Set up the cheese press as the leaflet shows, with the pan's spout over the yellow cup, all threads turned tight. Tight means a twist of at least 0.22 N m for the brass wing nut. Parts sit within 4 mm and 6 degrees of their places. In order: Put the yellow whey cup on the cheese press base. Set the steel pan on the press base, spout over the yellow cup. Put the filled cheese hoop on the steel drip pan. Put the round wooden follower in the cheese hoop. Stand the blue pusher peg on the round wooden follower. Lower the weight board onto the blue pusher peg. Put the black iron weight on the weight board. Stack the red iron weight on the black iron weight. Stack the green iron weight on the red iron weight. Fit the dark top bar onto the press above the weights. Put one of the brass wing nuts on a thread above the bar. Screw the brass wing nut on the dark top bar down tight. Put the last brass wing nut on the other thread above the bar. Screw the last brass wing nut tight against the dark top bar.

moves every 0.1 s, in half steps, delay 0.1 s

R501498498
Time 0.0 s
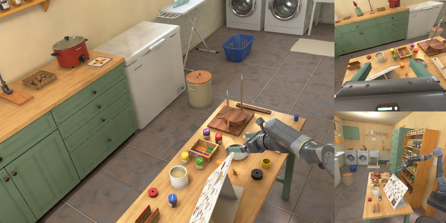C535 R550730503437550560571505570110e599649389

R491498495500498500500
R473498493500494500500
R447500488499490498500
R422500483497486497500
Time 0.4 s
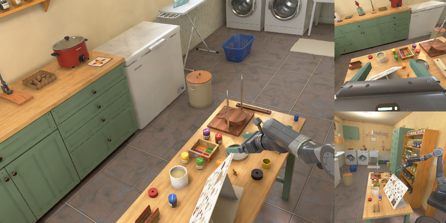C535 R546730502436550558569505572110e598649390

R404498479497484495500
R398498473497482495500
R397498468499482496500
R400498465499482498500
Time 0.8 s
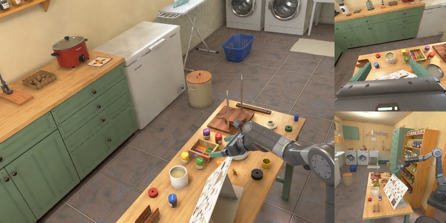C535 R525731497431554549560505580110e592651391

R401496459499482498500
R402496457499482496500
R403496453499482496500
R405496452499484496500
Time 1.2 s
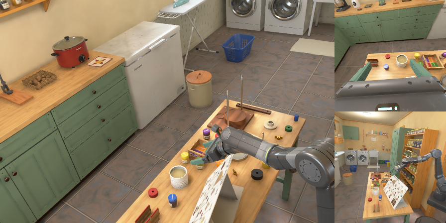C535 R505730490427556540550504586110e584653392

R408498449499484496500
R409496445499484496500
R410494441501484496500
R413496438501486496500
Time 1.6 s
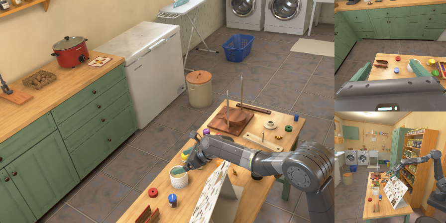C535 R484730479425559530540503592110e575655391

R416496434501486498500
R419494433501486498500
R428494437501488496500
R439494442501490496500
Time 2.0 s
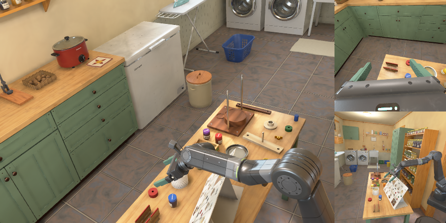C535 R465730465424561522530502595110e567657388

R453496452501490498500
R465496462502492501500
R476496473
R483496479500498500500
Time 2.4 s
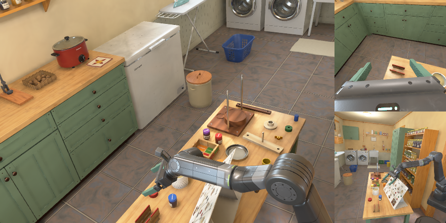C535 R454729455424563518523500597110e562658385

R491498487500498500500
R496498493500498500500
R499496496
hold
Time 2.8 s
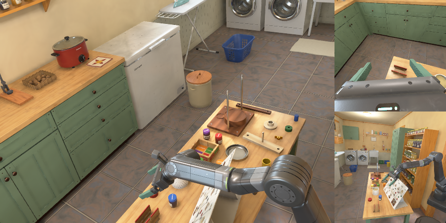C535 R450729452424563517522500598110e561658384

hold
R502498499
hold
hold
R505496497
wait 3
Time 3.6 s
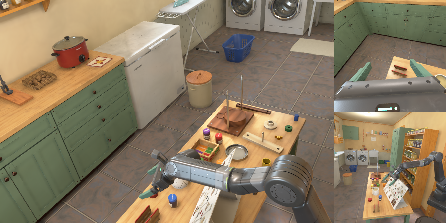C535 R451729452424563517521500598110e561658384

hold
R502488499e498490501
R502472499e498474501
R502456499e500462500
R502446499e502458499
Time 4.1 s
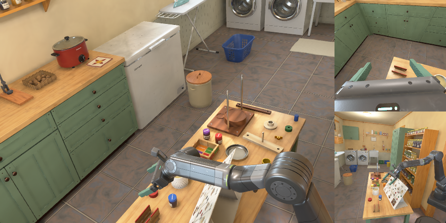C535 R451725452424563517521500598110e561656384

R502448499e500458500
R502452499e500458500
R502460499e498460501
R502460499e498460501
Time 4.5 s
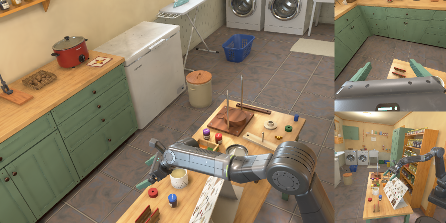C535 R451715452424563517521500598110e562646384

R502466499e498460501
R502478499e495470503
hold
hold
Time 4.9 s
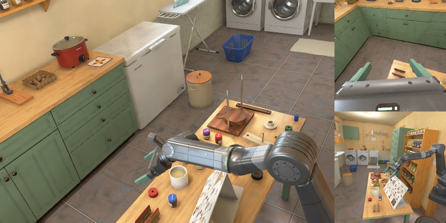C535 R451709452424563517521500598110e561638384

hold
hold
hold
B500501499
B499503498
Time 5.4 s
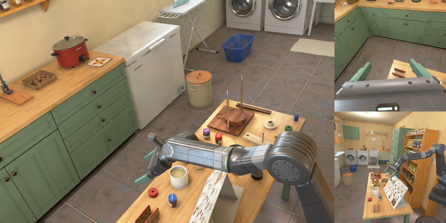C535 R451709452424563517521500598110e561638384

B497506495
B495510492
B494513490
B493516488
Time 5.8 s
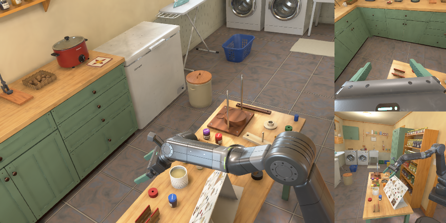C535 R450709453424563518523500597110e559638383

B491519485
B490522483
B489525481
B488528478
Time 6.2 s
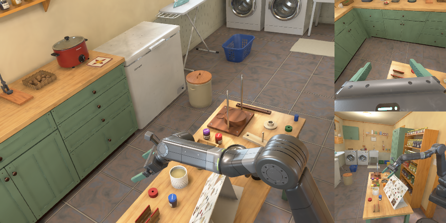C535 R447709455425563521527500596110e553638381

B486531475
B485533474
B484536472
B483539469
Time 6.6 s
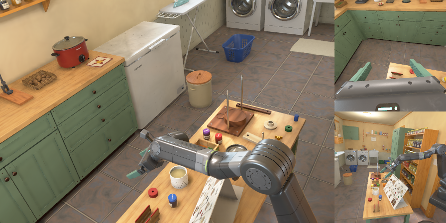C535 R444709459427563526533500594110e544638378

B482542467
B481544466
B480547464
B479549461
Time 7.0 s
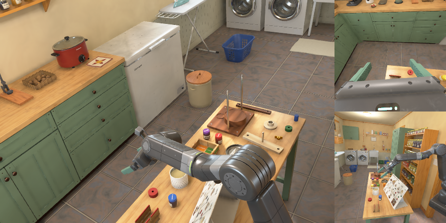C535 R439709465429563532542500591110e531638375

B478552460
B477554458
B476556457
B476557455
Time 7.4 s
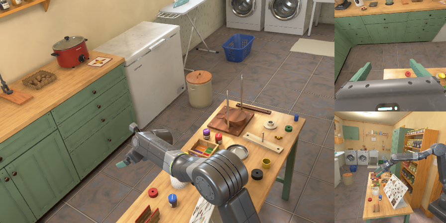C535 R434709474434563541552500585110e514638373

B475559454
B475561452
B474563451
B473564450
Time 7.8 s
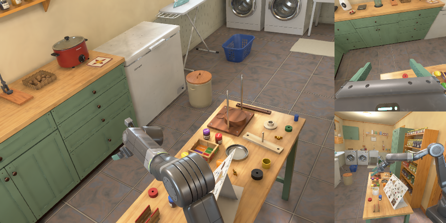C535 R430709484440563549564500577110e495638374

B473565450
B472567449
B472568447
B472569446
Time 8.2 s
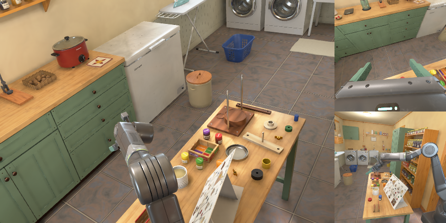C535 R426708498449563559576500565110e474638377

B472569446
B471570446
B471570446
B471570446
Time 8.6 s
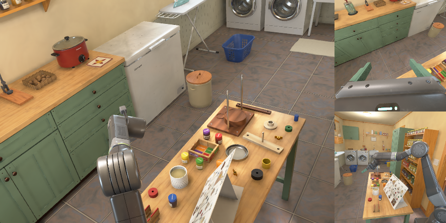C535 R425709510458563566584500554110e453638385

B471571445
B471571445
B471571445
B471570446
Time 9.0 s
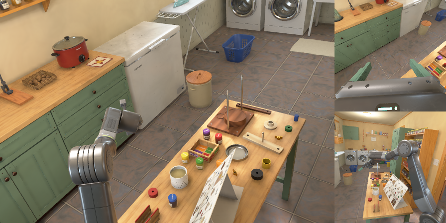C535 R426708525471563572593500537110e432638395

B471570446
B472569446
B472568446
B472567448
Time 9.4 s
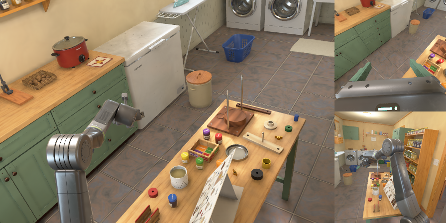C535 R430708538484563576598500521110e414638409

B472567449
B473566449
B474564450
B474563451
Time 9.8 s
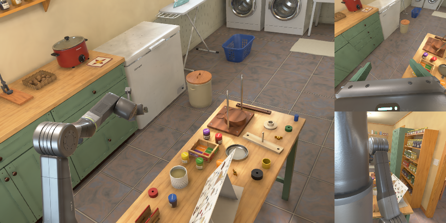C535 R434708548494563577600500507110e399638425

B474561452
B475559454
B476557456
B477556457
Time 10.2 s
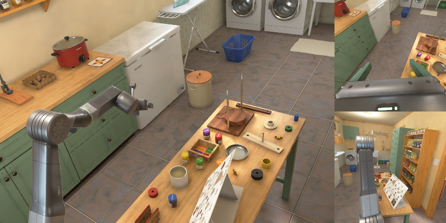C535 R441709559506563577600500493110e388638442

B477554458
B478552460
B479549461
B480546463
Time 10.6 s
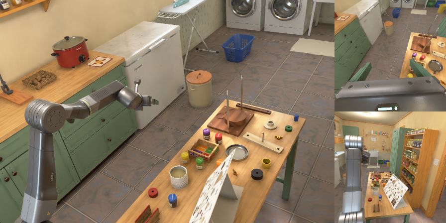C535 R448709568517563576598500478110e380638458

B481544465
B482542468
B483539470
B484536472
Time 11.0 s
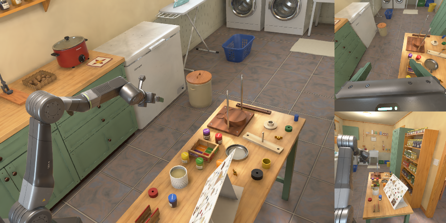C535 R455708574525563574595500468110e375638471

B485534473
B486531475
B487528478
B489525481
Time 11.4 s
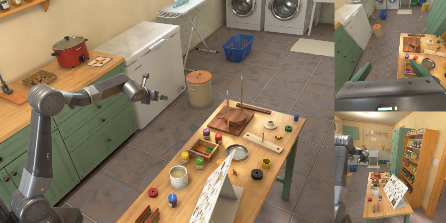C535 R460709578531563571592500460110e373638482

B491522483
B492518485
B493515488
B494513490
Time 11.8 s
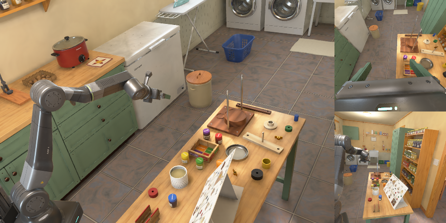C535 R464709580535563569590500455110e371638490

B495510492
B497506495
B499503498
B500502499
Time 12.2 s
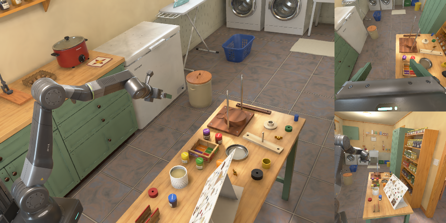C535 R466709582536563569588500453110e371638493

B500504499
B501509498
B502514497
B503519495
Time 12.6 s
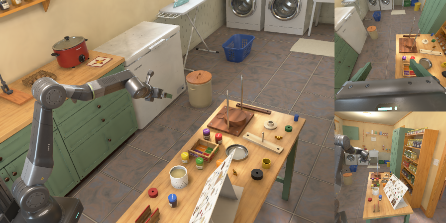C535 R466708582537563569588500453110e371638495

B503523494
B504527494
B505531493
B505535491
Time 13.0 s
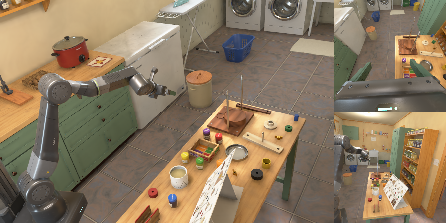C535 R472709589538563568587500451110e375638503

B506539490
B507543490
B507547489
B507550488
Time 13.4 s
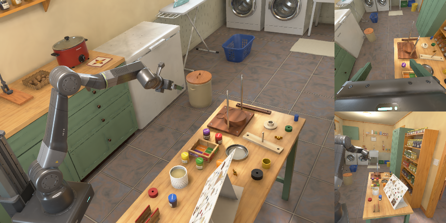C535 R481708601540563567586500449110e382638517

B508553487
B509556486
B509559485
B510562485
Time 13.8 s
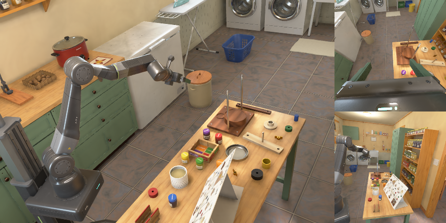C535 R494708616542563565584500446110e392638537

B510564485
B511566484
B511568483
B511570483
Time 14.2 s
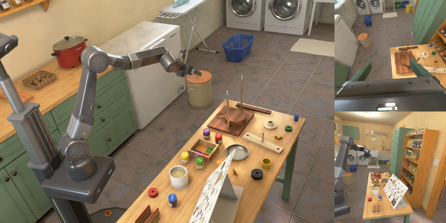C535 R510709634545563563581500442110e405638560

B511572483
B511573482
B512573482
B512574482
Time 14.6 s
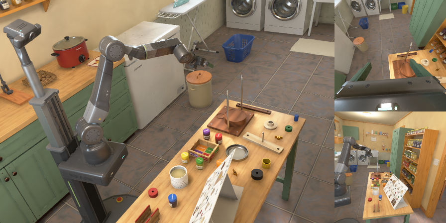C535 R527708651548563561579500438110e420638585

B512574482
B512574482
B512574482
B511573482
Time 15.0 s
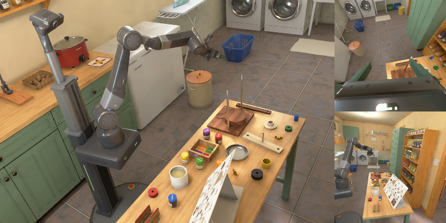C535 R551709672552563558575500433110e438638609

B511572482
B511571482
B511571483
B511569483
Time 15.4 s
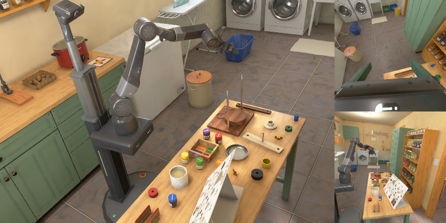C535 R573708689555563555571500429110e457638633

B511567484
B510564484
B510562485
B509559486
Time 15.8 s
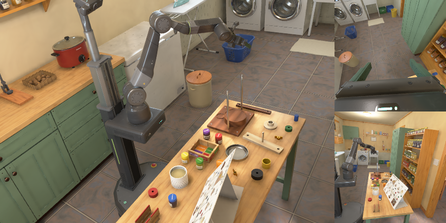C535 R592709703557563552568500426110e475638653

B509556486
B508553487
B508551488
B507547489
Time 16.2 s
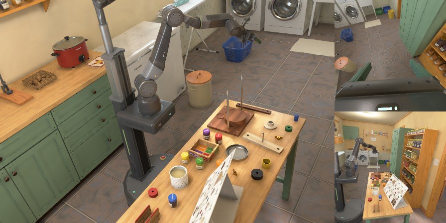C535 R611709714560563550564500423110e491638670

B507543489
B506539490
B505536491
B504532493
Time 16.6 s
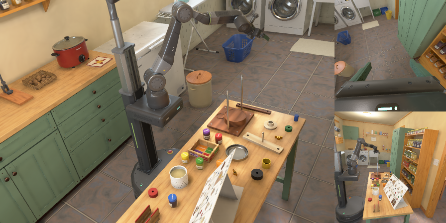C535 R628709724561563548561500421110e505638682

B504527494
B504523494
B503518495
B502514496
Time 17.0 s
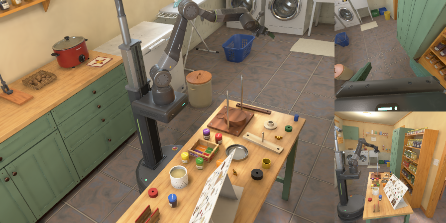C535 R636709729562563547560500420110e513638690

B501509498
B500505499
hold
hold
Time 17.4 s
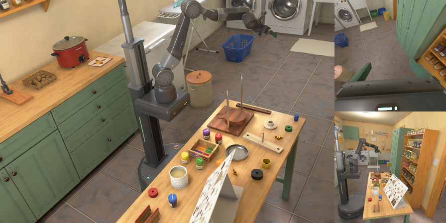C535 R640709731563563546559500419110e516638693

hold
hold
R494506483500502500466
R486516462
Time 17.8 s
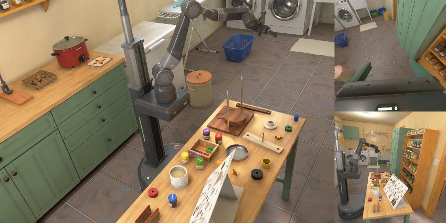C535 R640709731563563546559500419110e516638693

R480526438500504500500
R476536420500508500500
R472544409498508501500
R470546403498508501500
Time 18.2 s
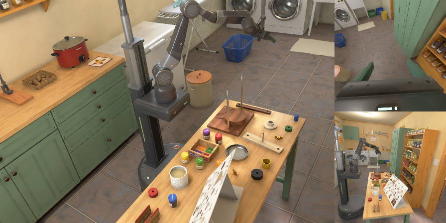C535 R637714719564563544556500417085e515636689

R470546403499508503500
R470546403499508503500
R470546403500508500500
R470546403500508500500
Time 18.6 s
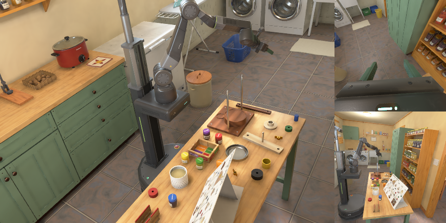C535 R631725698566564539551500414076e514635681

R472546402498508501500
R472546402498508501500
R470546403499508503500
R470546403499510503500
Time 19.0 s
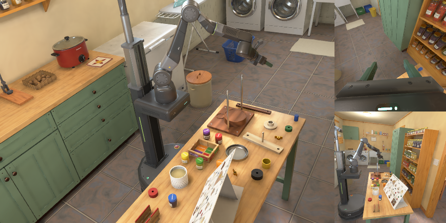C535 R626734680568564535546500411076e515636673

R470546403500510500500
R470546403500508500500
R470546403498508501500
R470544403498508501500
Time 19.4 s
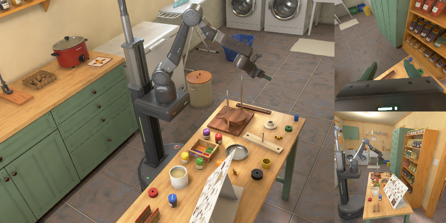C535 R619746656570565530540500408076e518639662

R470544403501508502500
R470546403501508502500
R471546405498508501500
R471546405498508501500
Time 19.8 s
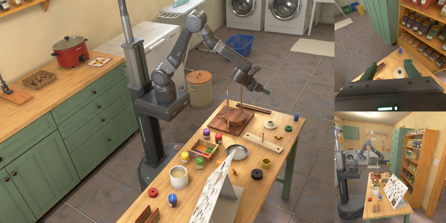C535 R614754637571565527535501406076e521643650

R471546405498510501500
R470546403498510501500
R471546405500508500500
R471546405501508502500
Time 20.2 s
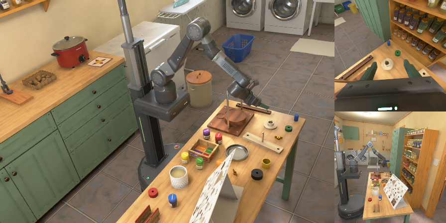C535 R607766614572566521528500404076e523650637

R471546405499508503500
R471546405498508501500
R471546405500510500500
R471546405500510500500
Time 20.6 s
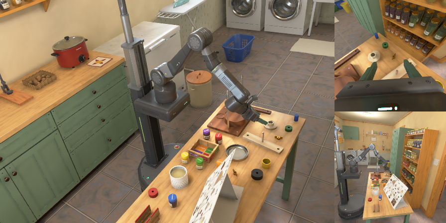C535 R602775595572567517523500403076e523659623

R471546405498508501500
R471546405498508501500
R472544407498508501500
R472544407498508501500
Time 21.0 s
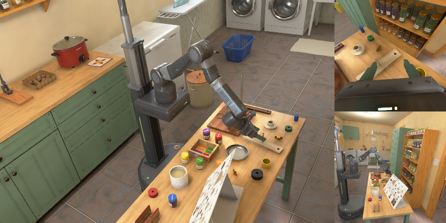C535 R595787571573567512516500401076e521670609

R476540416501508502500
R477536427501508502500
R482528442498506501500
R486520458498504501500
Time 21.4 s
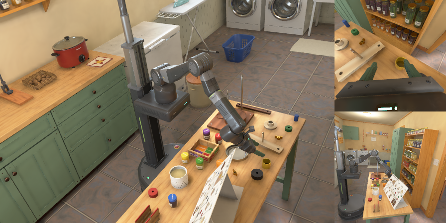C535 R589796553573568508511501401076e519681599

R490512471498504501500
R494508483
R497504490499502498500
R497502495
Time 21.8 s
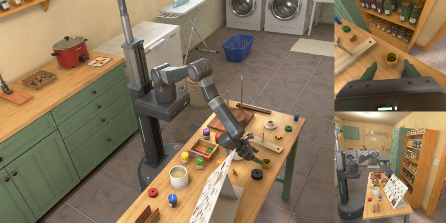C535 R587800545573568506509500400076e518686595

hold
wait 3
R501498502
R502498504
R503498505
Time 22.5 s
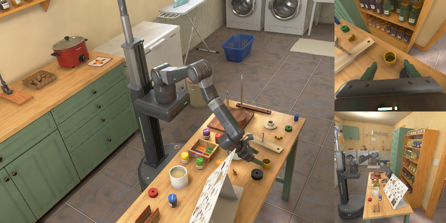C535 R587800544573568506508500400076e518687595

hold
hold
hold
R508508503
R520518504
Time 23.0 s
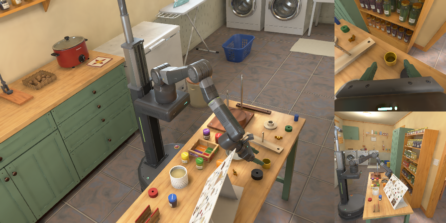C535 R588801544573568506508500400076e518687595

R530528505501500502500
R532532506
R530532505
R524526504
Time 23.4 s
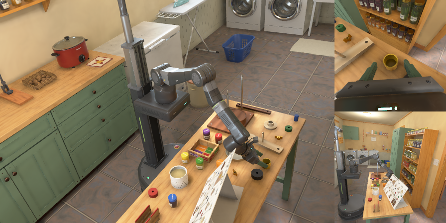C535 R594807545573568506508501400076e522693595

R518522505
R515518504
R508510503
hold
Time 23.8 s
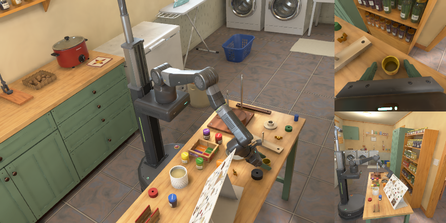C535 R598812546573568506508501400076e525699595

hold
R499498503500500500494
hold
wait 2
R498498501498500501494
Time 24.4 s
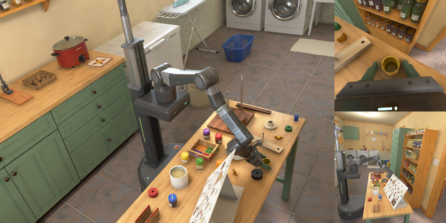C535 R598812546573568506508501400071e525699595

hold
R499498503500500500494
hold
R501498502500500500494
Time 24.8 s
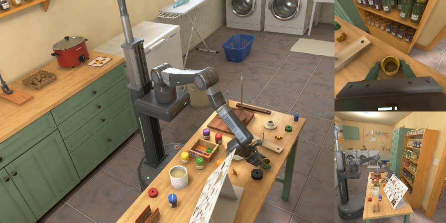C535 R598812545572569506508500400058e525699595

hold
R499498503500500500494
hold
R498498501499500498494
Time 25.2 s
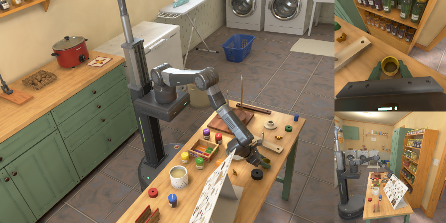C535 R598812546572569506508500400046e525699595

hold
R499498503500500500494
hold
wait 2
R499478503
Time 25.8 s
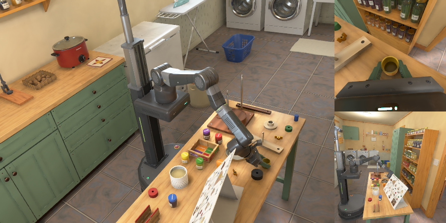C535 R598812546573568506508500400045e525699595

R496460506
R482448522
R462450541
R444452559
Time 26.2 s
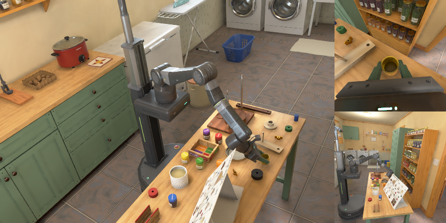C535 R595804549573568506508500400046e524692597

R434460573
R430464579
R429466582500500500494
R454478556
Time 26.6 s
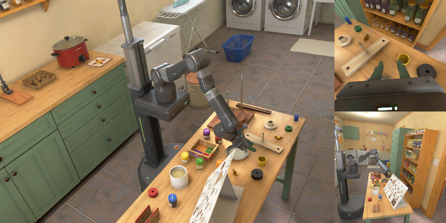C535 R581796564573568505507500400039e517675602

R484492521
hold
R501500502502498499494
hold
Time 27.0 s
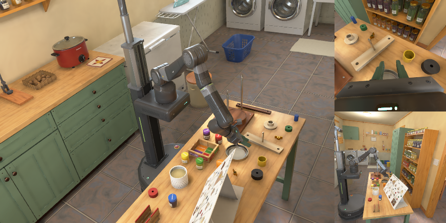C535 R577794568573568505507500400027e514670604

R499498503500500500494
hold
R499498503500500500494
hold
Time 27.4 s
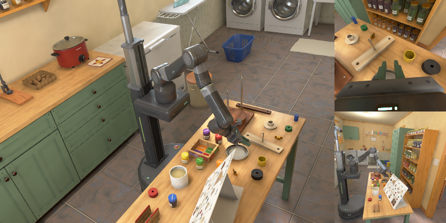C535 R577794569573568506508500400021e514670604

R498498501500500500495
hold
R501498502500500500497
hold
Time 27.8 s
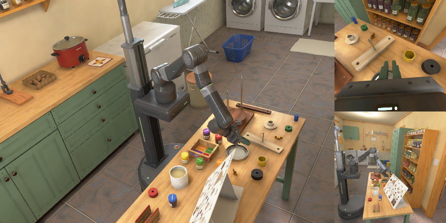C535 R577794569573568506508501400004e514670604

R499500503500500500497
R499500498499504498540
R503502492499510498540
R508506485499518498540
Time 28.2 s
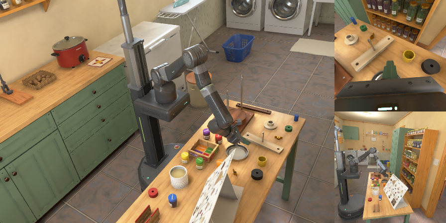C535 R577794568574567504505500400000e514670603

R514510475499526498540
R515512468499532498540
R516512465500534496540
R514514466498534496536
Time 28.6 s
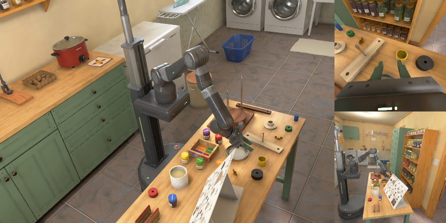C535 R581797562574567489485500401041e515672603

R513512469499532498500
R511508477499526498500
R509506482498520496500
R504504487499514498500
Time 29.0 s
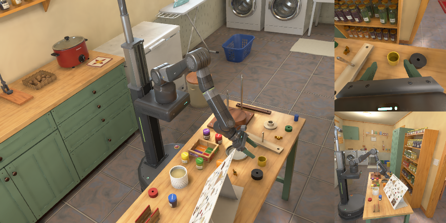C535 R583799556571565474466500406076e517675602

R503502492499510498500
R503500496499506498500
R501500497500504500500
hold
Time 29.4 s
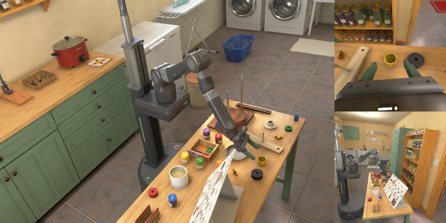C535 R584800553570564468458500409076e518676602

hold
hold
R508510498
R517522494498502501500
R523530488
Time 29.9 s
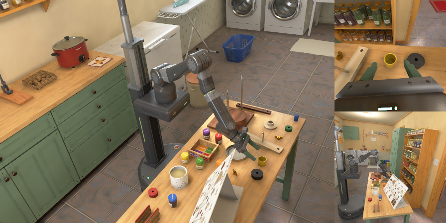C535 R585801553569564468458500409076e518677601

R523532488
R521530489
R521526492
R517522494
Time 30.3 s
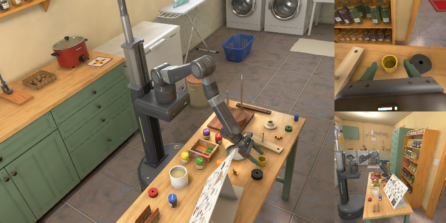C535 R590808550569565467457500410076e522685600

R513516496
R508510498
hold
R498498501499500498500
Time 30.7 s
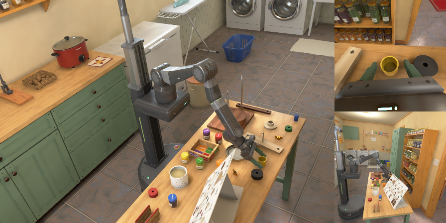C535 R593813549569565467457500410076e525689599

R498496501499500498494
hold
hold
hold
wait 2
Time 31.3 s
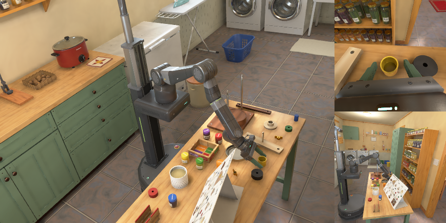C535 R593812548569564467457500410076e524689599

hold
R499498503500500500494
hold
R499498503500500500494
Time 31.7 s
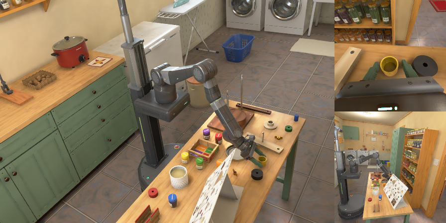C535 R593812548569564467457500410065e524689599

hold
R499498503500500500494
hold
R500498500500500500494
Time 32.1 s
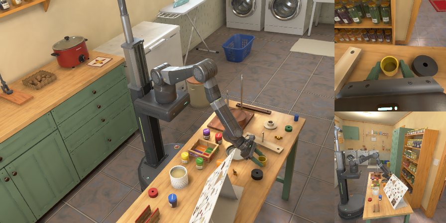C535 R593812549569564467457500410053e525689599

hold
R499498503500500500494
hold
hold
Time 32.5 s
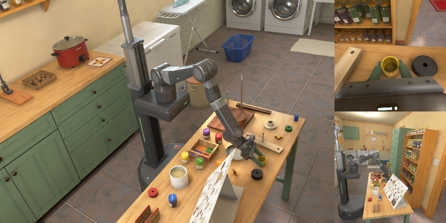C535 R593812548569564467457500410045e525689599

hold
R498498501498500501494
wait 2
R499480503
R496460506
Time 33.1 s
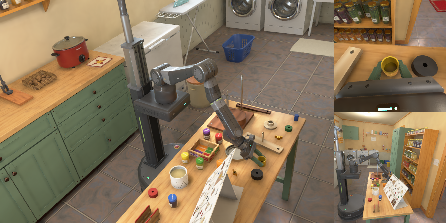C535 R593812548569564466457499410045e525689599

R483446520500496500500
R469442536500494500500
R451440554500492500500
R440442568500490500500
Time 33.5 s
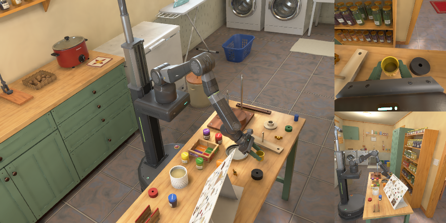C535 R591804551569564468458499409045e521679602

R435448575500488500500
R435454579502488499500
R435462586502488499500
R435468590500488500500
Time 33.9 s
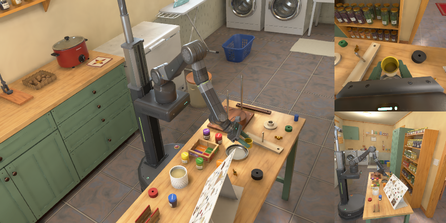C535 R576791567572564473466499406045e512664607

R437476594500488500500
R438484596500488500500
R440488595500488500500
R441490596502488499500
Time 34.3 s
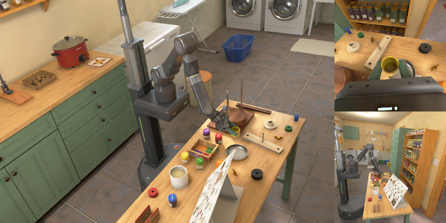C535 R563785587574564479474499404045e504655612

R440492599502488499500
R439492597500488500500
R441490596500488500500
R441490596500488500500
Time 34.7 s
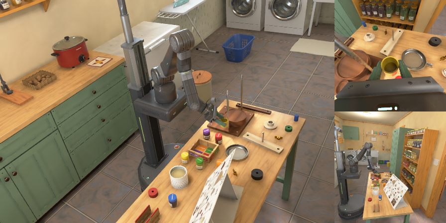C535 R551784605575564485481500402045e499652613

R442492598500488500500
R444494599502488499500
R455502603502488499500
R472512605502486499500
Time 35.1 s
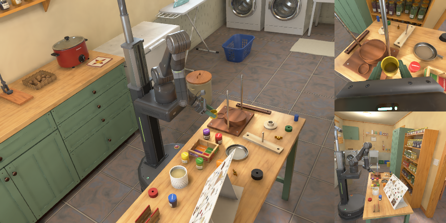C535 R538782626576564491489499401045e495653609

R503528601500486500500
R533542593500486500500
R554552576500486500500
R559550560500488500500
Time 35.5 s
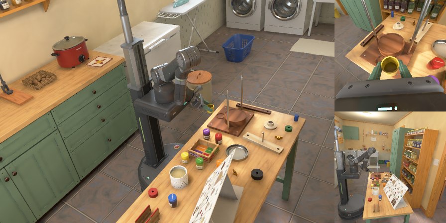C535 R537787650577564500500500400045e510673599

R551540544500492500500
R537526529500494500500
R521514514
R509508509
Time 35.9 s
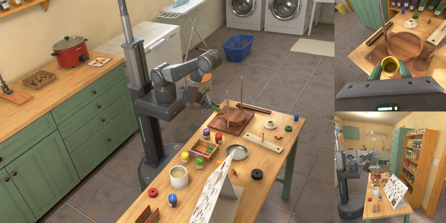C535 R548796660576565505507500400045e533683610

hold
hold
hold
hold
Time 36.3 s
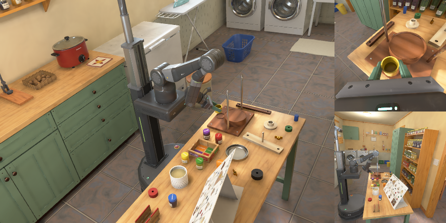C535 R549798661576565506508500400045e536684612

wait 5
R499500498
hold
hold
hold
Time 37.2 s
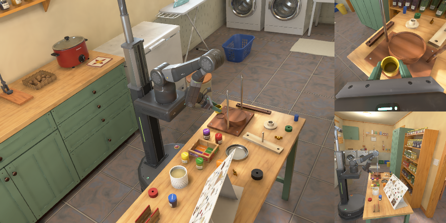C535 R549798661576565506508500400045e535684612

R507504501
R515510499
R515514499
R508518498
R502518499
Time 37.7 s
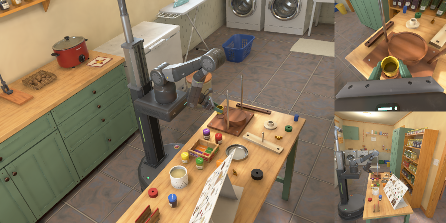C535 R552800660576565506508500400045e537684614

R498518501
R498518501
R500516500
R498514501
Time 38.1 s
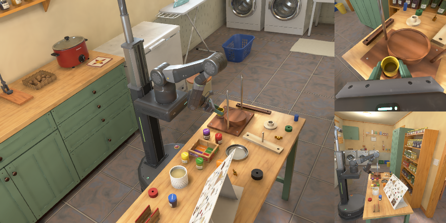C535 R552804660576565506508500400045e539690613

R498514501
R498512501
R498510501
R498506501
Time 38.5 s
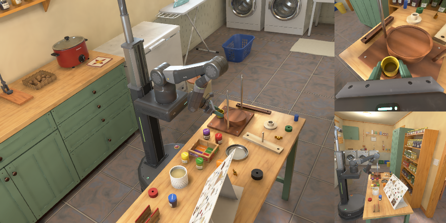C535 R552807660576564506508500400045e541695611

R499504498500500500500
hold
hold
R499502498500500500519
hold
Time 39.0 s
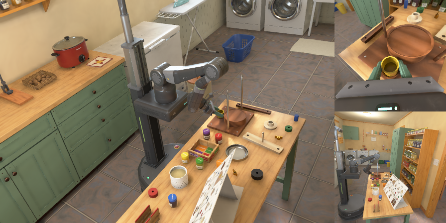C535 R552808660576564506508500400045e541696611

hold
hold
hold
R501500497
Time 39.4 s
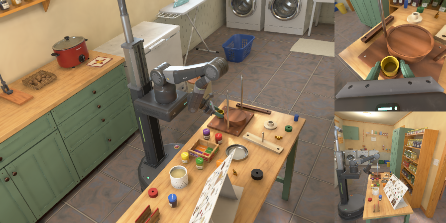C535 R552808660576564506508500400054e541696611

R495492498
R484478499
R471464496
R463452494
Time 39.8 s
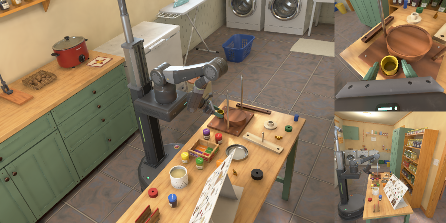C535 R551806660576564506508500400064e539695609

R467454474500496500540
R480466445501490502540
R490480422499486503540
R498488411498484505536
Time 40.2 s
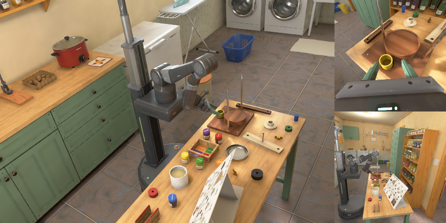C535 R545797654576565509511501401074e523681602

R503492407498484505500
R505494406498484505500
R504494404498484505500
R506492401498484505500
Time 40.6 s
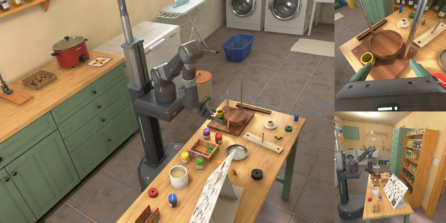C535 R545795634572567517523500403110e509663606

R506492399498484505500
R506492399498482505500
R506492399498482505500
R507492398497482504500
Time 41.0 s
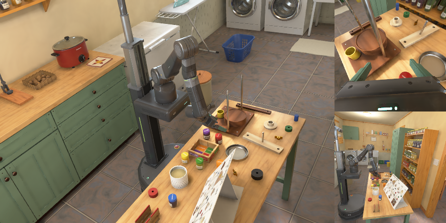C535 R545794611567569526536500407110e504659607

R506492399497482504500
R506492399497482504500
R508496400497484504500
R513502400496484504500
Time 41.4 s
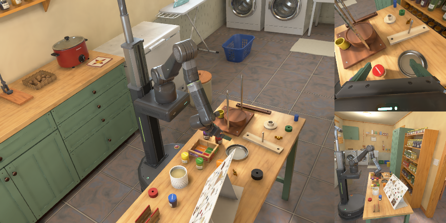C535 R547792589561572534548500412110e502662603

R517510409496482504500
R522516422497484504500
R522518440499488503500
R521516456496492502500
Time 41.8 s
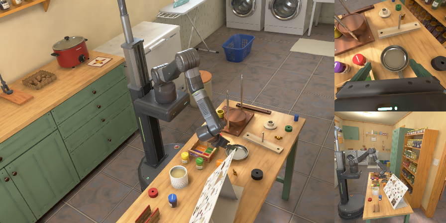C535 R550794568554574540559500419110e505673596

R517514471496494502500
R512510483498496501500
R506508490500498500500
R504502494499498498500
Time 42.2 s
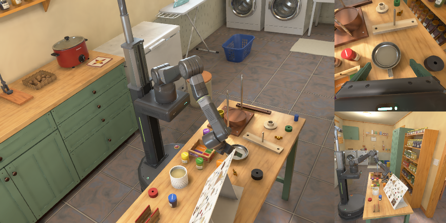C535 R554798561551575542563500423110e507680593

R502500499
hold
R501500502
hold
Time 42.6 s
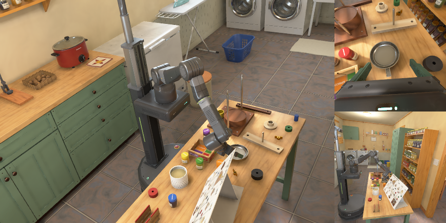C535 R555798559551575542564500423110e508681592

hold
hold
hold
R500496504
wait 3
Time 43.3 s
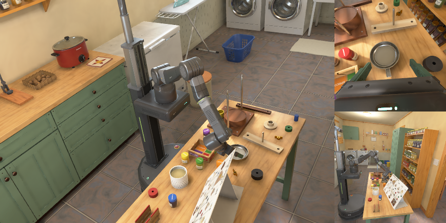C535 R555798560551575542564500423110e508681592

R513504500500502500460
R530510498500502500460
R548518498499502503460
R559524502498502501500
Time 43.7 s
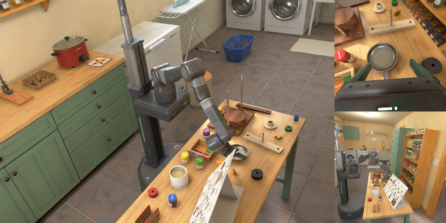C535 R559800559551575542563500423110e510683592

R559530511500502500500
R551532517500502500500
R536532518
R522530518499502498460
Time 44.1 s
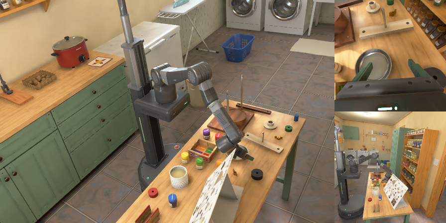C535 R571807561551576541563501422091e517690593

R510530511499502498460
R503524505500500500460
R501514502500500500472
hold
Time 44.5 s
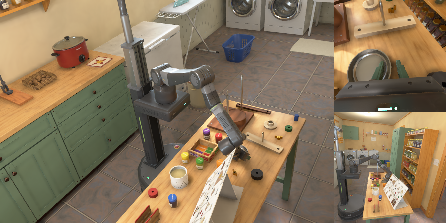C535 R573813563551575541562501422028e520694593

hold
R499498503498500501472
R499498503
hold
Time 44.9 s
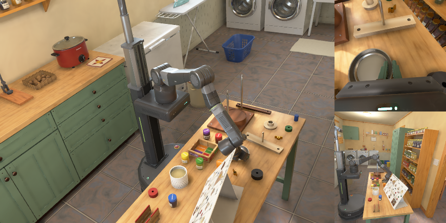C535 R573813562551576540562500421001e520695593

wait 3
R499486503
R499468503
R499448503
R499436503
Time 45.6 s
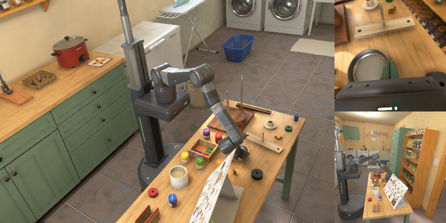C535 R573810563551576540562500421001e520692594

R499428503
R499426503
R499440503
R501460502
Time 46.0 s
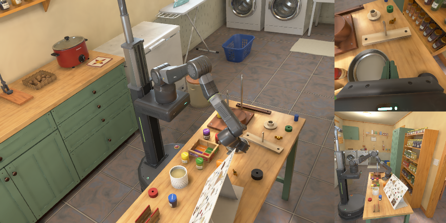C535 R573796563551576540562500421001e517682598

R501480502
hold
hold
hold
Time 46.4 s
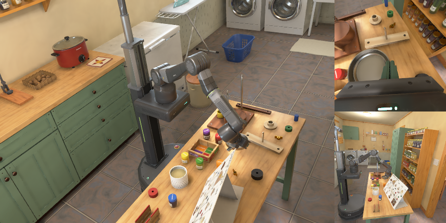C535 R573791563551576540562500421001e516678599

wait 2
B499506500
B498518501
B496531502
R502496508 B495542502
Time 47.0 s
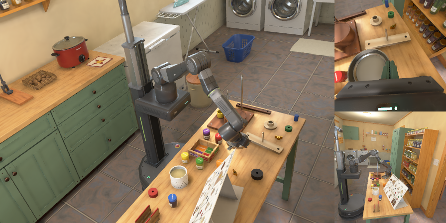C535 R576791567551576541562500422001e518678602

B494551502
B493557503
B493561503
B493563503
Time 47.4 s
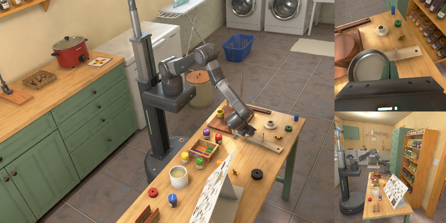C535 R588791588551576541563500422001e529678621

B493563503
B493559503
B493552503
B494543502
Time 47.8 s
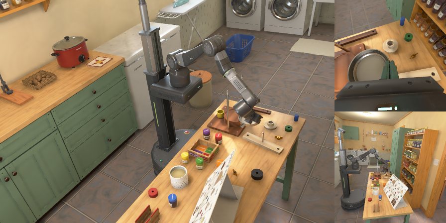C535 R602791613550576541563500423001e542678646

B496533501
B498522501
hold
hold
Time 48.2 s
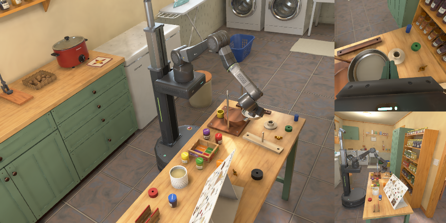C535 R608791625550576541564500423001e550678660

hold
hold
hold
R495478503500506500500
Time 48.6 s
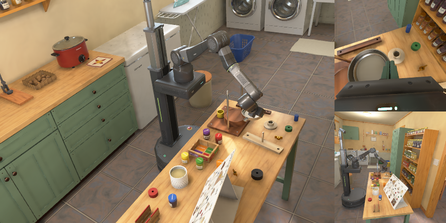C535 R608791624550576541564500423001e550678660

R489458501500512500500
R480430500500518500500
R476410500501524502500
R471396498501528502500
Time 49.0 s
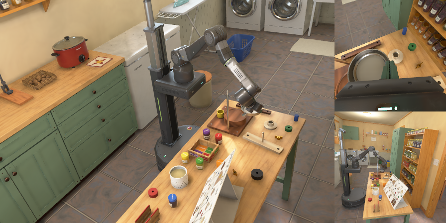C535 R606783624554576537557500418001e546671663

R467394500500530500500
R460396503500532500500
R450402510502534499500
R435414517502534499500
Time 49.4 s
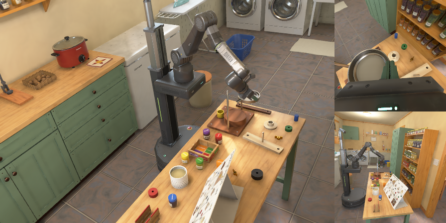C535 R599760624561576524537500407001e535652674

R422428523500534500500
R412444530500532500500
R404458536501532502500
R401468538501530502500
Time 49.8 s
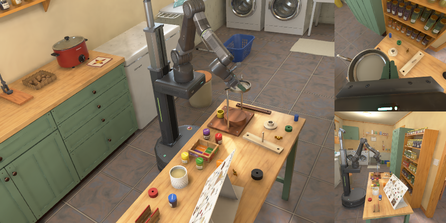C535 R580744629565575505509499400001e521637690

R402474537500530500500
R409488536502534499500
R418506532502536499500
R440536524501536502500
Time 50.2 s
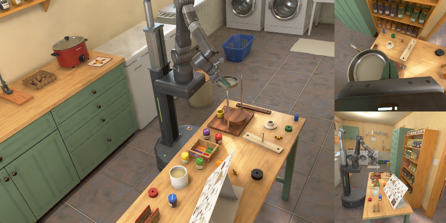C535 R561740636565575491487500401001e508628705

R466564512501536502500
R494586501502536499500
R509598496502532499500
R515594495501528502500
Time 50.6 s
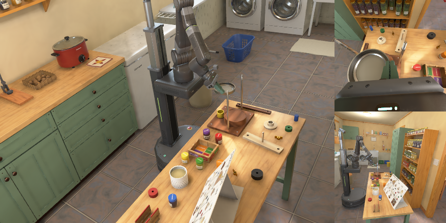C535 R553755638560575472457500410001e507629703

R515582495501524502500
R514570496500520500500
R512562497501516497500
R513554499501514497500
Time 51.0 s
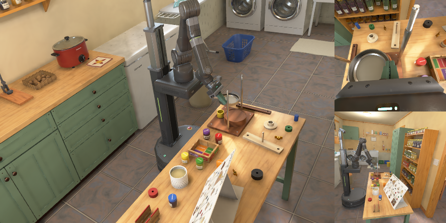C535 R556773637553576462442499419001e514637687

R513550499499514498500
R510548498500514500500
R508544498502512499500
R508534498501510497500
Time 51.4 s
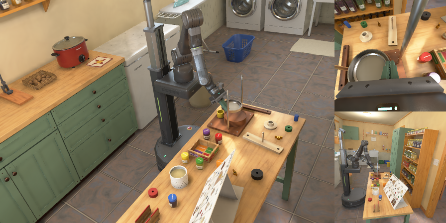C535 R559785636548576457433499425001e517646673

R504524500499508498500
R503514501
R502508504499502498500
hold
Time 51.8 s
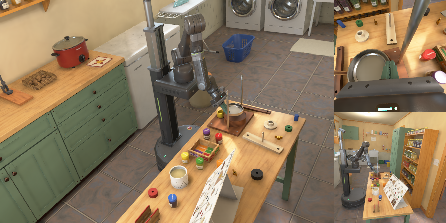C535 R560790635546576454430499429001e519652666

hold
hold
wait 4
R507504497501502497500
R512512492501504497500
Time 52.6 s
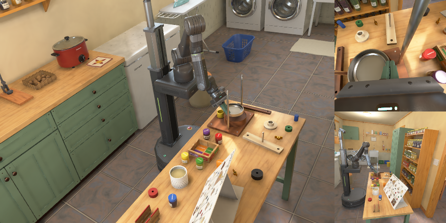C535 R560790635546576454430500429001e519653666

R510516493501504497500
R505516497
R503516501
R500516504
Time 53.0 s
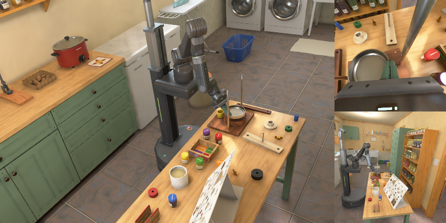C535 R562794633546575453428501431001e521656662

R500514504
R499514503
R499512503
R499508503
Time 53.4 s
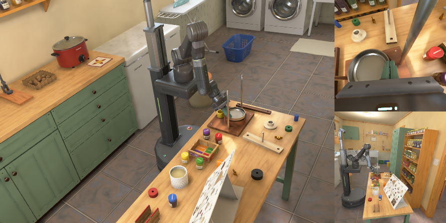C535 R562797633546575453428501431001e522660659

R500504504
hold
hold
hold
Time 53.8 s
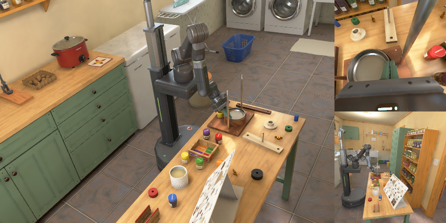C535 R562799633546575453428501431001e522662658

R499500503500500500520
hold
hold
hold
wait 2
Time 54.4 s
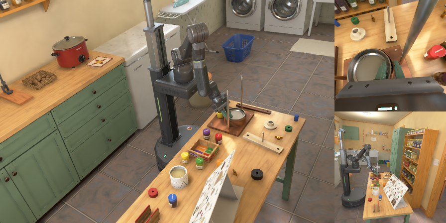C535 R562799633546575453428501431021e522662658

R499488503
R497470504
R479462503497502499540
R448470502497504499540
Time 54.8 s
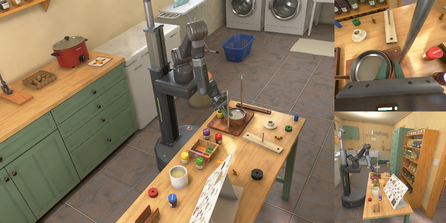C535 R561795633546575453428501431021e521659660

R423482487497506499540
R411490462496508497540
R411496442496508497540
R416498429496508497540
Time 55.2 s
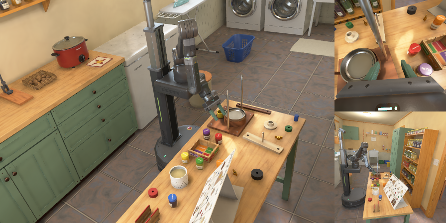C535 R545792628545573449425501434061e509655660

R421496422497508499540
R425496420497508499539
R427496419497508499500
R428498417497508499500
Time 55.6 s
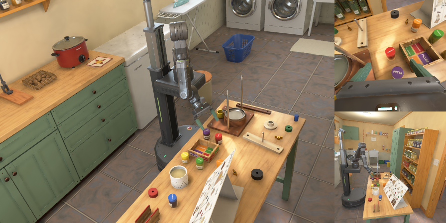C535 R530791613544572446422501438110e497656658

R428496417497508499500
R426496418496508500500
R427496419496508500500
R427496419497508499500
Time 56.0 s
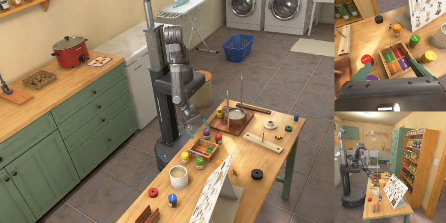C535 R514791595542570442418501442110e489659656

R428496417497508499500
R429496419496508500500
R429496419496510500500
R427496419496510500500
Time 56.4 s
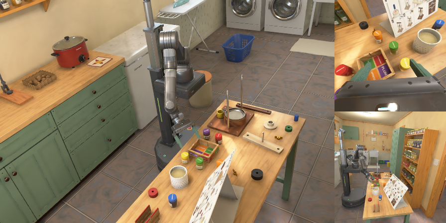C535 R496791574539568438415501447110e482665652

R430496416495508498500
R433496414495508498500
R441496417497508499500
R453496423497508499500
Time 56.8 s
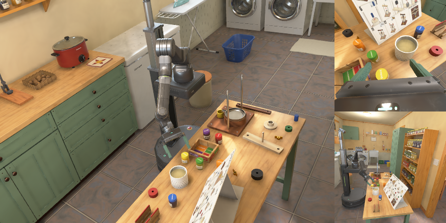C535 R480790555536566434412501453110e476673647

R467496434496506500500
R480496448496504502500
R488496461498504501500
R494498474
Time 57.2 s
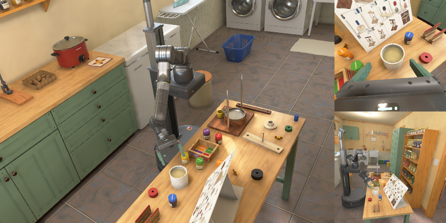C535 R474790543534565432410500456110e474681643

R497498484
R498498492
R501498497
hold
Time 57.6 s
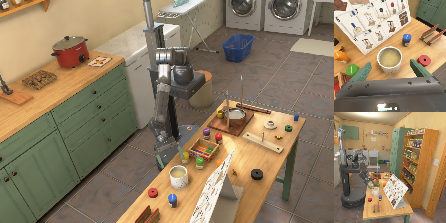C535 R473790538533565431410500457110e475684641

R501498502
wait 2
R505510496
R509524487499502498500
R516536477
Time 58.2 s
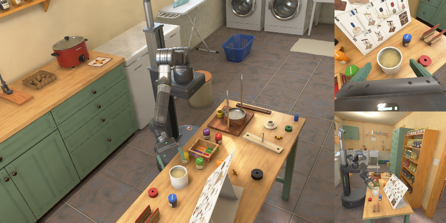C535 R474792537533564431410500457110e475685641

R518540472
R517538474
R511534481
R508530485
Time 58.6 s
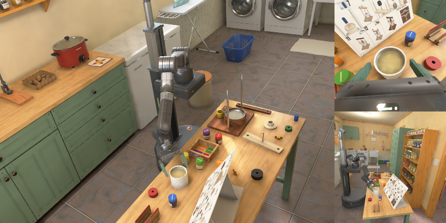C535 R477801531533564431410501457110e477695636

R507528486
R507524488
R507520490
R505510496
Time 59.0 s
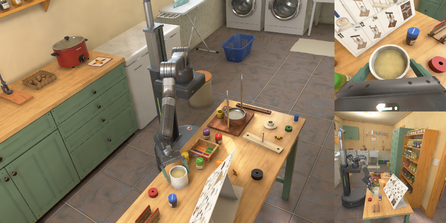C535 R479807528533564431410501457110e478702634

hold
hold
R499496503498500501492
hold
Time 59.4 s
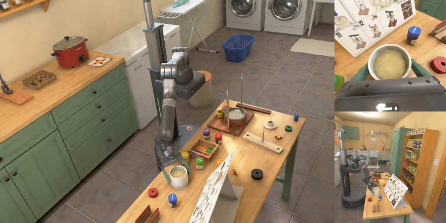C535 R479808527533564431409500457110e478704633

R499498503500500500500
R499498503500500500492
R501498502500500500492
R501498502500500500492
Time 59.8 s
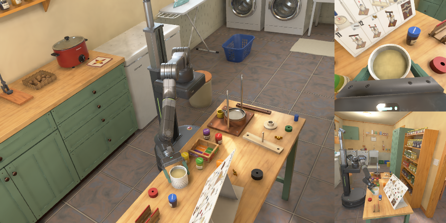C535 R479808527533564430409500458094e478704633

R501498502500500500492
R499498503500500500492
hold
R499498503500500500492
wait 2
R502480504
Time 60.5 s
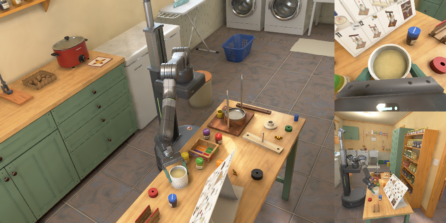C535 R479808527533564430410500457091e478704633

R503460505
R504436514498498501500
R505426529498496501500
R509422553499492498500
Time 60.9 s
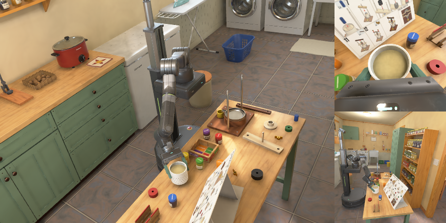C535 R479801528533564431410500457091e479697635

R517426574499490498500
R528438588500490500500
R540454594500488500500
R548470597500488500500
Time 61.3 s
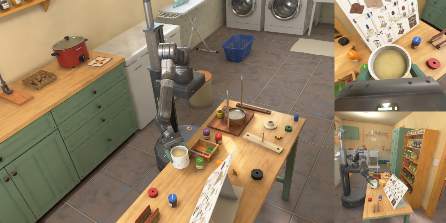C535 R484785545538564433413500451091e479678643

R551484600500488500500
R554492601500490500500
R554496601501490497500
R556498600501488497500
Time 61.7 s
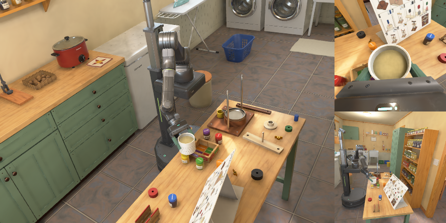C535 R494782563542564436416499445091e481665652

R556500600500488500500
R556500600500490500500
R554498601500490500500
R554498601500490500500
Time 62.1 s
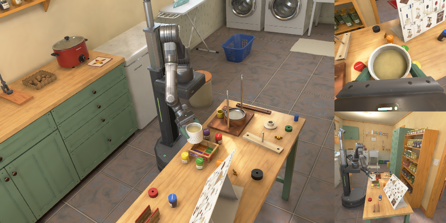C535 R507783587547564440421500438091e484658658

R556498600499490498500
R556500600499490498500
R554500601500490500500
R556498600500488500500
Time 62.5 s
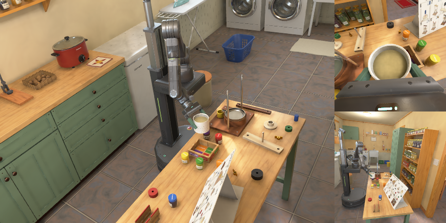C535 R518783608551564443426499433091e486653662

R556498600500488500500
R556500600502490499500
R558498599501490497500
R566498593499488498500
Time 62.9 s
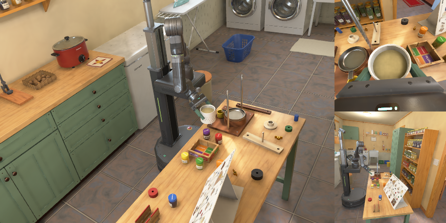C535 R531783630555565447431500428091e491651664

R575498584500488500500
R587500567500488500500
R596500550499488498500
R600498528499490498500
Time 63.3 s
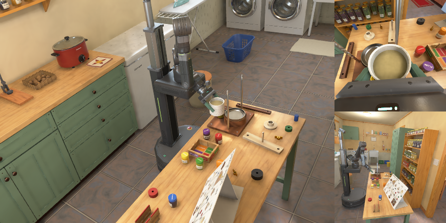C535 R545783644559565451437499423091e501652663

R595496515500490500500
R577496504500492500500
R553496500499496498500
R530496499499498498500
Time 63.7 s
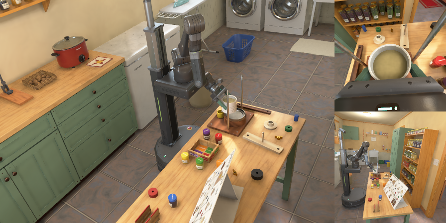C535 R566783648562565456442499418091e518652666

R513496500
R504496500
R501496502
hold
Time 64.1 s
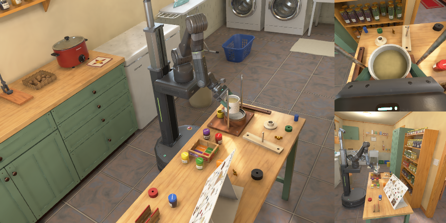C535 R569783647563564456443500418091e522652667

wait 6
R498498501
hold
hold
hold
R511500495
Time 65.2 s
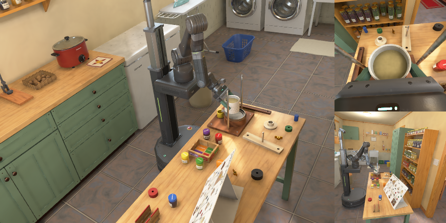C535 R569783647563564456443500418091e522652667

R521506488
R521510488
R512514492
R505516497
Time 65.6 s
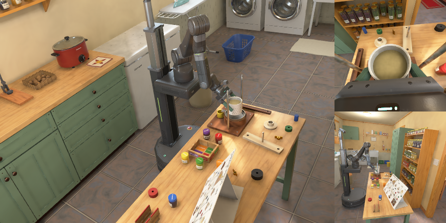C535 R573785645563564456443499418091e524654666

R501516502
R499514503
R499512503
R499512503
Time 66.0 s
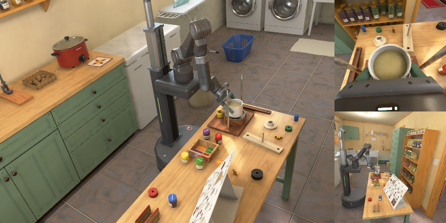C535 R574789644563564456443500418091e526658663

R499512503
R499512503
R499510503
hold
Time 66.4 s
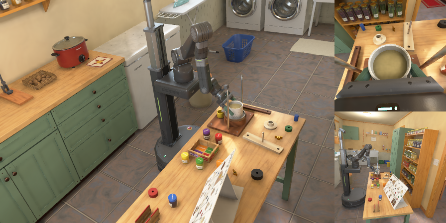C535 R574792644563564456443500418091e527662660

hold
R498504501500500500519
hold
hold
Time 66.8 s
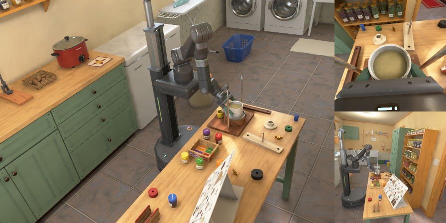C535 R574793644563564456443500418091e527663659

hold
R497496504
R491482509
R484468514
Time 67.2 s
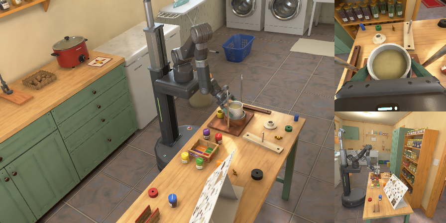C535 R573793644563564456443500418110e527663659

R476454520
R472444524500498500500
R476434520500496500500
R483428515500492500500
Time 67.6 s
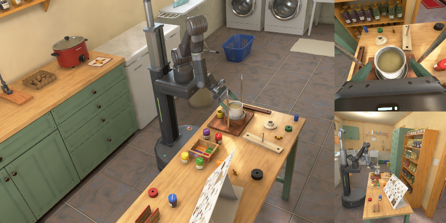C535 R568782648564564457444500417110e522654666

R493426512501488502500
R499426507501486502500
R502430504500486500500
R501434502500486500500
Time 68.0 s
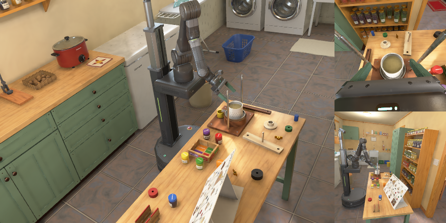C535 R567769650566564462450500413110e515638685

R502434504501486502500
R505432502499486503500
R515430495499482503500
R526430485501478502492
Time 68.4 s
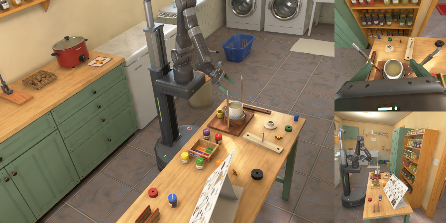C535 R567754650570565469460500408110e510629703

R548442466501474502500
R568462452501472502500
R578486441501474502500
R580506440500476500492
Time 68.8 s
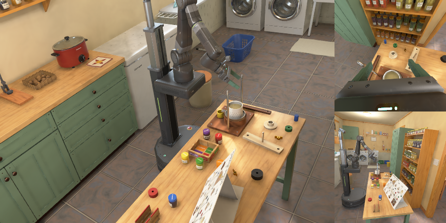C535 R577742643573566483478500402103e512628706

R580520440500478500500
R579528443500478500492
R575544452500476500500
R565560460498474501492
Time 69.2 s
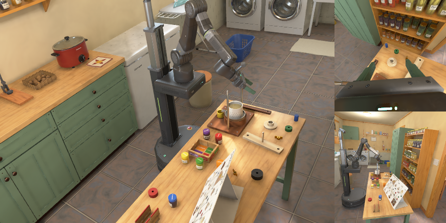C535 R597746629574567499498500400087e524637691

R553576473498474501500
R542588485500476500492
R531596496500478500500
R526600503500478500497
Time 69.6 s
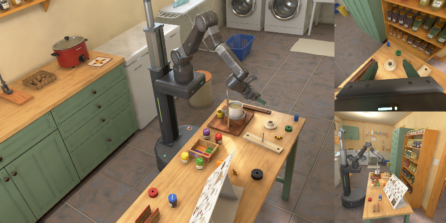C535 R607762623573567511515500401071e536652674

R523600507498478501500
R521598508498480501500
R518588505498482501500
R513576505500484500500
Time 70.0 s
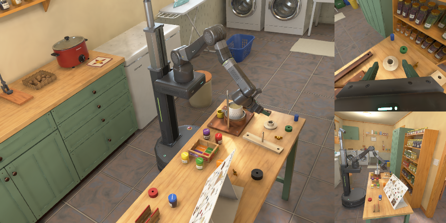C535 R613786624569568524533500406068e546670663

R511558504500488500500
R509544505500492500500
R506528504498494501500
R504520503498496501500
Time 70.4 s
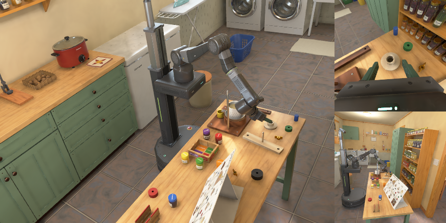C535 R616798624567568530541500409068e551682658

R504510503500498500500
R502506504500498500500
R499502503
hold
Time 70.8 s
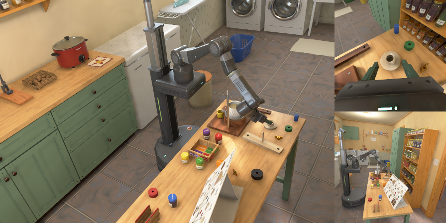C535 R616801624566568531543500410068e552685657

hold
hold
R507506506
R516516510
R525524515
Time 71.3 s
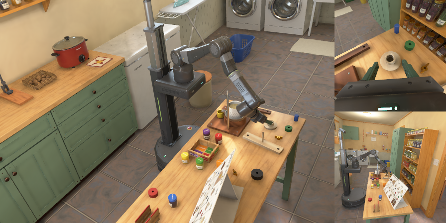C535 R617803625566568531543500410068e552686657

R527528516
R523526516
R519522513
R516520510
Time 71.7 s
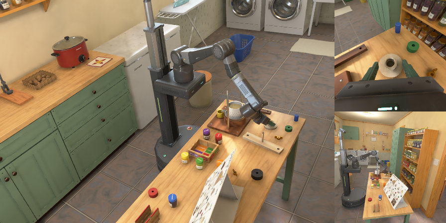C535 R623808628566568531543500410068e557690657

R512516507
R507508506
hold
hold
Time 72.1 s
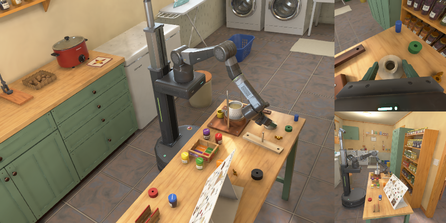C535 R625812629566568531543500410068e559694658

R498498501500500500460
R500498500500500500460
R501498502500500500460
R499498503500500500460
R499498503500500500461
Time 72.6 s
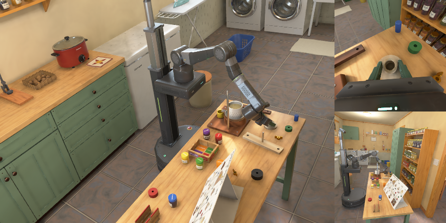C535 R625811629566568531543500410039e559694658

hold
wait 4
R499480503
R496460502500502500500
R492438502500506500500
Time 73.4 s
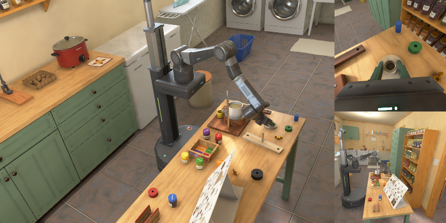C535 R625810629566568531543500410039e559693658

R488424499500512500500
R480410496500520500500
R473400495500526500500
R470394497500528500500
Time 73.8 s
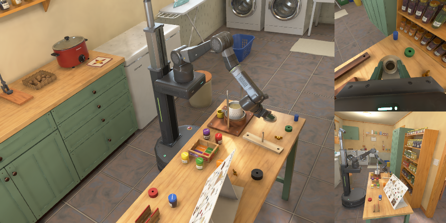C535 R623797629568568527537500407039e554678662

R466396498500528500500
R457402507500530500500
R448408516500532500500
R435424531500532500500
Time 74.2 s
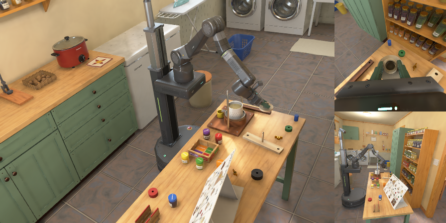C535 R615773628572568509513500401039e543658673

R424440540500532500500
R417458550500532500500
R414474556500530500500
R413486559500530500500
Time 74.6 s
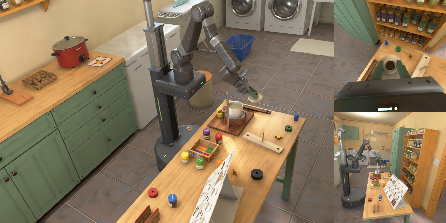C535 R599759636573568491488500401039e530641688

R411494555500530500500
R413508550500530500500
R417522544500528500500
R429532531501524502500
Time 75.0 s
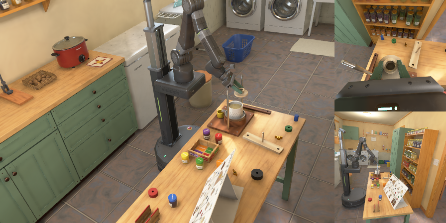C535 R580758647569568474465500406039e519633698

R440536519501522502500
R453540513500518500500
R462540509499516498500
R471532505499512498500
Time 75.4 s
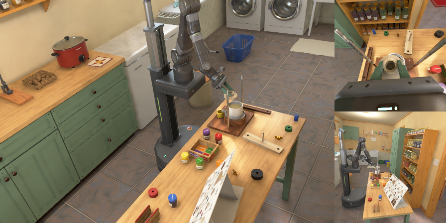C535 R566766652563569463450500414039e515634692

R479522503500508500500
R488514503500506500500
R495508503
hold
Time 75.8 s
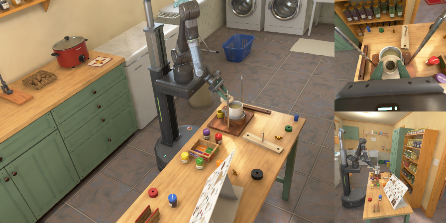C535 R562772653560568459443500417039e514638684

hold
hold
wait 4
R514500491
R529502482
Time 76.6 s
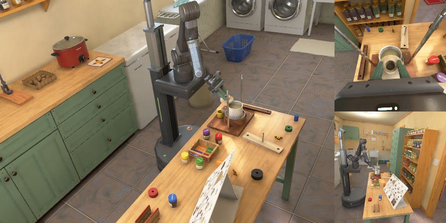C535 R561772653560568458443500418039e514639683

R541504474
R544504471
R537508476
R527510483
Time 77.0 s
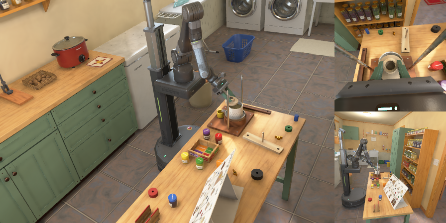C535 R569773647560568459443500418039e519640682

R514512491
R504514498
R499516503
R498516501
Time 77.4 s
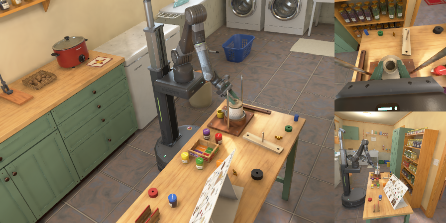C535 R573776645560568459443500418039e522644679

R499516503
R499516503
R499514503
R499512503
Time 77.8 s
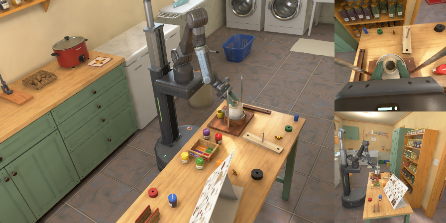C535 R573780645560568458443500418039e523647674

R499508503
hold
hold
R499502503500500500519
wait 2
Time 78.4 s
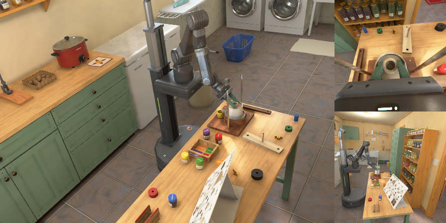C535 R573781645560568458443500418039e524649672

hold
hold
hold
R494492505
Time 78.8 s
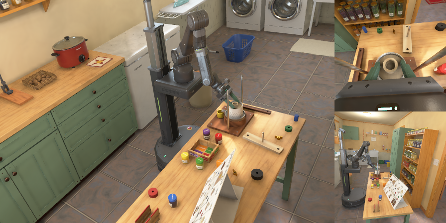C535 R573782645560568459443500418058e524649672

R484478512
R475462518
R470448521
R480442514500496500500
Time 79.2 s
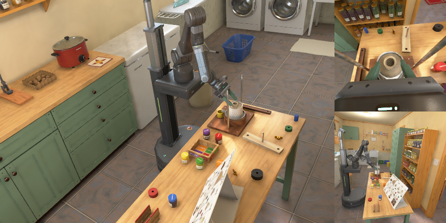C535 R570778646560568459443500418058e521645676

R498442501500494500500
R513444490500494500500
R521448484498494501500
R526450481498492501500
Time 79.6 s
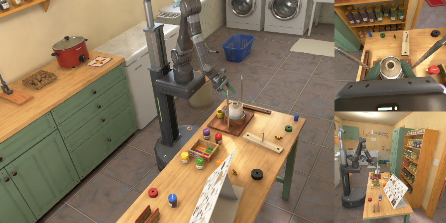C535 R569764646562568461447500415058e516635691

R535452479500490500500
R549456477500490500497
R570462474501488502500
R586478471500486500500
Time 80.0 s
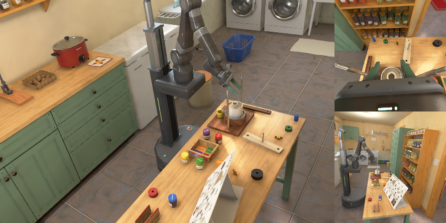C535 R577755642565568465452500412058e517631700

R597498472500484500500
R601518475500484500500
R601532479500486500500
R598542483499488498500
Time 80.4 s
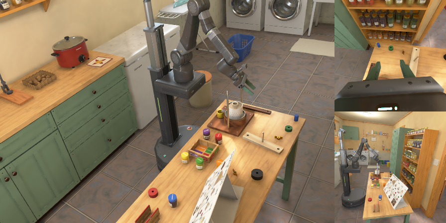C535 R597754636568568473463500407055e528636696

R593548487499488498500
R591554492500488500500
R589558496500488500500
R588562499499488498500
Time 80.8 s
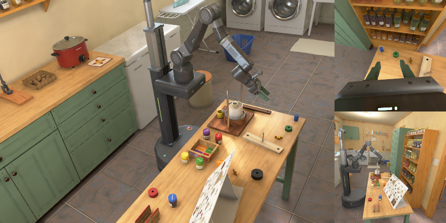C535 R621767632570569481473500404055e543647688

R585566502499488498500
R582568506500488500500
R579570509500488500500
R574568512499488498500
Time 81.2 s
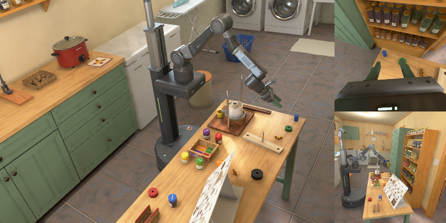C535 R640781633572569487482500402055e558662682

R563562512499490498500
R551552509499492498500
R539540508500494500500
R528528507500496500500
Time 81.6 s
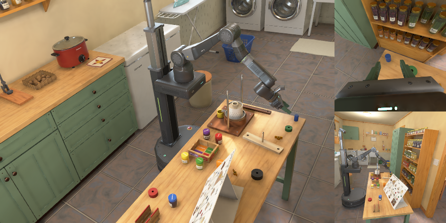C535 R653795635573568492490500401055e569677679

R517520508
R509512505499498498500
R505506502
R503502501
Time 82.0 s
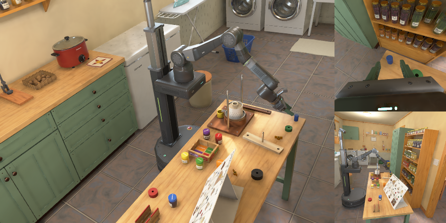C535 R657799636573568494492500400055e573683679

hold
hold
hold
R507508501
R517516503
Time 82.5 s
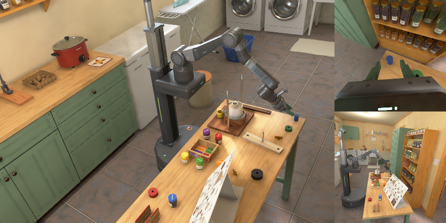C535 R658799636573568494492500400055e573683679

R526526503501498502500
R528528502
R525526502
R522522499
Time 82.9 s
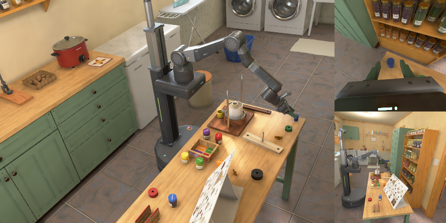C535 R663805636572569495493500400055e577690679

R517518499
R513514500
R507508501
hold
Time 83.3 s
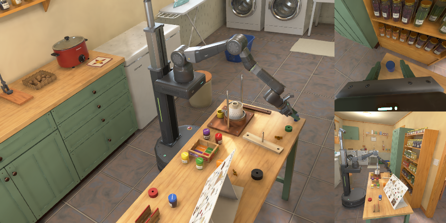C535 R667809636573569495492500400055e579695679

hold
R498498501500500500460
R498498501500500500460
R498498501500500500460
R498498501500500500460
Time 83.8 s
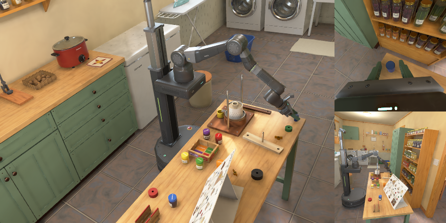C535 R667810636572569495492500400039e580696679

R498498501500500500472
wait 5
R498480501
R496462500
R482446495500502500500
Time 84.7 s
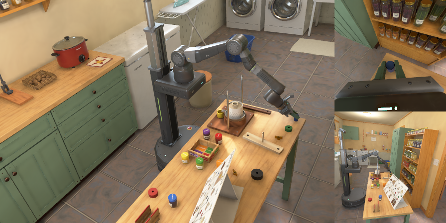C535 R667809636572569495492500400024e579695679

R464440488500506500500
R443434478500508500500
R426434475500510500500
R418434477501512497500
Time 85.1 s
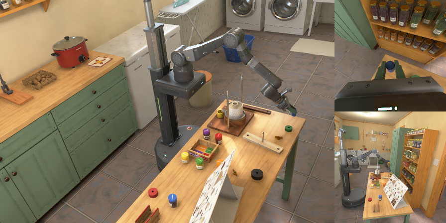C535 R662798634572569493490500401024e574683680

R415434483501512497500
R412438486500512500500
R412440491500512500500
R410442496500512500500
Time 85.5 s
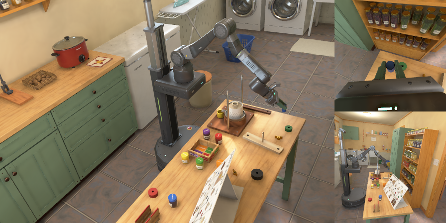C535 R642782629572568485480501402024e561667680

R410444500500512500500
R408448506500512500500
R406450511500514500500
R406452516500514500500
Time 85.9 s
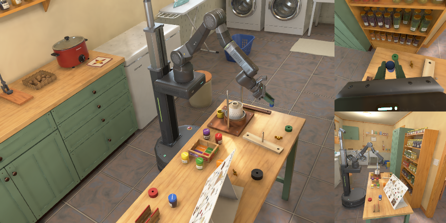C535 R622770628571567479471501404024e547652683

R406456520500514500500
R405462529500514500500
R404468536500512500500
R404474541501512502500
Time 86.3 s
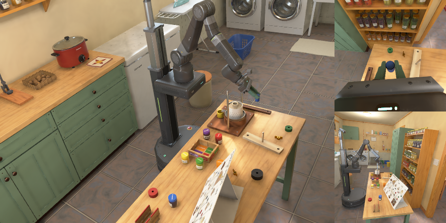C535 R601760633568567471460501408024e533640690

R405480542501514502500
R407488546499516503500
R408498548499514503500
R418512547500512500500
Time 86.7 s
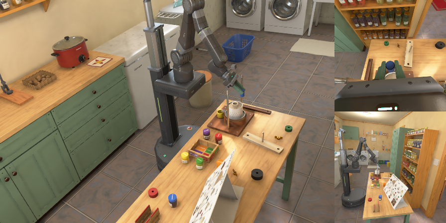C535 R581756641564568464451500413024e520632699

R433526540500510500500
R454536528500506500500
R474538519500504500500
R487534510
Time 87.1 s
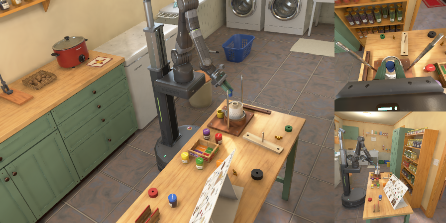C535 R566761650561568459444500417024e513631698

R494526505
R497516504
R499508503
hold
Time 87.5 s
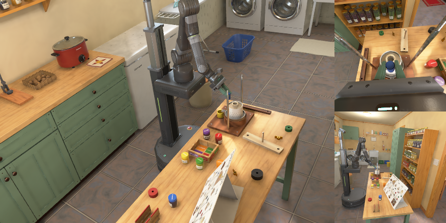C535 R564767651560568458443500418024e514635690

hold
hold
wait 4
R512500492
R526502481
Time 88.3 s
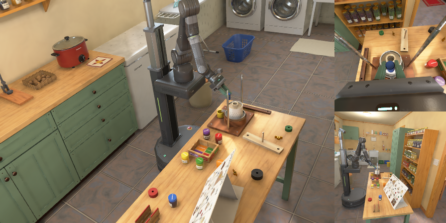C535 R564767651560568458443500418024e514635690

R537506476
R539506475
R528508480
R515512491
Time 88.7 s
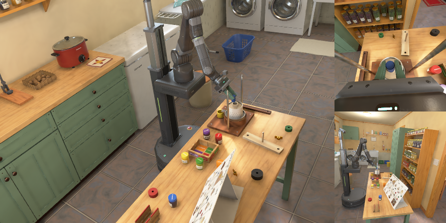C535 R572769645560568458443500418024e518637688

R505514497
R502514499
R499516503
R499516503
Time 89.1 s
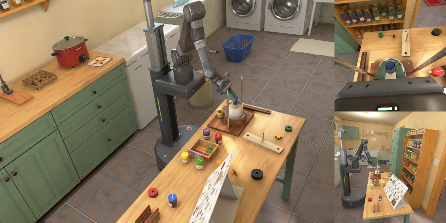C535 R573772644560568458443500418024e521640684

R498516501
R498514501
R499512503
R500512504
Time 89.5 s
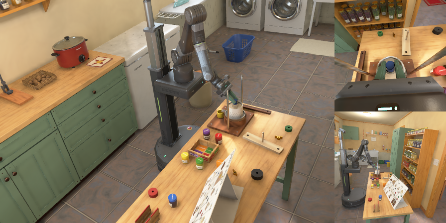C535 R573776644560568458443500418024e522643679

R499506503
R499502503
hold
hold
R499502503501500502519
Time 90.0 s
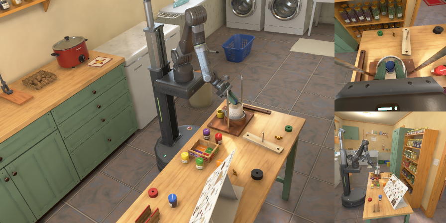C535 R573777644561568458443500418024e522644677

hold
hold
hold
hold
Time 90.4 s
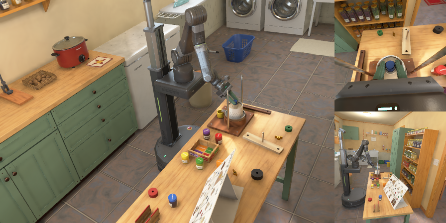C535 R573777644560568458443500418029e522644678

hold
R494490505
R484478512
R476462520499500498500
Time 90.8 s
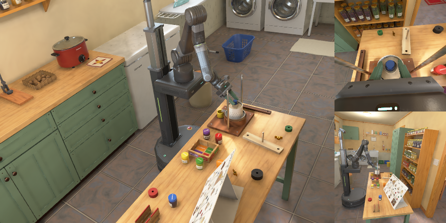C535 R572776645560568458443500418043e522644678

R475448523
R491440518
R516436506
R538440491498504501497
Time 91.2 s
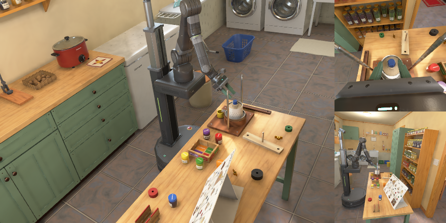C535 R569766648561568458443500418043e516635690

R546444476498508501500
R550450457496512500500
R553458435493520499500
R553470415492526497500
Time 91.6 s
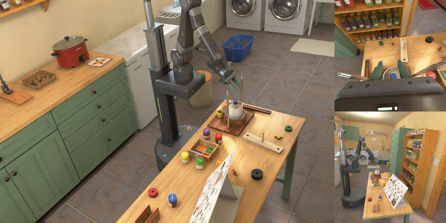C535 R578754643558567454439498420042e517630703

R552484403492530497500
R545494399492534497500e554530464
R541500399494538496500
R541502403493540494500
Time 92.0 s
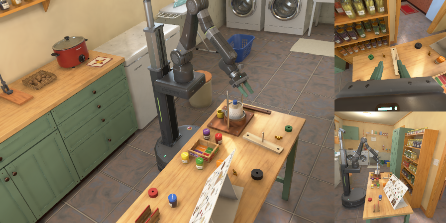C535 R589751623548563439424495436040e527635698

R535508411494540496500
R533512420494538496500
R530518428496538495500
R530522437497538495500
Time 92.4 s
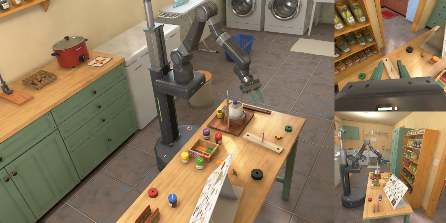C535 R598753601527559424407496464040e538644689

R530526446497538495500
R528530456498538496500
R525534464500538496500
R525536473502538495500
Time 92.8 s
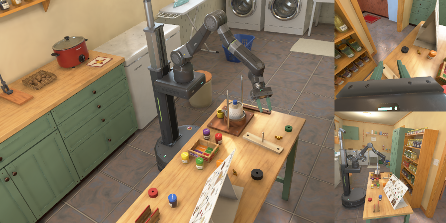C535 R605759590506557418400499492040e550656681

R525540482502538495500
R524546491505538496500
R525552502507538497500
R523554511507536497500
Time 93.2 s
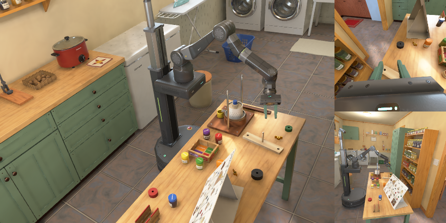C535 R611769586484560422402502521040e561670675

R517556523507536497500
R509556529508534498500
R497552532510530498500
R482542528508524498500
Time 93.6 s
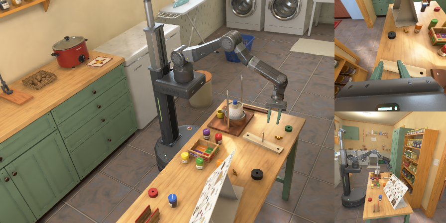C535 R614782591466565432411501546040e570686672

R469528523506518499500
R466516518504510498500
R471506509502504499500
R480500505
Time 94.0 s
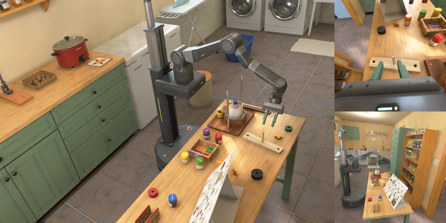C535 R608788595459568439417500556040e570689671

R488498503
R493498503
R496498502
hold
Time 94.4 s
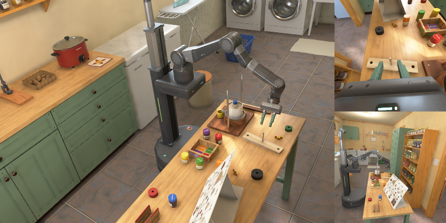C535 R606788596459568440417500556040e569687671

hold
R493514494
R487532486
R483544482500502500500
R484544479
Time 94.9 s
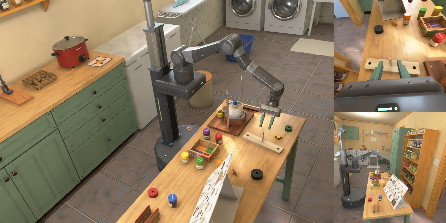C535 R604793593459568440417500556040e569690670

R484542481
R486534484
R488528488
R491524491
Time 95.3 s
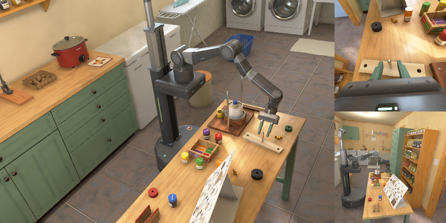C535 R601801589458568440418500557040e569697666

R493514494
hold
R498498501
R501498502498500501460
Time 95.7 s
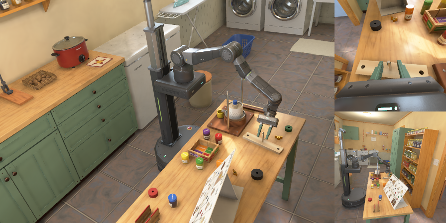C535 R600804588458568440418500557040e569699664

hold
R499498503500500500500
hold
hold
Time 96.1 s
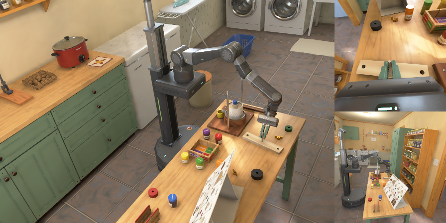C535 R600804588458568440418500557009e569700664

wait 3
R498480501
R499460503
R501438502
R501422502
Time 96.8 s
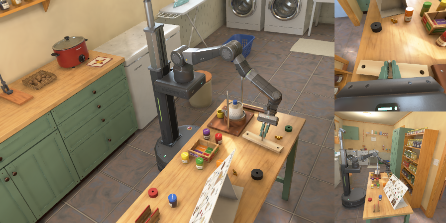C535 R600800588458568440418500557009e568697665

R499404503
R499394503
R499390503
R499390503
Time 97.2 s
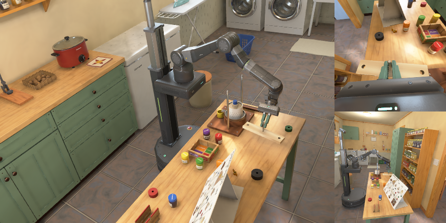C535 R601781588458568440418500557009e564684668

R499390503
R499388503
R498388501
R498390501
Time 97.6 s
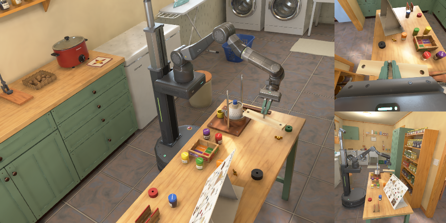C535 R601761588458568440418500557009e559671673

R501396502
R499404503
R499426503
R499452503
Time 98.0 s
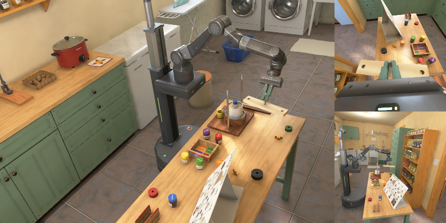C535 R601735588458568440418500557009e555662678

R500476500
hold
hold
hold
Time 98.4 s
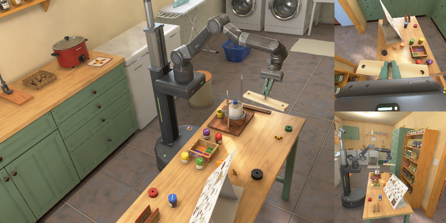C535 R601729588458568440418500557009e554661678

B500499500
B501494500
B502485500
B504475500
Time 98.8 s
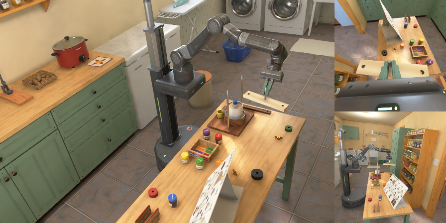C535 R600729587458568440418500557009e553661678

B506464500
B508455500
B509448499
B509443499
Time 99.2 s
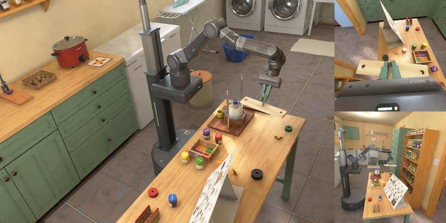C535 R594729574458568440418500557009e547661664

B510438500
B511435500
B511434499
R499498503 B511435499
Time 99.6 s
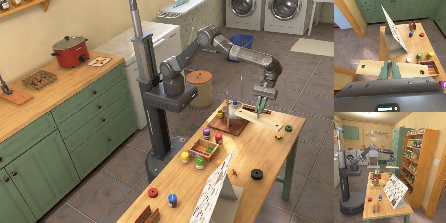C535 R581729546458568440418500557009e536661640

B510437500
B510441500
B509447500
B508454500
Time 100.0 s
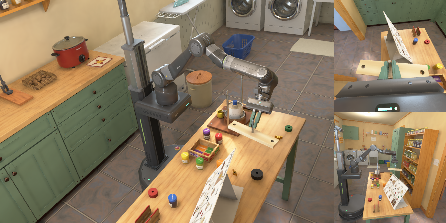C535 R569729521458568440418500557009e524661615

B506462500
B504472499
B503482499
hold
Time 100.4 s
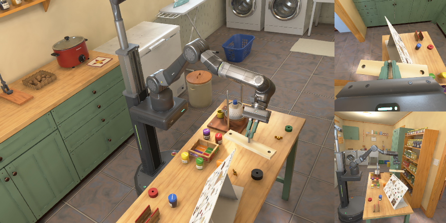C535 R562729507458568440418500557009e516661599

hold
hold
hold
hold
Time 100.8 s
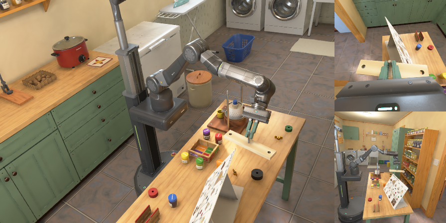C535 R562729507458568440418500557009e516661597

hold
hold
hold
R498496519500494500500
R498494538500486500500
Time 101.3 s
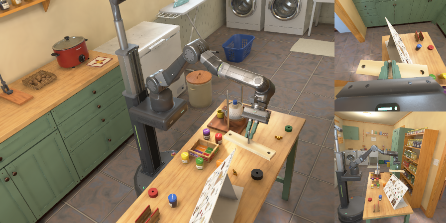C535 R562729507458568440418500557009e515661597

R498488565500478500500
R497486586500472500500
R498486598500466500500
R498488603500464500500
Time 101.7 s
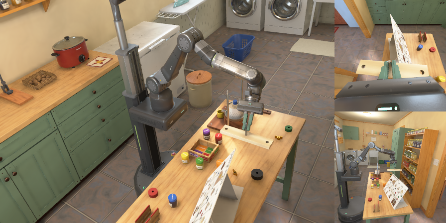C535 R562728519468568434410500544009e510649607

R499488605500464500500
R497486606500464500500
R497486606501464502500
R497488606503464501500
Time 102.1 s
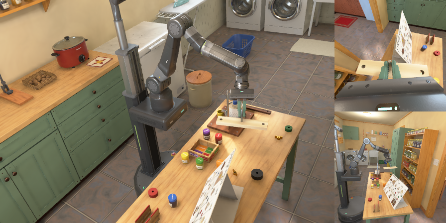C535 R561725544490567427401500514009e499636624

R499488605502466499500
R497488606500464500500
R498488607500464500500
R498488607500464500500
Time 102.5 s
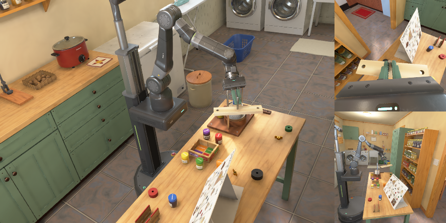C535 R561723567510568427401500486009e487628638

R497488606500464500500
R497488606502464499500
R498486607502464499500
R498488607501464502500
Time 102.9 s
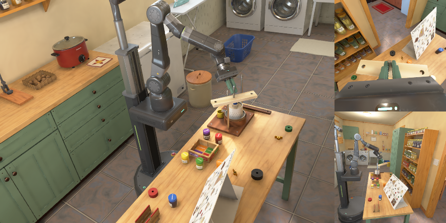C535 R561721590529568433408500460009e473624648

R498490607501464502500
R500492606500464500500
R500494606500462500500
R500496606500462500500
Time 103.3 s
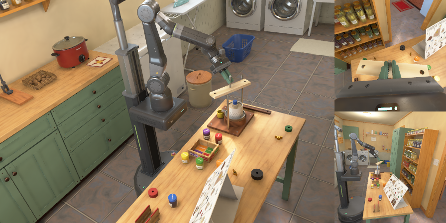C535 R561719611544568441420500440009e460623655

R500500606502464499500
R501506606502464499500
R503510598500466500500
R502514588500468500500
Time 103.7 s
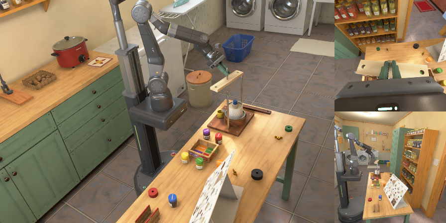C535 R560719634559568456440500420009e451623656

R502516565501476502500
R503514543503484501500
R503510525502490499500
R502504513
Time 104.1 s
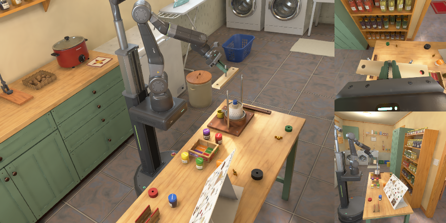C535 R560723650566568468457500410009e451623655

R500500504500498500500
hold
hold
hold
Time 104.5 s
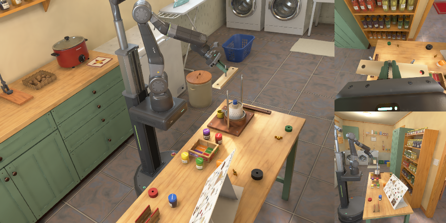C535 R561723651566568469458500409009e451623655

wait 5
R501500497
hold
hold
hold
R516500492
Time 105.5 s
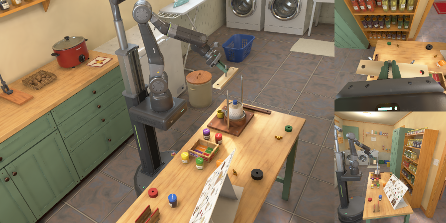C535 R561724651566568469458500409009e451623655

R533502485
R545504479
R548504475
R539508479
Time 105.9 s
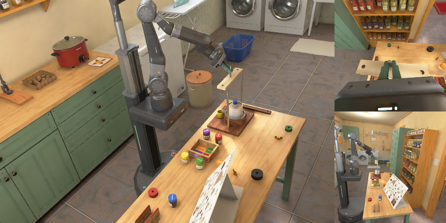C535 R568724647566568469458500409009e458622655

R526510485
R512512492
R503514496
R497516499
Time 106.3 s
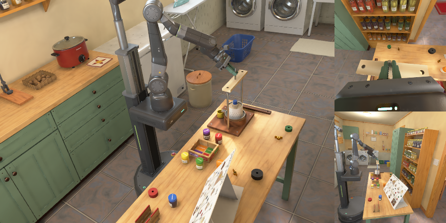C535 R574727645566568469458500409009e466623655

R498516501
R498518501
R498522501
R498526501
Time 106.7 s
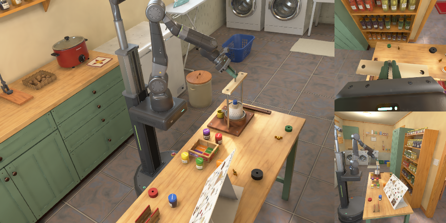C535 R574731645567568469458500409009e469623655

R499530498
R499534498
R497540499
R498544501
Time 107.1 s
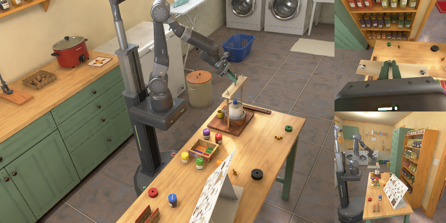C535 R574739645567568469458500409009e476624655

R498546501
R499546498
R497546499
R498548501
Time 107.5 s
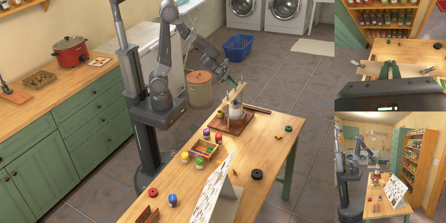C535 R574749645566568469458500409009e486626657

R498546501
R497538499
R497528499
R497520499
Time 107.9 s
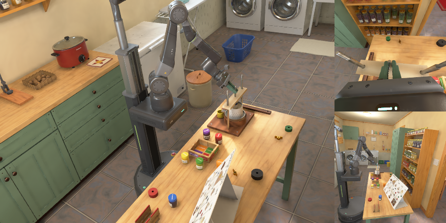C535 R574758645566568469458500409009e498630660

R497512499
R497504499
hold
hold
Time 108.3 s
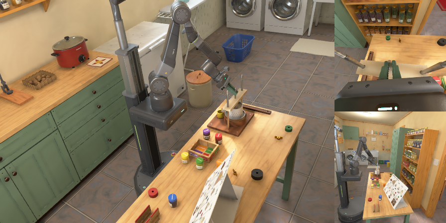C535 R574761645567568469458500409009e501632661

R497502499500500500519
hold
hold
hold
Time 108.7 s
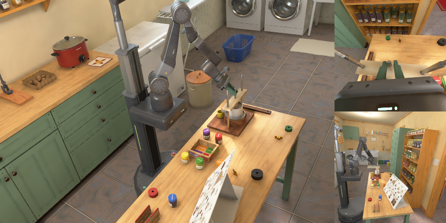C535 R573761645567568469458500409028e502632662

hold
hold
R494492501
R487478506
R478462510
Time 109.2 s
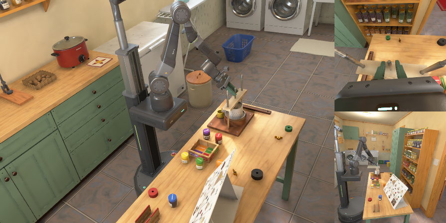C535 R573760645567568469458500409028e501632661

R470448512
R475442508500500500540
R488440499500500500540
R505442487500500500540
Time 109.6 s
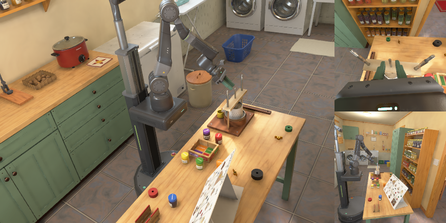C535 R568751647567568469458500409028e486627659

R518448472500502500540
R530456457500504500540
R541464438501508502532
R547482422501514502500
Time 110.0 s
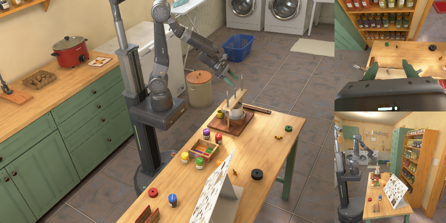C535 R573738640566568467456500410068e476624655

R548506411499520503500
R545526408500522504500
R538542407501524502500
R529550407500524500500
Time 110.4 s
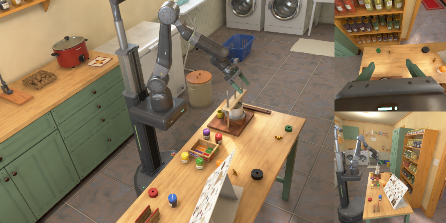C535 R583741621558570458443499418090e486627650

R525552408498524501500
R519554409498524501500
R514556409498522501500
R510558409498522501500
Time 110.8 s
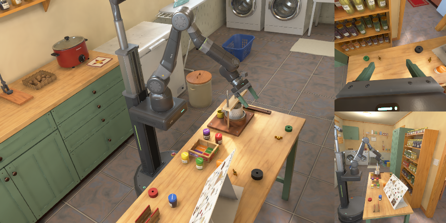C535 R589753601549570449429498429090e503634641

R505560409497522499500
R502560411497520499500
R498560412497520499500
R494562412497520499500
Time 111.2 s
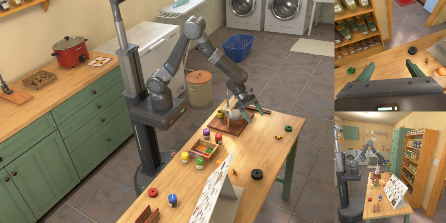C535 R590766581541570441419497441090e517644631

R489562412496520497500
R486564414496520497500
R483566417496520497500
R479566419496518497500
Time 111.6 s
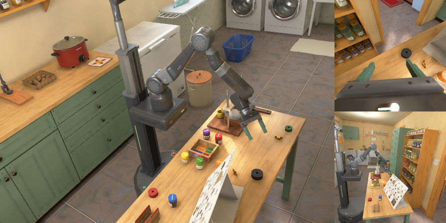C535 R589779564533568435412498453090e527656620

R474566422496518497500
R472562427496518497500
R474556437496514497500
R476546449496512497500
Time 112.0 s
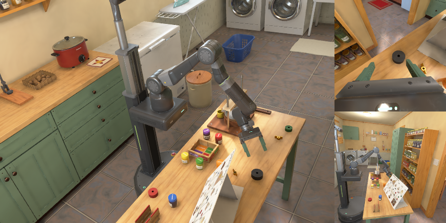C535 R583795545524566429406499467090e533669609

R479536461496510497500
R485526474
R490516483499504498500
R492510488
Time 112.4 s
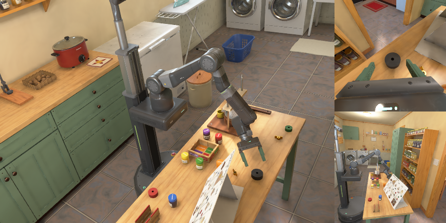C535 R580803536521565427404500472090e535678602

R495506494
hold
R498498501
hold
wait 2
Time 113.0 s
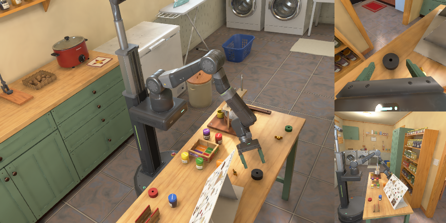C535 R579804535521564426404500473090e535679601

hold
R499498503
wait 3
R498508496500502500500
R499520489
R502528481
R503530479
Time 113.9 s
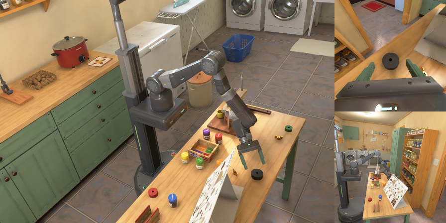C535 R579806534520565426403500474090e536681600

R503526479
R502522481
R503518483
R503516488
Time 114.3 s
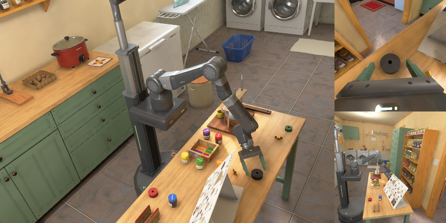C535 R580812529520565426403500474090e537688596

R501506493
R499500498
R498498501
R498498501499500498460
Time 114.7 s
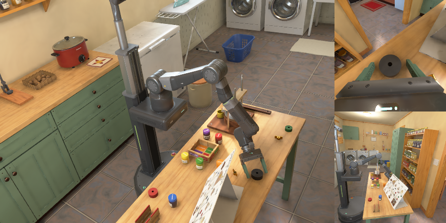C535 R581814527520565426403500474090e537690595

R498498501499500498460
R499500503498500501460
R499500503498500501460
R498498501500500500460
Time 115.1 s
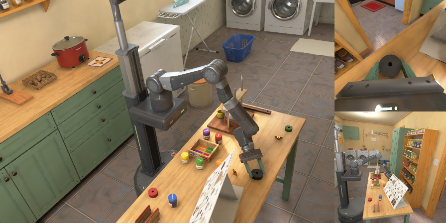C535 R580814527520564426403500474059e537690595

R498498501500500500490
R498498501500500500490
R498498501500500500490
hold
hold
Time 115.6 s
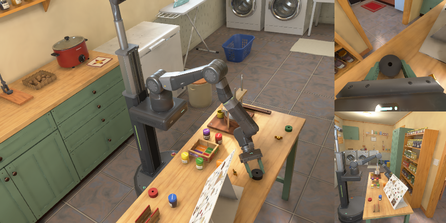C535 R580814527520564426403500474059e537690595

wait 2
R499480503
R496460506
R484442518500496500500
R470434534499494498500
R453432551499490498500
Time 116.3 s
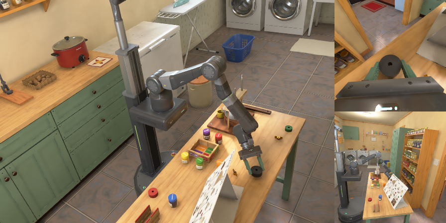C535 R579808529521564426404500473059e535684597

R443434562498488501500
R437436568498486501500
R437436568500486500500
R438436569500486500500
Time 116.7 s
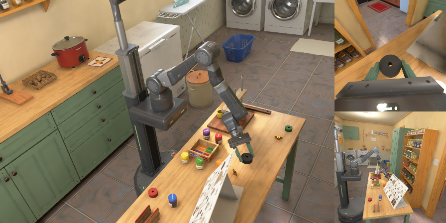C535 R568794541528564428407500464059e529667605

R439436573498488501500
R447438579498488501500
R454440584500486500500
R460442588500486500500
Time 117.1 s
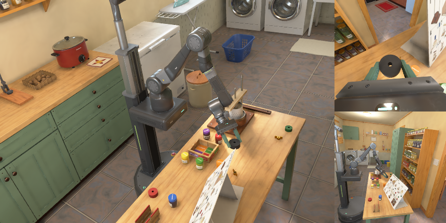C535 R556782555534564431410500456059e520652617

R467446593500486500500
R476448598498486501500
R484450601497486499500
R486452602499486498500
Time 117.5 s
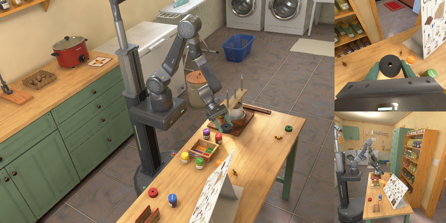C535 R548771574541565435415500447059e510639631

R486452602500486500500
R485452603500486500500
R485452604500486500500
R487452604500484500500
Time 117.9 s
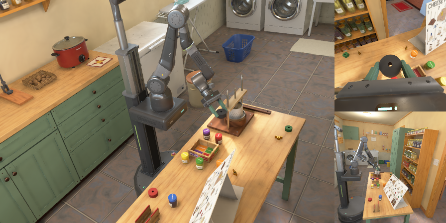C535 R545760596547564439421500438059e496630646

R491454602502484499500
R499456605502486499500
R510460606500484500500
R526468607500484500500
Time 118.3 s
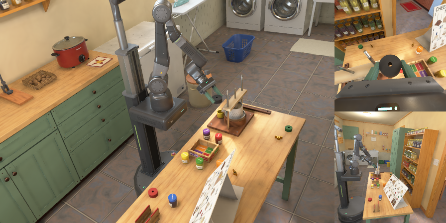C535 R542751619554564445428500430059e476624655

R543474604500484500500
R556482595500484500500
R560490584502486499500
R552494564502488499500
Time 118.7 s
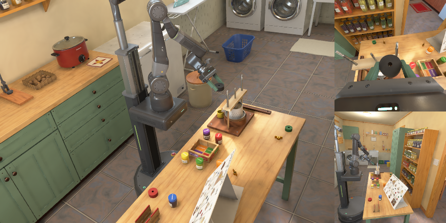C535 R550744643560564452438499422059e472624659

R540496543
R525496524500496500500
R512498512
R504498505499498498500
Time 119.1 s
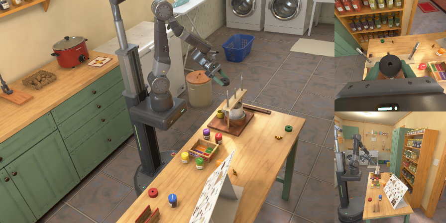C535 R559744654562565456442500418059e478625662

hold
hold
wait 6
R496496497
hold
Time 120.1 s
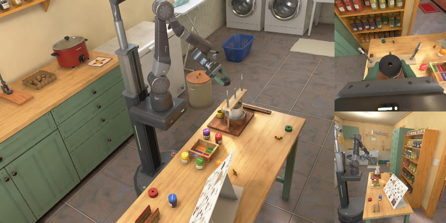C535 R560744654563564456443500418059e478625662

hold
R499498498
hold
R501498497
R513498490
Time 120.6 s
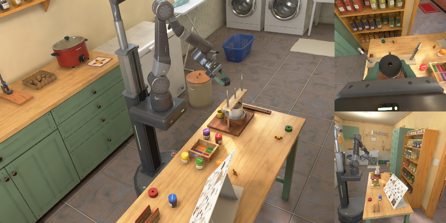C535 R560744654563564456443500418059e478625662

R526498481
R535500472
R543500469
R541502470
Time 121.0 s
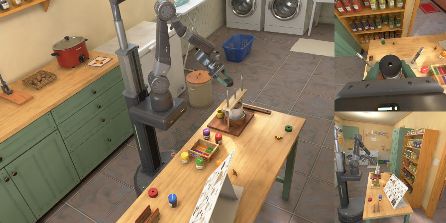C535 R565744650563564456443500418059e482626661

R535504475
R519508484
R506512495
R500512500
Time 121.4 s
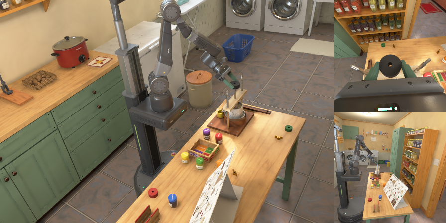C535 R573746645563564456443500418059e488627660

R497514499
R497516499
R497518499
R496528500
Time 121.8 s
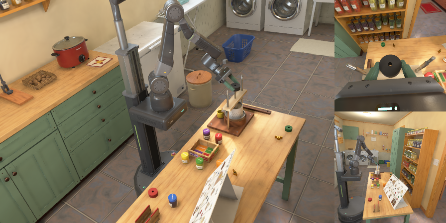C535 R573750645563564456443500418059e493629661

R496538500
R498544501
R498544501
R497538499
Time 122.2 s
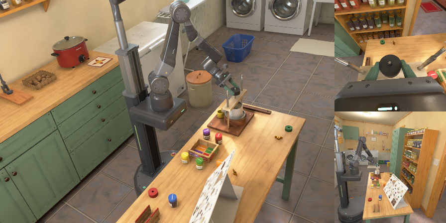C535 R573758645563564456443500418059e502633664

R497530499
R496522500
R496514500
hold
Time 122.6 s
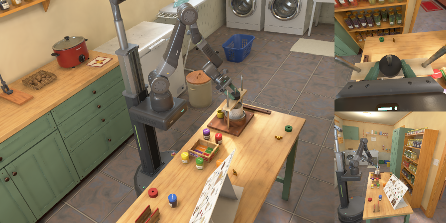C535 R573766645563564456443500418059e511637667

hold
hold
R499500498500500500519
hold
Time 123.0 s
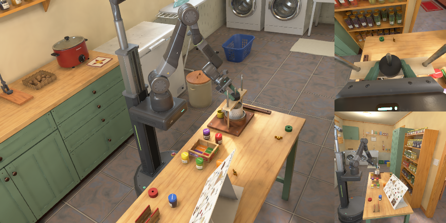C535 R573767645563564456443500418059e511638668

hold
hold
hold
hold
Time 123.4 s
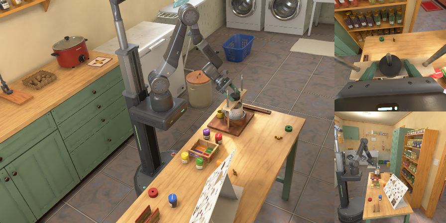C535 R573767645563564456443500418078e512638668

R496496500
R486486507
R476472514
R466458521
R457450521500500500503
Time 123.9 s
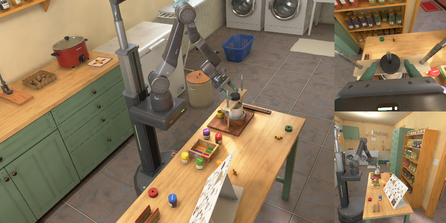C535 R570763647563564456443500418078e508636668

R437454503500506500500
R422466480500512500500
R414480450500518500500
R413492428501526502500
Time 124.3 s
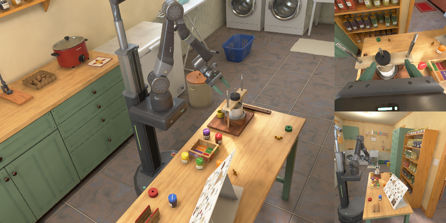C535 R558755647561564453440499420081e491628665

R417502418501532502500
R419508412500534500500
R422512411500536500500
R425514407501536502500
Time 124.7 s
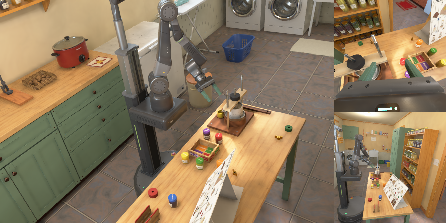C535 R540755631550564442424500435081e485626660

R427516406503536501500
R427518406501538502500
R428520408500538500500
R429520407500538500500
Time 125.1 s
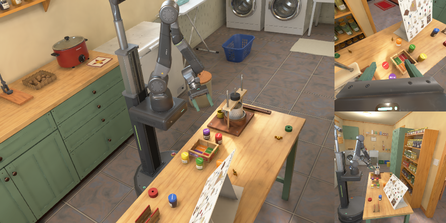C535 R522759608529566430408500461081e487627653

R429518407501538502500
R428518408501538502500
R428520408500536500500
R429520407500536500500
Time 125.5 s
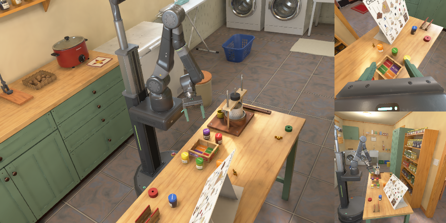C535 R506763589509566426401500488081e492629641

R428520410500538500500
R428520410500538500500
R428522410500536500500
R427524413500534500500
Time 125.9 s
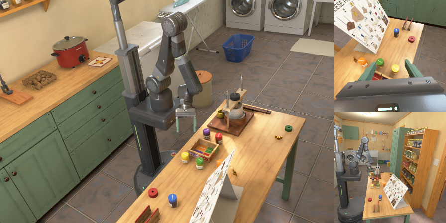C535 R493767572492567426401500512081e493633624

R428528414500532500500
R429534416502530499500
R429540421502528499500
R430544423500524500500
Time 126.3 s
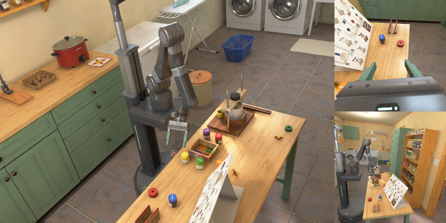C535 R475774551473568432407500537081e488640606

R432550426500520500500
R432554431500518500500
R433558434500516500500
R438560439500514500500
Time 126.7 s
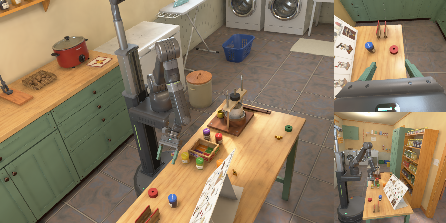C535 R460786535463568437414500551081e482650588

R444560447498510501500
R451556457498506501500
R463544469
R474534477
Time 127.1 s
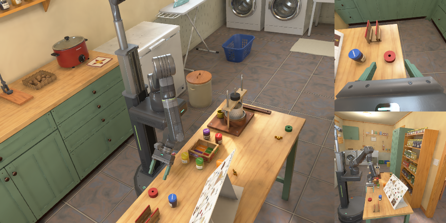C535 R449799523459568440418500557081e476663573

R482524484500500500500
R488516493
R493508494
R497504499
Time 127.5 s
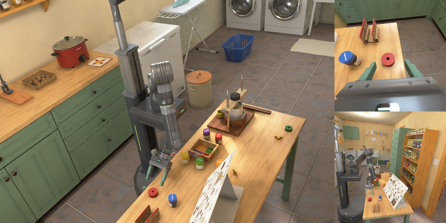C535 R445804520459568440418500557081e473669568

R498500501
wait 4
R500498504
R501498506
hold
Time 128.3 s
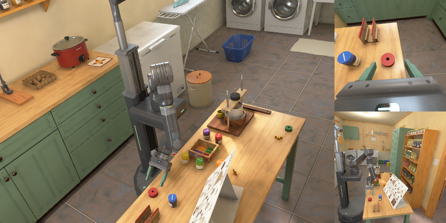C535 R445804520459568440418500557081e473670567

hold
hold
R499506494
R497516484
R495526476
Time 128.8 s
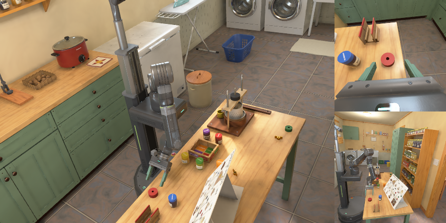C535 R445804520459568440418500557081e473671567

R492530475
R492526477
R490522483
R491518486
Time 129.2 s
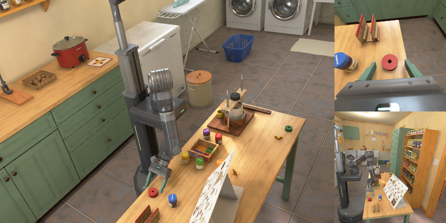C535 R444810515458568440418500557081e472677563

R491516491
R496508495
hold
hold
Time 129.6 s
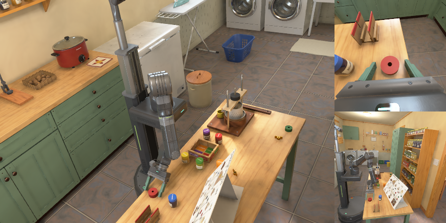C535 R442814511458568440418500557081e470681560

R499498503500500500460
R498498501500500500460
R498498501500500500460
hold
R501498502
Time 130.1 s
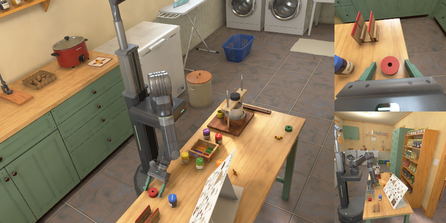C535 R441814511459568440418500557075e470681560

R501498502498500501460
R499498503498500501490
R499498503500500500490
R499498503500500500490
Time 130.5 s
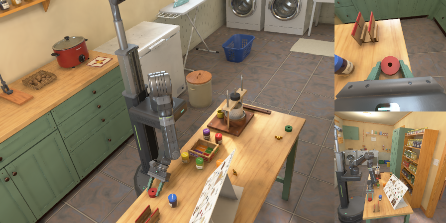C535 R442814511458568440418500557050e470681560

hold
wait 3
R501480502
R504460505
R518446516500494500500
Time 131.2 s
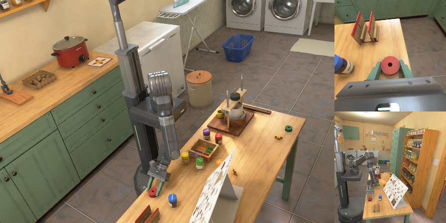C535 R442813511458568440418500557050e470680561

R534442530500488500500
R554440548498482501500
R567442561498476501500
R574446567500474500500
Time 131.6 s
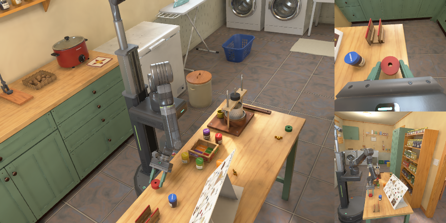C535 R447803515462568437414500552050e474668569

R573450569500474500500
R572454572500474500500
R571454575500474500500
R570456577500474500500
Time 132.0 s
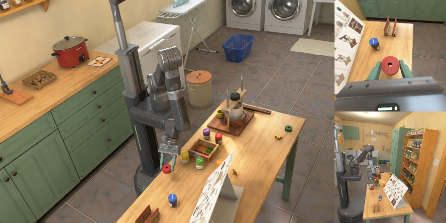C535 R465791532477568431405500531050e485657581

R569460580499474498500
R567462581499474498500
R568462583500474500500
R569464585500474500500
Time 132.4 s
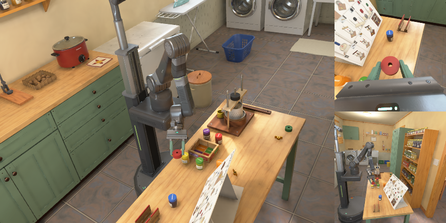C535 R480782549491568427401500512050e495648596

R569466585498474501500
R567466585498474501500
R567466585500474500500
R567466585502474499500
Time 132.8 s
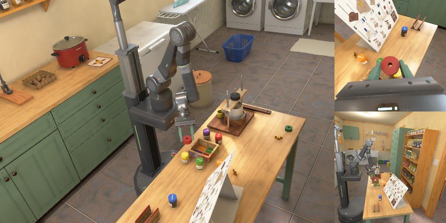C535 R493776565503568427400500495050e502641614

R567468585500474500500
R566468588499474498500
R568468587499474498500
R568468587502474499500
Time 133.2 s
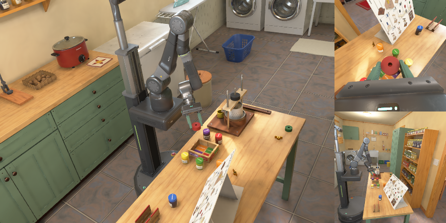C535 R510768586519568429404500474050e501634634

R568468587502472499500
R567466585500472500500
R570466586500474500500
R570466586502474499500
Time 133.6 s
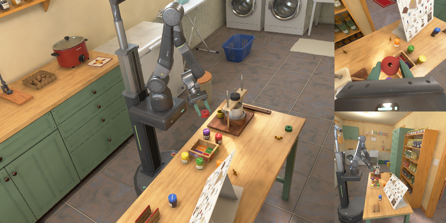C535 R524761605533568434411499455050e491628649

R568468587502474499500
R569468589502474499500
R571466588500472500500
R571466588500472500500
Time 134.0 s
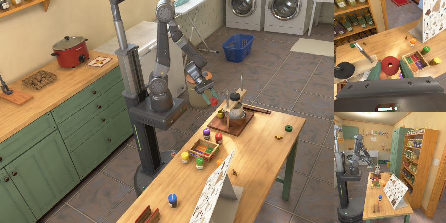C535 R536755621543568441419499441050e481625656

R568468587502474499500
R567468585502474499500
R562468579502476499500
R549474561502482499500
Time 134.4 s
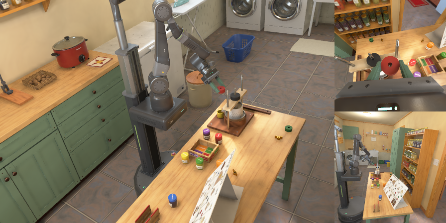C535 R551749640554568450432499426050e477624659

R533482542501488497500
R521490525499492498500
R510494513500496500500
R504496505
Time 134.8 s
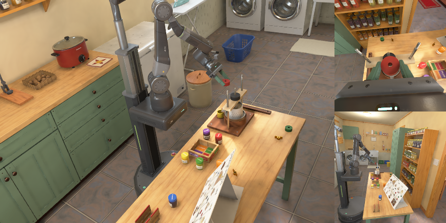C535 R560744652560568457442500419050e477625660

hold
hold
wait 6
R498498496
hold
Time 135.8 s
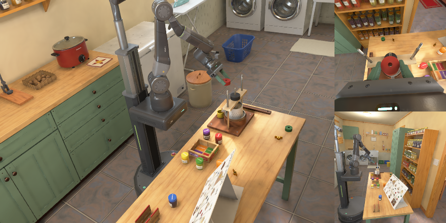C535 R561744654560568458443500418050e477625660

hold
hold
R510498489
R525500479
R537502471
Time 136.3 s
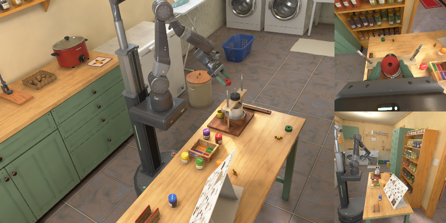C535 R563744652560568458443500418050e478625660

R541502470
R535504472
R529506477
R515510486
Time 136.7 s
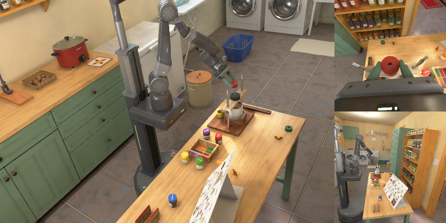C535 R571746646560568458443500418050e484626659

R505512496
R499512498
R498512501
R498514501
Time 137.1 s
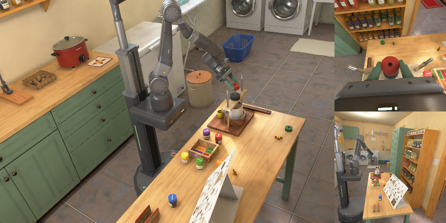C535 R573748645560568458443500418050e489627659

R497518499
R497528499
R497538499
R497536499
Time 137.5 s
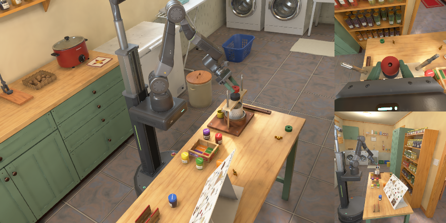C535 R573754645560568458443500418050e494629660

R497528499
R496520500
R496512500
R497506499
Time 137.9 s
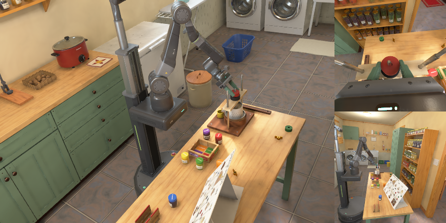C535 R573760645560568458443500418050e502632662

hold
hold
hold
R497500499500498500519
hold
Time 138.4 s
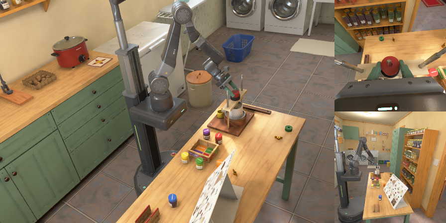C535 R573761645560568458443500418050e503633663

hold
hold
R498496501
R490486507
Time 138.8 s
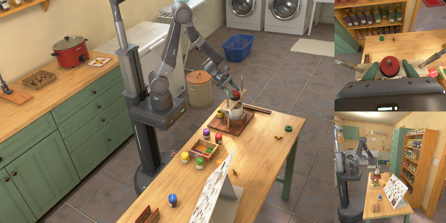C535 R573761645560568458443500418069e503633663

R481472511
R479458508500502500500
R490448498
R520454468
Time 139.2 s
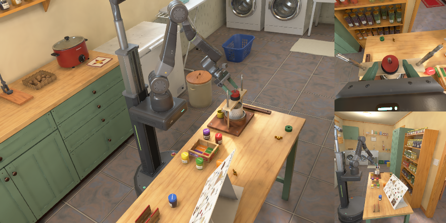C535 R570756646560568458443500418069e496630662

R551466440499500498500
R569476427
R576486431499500498503
R581508446
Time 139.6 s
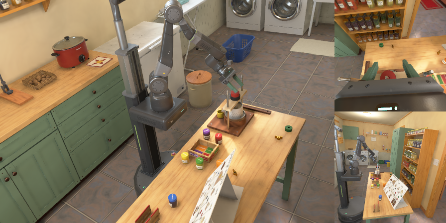C535 R577748638560568458443500418069e493629656

R586530461499500498500
R585548475
R584556482498498496500
R584558485
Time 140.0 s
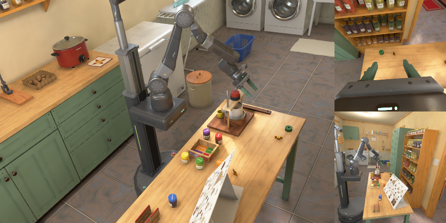C535 R595752627560567457442500418072e509636651

R583558487
R582558486499500498500
R580560486
R574568487499500498500
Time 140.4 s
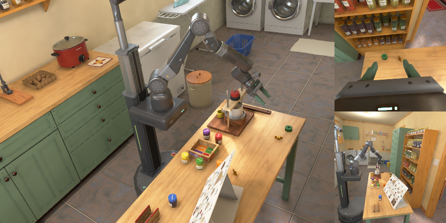C535 R616766623561566457443500418072e527649649

R564576490
R551584491498500496500
R541588494
R533580495
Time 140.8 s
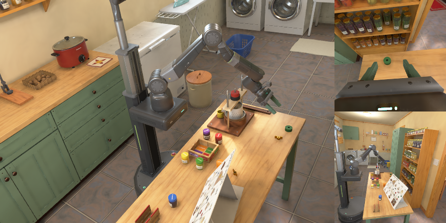C535 R631783620562565456443500418072e543665647

R527568496
R518554496
R514540498
R510526498499500498500
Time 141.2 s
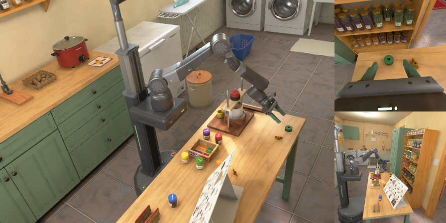C535 R638799619562565456443500418072e552679647

R506518499
R502510499
R500504500
hold
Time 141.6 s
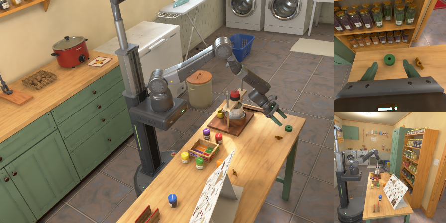C535 R640804619563564456443500418072e554684647

hold
R497498499
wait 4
R496496500
hold
hold
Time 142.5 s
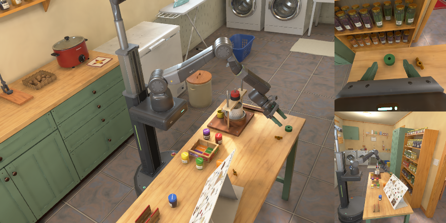C535 R640804619563564456443500418072e555684647

hold
R506508495
R515518490500498500500
R521526488
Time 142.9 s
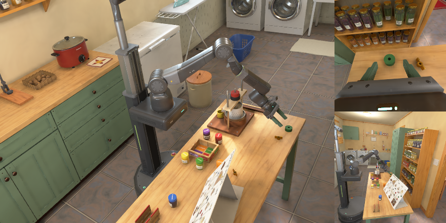C535 R641805618563564456443500418072e555685647

R524526486
R523526487
R518522487
R515518489
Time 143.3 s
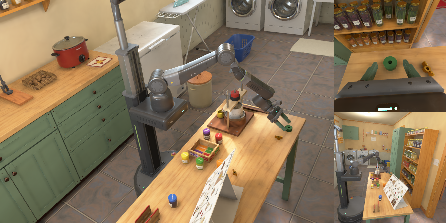C535 R646811615563564456443500418072e558693644

R511514490
R506506493
R499502498
hold
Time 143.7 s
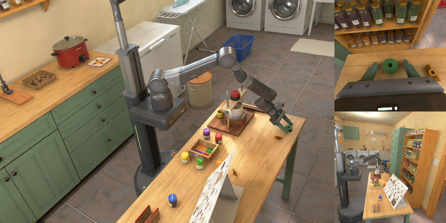C535 R649814614563564456443500418072e559697643

R498498501502500499460
R497498499502500499460
R497496499500500500460
hold
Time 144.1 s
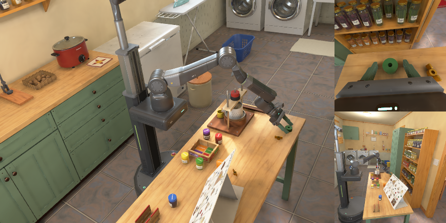C535 R649814614563565457443500417072e559697642

R497498499499500498460
R497498499499500498460
R497498499500500500490
R497498499500500500490
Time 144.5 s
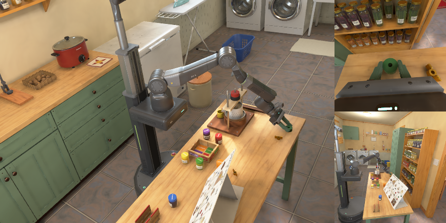C535 R649814614563564457443500417041e559697643

R497498499500500500490
hold
hold
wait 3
R497482499
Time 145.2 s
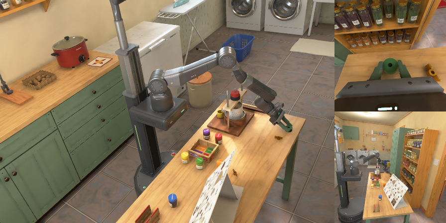C535 R649814614563564457444500417041e559697643

R496462500
R486442502
R471430505
R453422509
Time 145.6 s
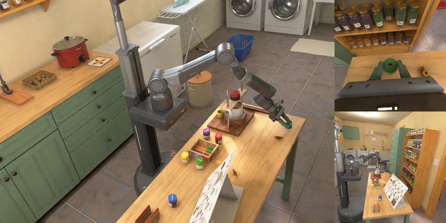C535 R647806614563564457444500417041e557691643

R440418513
R434416514
R431416513
R429418514
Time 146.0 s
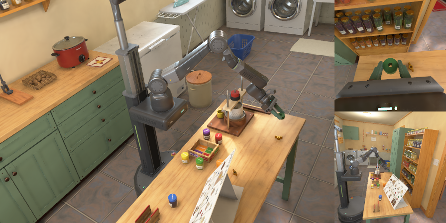C535 R634788617563564457444500417041e548673645

R430418516
R431418517
R430420520
R426422522
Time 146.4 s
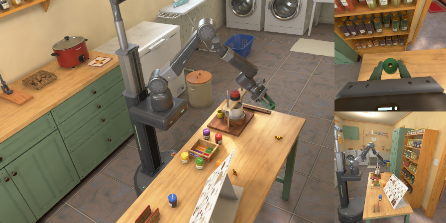C535 R619771620563564457444500417041e534655648

R424424523
R423426525
R423430528
R421436533
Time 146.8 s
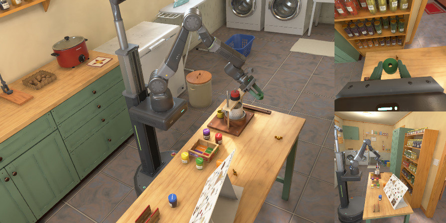C535 R603755626563564457444500417041e516640651

R419440539
R417448544
R415458549
R413470555
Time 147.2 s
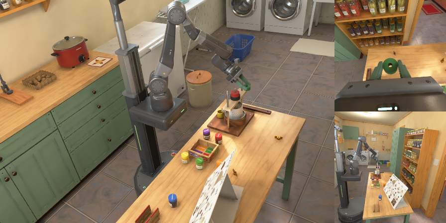C535 R586743634563564457444500417041e496630655

R412482557
R419496558
R430506553
R449514542
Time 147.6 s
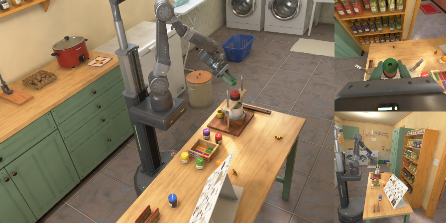C535 R568741647563564457444500417041e480625659

R465516530
R482512518
R491506509
hold
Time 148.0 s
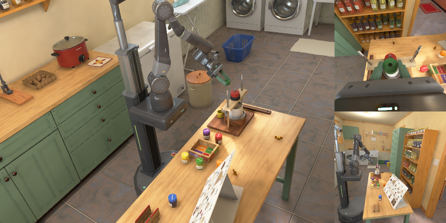C535 R561743652563564457444500417041e478625661

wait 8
R500500500
hold
hold
hold
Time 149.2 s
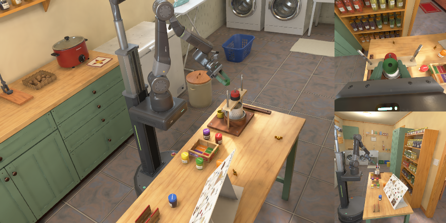C535 R561744653563564457443500417041e479625661

R513500490
R528500480
R542502471
R543504469
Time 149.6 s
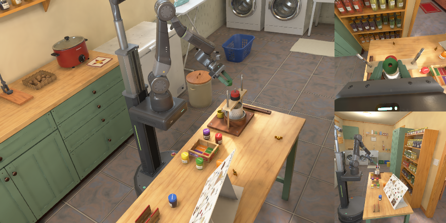C535 R564744651563564457444500417041e481625661

R536508474
R525510482
R512512492
R501514497
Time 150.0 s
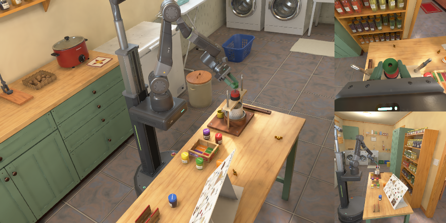C535 R573747645563564457444500417041e488627660

R497514499
R497514499
R497516499
R497516499
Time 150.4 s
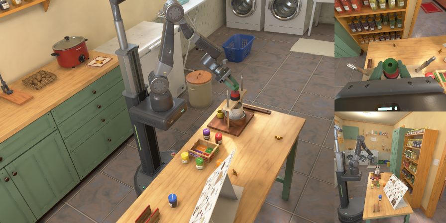C535 R573750645563564457444500417041e492628661

R497516499
R497516499
R498514501
R498512501
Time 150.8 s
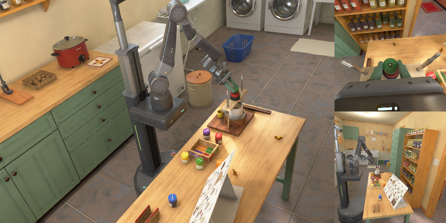C535 R573754645563564457444500417041e496630662

hold
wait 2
R499500498500500500518
hold
hold
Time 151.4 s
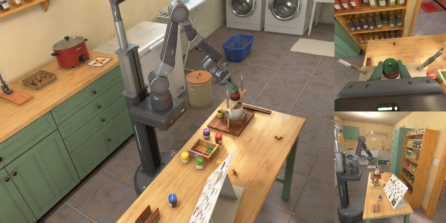C535 R573755645563564457444500417041e498631663

hold
hold
hold
R496498502
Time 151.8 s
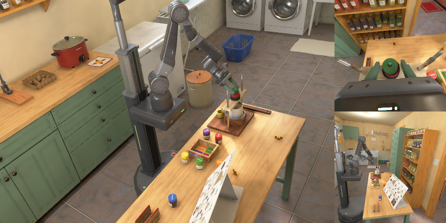C535 R573755645563564457443500418059e499631663

R488488508
R478474515
R466462521
R459462530
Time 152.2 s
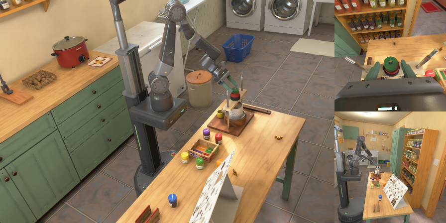C535 R570752647563564457443500417059e495629663

R461484548
R468514564
R493542574501500502500
R518560576502500504500
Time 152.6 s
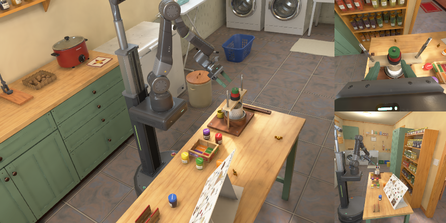C535 R563750657563564457443500418059e487627666

R535570570
R543572562503500501500
R546572555503500501500
R549572552
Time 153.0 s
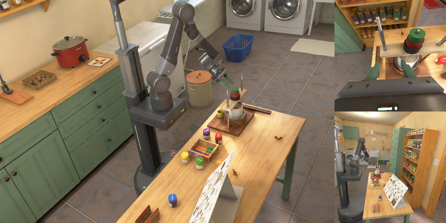C535 R571766674562566457443500418059e505637680

R553576546501500502500
R554578539
R553580528503498501500
R551580520503498501500
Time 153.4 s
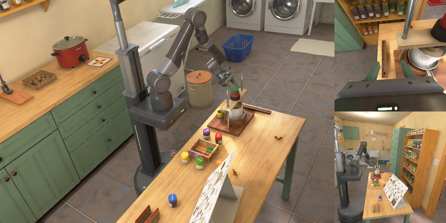C535 R581781683561566457443499418059e522652691

R547574506503500501500
R539564499
R529548495
R521534492
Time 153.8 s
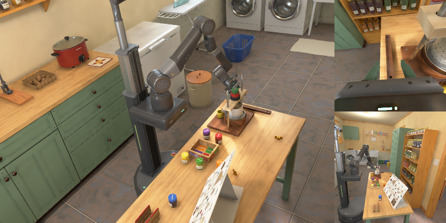C535 R592797685560568458443500418059e534667696

R514522491501500502500
R508516494
R505508497
R501504497
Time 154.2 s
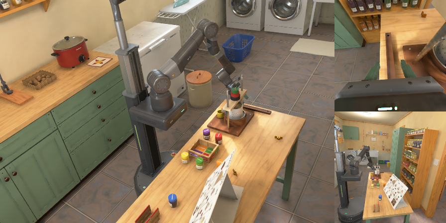C535 R596804684560568458443499418059e539672696

R499502498
hold
hold
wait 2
R507504492
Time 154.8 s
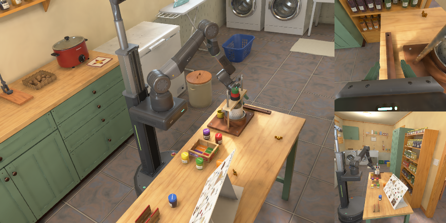C535 R596805684560568458443499418059e539673696

R517510485
R528518480501498497500
R532522478
R525526482500498500500
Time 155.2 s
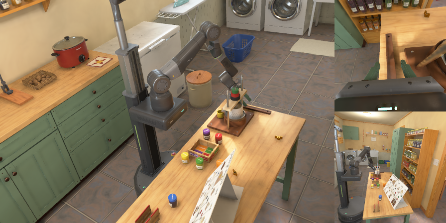C535 R601808680561568459444500417059e542675694

R518526487
R507526492
R501520497
R497510499
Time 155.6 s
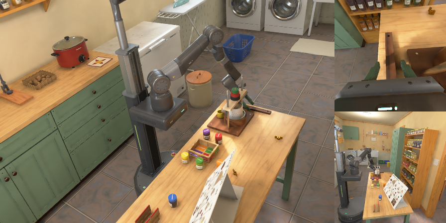C535 R604814678561568459444500417059e546681692

hold
R497498499
R497498499502500499460
R497498499502500499460
R497498499500500500460
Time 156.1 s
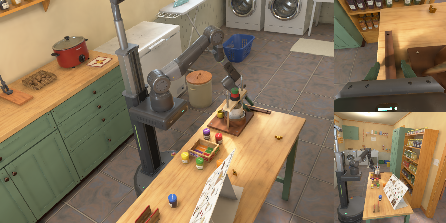C535 R604815678561568459444501417059e547683692

hold
R498498501500500500460
R498498501500500500473
hold
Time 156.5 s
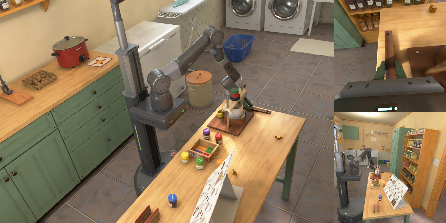C535 R604815678561568459444500417027e547683692

hold
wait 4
R500482500
R499462503
R496444511
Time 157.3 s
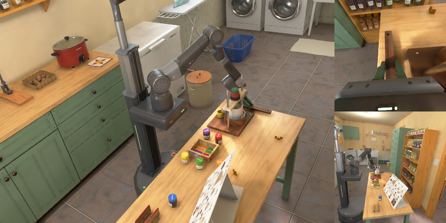C535 R605812678561568459444500417027e546682692

R493434523
R492424539
R491414546
R492404535
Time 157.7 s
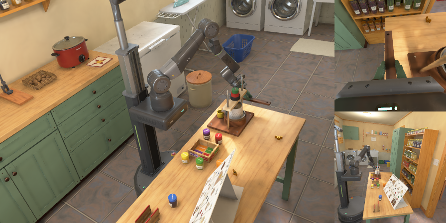C535 R603797685561568460444500417027e539670692

R496400515
R499398494
R502398477
R503398470
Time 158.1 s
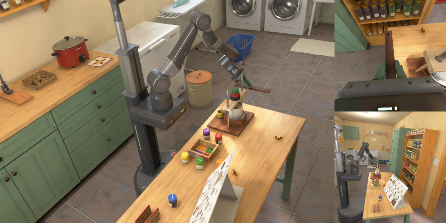C535 R603776687561568460444500417027e528655687

R503400470
R502406472
R503414474
R502434481
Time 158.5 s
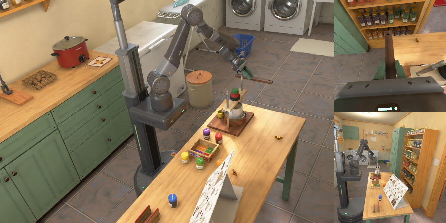C535 R604755681561568460444500417027e516643678

R500456487
R501478493
hold
hold
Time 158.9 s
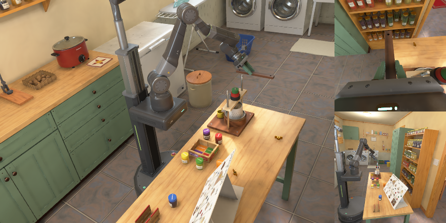C535 R605747678561568460444500417027e510638673

hold
B500501500
B500507500
B500517500
B500530500
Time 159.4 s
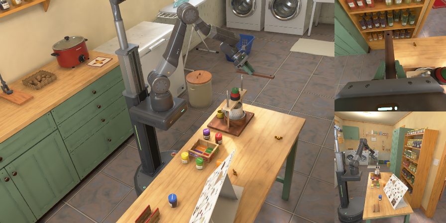C535 R605747679561568460444501417027e511638674

B500541500
B500551500
B500558500
B500562500
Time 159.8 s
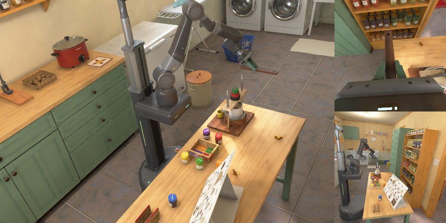C535 R614747693561568460444501417027e521638688

B500564500
B500564500
B500561500
B500555500
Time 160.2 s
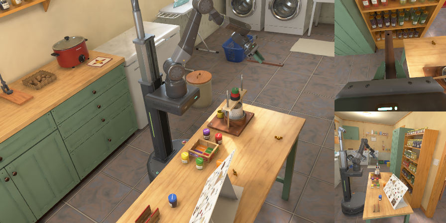C535 R628747713561568460444500417027e536638711

B500548500
B500538500
B500527500
B500515500
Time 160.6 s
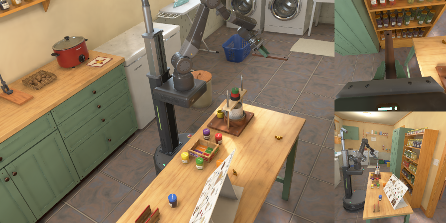C535 R643747734561568459444500417027e548638728

hold
hold
hold
hold
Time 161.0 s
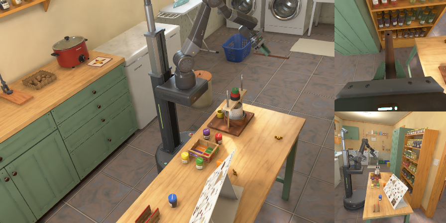C535 R645747736561568460444500417027e550638731

hold
hold
hold
R488494488500506500500
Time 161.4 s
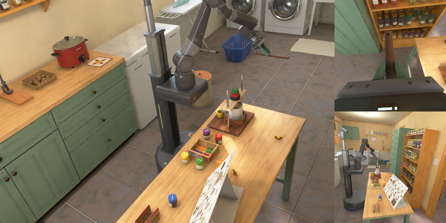C535 R645747736561568459444500417027e551638731

R476492474500514500500
R461486454500522500500
R448482441500528500500
R440480433500534500500
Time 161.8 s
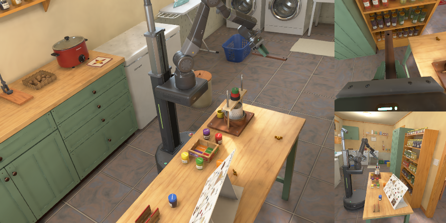C535 R639745729555568452435500424027e548637730

R436480431500536500500
R436480431498536501500
R436480431498536501500
R436480431500538500500
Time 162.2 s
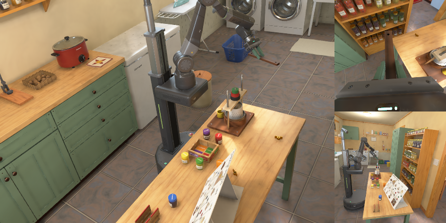C535 R625741715541568440417500444027e542633725

R435480429500538500500
R433478430498536501500
R434480432498536501500
R434480432500536500500
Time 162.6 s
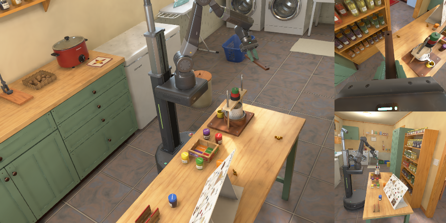C535 R612737700523568431405500469027e536630720

R434480432500536500500
R435480433500536500500
R435482433498536501500
R435484433498538501500
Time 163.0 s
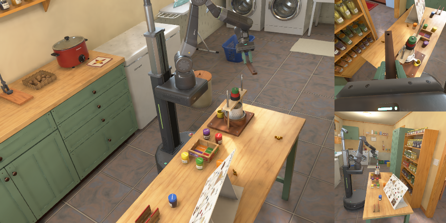C535 R598733685504569427400500495027e530628715

R436486435500538500500
R437490437500536500500
R437492437500536500500
R438496439500536500500
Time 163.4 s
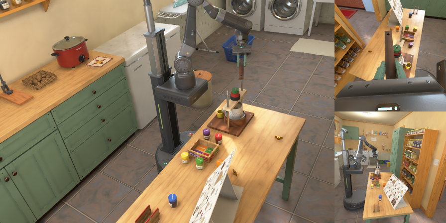C535 R584731671483569429403500523027e525626711

R439500441498534501500
R444504443498532501500
R452508450500530500500
R463512464500524500500
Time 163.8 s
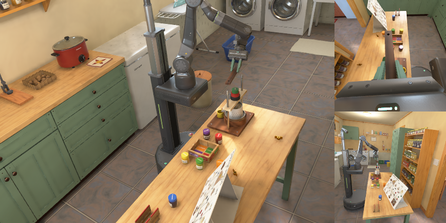C535 R572731658466568436412500547027e524626706

R475512476498516501500
R485508487498508501500
R492502493500504500500
R495500498
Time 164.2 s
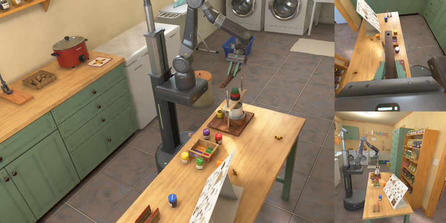C535 R567734653459568439417500556027e526627702

hold
hold
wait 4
R510502493
R522504485500502500500
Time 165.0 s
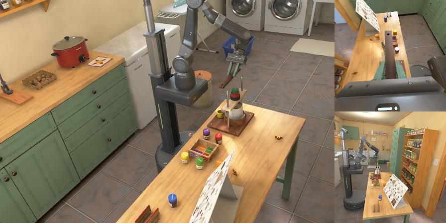C535 R567734653459568440418500557027e526627702

R528508480
R526510481
R519512489
R507514497
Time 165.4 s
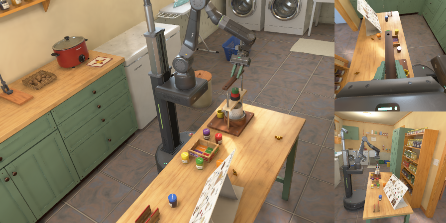C535 R572736649458568440418500557027e532629699

R500512500
R498512501
R498510501
R498508501
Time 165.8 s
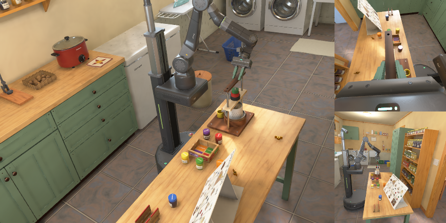C535 R573739649458568440418500557027e535630698

R498504501
hold
hold
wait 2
R498510501
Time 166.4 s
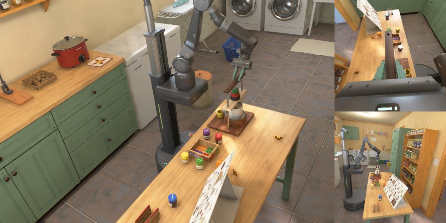C535 R574740649458568440418500557027e536631698

R498520501
R498524501
R498520501
R497514499
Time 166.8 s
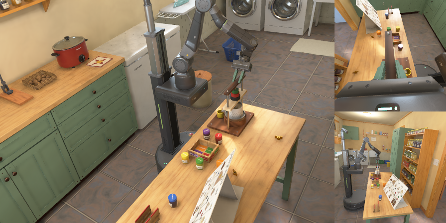C535 R574744649458568440418500557027e538632697

R497510499
R498506501
hold
hold
R498502501500500500519
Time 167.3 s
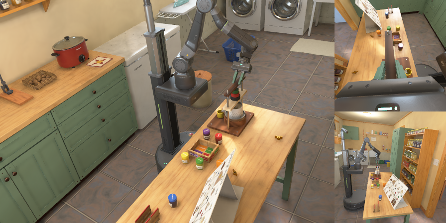C535 R574746648458568440418500557027e540633696

hold
hold
hold
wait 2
R498488501
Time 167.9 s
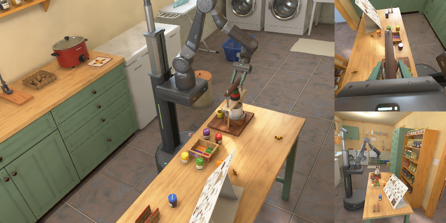C535 R574746649458568440418500557046e540633696

R496470502
R502454495500498500500
R510442484498492501500
R531446463495478504500
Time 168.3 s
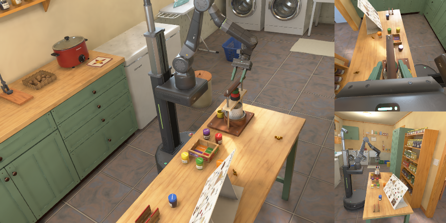C535 R574741648458568440418500557046e536631697

R557462438491462509500
R578478421487450510500
R585488418486446513500
R588492420485444516500
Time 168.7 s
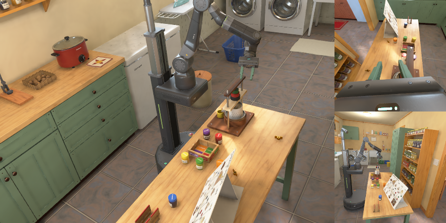C535 R588732634475561425405497530046e535631697

R592496423485444516500
R594496429484442518500
R597496434482438522500
R600500441480436527500
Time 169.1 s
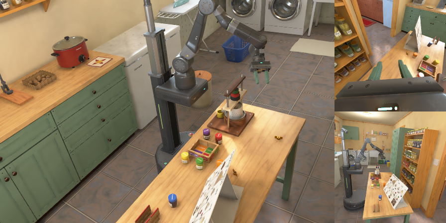C535 R605731619498552415401486495046e542635692

R604502448477434531500
R606506456474432534500
R604510466473432537500
R597516476472432538500
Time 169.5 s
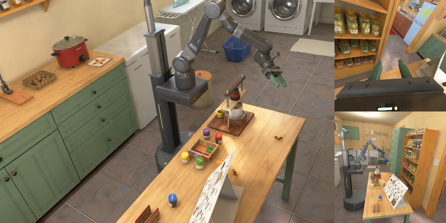C535 R628732607529541414420461455046e550640687

R590522484471434541500
R582530492469436541500
R575538500469436541500
R566546504470436543500
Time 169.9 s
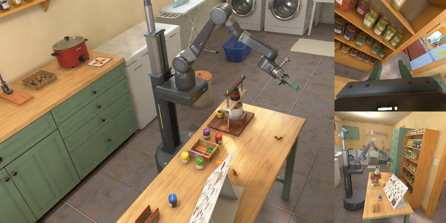C535 R648736603557537426464430438046e557647681

R556552506470438543500
R545558510470438543500
R535562512469438546500
R523568511468438544500
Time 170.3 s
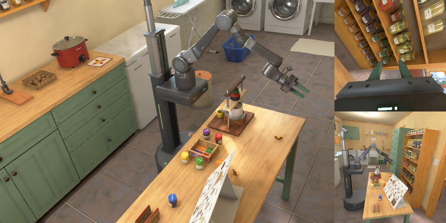C535 R662749604574546451524414456046e564655675

R512572512470440543500
R500574509472440544500
R489578510472438544500
R476582505472438544500
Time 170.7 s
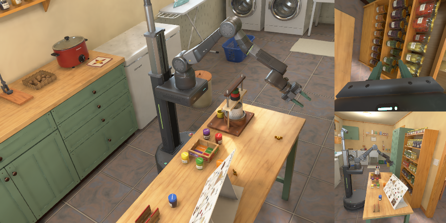C535 R664766606574563474564423496046e569663669

R465584501475438545500
R454582497478440546500
R443580492478440548500
R433576485481438549500
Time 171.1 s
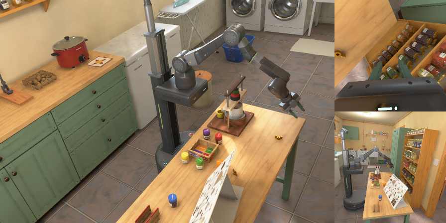C535 R656784606556582491577452542046e573673663

R424572481484438550500
R419562479487442546500
R421552478489450543500
R428538479492458539500
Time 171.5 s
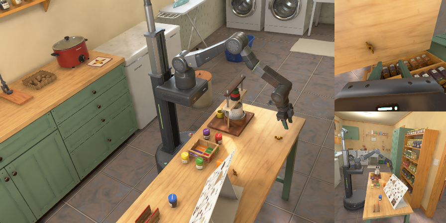C535 R640799602526597500560484578046e576683657

R442528481495468531500
R457518485498476523500
R469510490499484516500
R480504494498490510500
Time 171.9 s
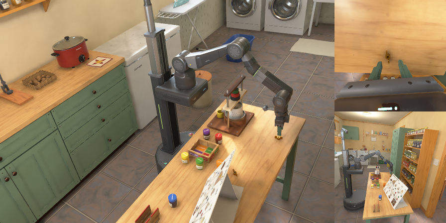C535 R628805597504600501542498591046e577690654

R486502498499494507500
R491502500
hold
hold
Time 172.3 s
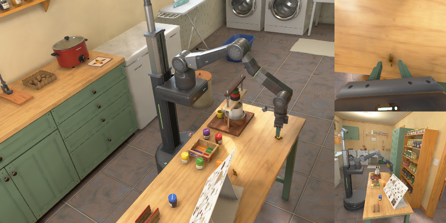C535 R626806597500600500539500592046e577691653

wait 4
R499496503
hold
hold
hold
R503514501500496500500
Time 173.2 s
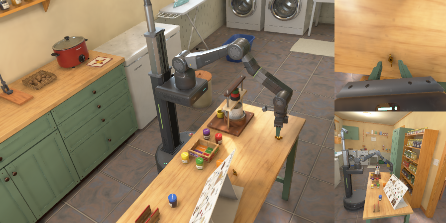C535 R626805597500600500539500592046e577691653

R505528502500494500500
R507536501500496500500
R505534502498496501500
R503532501
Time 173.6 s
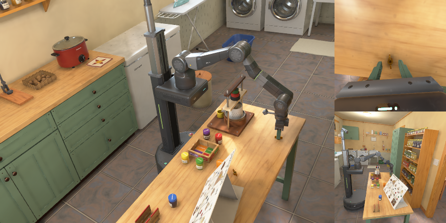C535 R627811597500600500536500593046e579695652

R501524502
R498514501
hold
hold
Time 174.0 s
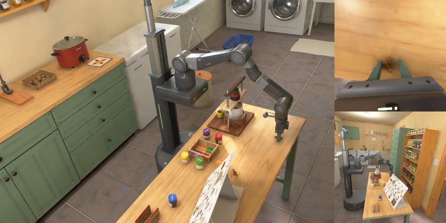C535 R627816597499600500535500594046e580699652

R498498501500500500460
R498498501500500500460
R499498503500500500460
hold
R498498501500500500460
R498498501500500500477
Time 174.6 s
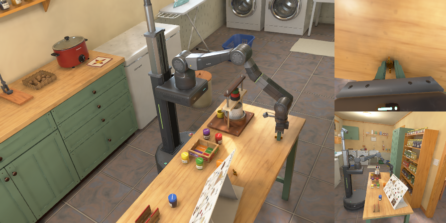C535 R627816597499600500535500594023e580699652

hold
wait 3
R498480501
R495458504500498500500
R487442515500490500500
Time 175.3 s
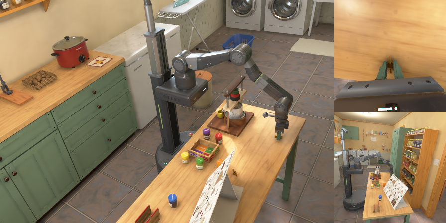C535 R627816597499600500535500594017e580698652

R482438528500480500500
R478436537500470500500
R472438544500464500500
R470438548501462502500
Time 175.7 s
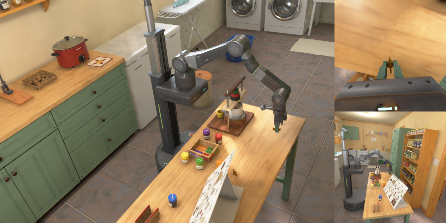C535 R624802602500600500521500598017e577685656

R470438550501462502500
R472438549500462500500
R471438547500462500500
R471438547501460502500
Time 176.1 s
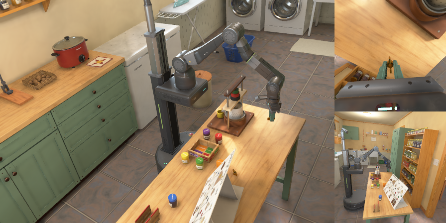C535 R619791611499600499496501600017e571669664

R471440547503460501500
R471440547502462499500
R470438548500462500500
R470438548500462500500
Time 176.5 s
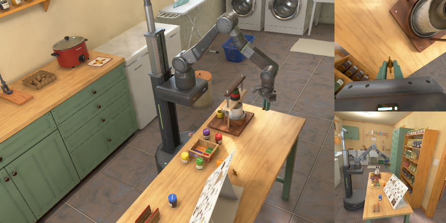C535 R612776622500600500464500593017e563656672

R471440547500462500500
R471440547501462502500
R471438547501462502500
R472438549500462500500
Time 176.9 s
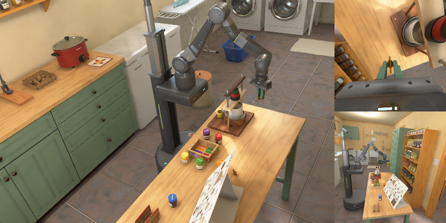C535 R606763633500600500438500579017e554644681

R472440549500462500500
R471444547500462500500
R470446548502462499500
R470448550503462501500
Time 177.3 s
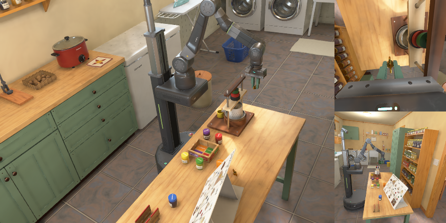C535 R601752642500600499420500561017e543635690

R472450549501462502500
R473456550500462500500
R471460551500462500500
R471464551500462500500
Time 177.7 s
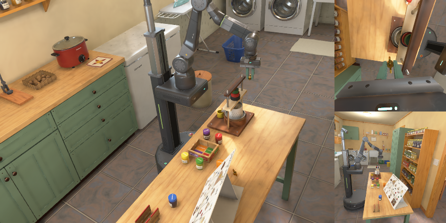C535 R595741652500600500406500535017e531629698

R472472553500462500500
R472482553503464501500
R475492550503466501500
R481500540500474500500
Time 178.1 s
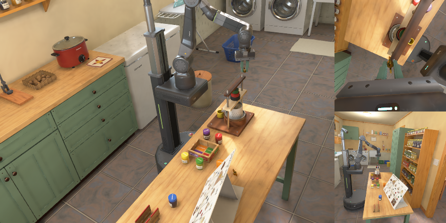C535 R589734664500600499400500507017e521625705

R488504530500482500500
R493506519500488500500
R495504509
hold
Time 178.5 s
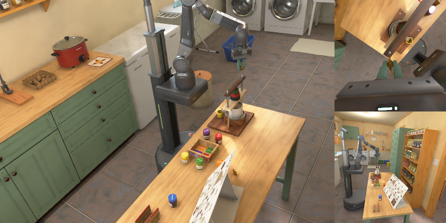C535 R585734671500600500401500489017e517625708

hold
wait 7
R497500499
hold
hold
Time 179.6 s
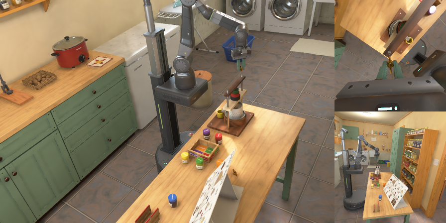C535 R585735672500600500401500488017e517624708

hold
R502504486
R504508471
R502514472
R500516482
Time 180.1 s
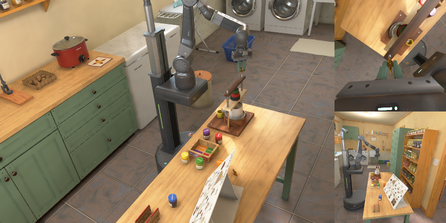C535 R586736668500600500401500488017e519625707

R498518492
R499516498
R500516500
R498516501
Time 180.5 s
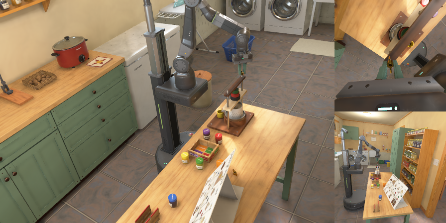C535 R586740666500600500401500488017e522626705

R497516499
R497512499
R497508499
hold
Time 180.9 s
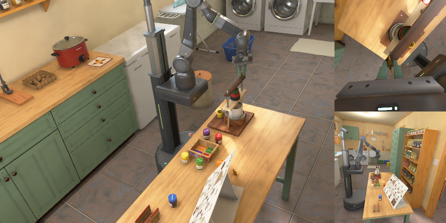C535 R586743667500600500401500488017e524626704

hold
R499502498500544500500
R499502498500590500500
R499502498500608500500
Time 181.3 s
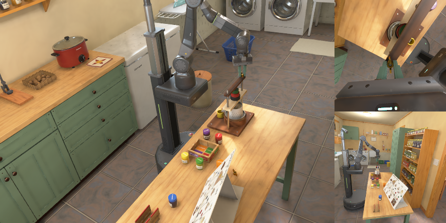C535 R586743667500600500400500510017e524626704

R499502498500612500500
R499502498500612500500
R499502498500610500500
R497502499500610500500
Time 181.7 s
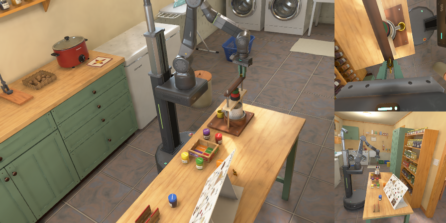C535 R586743667500600500439500579017e525626704

R496502497500612500500
R496502497500612500500
R496502497500612500500
R497502499500612500500
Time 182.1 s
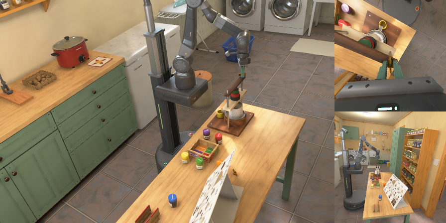C535 R586743666500600500517500599017e525626704

R497502499500612500500
R497502499500610500500
R497502499500610500500
R497502499500612500500
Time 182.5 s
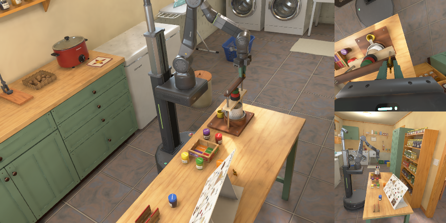C535 R586743666500600500584500554017e525627704

R497502499500612500500
R497502499500612500500
R497502499500612500500
R497502499500610500500
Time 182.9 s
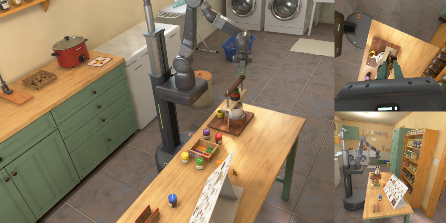C535 R586743666500600500597500475017e525626704

R498502501500610500500
R498502501500612500500
R498502501500612500500
R498502501500612500500
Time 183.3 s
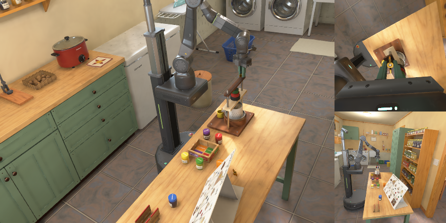C535 R586743666500600500547500412017e524626704

R498502501500604500537
R498502501500564500500
R497502499500524500500
hold
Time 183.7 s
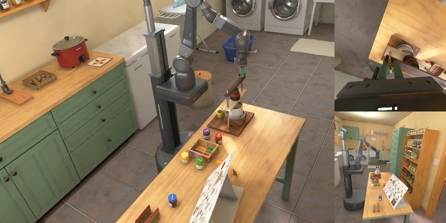C535 R586743666500600500492500400017e524626704

hold
hold
R500498500500492500500
R500498500500454500500
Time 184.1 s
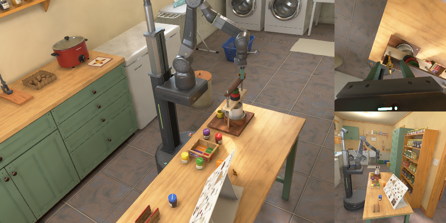C535 R585744666500600500489500401054e524626704

R498498501500412500500
R498500501500392500500
R498500501500390500500
R500498500500388500500
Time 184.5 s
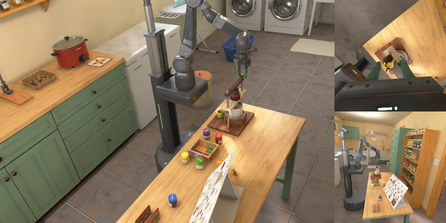C535 R585744666500600500552500414054e525626704

R498498501500388500500
R498500501500388500500
R498500501500388500500
R500498500500390500500
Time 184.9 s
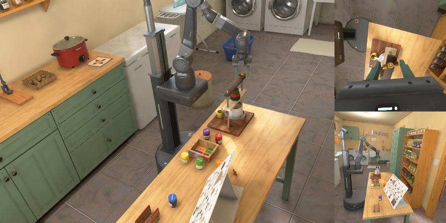C535 R586744666500600500598500482054e525626704

R500498500500390500500
R498500501500388500500
R498500501500388500500
R498498501500388500500
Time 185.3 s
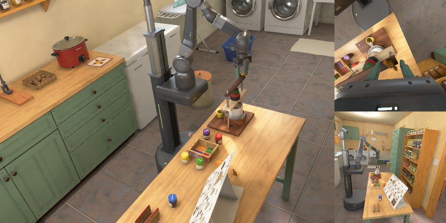C535 R586744666500600500580500561054e525626704

R498498501500388500500
R498500501500390500500
R500500500500390500500
R500498500500388500500
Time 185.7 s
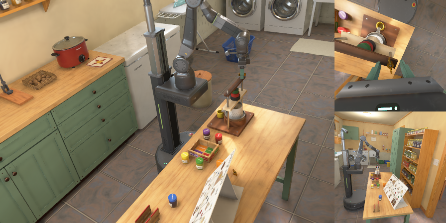C535 R586744666500600500509500600054e524626704

R498498501500388500500
R498498501500388500500
R498500501500388500500
R497500499500390500500
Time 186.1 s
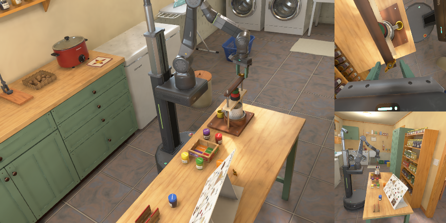C535 R586743666500600500431500573054e525626704

R497500499500390500500
R498498501499388498500
R500498500499388498500
R498498501500388500500
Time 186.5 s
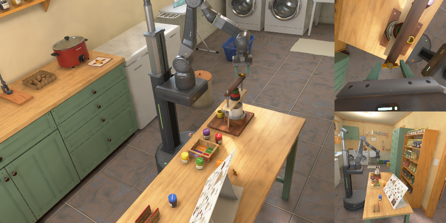C535 R586743666500600500400500498054e524626704

R498500501500388500500
R500500500500390500500
R500498500500398500500
R498498501500434500500
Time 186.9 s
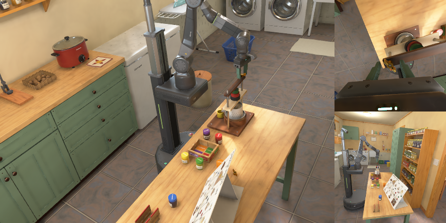C535 R586743666500600500434500425054e525626704

hold
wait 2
R500500500500500500460
R498500501500500500460
R498500501500500500460
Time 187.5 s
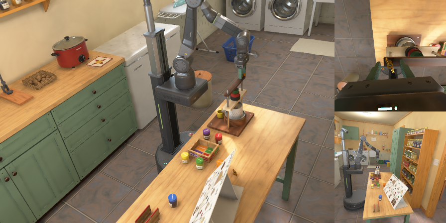C535 R586743666500600500450500414054e525626704

hold
hold
R498498501500500500467
hold
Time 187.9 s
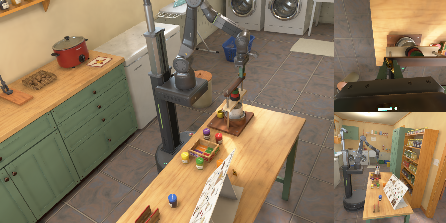C535 R586743666500600500450500414016e525626704

hold
hold
hold
R497498499500526500500
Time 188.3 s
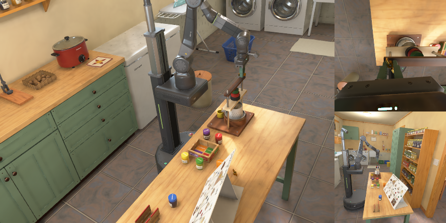C535 R586743666500600500450500414016e525626704

R497498499500570500500
R497498499500600500500
R497498499500610500500
R497498499500612500500
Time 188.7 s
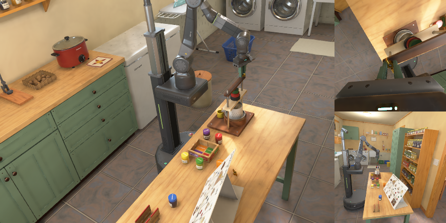C535 R586743666500600500418500443016e525626704

R497498499500612500500
R497498499500612500500
R497498499498612501500
R497498499498610501500
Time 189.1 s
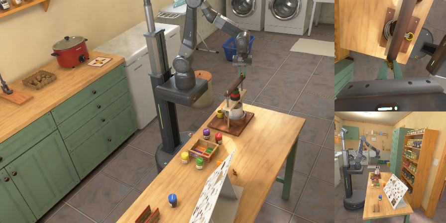C535 R586743666500600500406500534016e525626704

R497498499500610500500
R497498499500612500500
R497498499500612500500
R497498499500612500500
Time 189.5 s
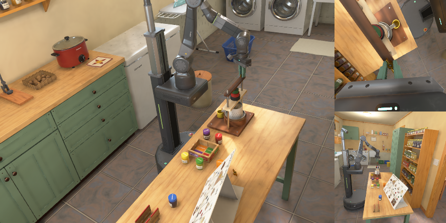C535 R586744666500600500452500588016e525626704

R497498499500612500500
R497498499500612500500
R497498499500612500500
R497498499500610500500
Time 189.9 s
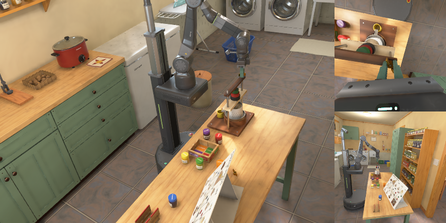C535 R586744666500600500543500590016e525626704

R497498499500610500500
R497498499500612500500
R497498499500612500500
R497498499500612500500
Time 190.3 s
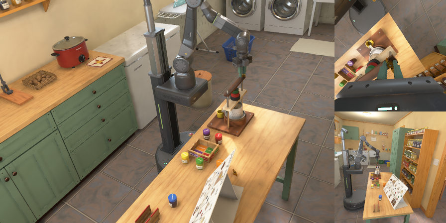C535 R586744666500600500596500528016e525626704

R497498499500612500500
R497498499500612500500
R497498499500612500500
R497498499500612500500
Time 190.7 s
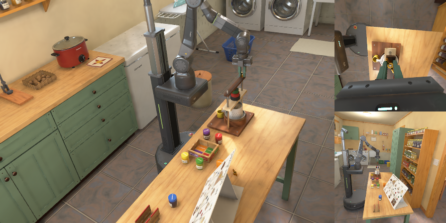C535 R586744666500600500585500448016e525626704

R497500499500610500500
R497500499500610500500
R497500499500612500500
R497500499500588500538
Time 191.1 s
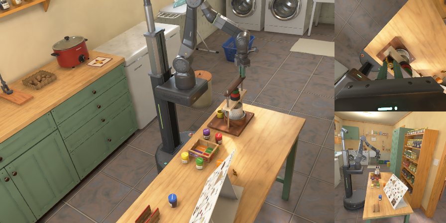C535 R586744666500600500518500402016e525626704

R497498499500542500500
hold
hold
R500500500500500500500
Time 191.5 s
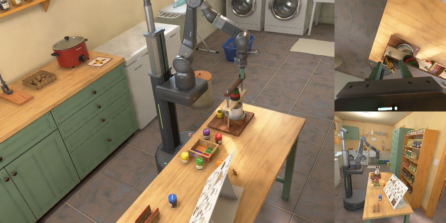C535 R586744666500600500489500401047e525626704

hold
R498500501500474500500
R498500501500430500500
R498498501500400500500
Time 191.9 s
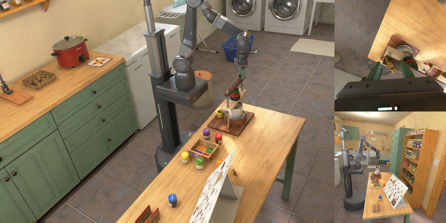C535 R586744666500600500504500400054e525627704

R498498501500390500500
R498500501500388500500
R498500501500388500500
R498498501500388500500
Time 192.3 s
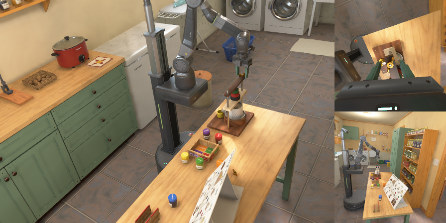C535 R586744666500600500568500427054e525627704

R498498501500388500500
R498500501500390500500
R500500500500390500500
R500498500500388500500
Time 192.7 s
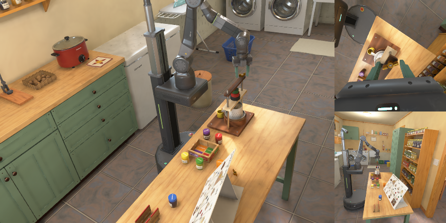C535 R586744666500600500599500512054e525626704

R498498501500388500500
R498500501500388500500
R498500501500388500500
R498498501500390500500
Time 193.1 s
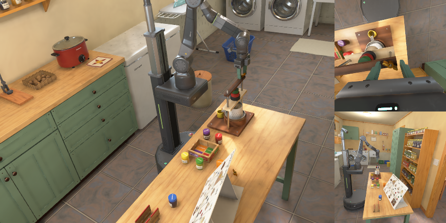C535 R586744666500600500565500576054e525626704

R497498499500390500500
R499500498500388500500
R500500500498388501500
R498500501498388501500
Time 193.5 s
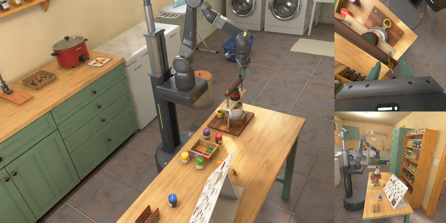C535 R586744666500600500477500597054e525626704

R498498501500388500500
R498498501500390500500
R498500501500390500500
R498500501500388500500
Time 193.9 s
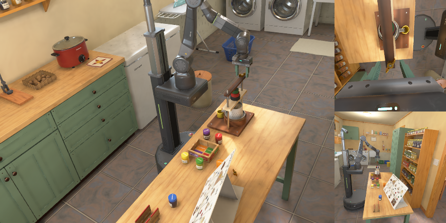C535 R586744666500600500418500557054e525626704

R498498501500388500500
R498498501500388500500
R500500500500388500500
R500500500500390500500
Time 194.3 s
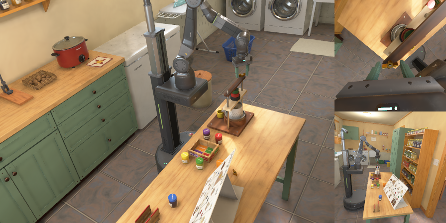C535 R586744666500600500406500467054e525626704

R498500501500390500500
R498498501500414500500
R497498499500458500500
hold
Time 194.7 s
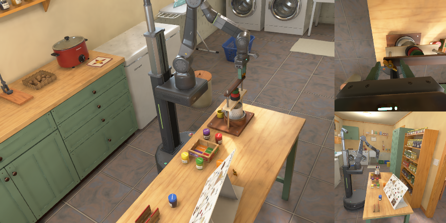C535 R586744666500600500448500414054e525627704

R498500501
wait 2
R498500501500500500460
R498498501500500500460
R500498500500500500460
hold
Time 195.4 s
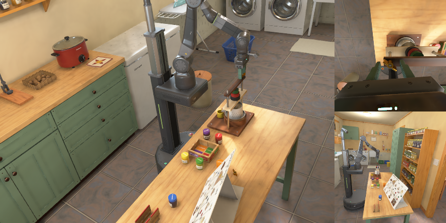C535 R586744666500600500449500414054e525627704

R497500499
R497500499500500500465
hold
hold
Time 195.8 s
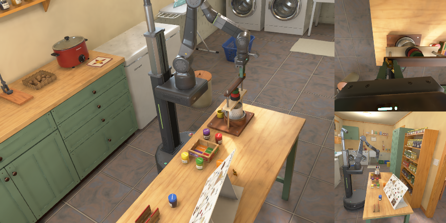C535 R586744666499600500450500414017e525627704

hold
hold
R497500499499508498500
R497500499499546498500
R497500499500588500500
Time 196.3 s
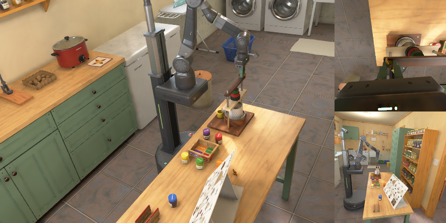C535 R586744666500600500444500417016e525627704

R497500499500608500500
R497500499500612500500
R497500499500612500500
R497500499500612500500
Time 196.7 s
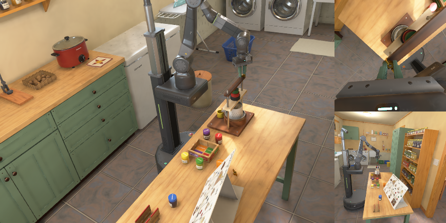C535 R586744666500600500402500482016e525627704

R498500501500612500500
R498500501500612500500
R497500499500612500500
R497500499500610500500
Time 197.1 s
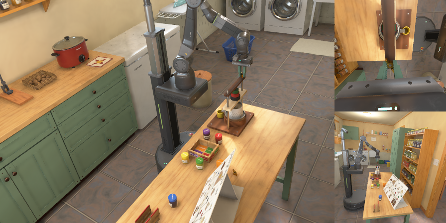C535 R586744666500600500421500561016e525627704

R497500499500610500500
R497500499500612500500
R497500499500612500500
R497500499500612500500
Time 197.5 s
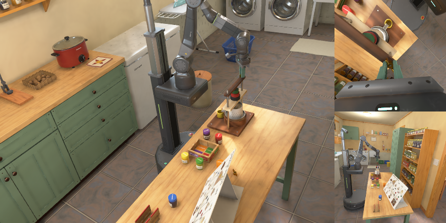C535 R586744666500600500492500600016e525627704

R497500499500612500500
R497500499500612500500
R497500499500612500500
R497500499500612500500
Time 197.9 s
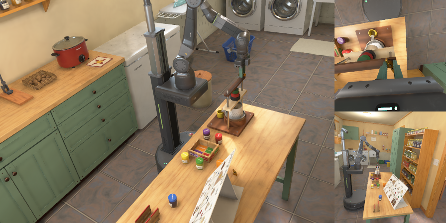C535 R586744666500600500561500579016e525627704

R497500499500612500500
R497500499500612500500
R497500499500610500500
R497500499500610500500
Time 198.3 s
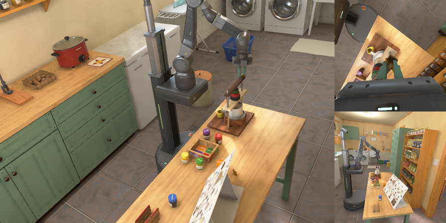C535 R586744666500600500600500497016e525627704

R497500499500612500500
R497500499500612500500
R497500499500612500500
R497500499500612500500
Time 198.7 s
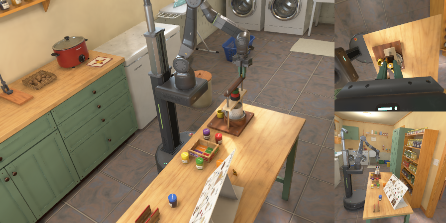C535 R586744666500600500565500424016e525627704

R497500499500612500500
R497500499500604500538
R497500499500564500500
R497500499500524500500
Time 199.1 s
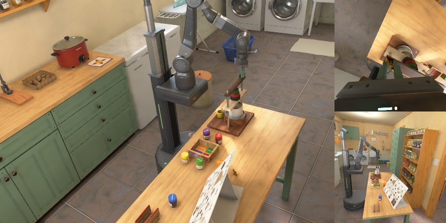C535 R586744666500600500493500400019e525627704

hold
hold
hold
R498498501500492500500
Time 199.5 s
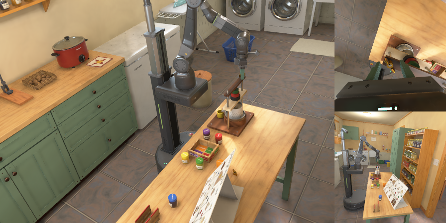C535 R586744666500600500489500401054e525627704

R498498501500456500500
R498500501500416500500
R500500500500398500500
R500500500500396500500
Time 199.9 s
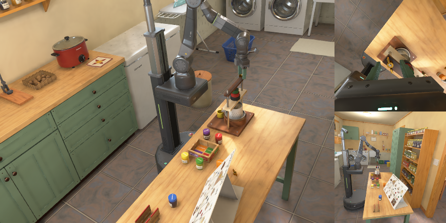C535 R586744666500600500531500405054e525627704

R498498501500396500500
R498498501500396500500
R498498501500394500500
R498500501500394500500
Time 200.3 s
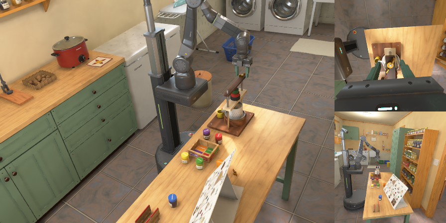C535 R586744666500600500584500446054e525627704

R498500501500396500500
R498500501500396500500
R498498501500396500500
R497498499500396500500
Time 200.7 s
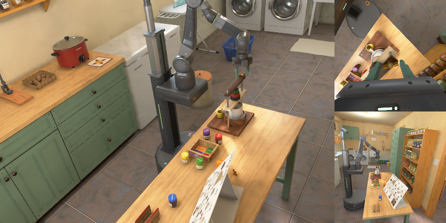C535 R586744666500600500595500531054e525627704

R499500498500396500500
R500500500500402500500
R498500501500438500500
R498498501
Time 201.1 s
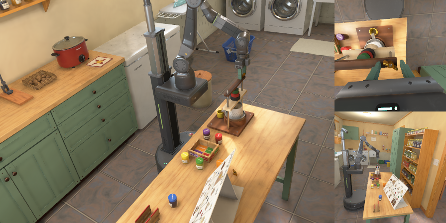C535 R586744666500600500556500583054e525627704

hold
R498498501500500500460
R498500501500500500460
R498500501500500500460
hold
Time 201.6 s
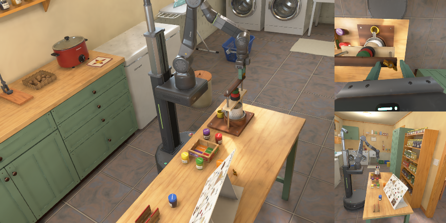C535 R586744666500600500547500588054e525627704

R498500501500500500460
hold
hold
hold
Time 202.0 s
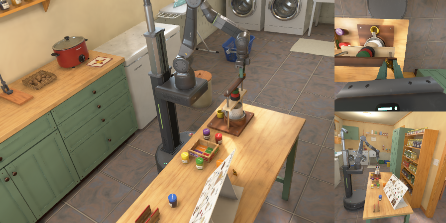C535 R586744666500600500547500588017e525627704

R499500498500506500500
R499500498500540500500
R499500498500578500500
R499500498500596500500
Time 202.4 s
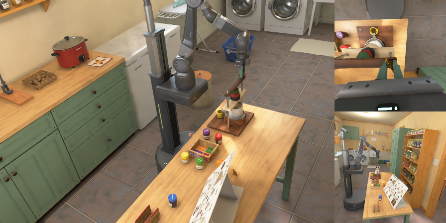C535 R586744666500600500558500582016e525627704

R497500499500598500500
R497500499500598500500
R497500499500600500500
R497500499500600500500
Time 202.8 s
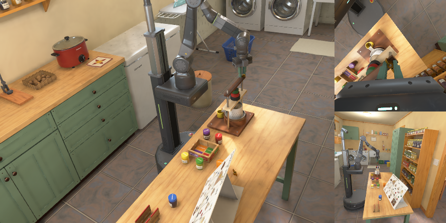C535 R586744666500600500597500524016e525627704

R497500499500598500500
R497500499500588500500
R497500499500576500500
R497500499500548500500
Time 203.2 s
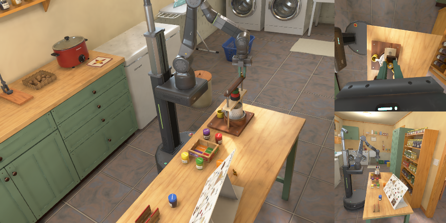C535 R586744666500600500593500462016e525627704

hold
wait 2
R497500499500506500519
hold
R497500499500504500500
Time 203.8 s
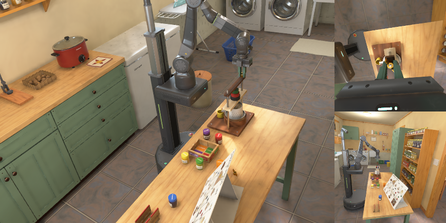C535 R586744666500600500579500439017e525627704

hold
hold
hold
R498488501
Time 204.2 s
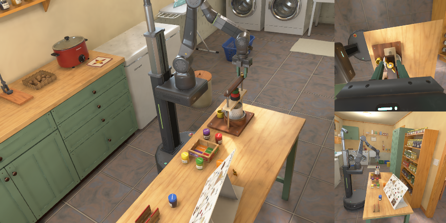C535 R586744666500600500579500438036e525627704

R498470501500498500500
R500452491500496500509
R505444473500494500500
R505454445500490500500
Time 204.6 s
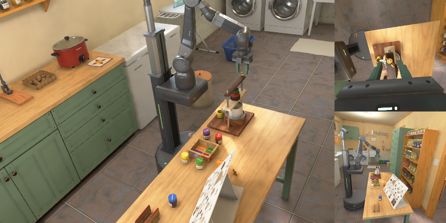C535 R586737665500600500580500440045e522626705

R502480415500486500500
R494508399500484500500
R484532397500484500500
R475546401500484500500
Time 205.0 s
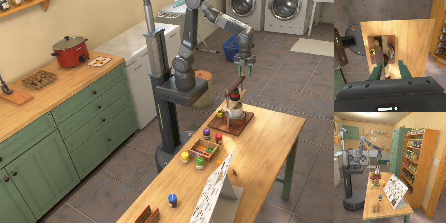C535 R586735646500600501586500448045e525627699

R471554407498484501500
R469558411498486501500
R469558411497486499500
R469558411499486498500
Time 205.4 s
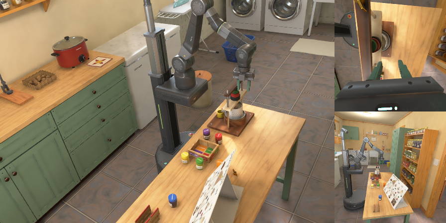C535 R580747626500600501591501458045e533632686

R469558411500486500500
R470558410498486501500
R470558413498486501500
R470556413497486499500
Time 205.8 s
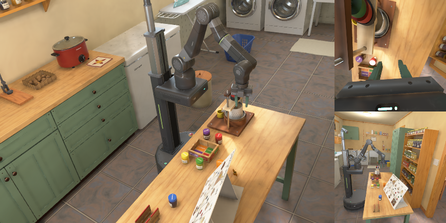C535 R573760606500600501595501469045e538641670

R469556411497486499500
R469558411498486501500
R471558412500486500500
R471558412500486500500
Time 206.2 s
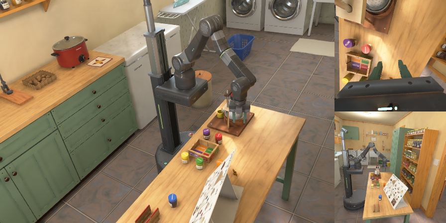C535 R567773586500600501598500479045e541652653

R470556413497486499500
R470556413497486499500
R470556413498486501500
R471558412498486501500
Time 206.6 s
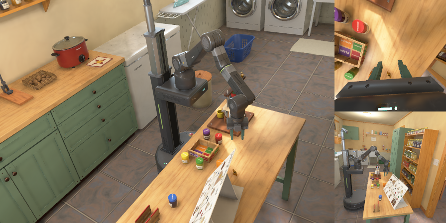C535 R560785566500600501599500490045e540667638

R471556412500486500500
R472554418499486498500
R474548426497488499500
R479540437498490501500
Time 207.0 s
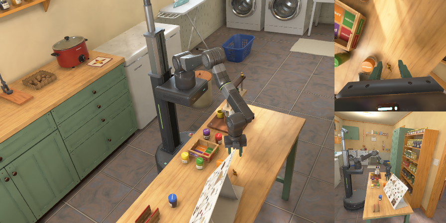C535 R554798547500600501600500500045e538686624

R484530452498492501500
R488522466497494499500
R492512477497496499500
R494508487500498500500
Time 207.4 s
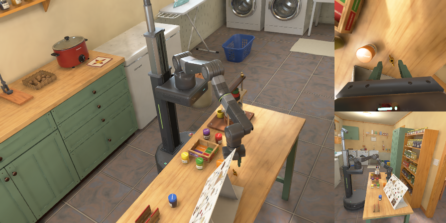C535 R551805537500600500600500506045e536700617

R497504493500498500500
hold
R500498500
hold
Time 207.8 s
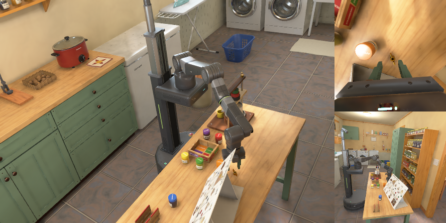C535 R551806535500600500600500507045e536704616

R499498503
hold
R502504504
R506516504500498500500
R510528502
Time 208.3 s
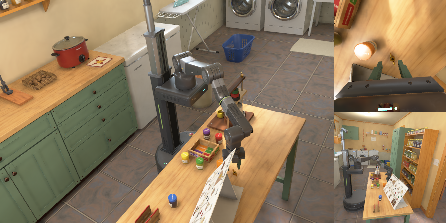C535 R551807535500600500600500507045e536704616

R510534502498498501500
R506534504498498501500
R504526503
R501518502
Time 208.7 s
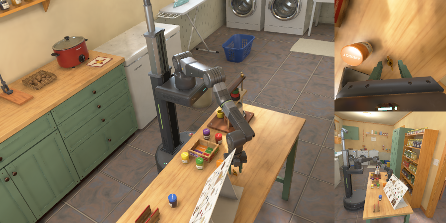C535 R553814535500600500600500509045e537710615

hold
hold
R499496503500500500460
R499498503500500500460
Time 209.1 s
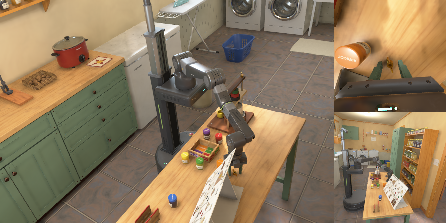C535 R553816535500600500600500509045e538712615

R499498503500500500460
hold
R499498503499500498465
hold
hold
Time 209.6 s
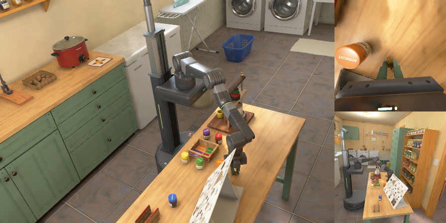C535 R553816535500600500600500509016e537712615

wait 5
R502496504
hold
hold
hold
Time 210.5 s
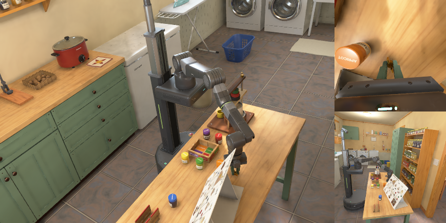C535 R553816535500600500600500509016e538711615

R497480504
R497460508500498500500
R499442521500490500500
R500438538500480500500
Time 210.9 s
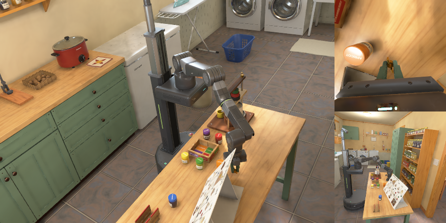C535 R553812536500600500600500509016e537708616

R503434554500472500500
R505434566501466502500
R507434570501462502500
R504436569500462500500
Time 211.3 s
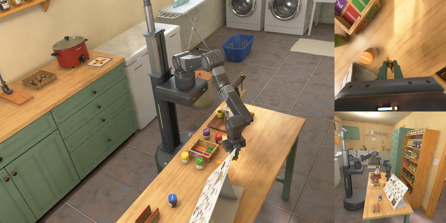C535 R553799546500600500596500529016e537688622

R504436569502462499500
R507434570502464499500
R507436570501464502500
R507436570501462502500
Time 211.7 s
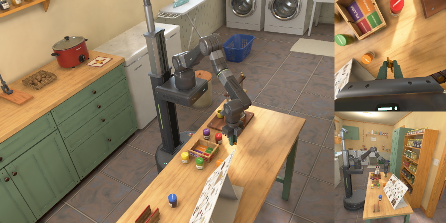C535 R555783563501600500582500557016e537670633

R506436568500462500500
R504434569500462500500
R505434571500462500500
R506436568502464499500
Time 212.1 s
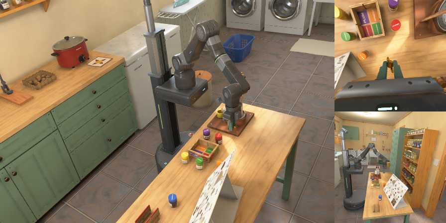C535 R556770577500600499562500579016e535655646

R506436568503464501500
R506436568501462502500
R507436570500462500500
R505436571500464500500
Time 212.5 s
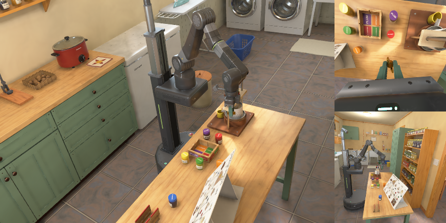C535 R557756592500600500537500593016e532643660

R504436569500464500500
R506436568500462500500
R507440570503462501500
R506446573503464501500
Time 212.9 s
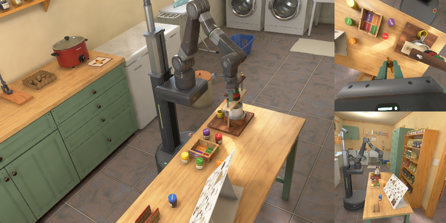C535 R558744605500600499513501599016e526634675

R507460574500464500500
R508476572500466500500
R506488559500474500500
R505496544500482500500
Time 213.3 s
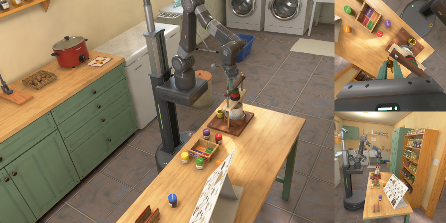C535 R560735620500600500486500599016e520628688

R504500527502490499500
R502498514502496499500
hold
hold
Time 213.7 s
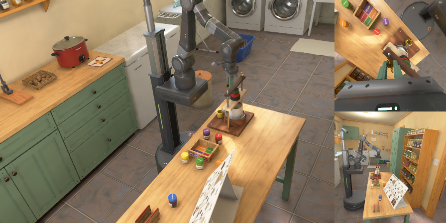C535 R561735627500600500477500597016e518627692

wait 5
R488504497
R477510493
R480516494
R489518496
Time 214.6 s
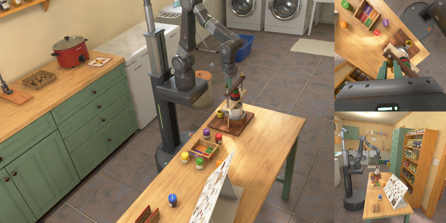C535 R559735626500600500478500597016e518627692

R496516500
R498514501
R499516503
R498516501
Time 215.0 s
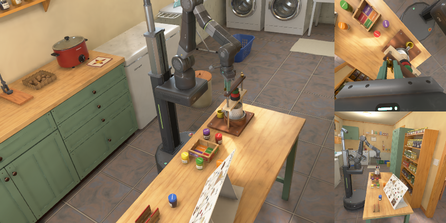C535 R557740625500600500477500597016e519627690

R498514501
R499510503
R499506503
hold
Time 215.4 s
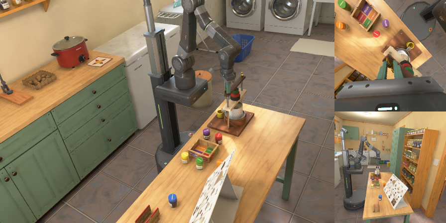C535 R557743625500600500477500597016e520628689

hold
R499502503500542500500
R499502503500588500500
R499502503500606500500
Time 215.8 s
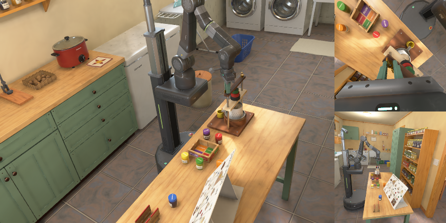C535 R557743625500600500489500599016e520628689

R499502503500606500500
R499502503500606500500
R499502503500608500500
R499502503500608500500
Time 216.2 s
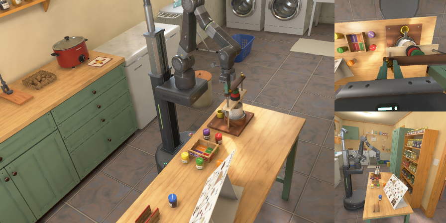C535 R557743625500600500563500578016e520628689

R498502501500608500500
R498502501500608500500
R498502501500606500500
R499502503500606500500
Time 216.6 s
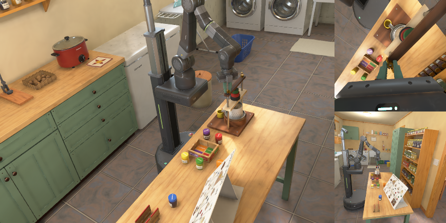C535 R557743625500600500600500509016e520628689

R499502503500608500500
R499502503500608500500
R498502501500608500500
R498502501500608500500
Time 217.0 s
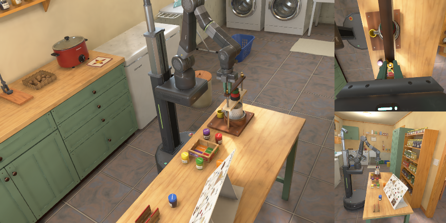C535 R557743625500600500576500436016e520628689

R498502501500606500500
R499502503500606500500
R499502503500608500500
R499502503500608500500
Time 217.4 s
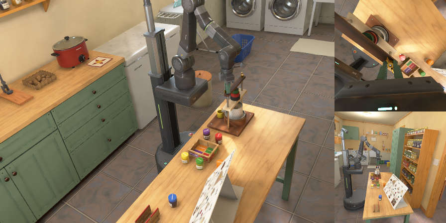C535 R557743625500600500508500400016e520628689

R499502503500600500538
R499502503500564500500
hold
hold
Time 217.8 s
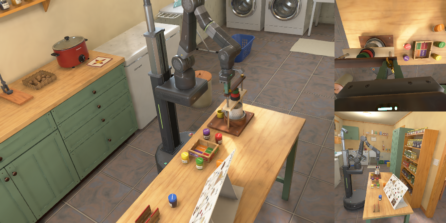C535 R557743625500600500445500417028e520628689

hold
hold
R498500501500492500500
R498500501500454500500
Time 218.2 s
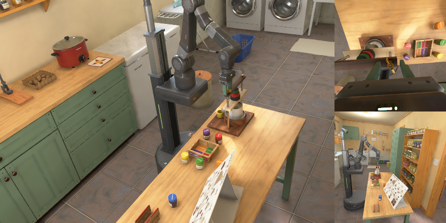C535 R557744625500600500443500418054e520628689

R498498501500412500500
R499498503500394500500
R501498502500390500500
R500498500500388500500
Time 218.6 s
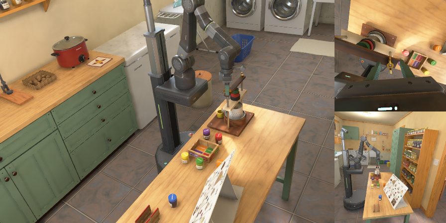C535 R557744625500600500494500400054e520628689

R498500501500388500500
R498500501500388500500
R499498503500388500500
R499498503500390500500
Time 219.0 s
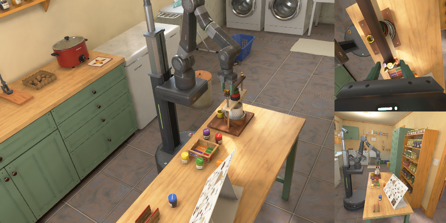C535 R557744625500600500570500429054e520628688

R499498503500390500500
R498500501500388500500
R500500500500388500500
R501498502500388500500
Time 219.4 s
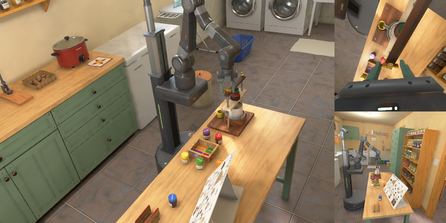C535 R557743625500600500600500505054e520628689

R499498503500388500500
R498498501500388500500
R498500501500390500500
R499500503498390501500
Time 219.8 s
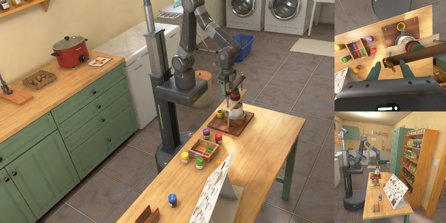C535 R557743625500600500563499578054e520628688

R499498503498388501500
R499498503500388500500
R500498500500388500500
R500500500500388500500
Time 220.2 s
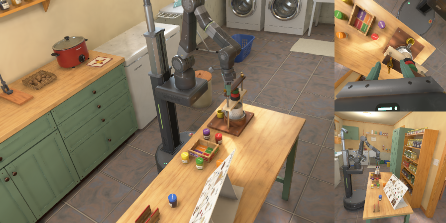C535 R557743625500600500485500599054e520628689

R498500501500390500500
R499498503500390500500
R499498503500388500500
R498498501500388500500
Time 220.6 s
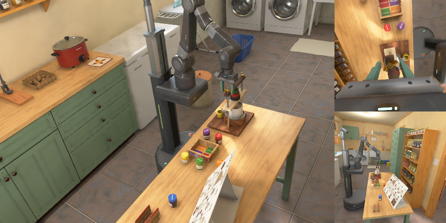C535 R557743625500600500423500564054e520628688

R498498501500388500500
R501498502500388500500
R501500502499396498500
R498500501499436498500
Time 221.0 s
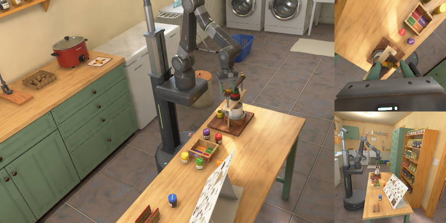C535 R557743625500600500403500474054e520628689

R498498501500478500500
hold
hold
R499500503500500500460
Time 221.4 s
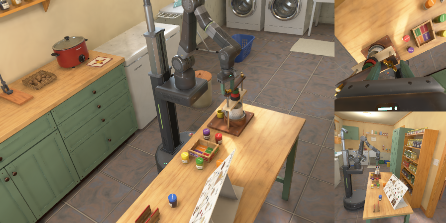C535 R557743625500600500415500448054e520628689

R499500503500500500460
R498498501500500500460
R498498501
hold
R499500503500500500460
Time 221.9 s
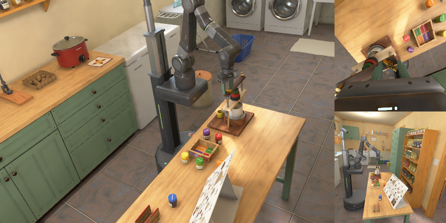C535 R557743625500600500415500448029e520628688

hold
hold
hold
hold
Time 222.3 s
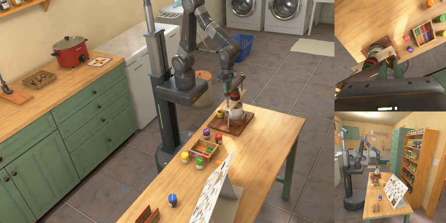C535 R557743625500600500415500448016e520628689

R498500501500508500500
R498500501500548500500
R498500501500588500500
R499500503498606501500
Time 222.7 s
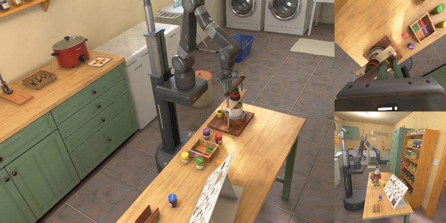C535 R557743625500600501405500470016e520628688

R499500503498612501500
R499500503500612500500
R498500501500612500500
R498500501500612500500
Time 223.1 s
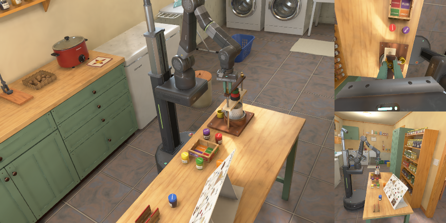C535 R557743625500600500413500550016e520628689

R498500501500612500500
R498500501500612500500
R499500503500612500500
R499500503500612500500
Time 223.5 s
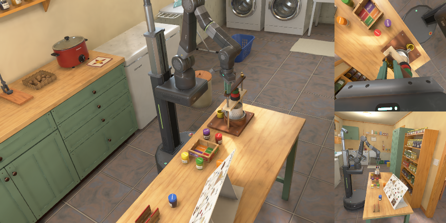C535 R557743625500600500480500598016e520628688

R499500503500610500500
R498500501500610500500
R498500501500612500500
R499500503498612501500
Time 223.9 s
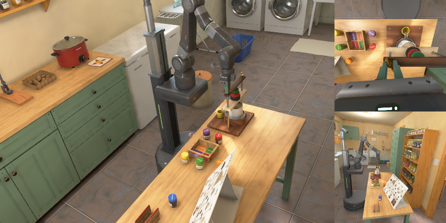C535 R557743625500600500550500587016e520628688

R499500503498612501500
R499500503500612500500
R499500503500612500500
R499500503500612500500
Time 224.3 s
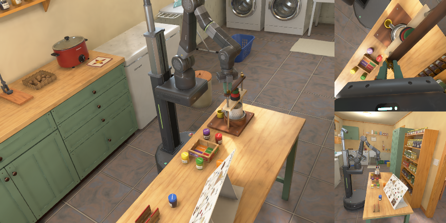C535 R557743625500600500599500510016e520628689

R499500503500612500500
R499500503500612500500
R499500503500612500500
R499500503499610498500
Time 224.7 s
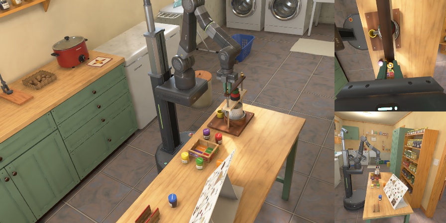C535 R557743625500600500574500433016e520628689

R499500503499610498500
R499500503500612500500
R499500503500612500500
R499500503500612500500
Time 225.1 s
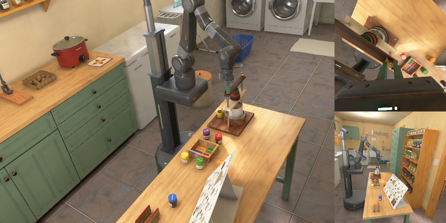C535 R557743625500600500500500400016e520628689

R499500503500604500538
R499500503500566500500
hold
hold
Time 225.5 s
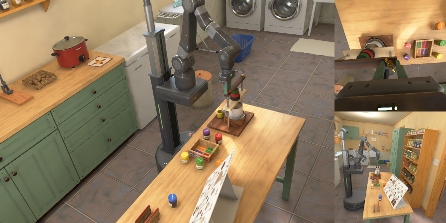C535 R557744625500600500443500418041e520628688

R500498500
hold
R498498501500492500500
R498500501500454500500
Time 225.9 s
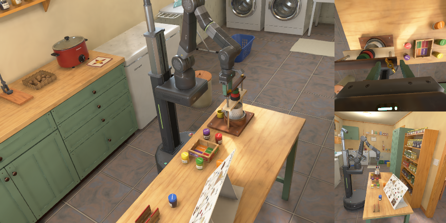C535 R557744625500600500444500417054e521628688

R499500503500412500500
R501500502500392500500
R501498502500390500500
R498498501500390500500
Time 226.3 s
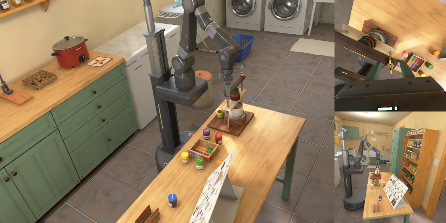C535 R557744625500600500505500400054e521628688

R498498501500388500500
R498498501500388500500
R499500503500388500500
R499500503500388500500
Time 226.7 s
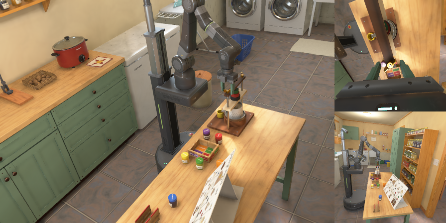C535 R557743625500600500577500437054e521628688

R498498501500388500500
R498498501500390500500
R499500503500390500500
R499500503500388500500
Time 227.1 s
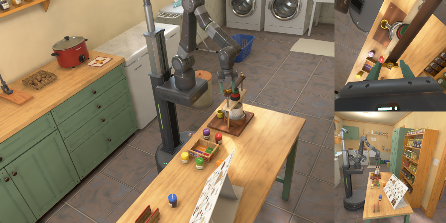C535 R557744625500600500599500515054e520628689

R500498500500388500500
R500498500501388502500
R499500503501388502500
R499500503500390500500
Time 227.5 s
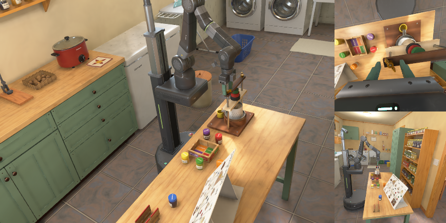C535 R557744625500600500555500584054e520628688

R498498501500390500500
R498498501500388500500
R499500503500388500500
R499500503500388500500
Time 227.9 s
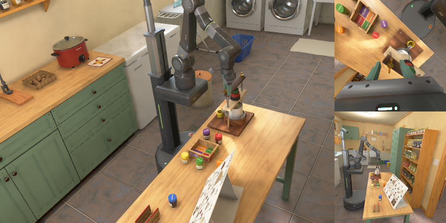C535 R557744625500600500475500597054e521628688

R501498502500388500500
R500498500500390500500
R498500501500390500500
R498500501500388500500
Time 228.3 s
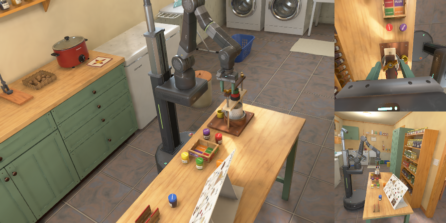C535 R557744625500600500411500546054e521628688

R499498503500388500500
R499498503500388500500
R498498501500396500500
R498500501500436500500
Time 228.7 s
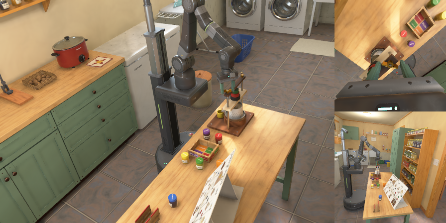C535 R557744625499600500403500474054e521628688

R498500501500478500500
hold
R501498502
R501498502499500498460
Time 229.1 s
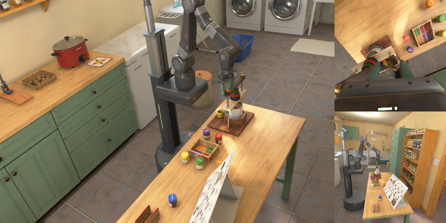C535 R557744625499600500415500448054e521628688

R499498503499500498460
R498498501500500500460
R498500501
R499500503500500500465
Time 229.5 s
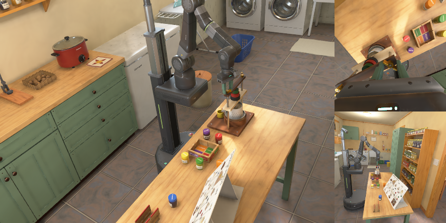C535 R557743625500600500415500448025e520628689

hold
hold
hold
hold
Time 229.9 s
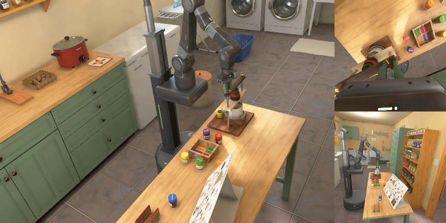C535 R557744625500600500415500448017e520628689

hold
R499500503500508500500
R499500503500548500500
R499500503500588500500
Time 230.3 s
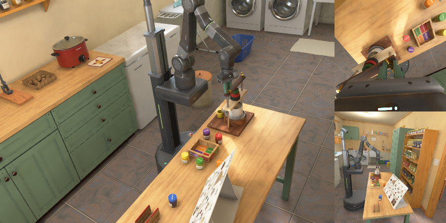C535 R557744625500600500414500450016e520628689

R499500503500606500500
R499500503500610500500
R499500503500612500500
R499500503500612500500
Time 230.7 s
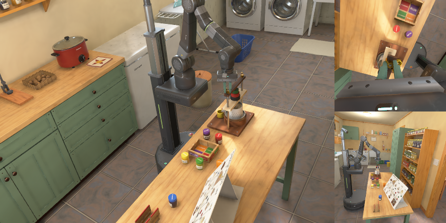C535 R557744625500600500405500531016e520628688

R499500503500612500500
R499500503500612500500
R499500503499612498500
R499500503499612498500
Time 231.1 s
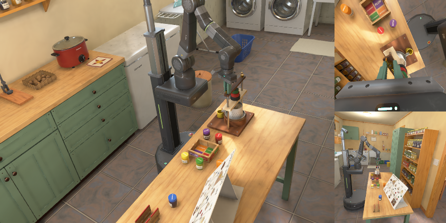C535 R557744625500600500459500591016e521628688

R499500503500612500500
R499500503500612500500
R499500503500612500500
R501500502500612500500
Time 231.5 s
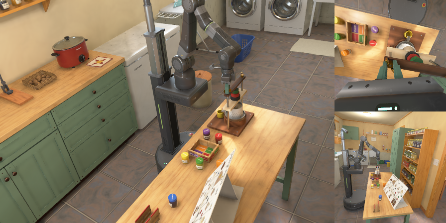C535 R557744625500600500541500591016e520628689

R501500502500610500500
R499500503500610500500
R498500501500612500500
R498500501500612500500
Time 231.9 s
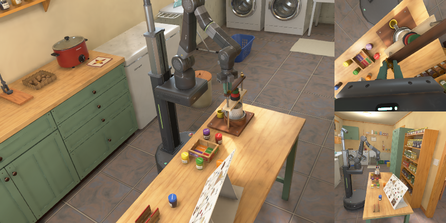C535 R557744625500600500595500531016e521628688

R498500501500612500500
R498500501500612500500
R498500501500612500500
R498500501500612500500
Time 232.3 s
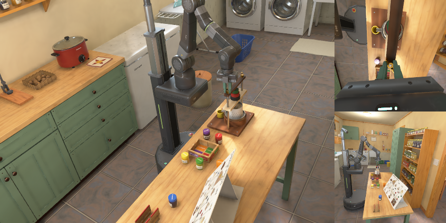C535 R557744625500600500587500450016e521628688

R498500501500612500500
R498500501500612500500
R498500501500612500500
R498500501500612500500
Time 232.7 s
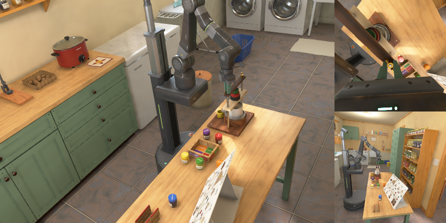C535 R557744625500600500521500402016e521628688

R499500503500610500500
R499500503500604500538
R499500503500566500500
hold
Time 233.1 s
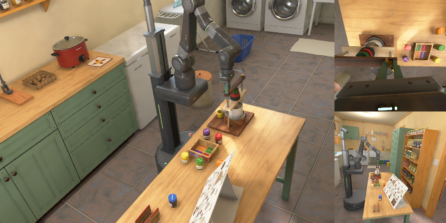C535 R557744625500600500446500416016e521628688

hold
R498500501500500500500
hold
R500498500500492500500
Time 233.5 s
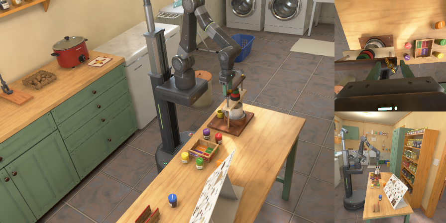C535 R557744625500600500443500418054e521628688

R501498502500456500500
R499498503500418500500
R499498503500400500500
R498498501500396500500
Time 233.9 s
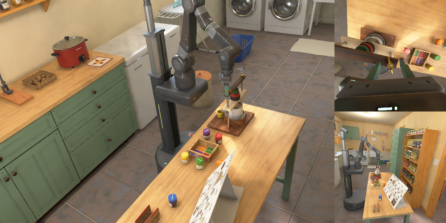C535 R557744625500600500481500402054e521628688

R498500501500394500500
R498500501500394500500
R501500502500396500500
R501498502500396500500
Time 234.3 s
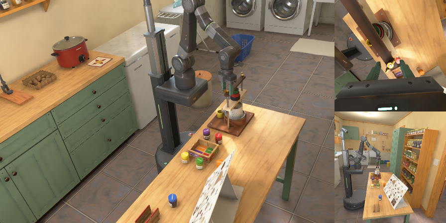C535 R557744625500600500548500412054e521628688

R498498501500396500500
R498498501500396500500
R499500503500394500500
R499500503500394500500
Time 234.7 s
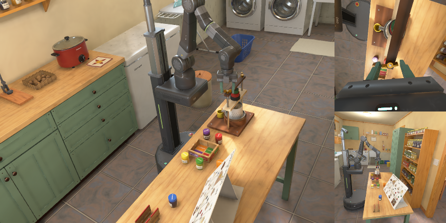C535 R557744625500600500596500472054e521628688

R498498501500396500500
R498498501500404500500
R499500503500438500500
R499500503
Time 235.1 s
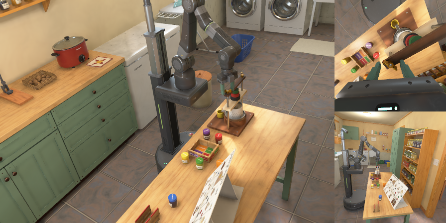C535 R557744625500600500586500551054e521628688

hold
R500498500500500500460
R500498500500500500460
R499500503500500500460
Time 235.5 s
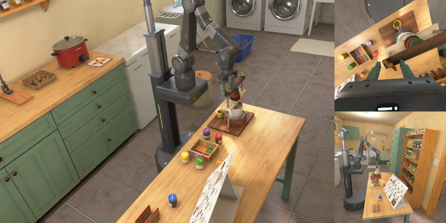C535 R557744625500600500583500555054e521628688

R499500503500500500460
R498498501500500500475
hold
hold
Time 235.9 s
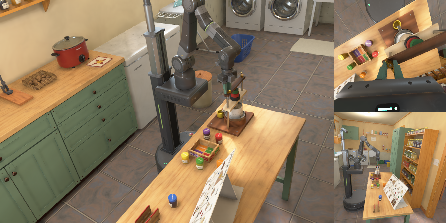C535 R557744625500600500583500555017e521628688

hold
R500498500500508500500
R500498500500542500500
R500498500500576500500
R500498500500594500500
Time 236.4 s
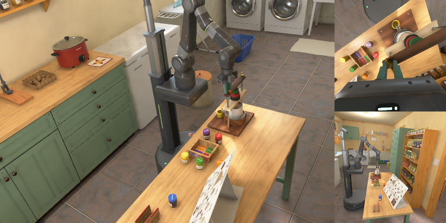C535 R557744625500600500587500550016e521628688

R500498500500598500500
R498498501500598500500
R498498501500598500500
R498498501500598500500
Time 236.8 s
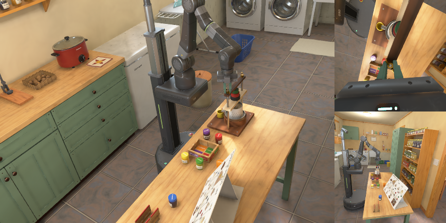C535 R557744625500600500597500475016e521628688

R498498501500596500500
R498498501500596500500
R498498501500596500500
R498498501500596500500
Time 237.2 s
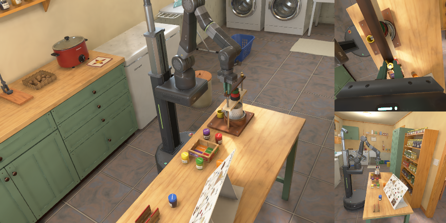C535 R557744625500600500556500417016e521628688

R498498501500596500500
R498498501500588500500
R498498501500574500500
R498498501500546500500
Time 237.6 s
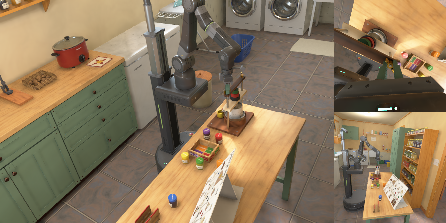C535 R557744625500600500490500401016e521628688

hold
hold
hold
R499498503500504500519
hold
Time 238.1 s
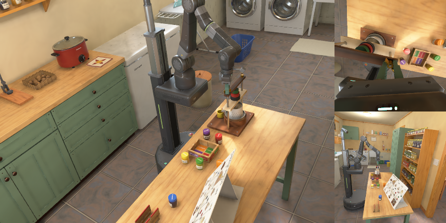C535 R557744625500600500472500404017e521628688

hold
hold
hold
hold
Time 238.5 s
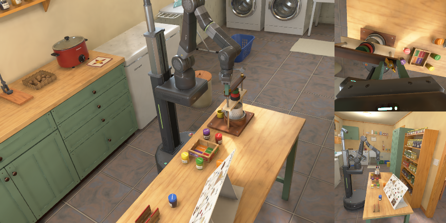C535 R557744625500600500471500404036e521628688

R498492501
R498476501
R496458506500500500534
R493446512
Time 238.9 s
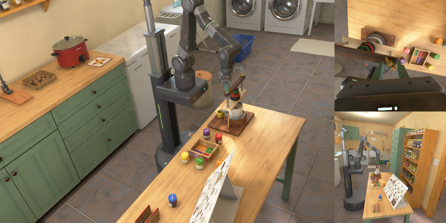C535 R557741625500600500470500405036e520628689

R483438524
R472434538
R469436546
R471446542
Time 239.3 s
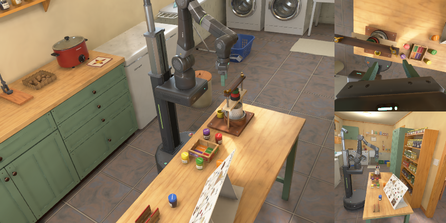C535 R553727631500600500470500405070e511624698

R478458533
R483468524
R486476518
R491484513
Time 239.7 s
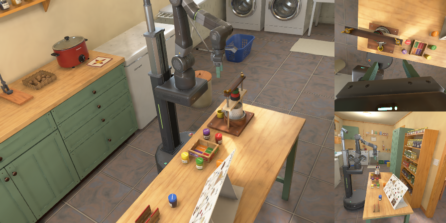C535 R548719638500600500470500405070e502623708

R495490509
R498494505
R497496504
hold
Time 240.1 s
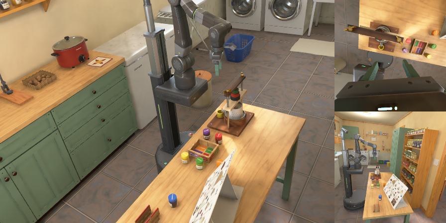C535 R547717639500600500470500405070e500623711

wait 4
R502500499
hold
R500500500
hold
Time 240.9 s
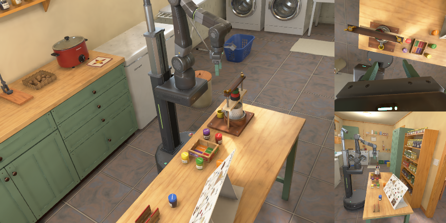C535 R547717639500600500470500405070e500623710

hold
hold
hold
hold
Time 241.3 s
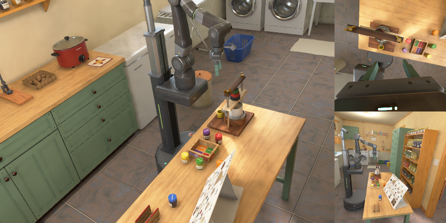C535 R547717639500600500470500405070e500623710

hold
hold
hold
hold
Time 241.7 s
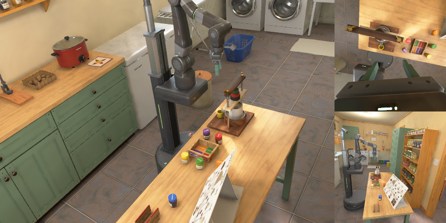C535 R547717639500600500470500405070e500623711

done
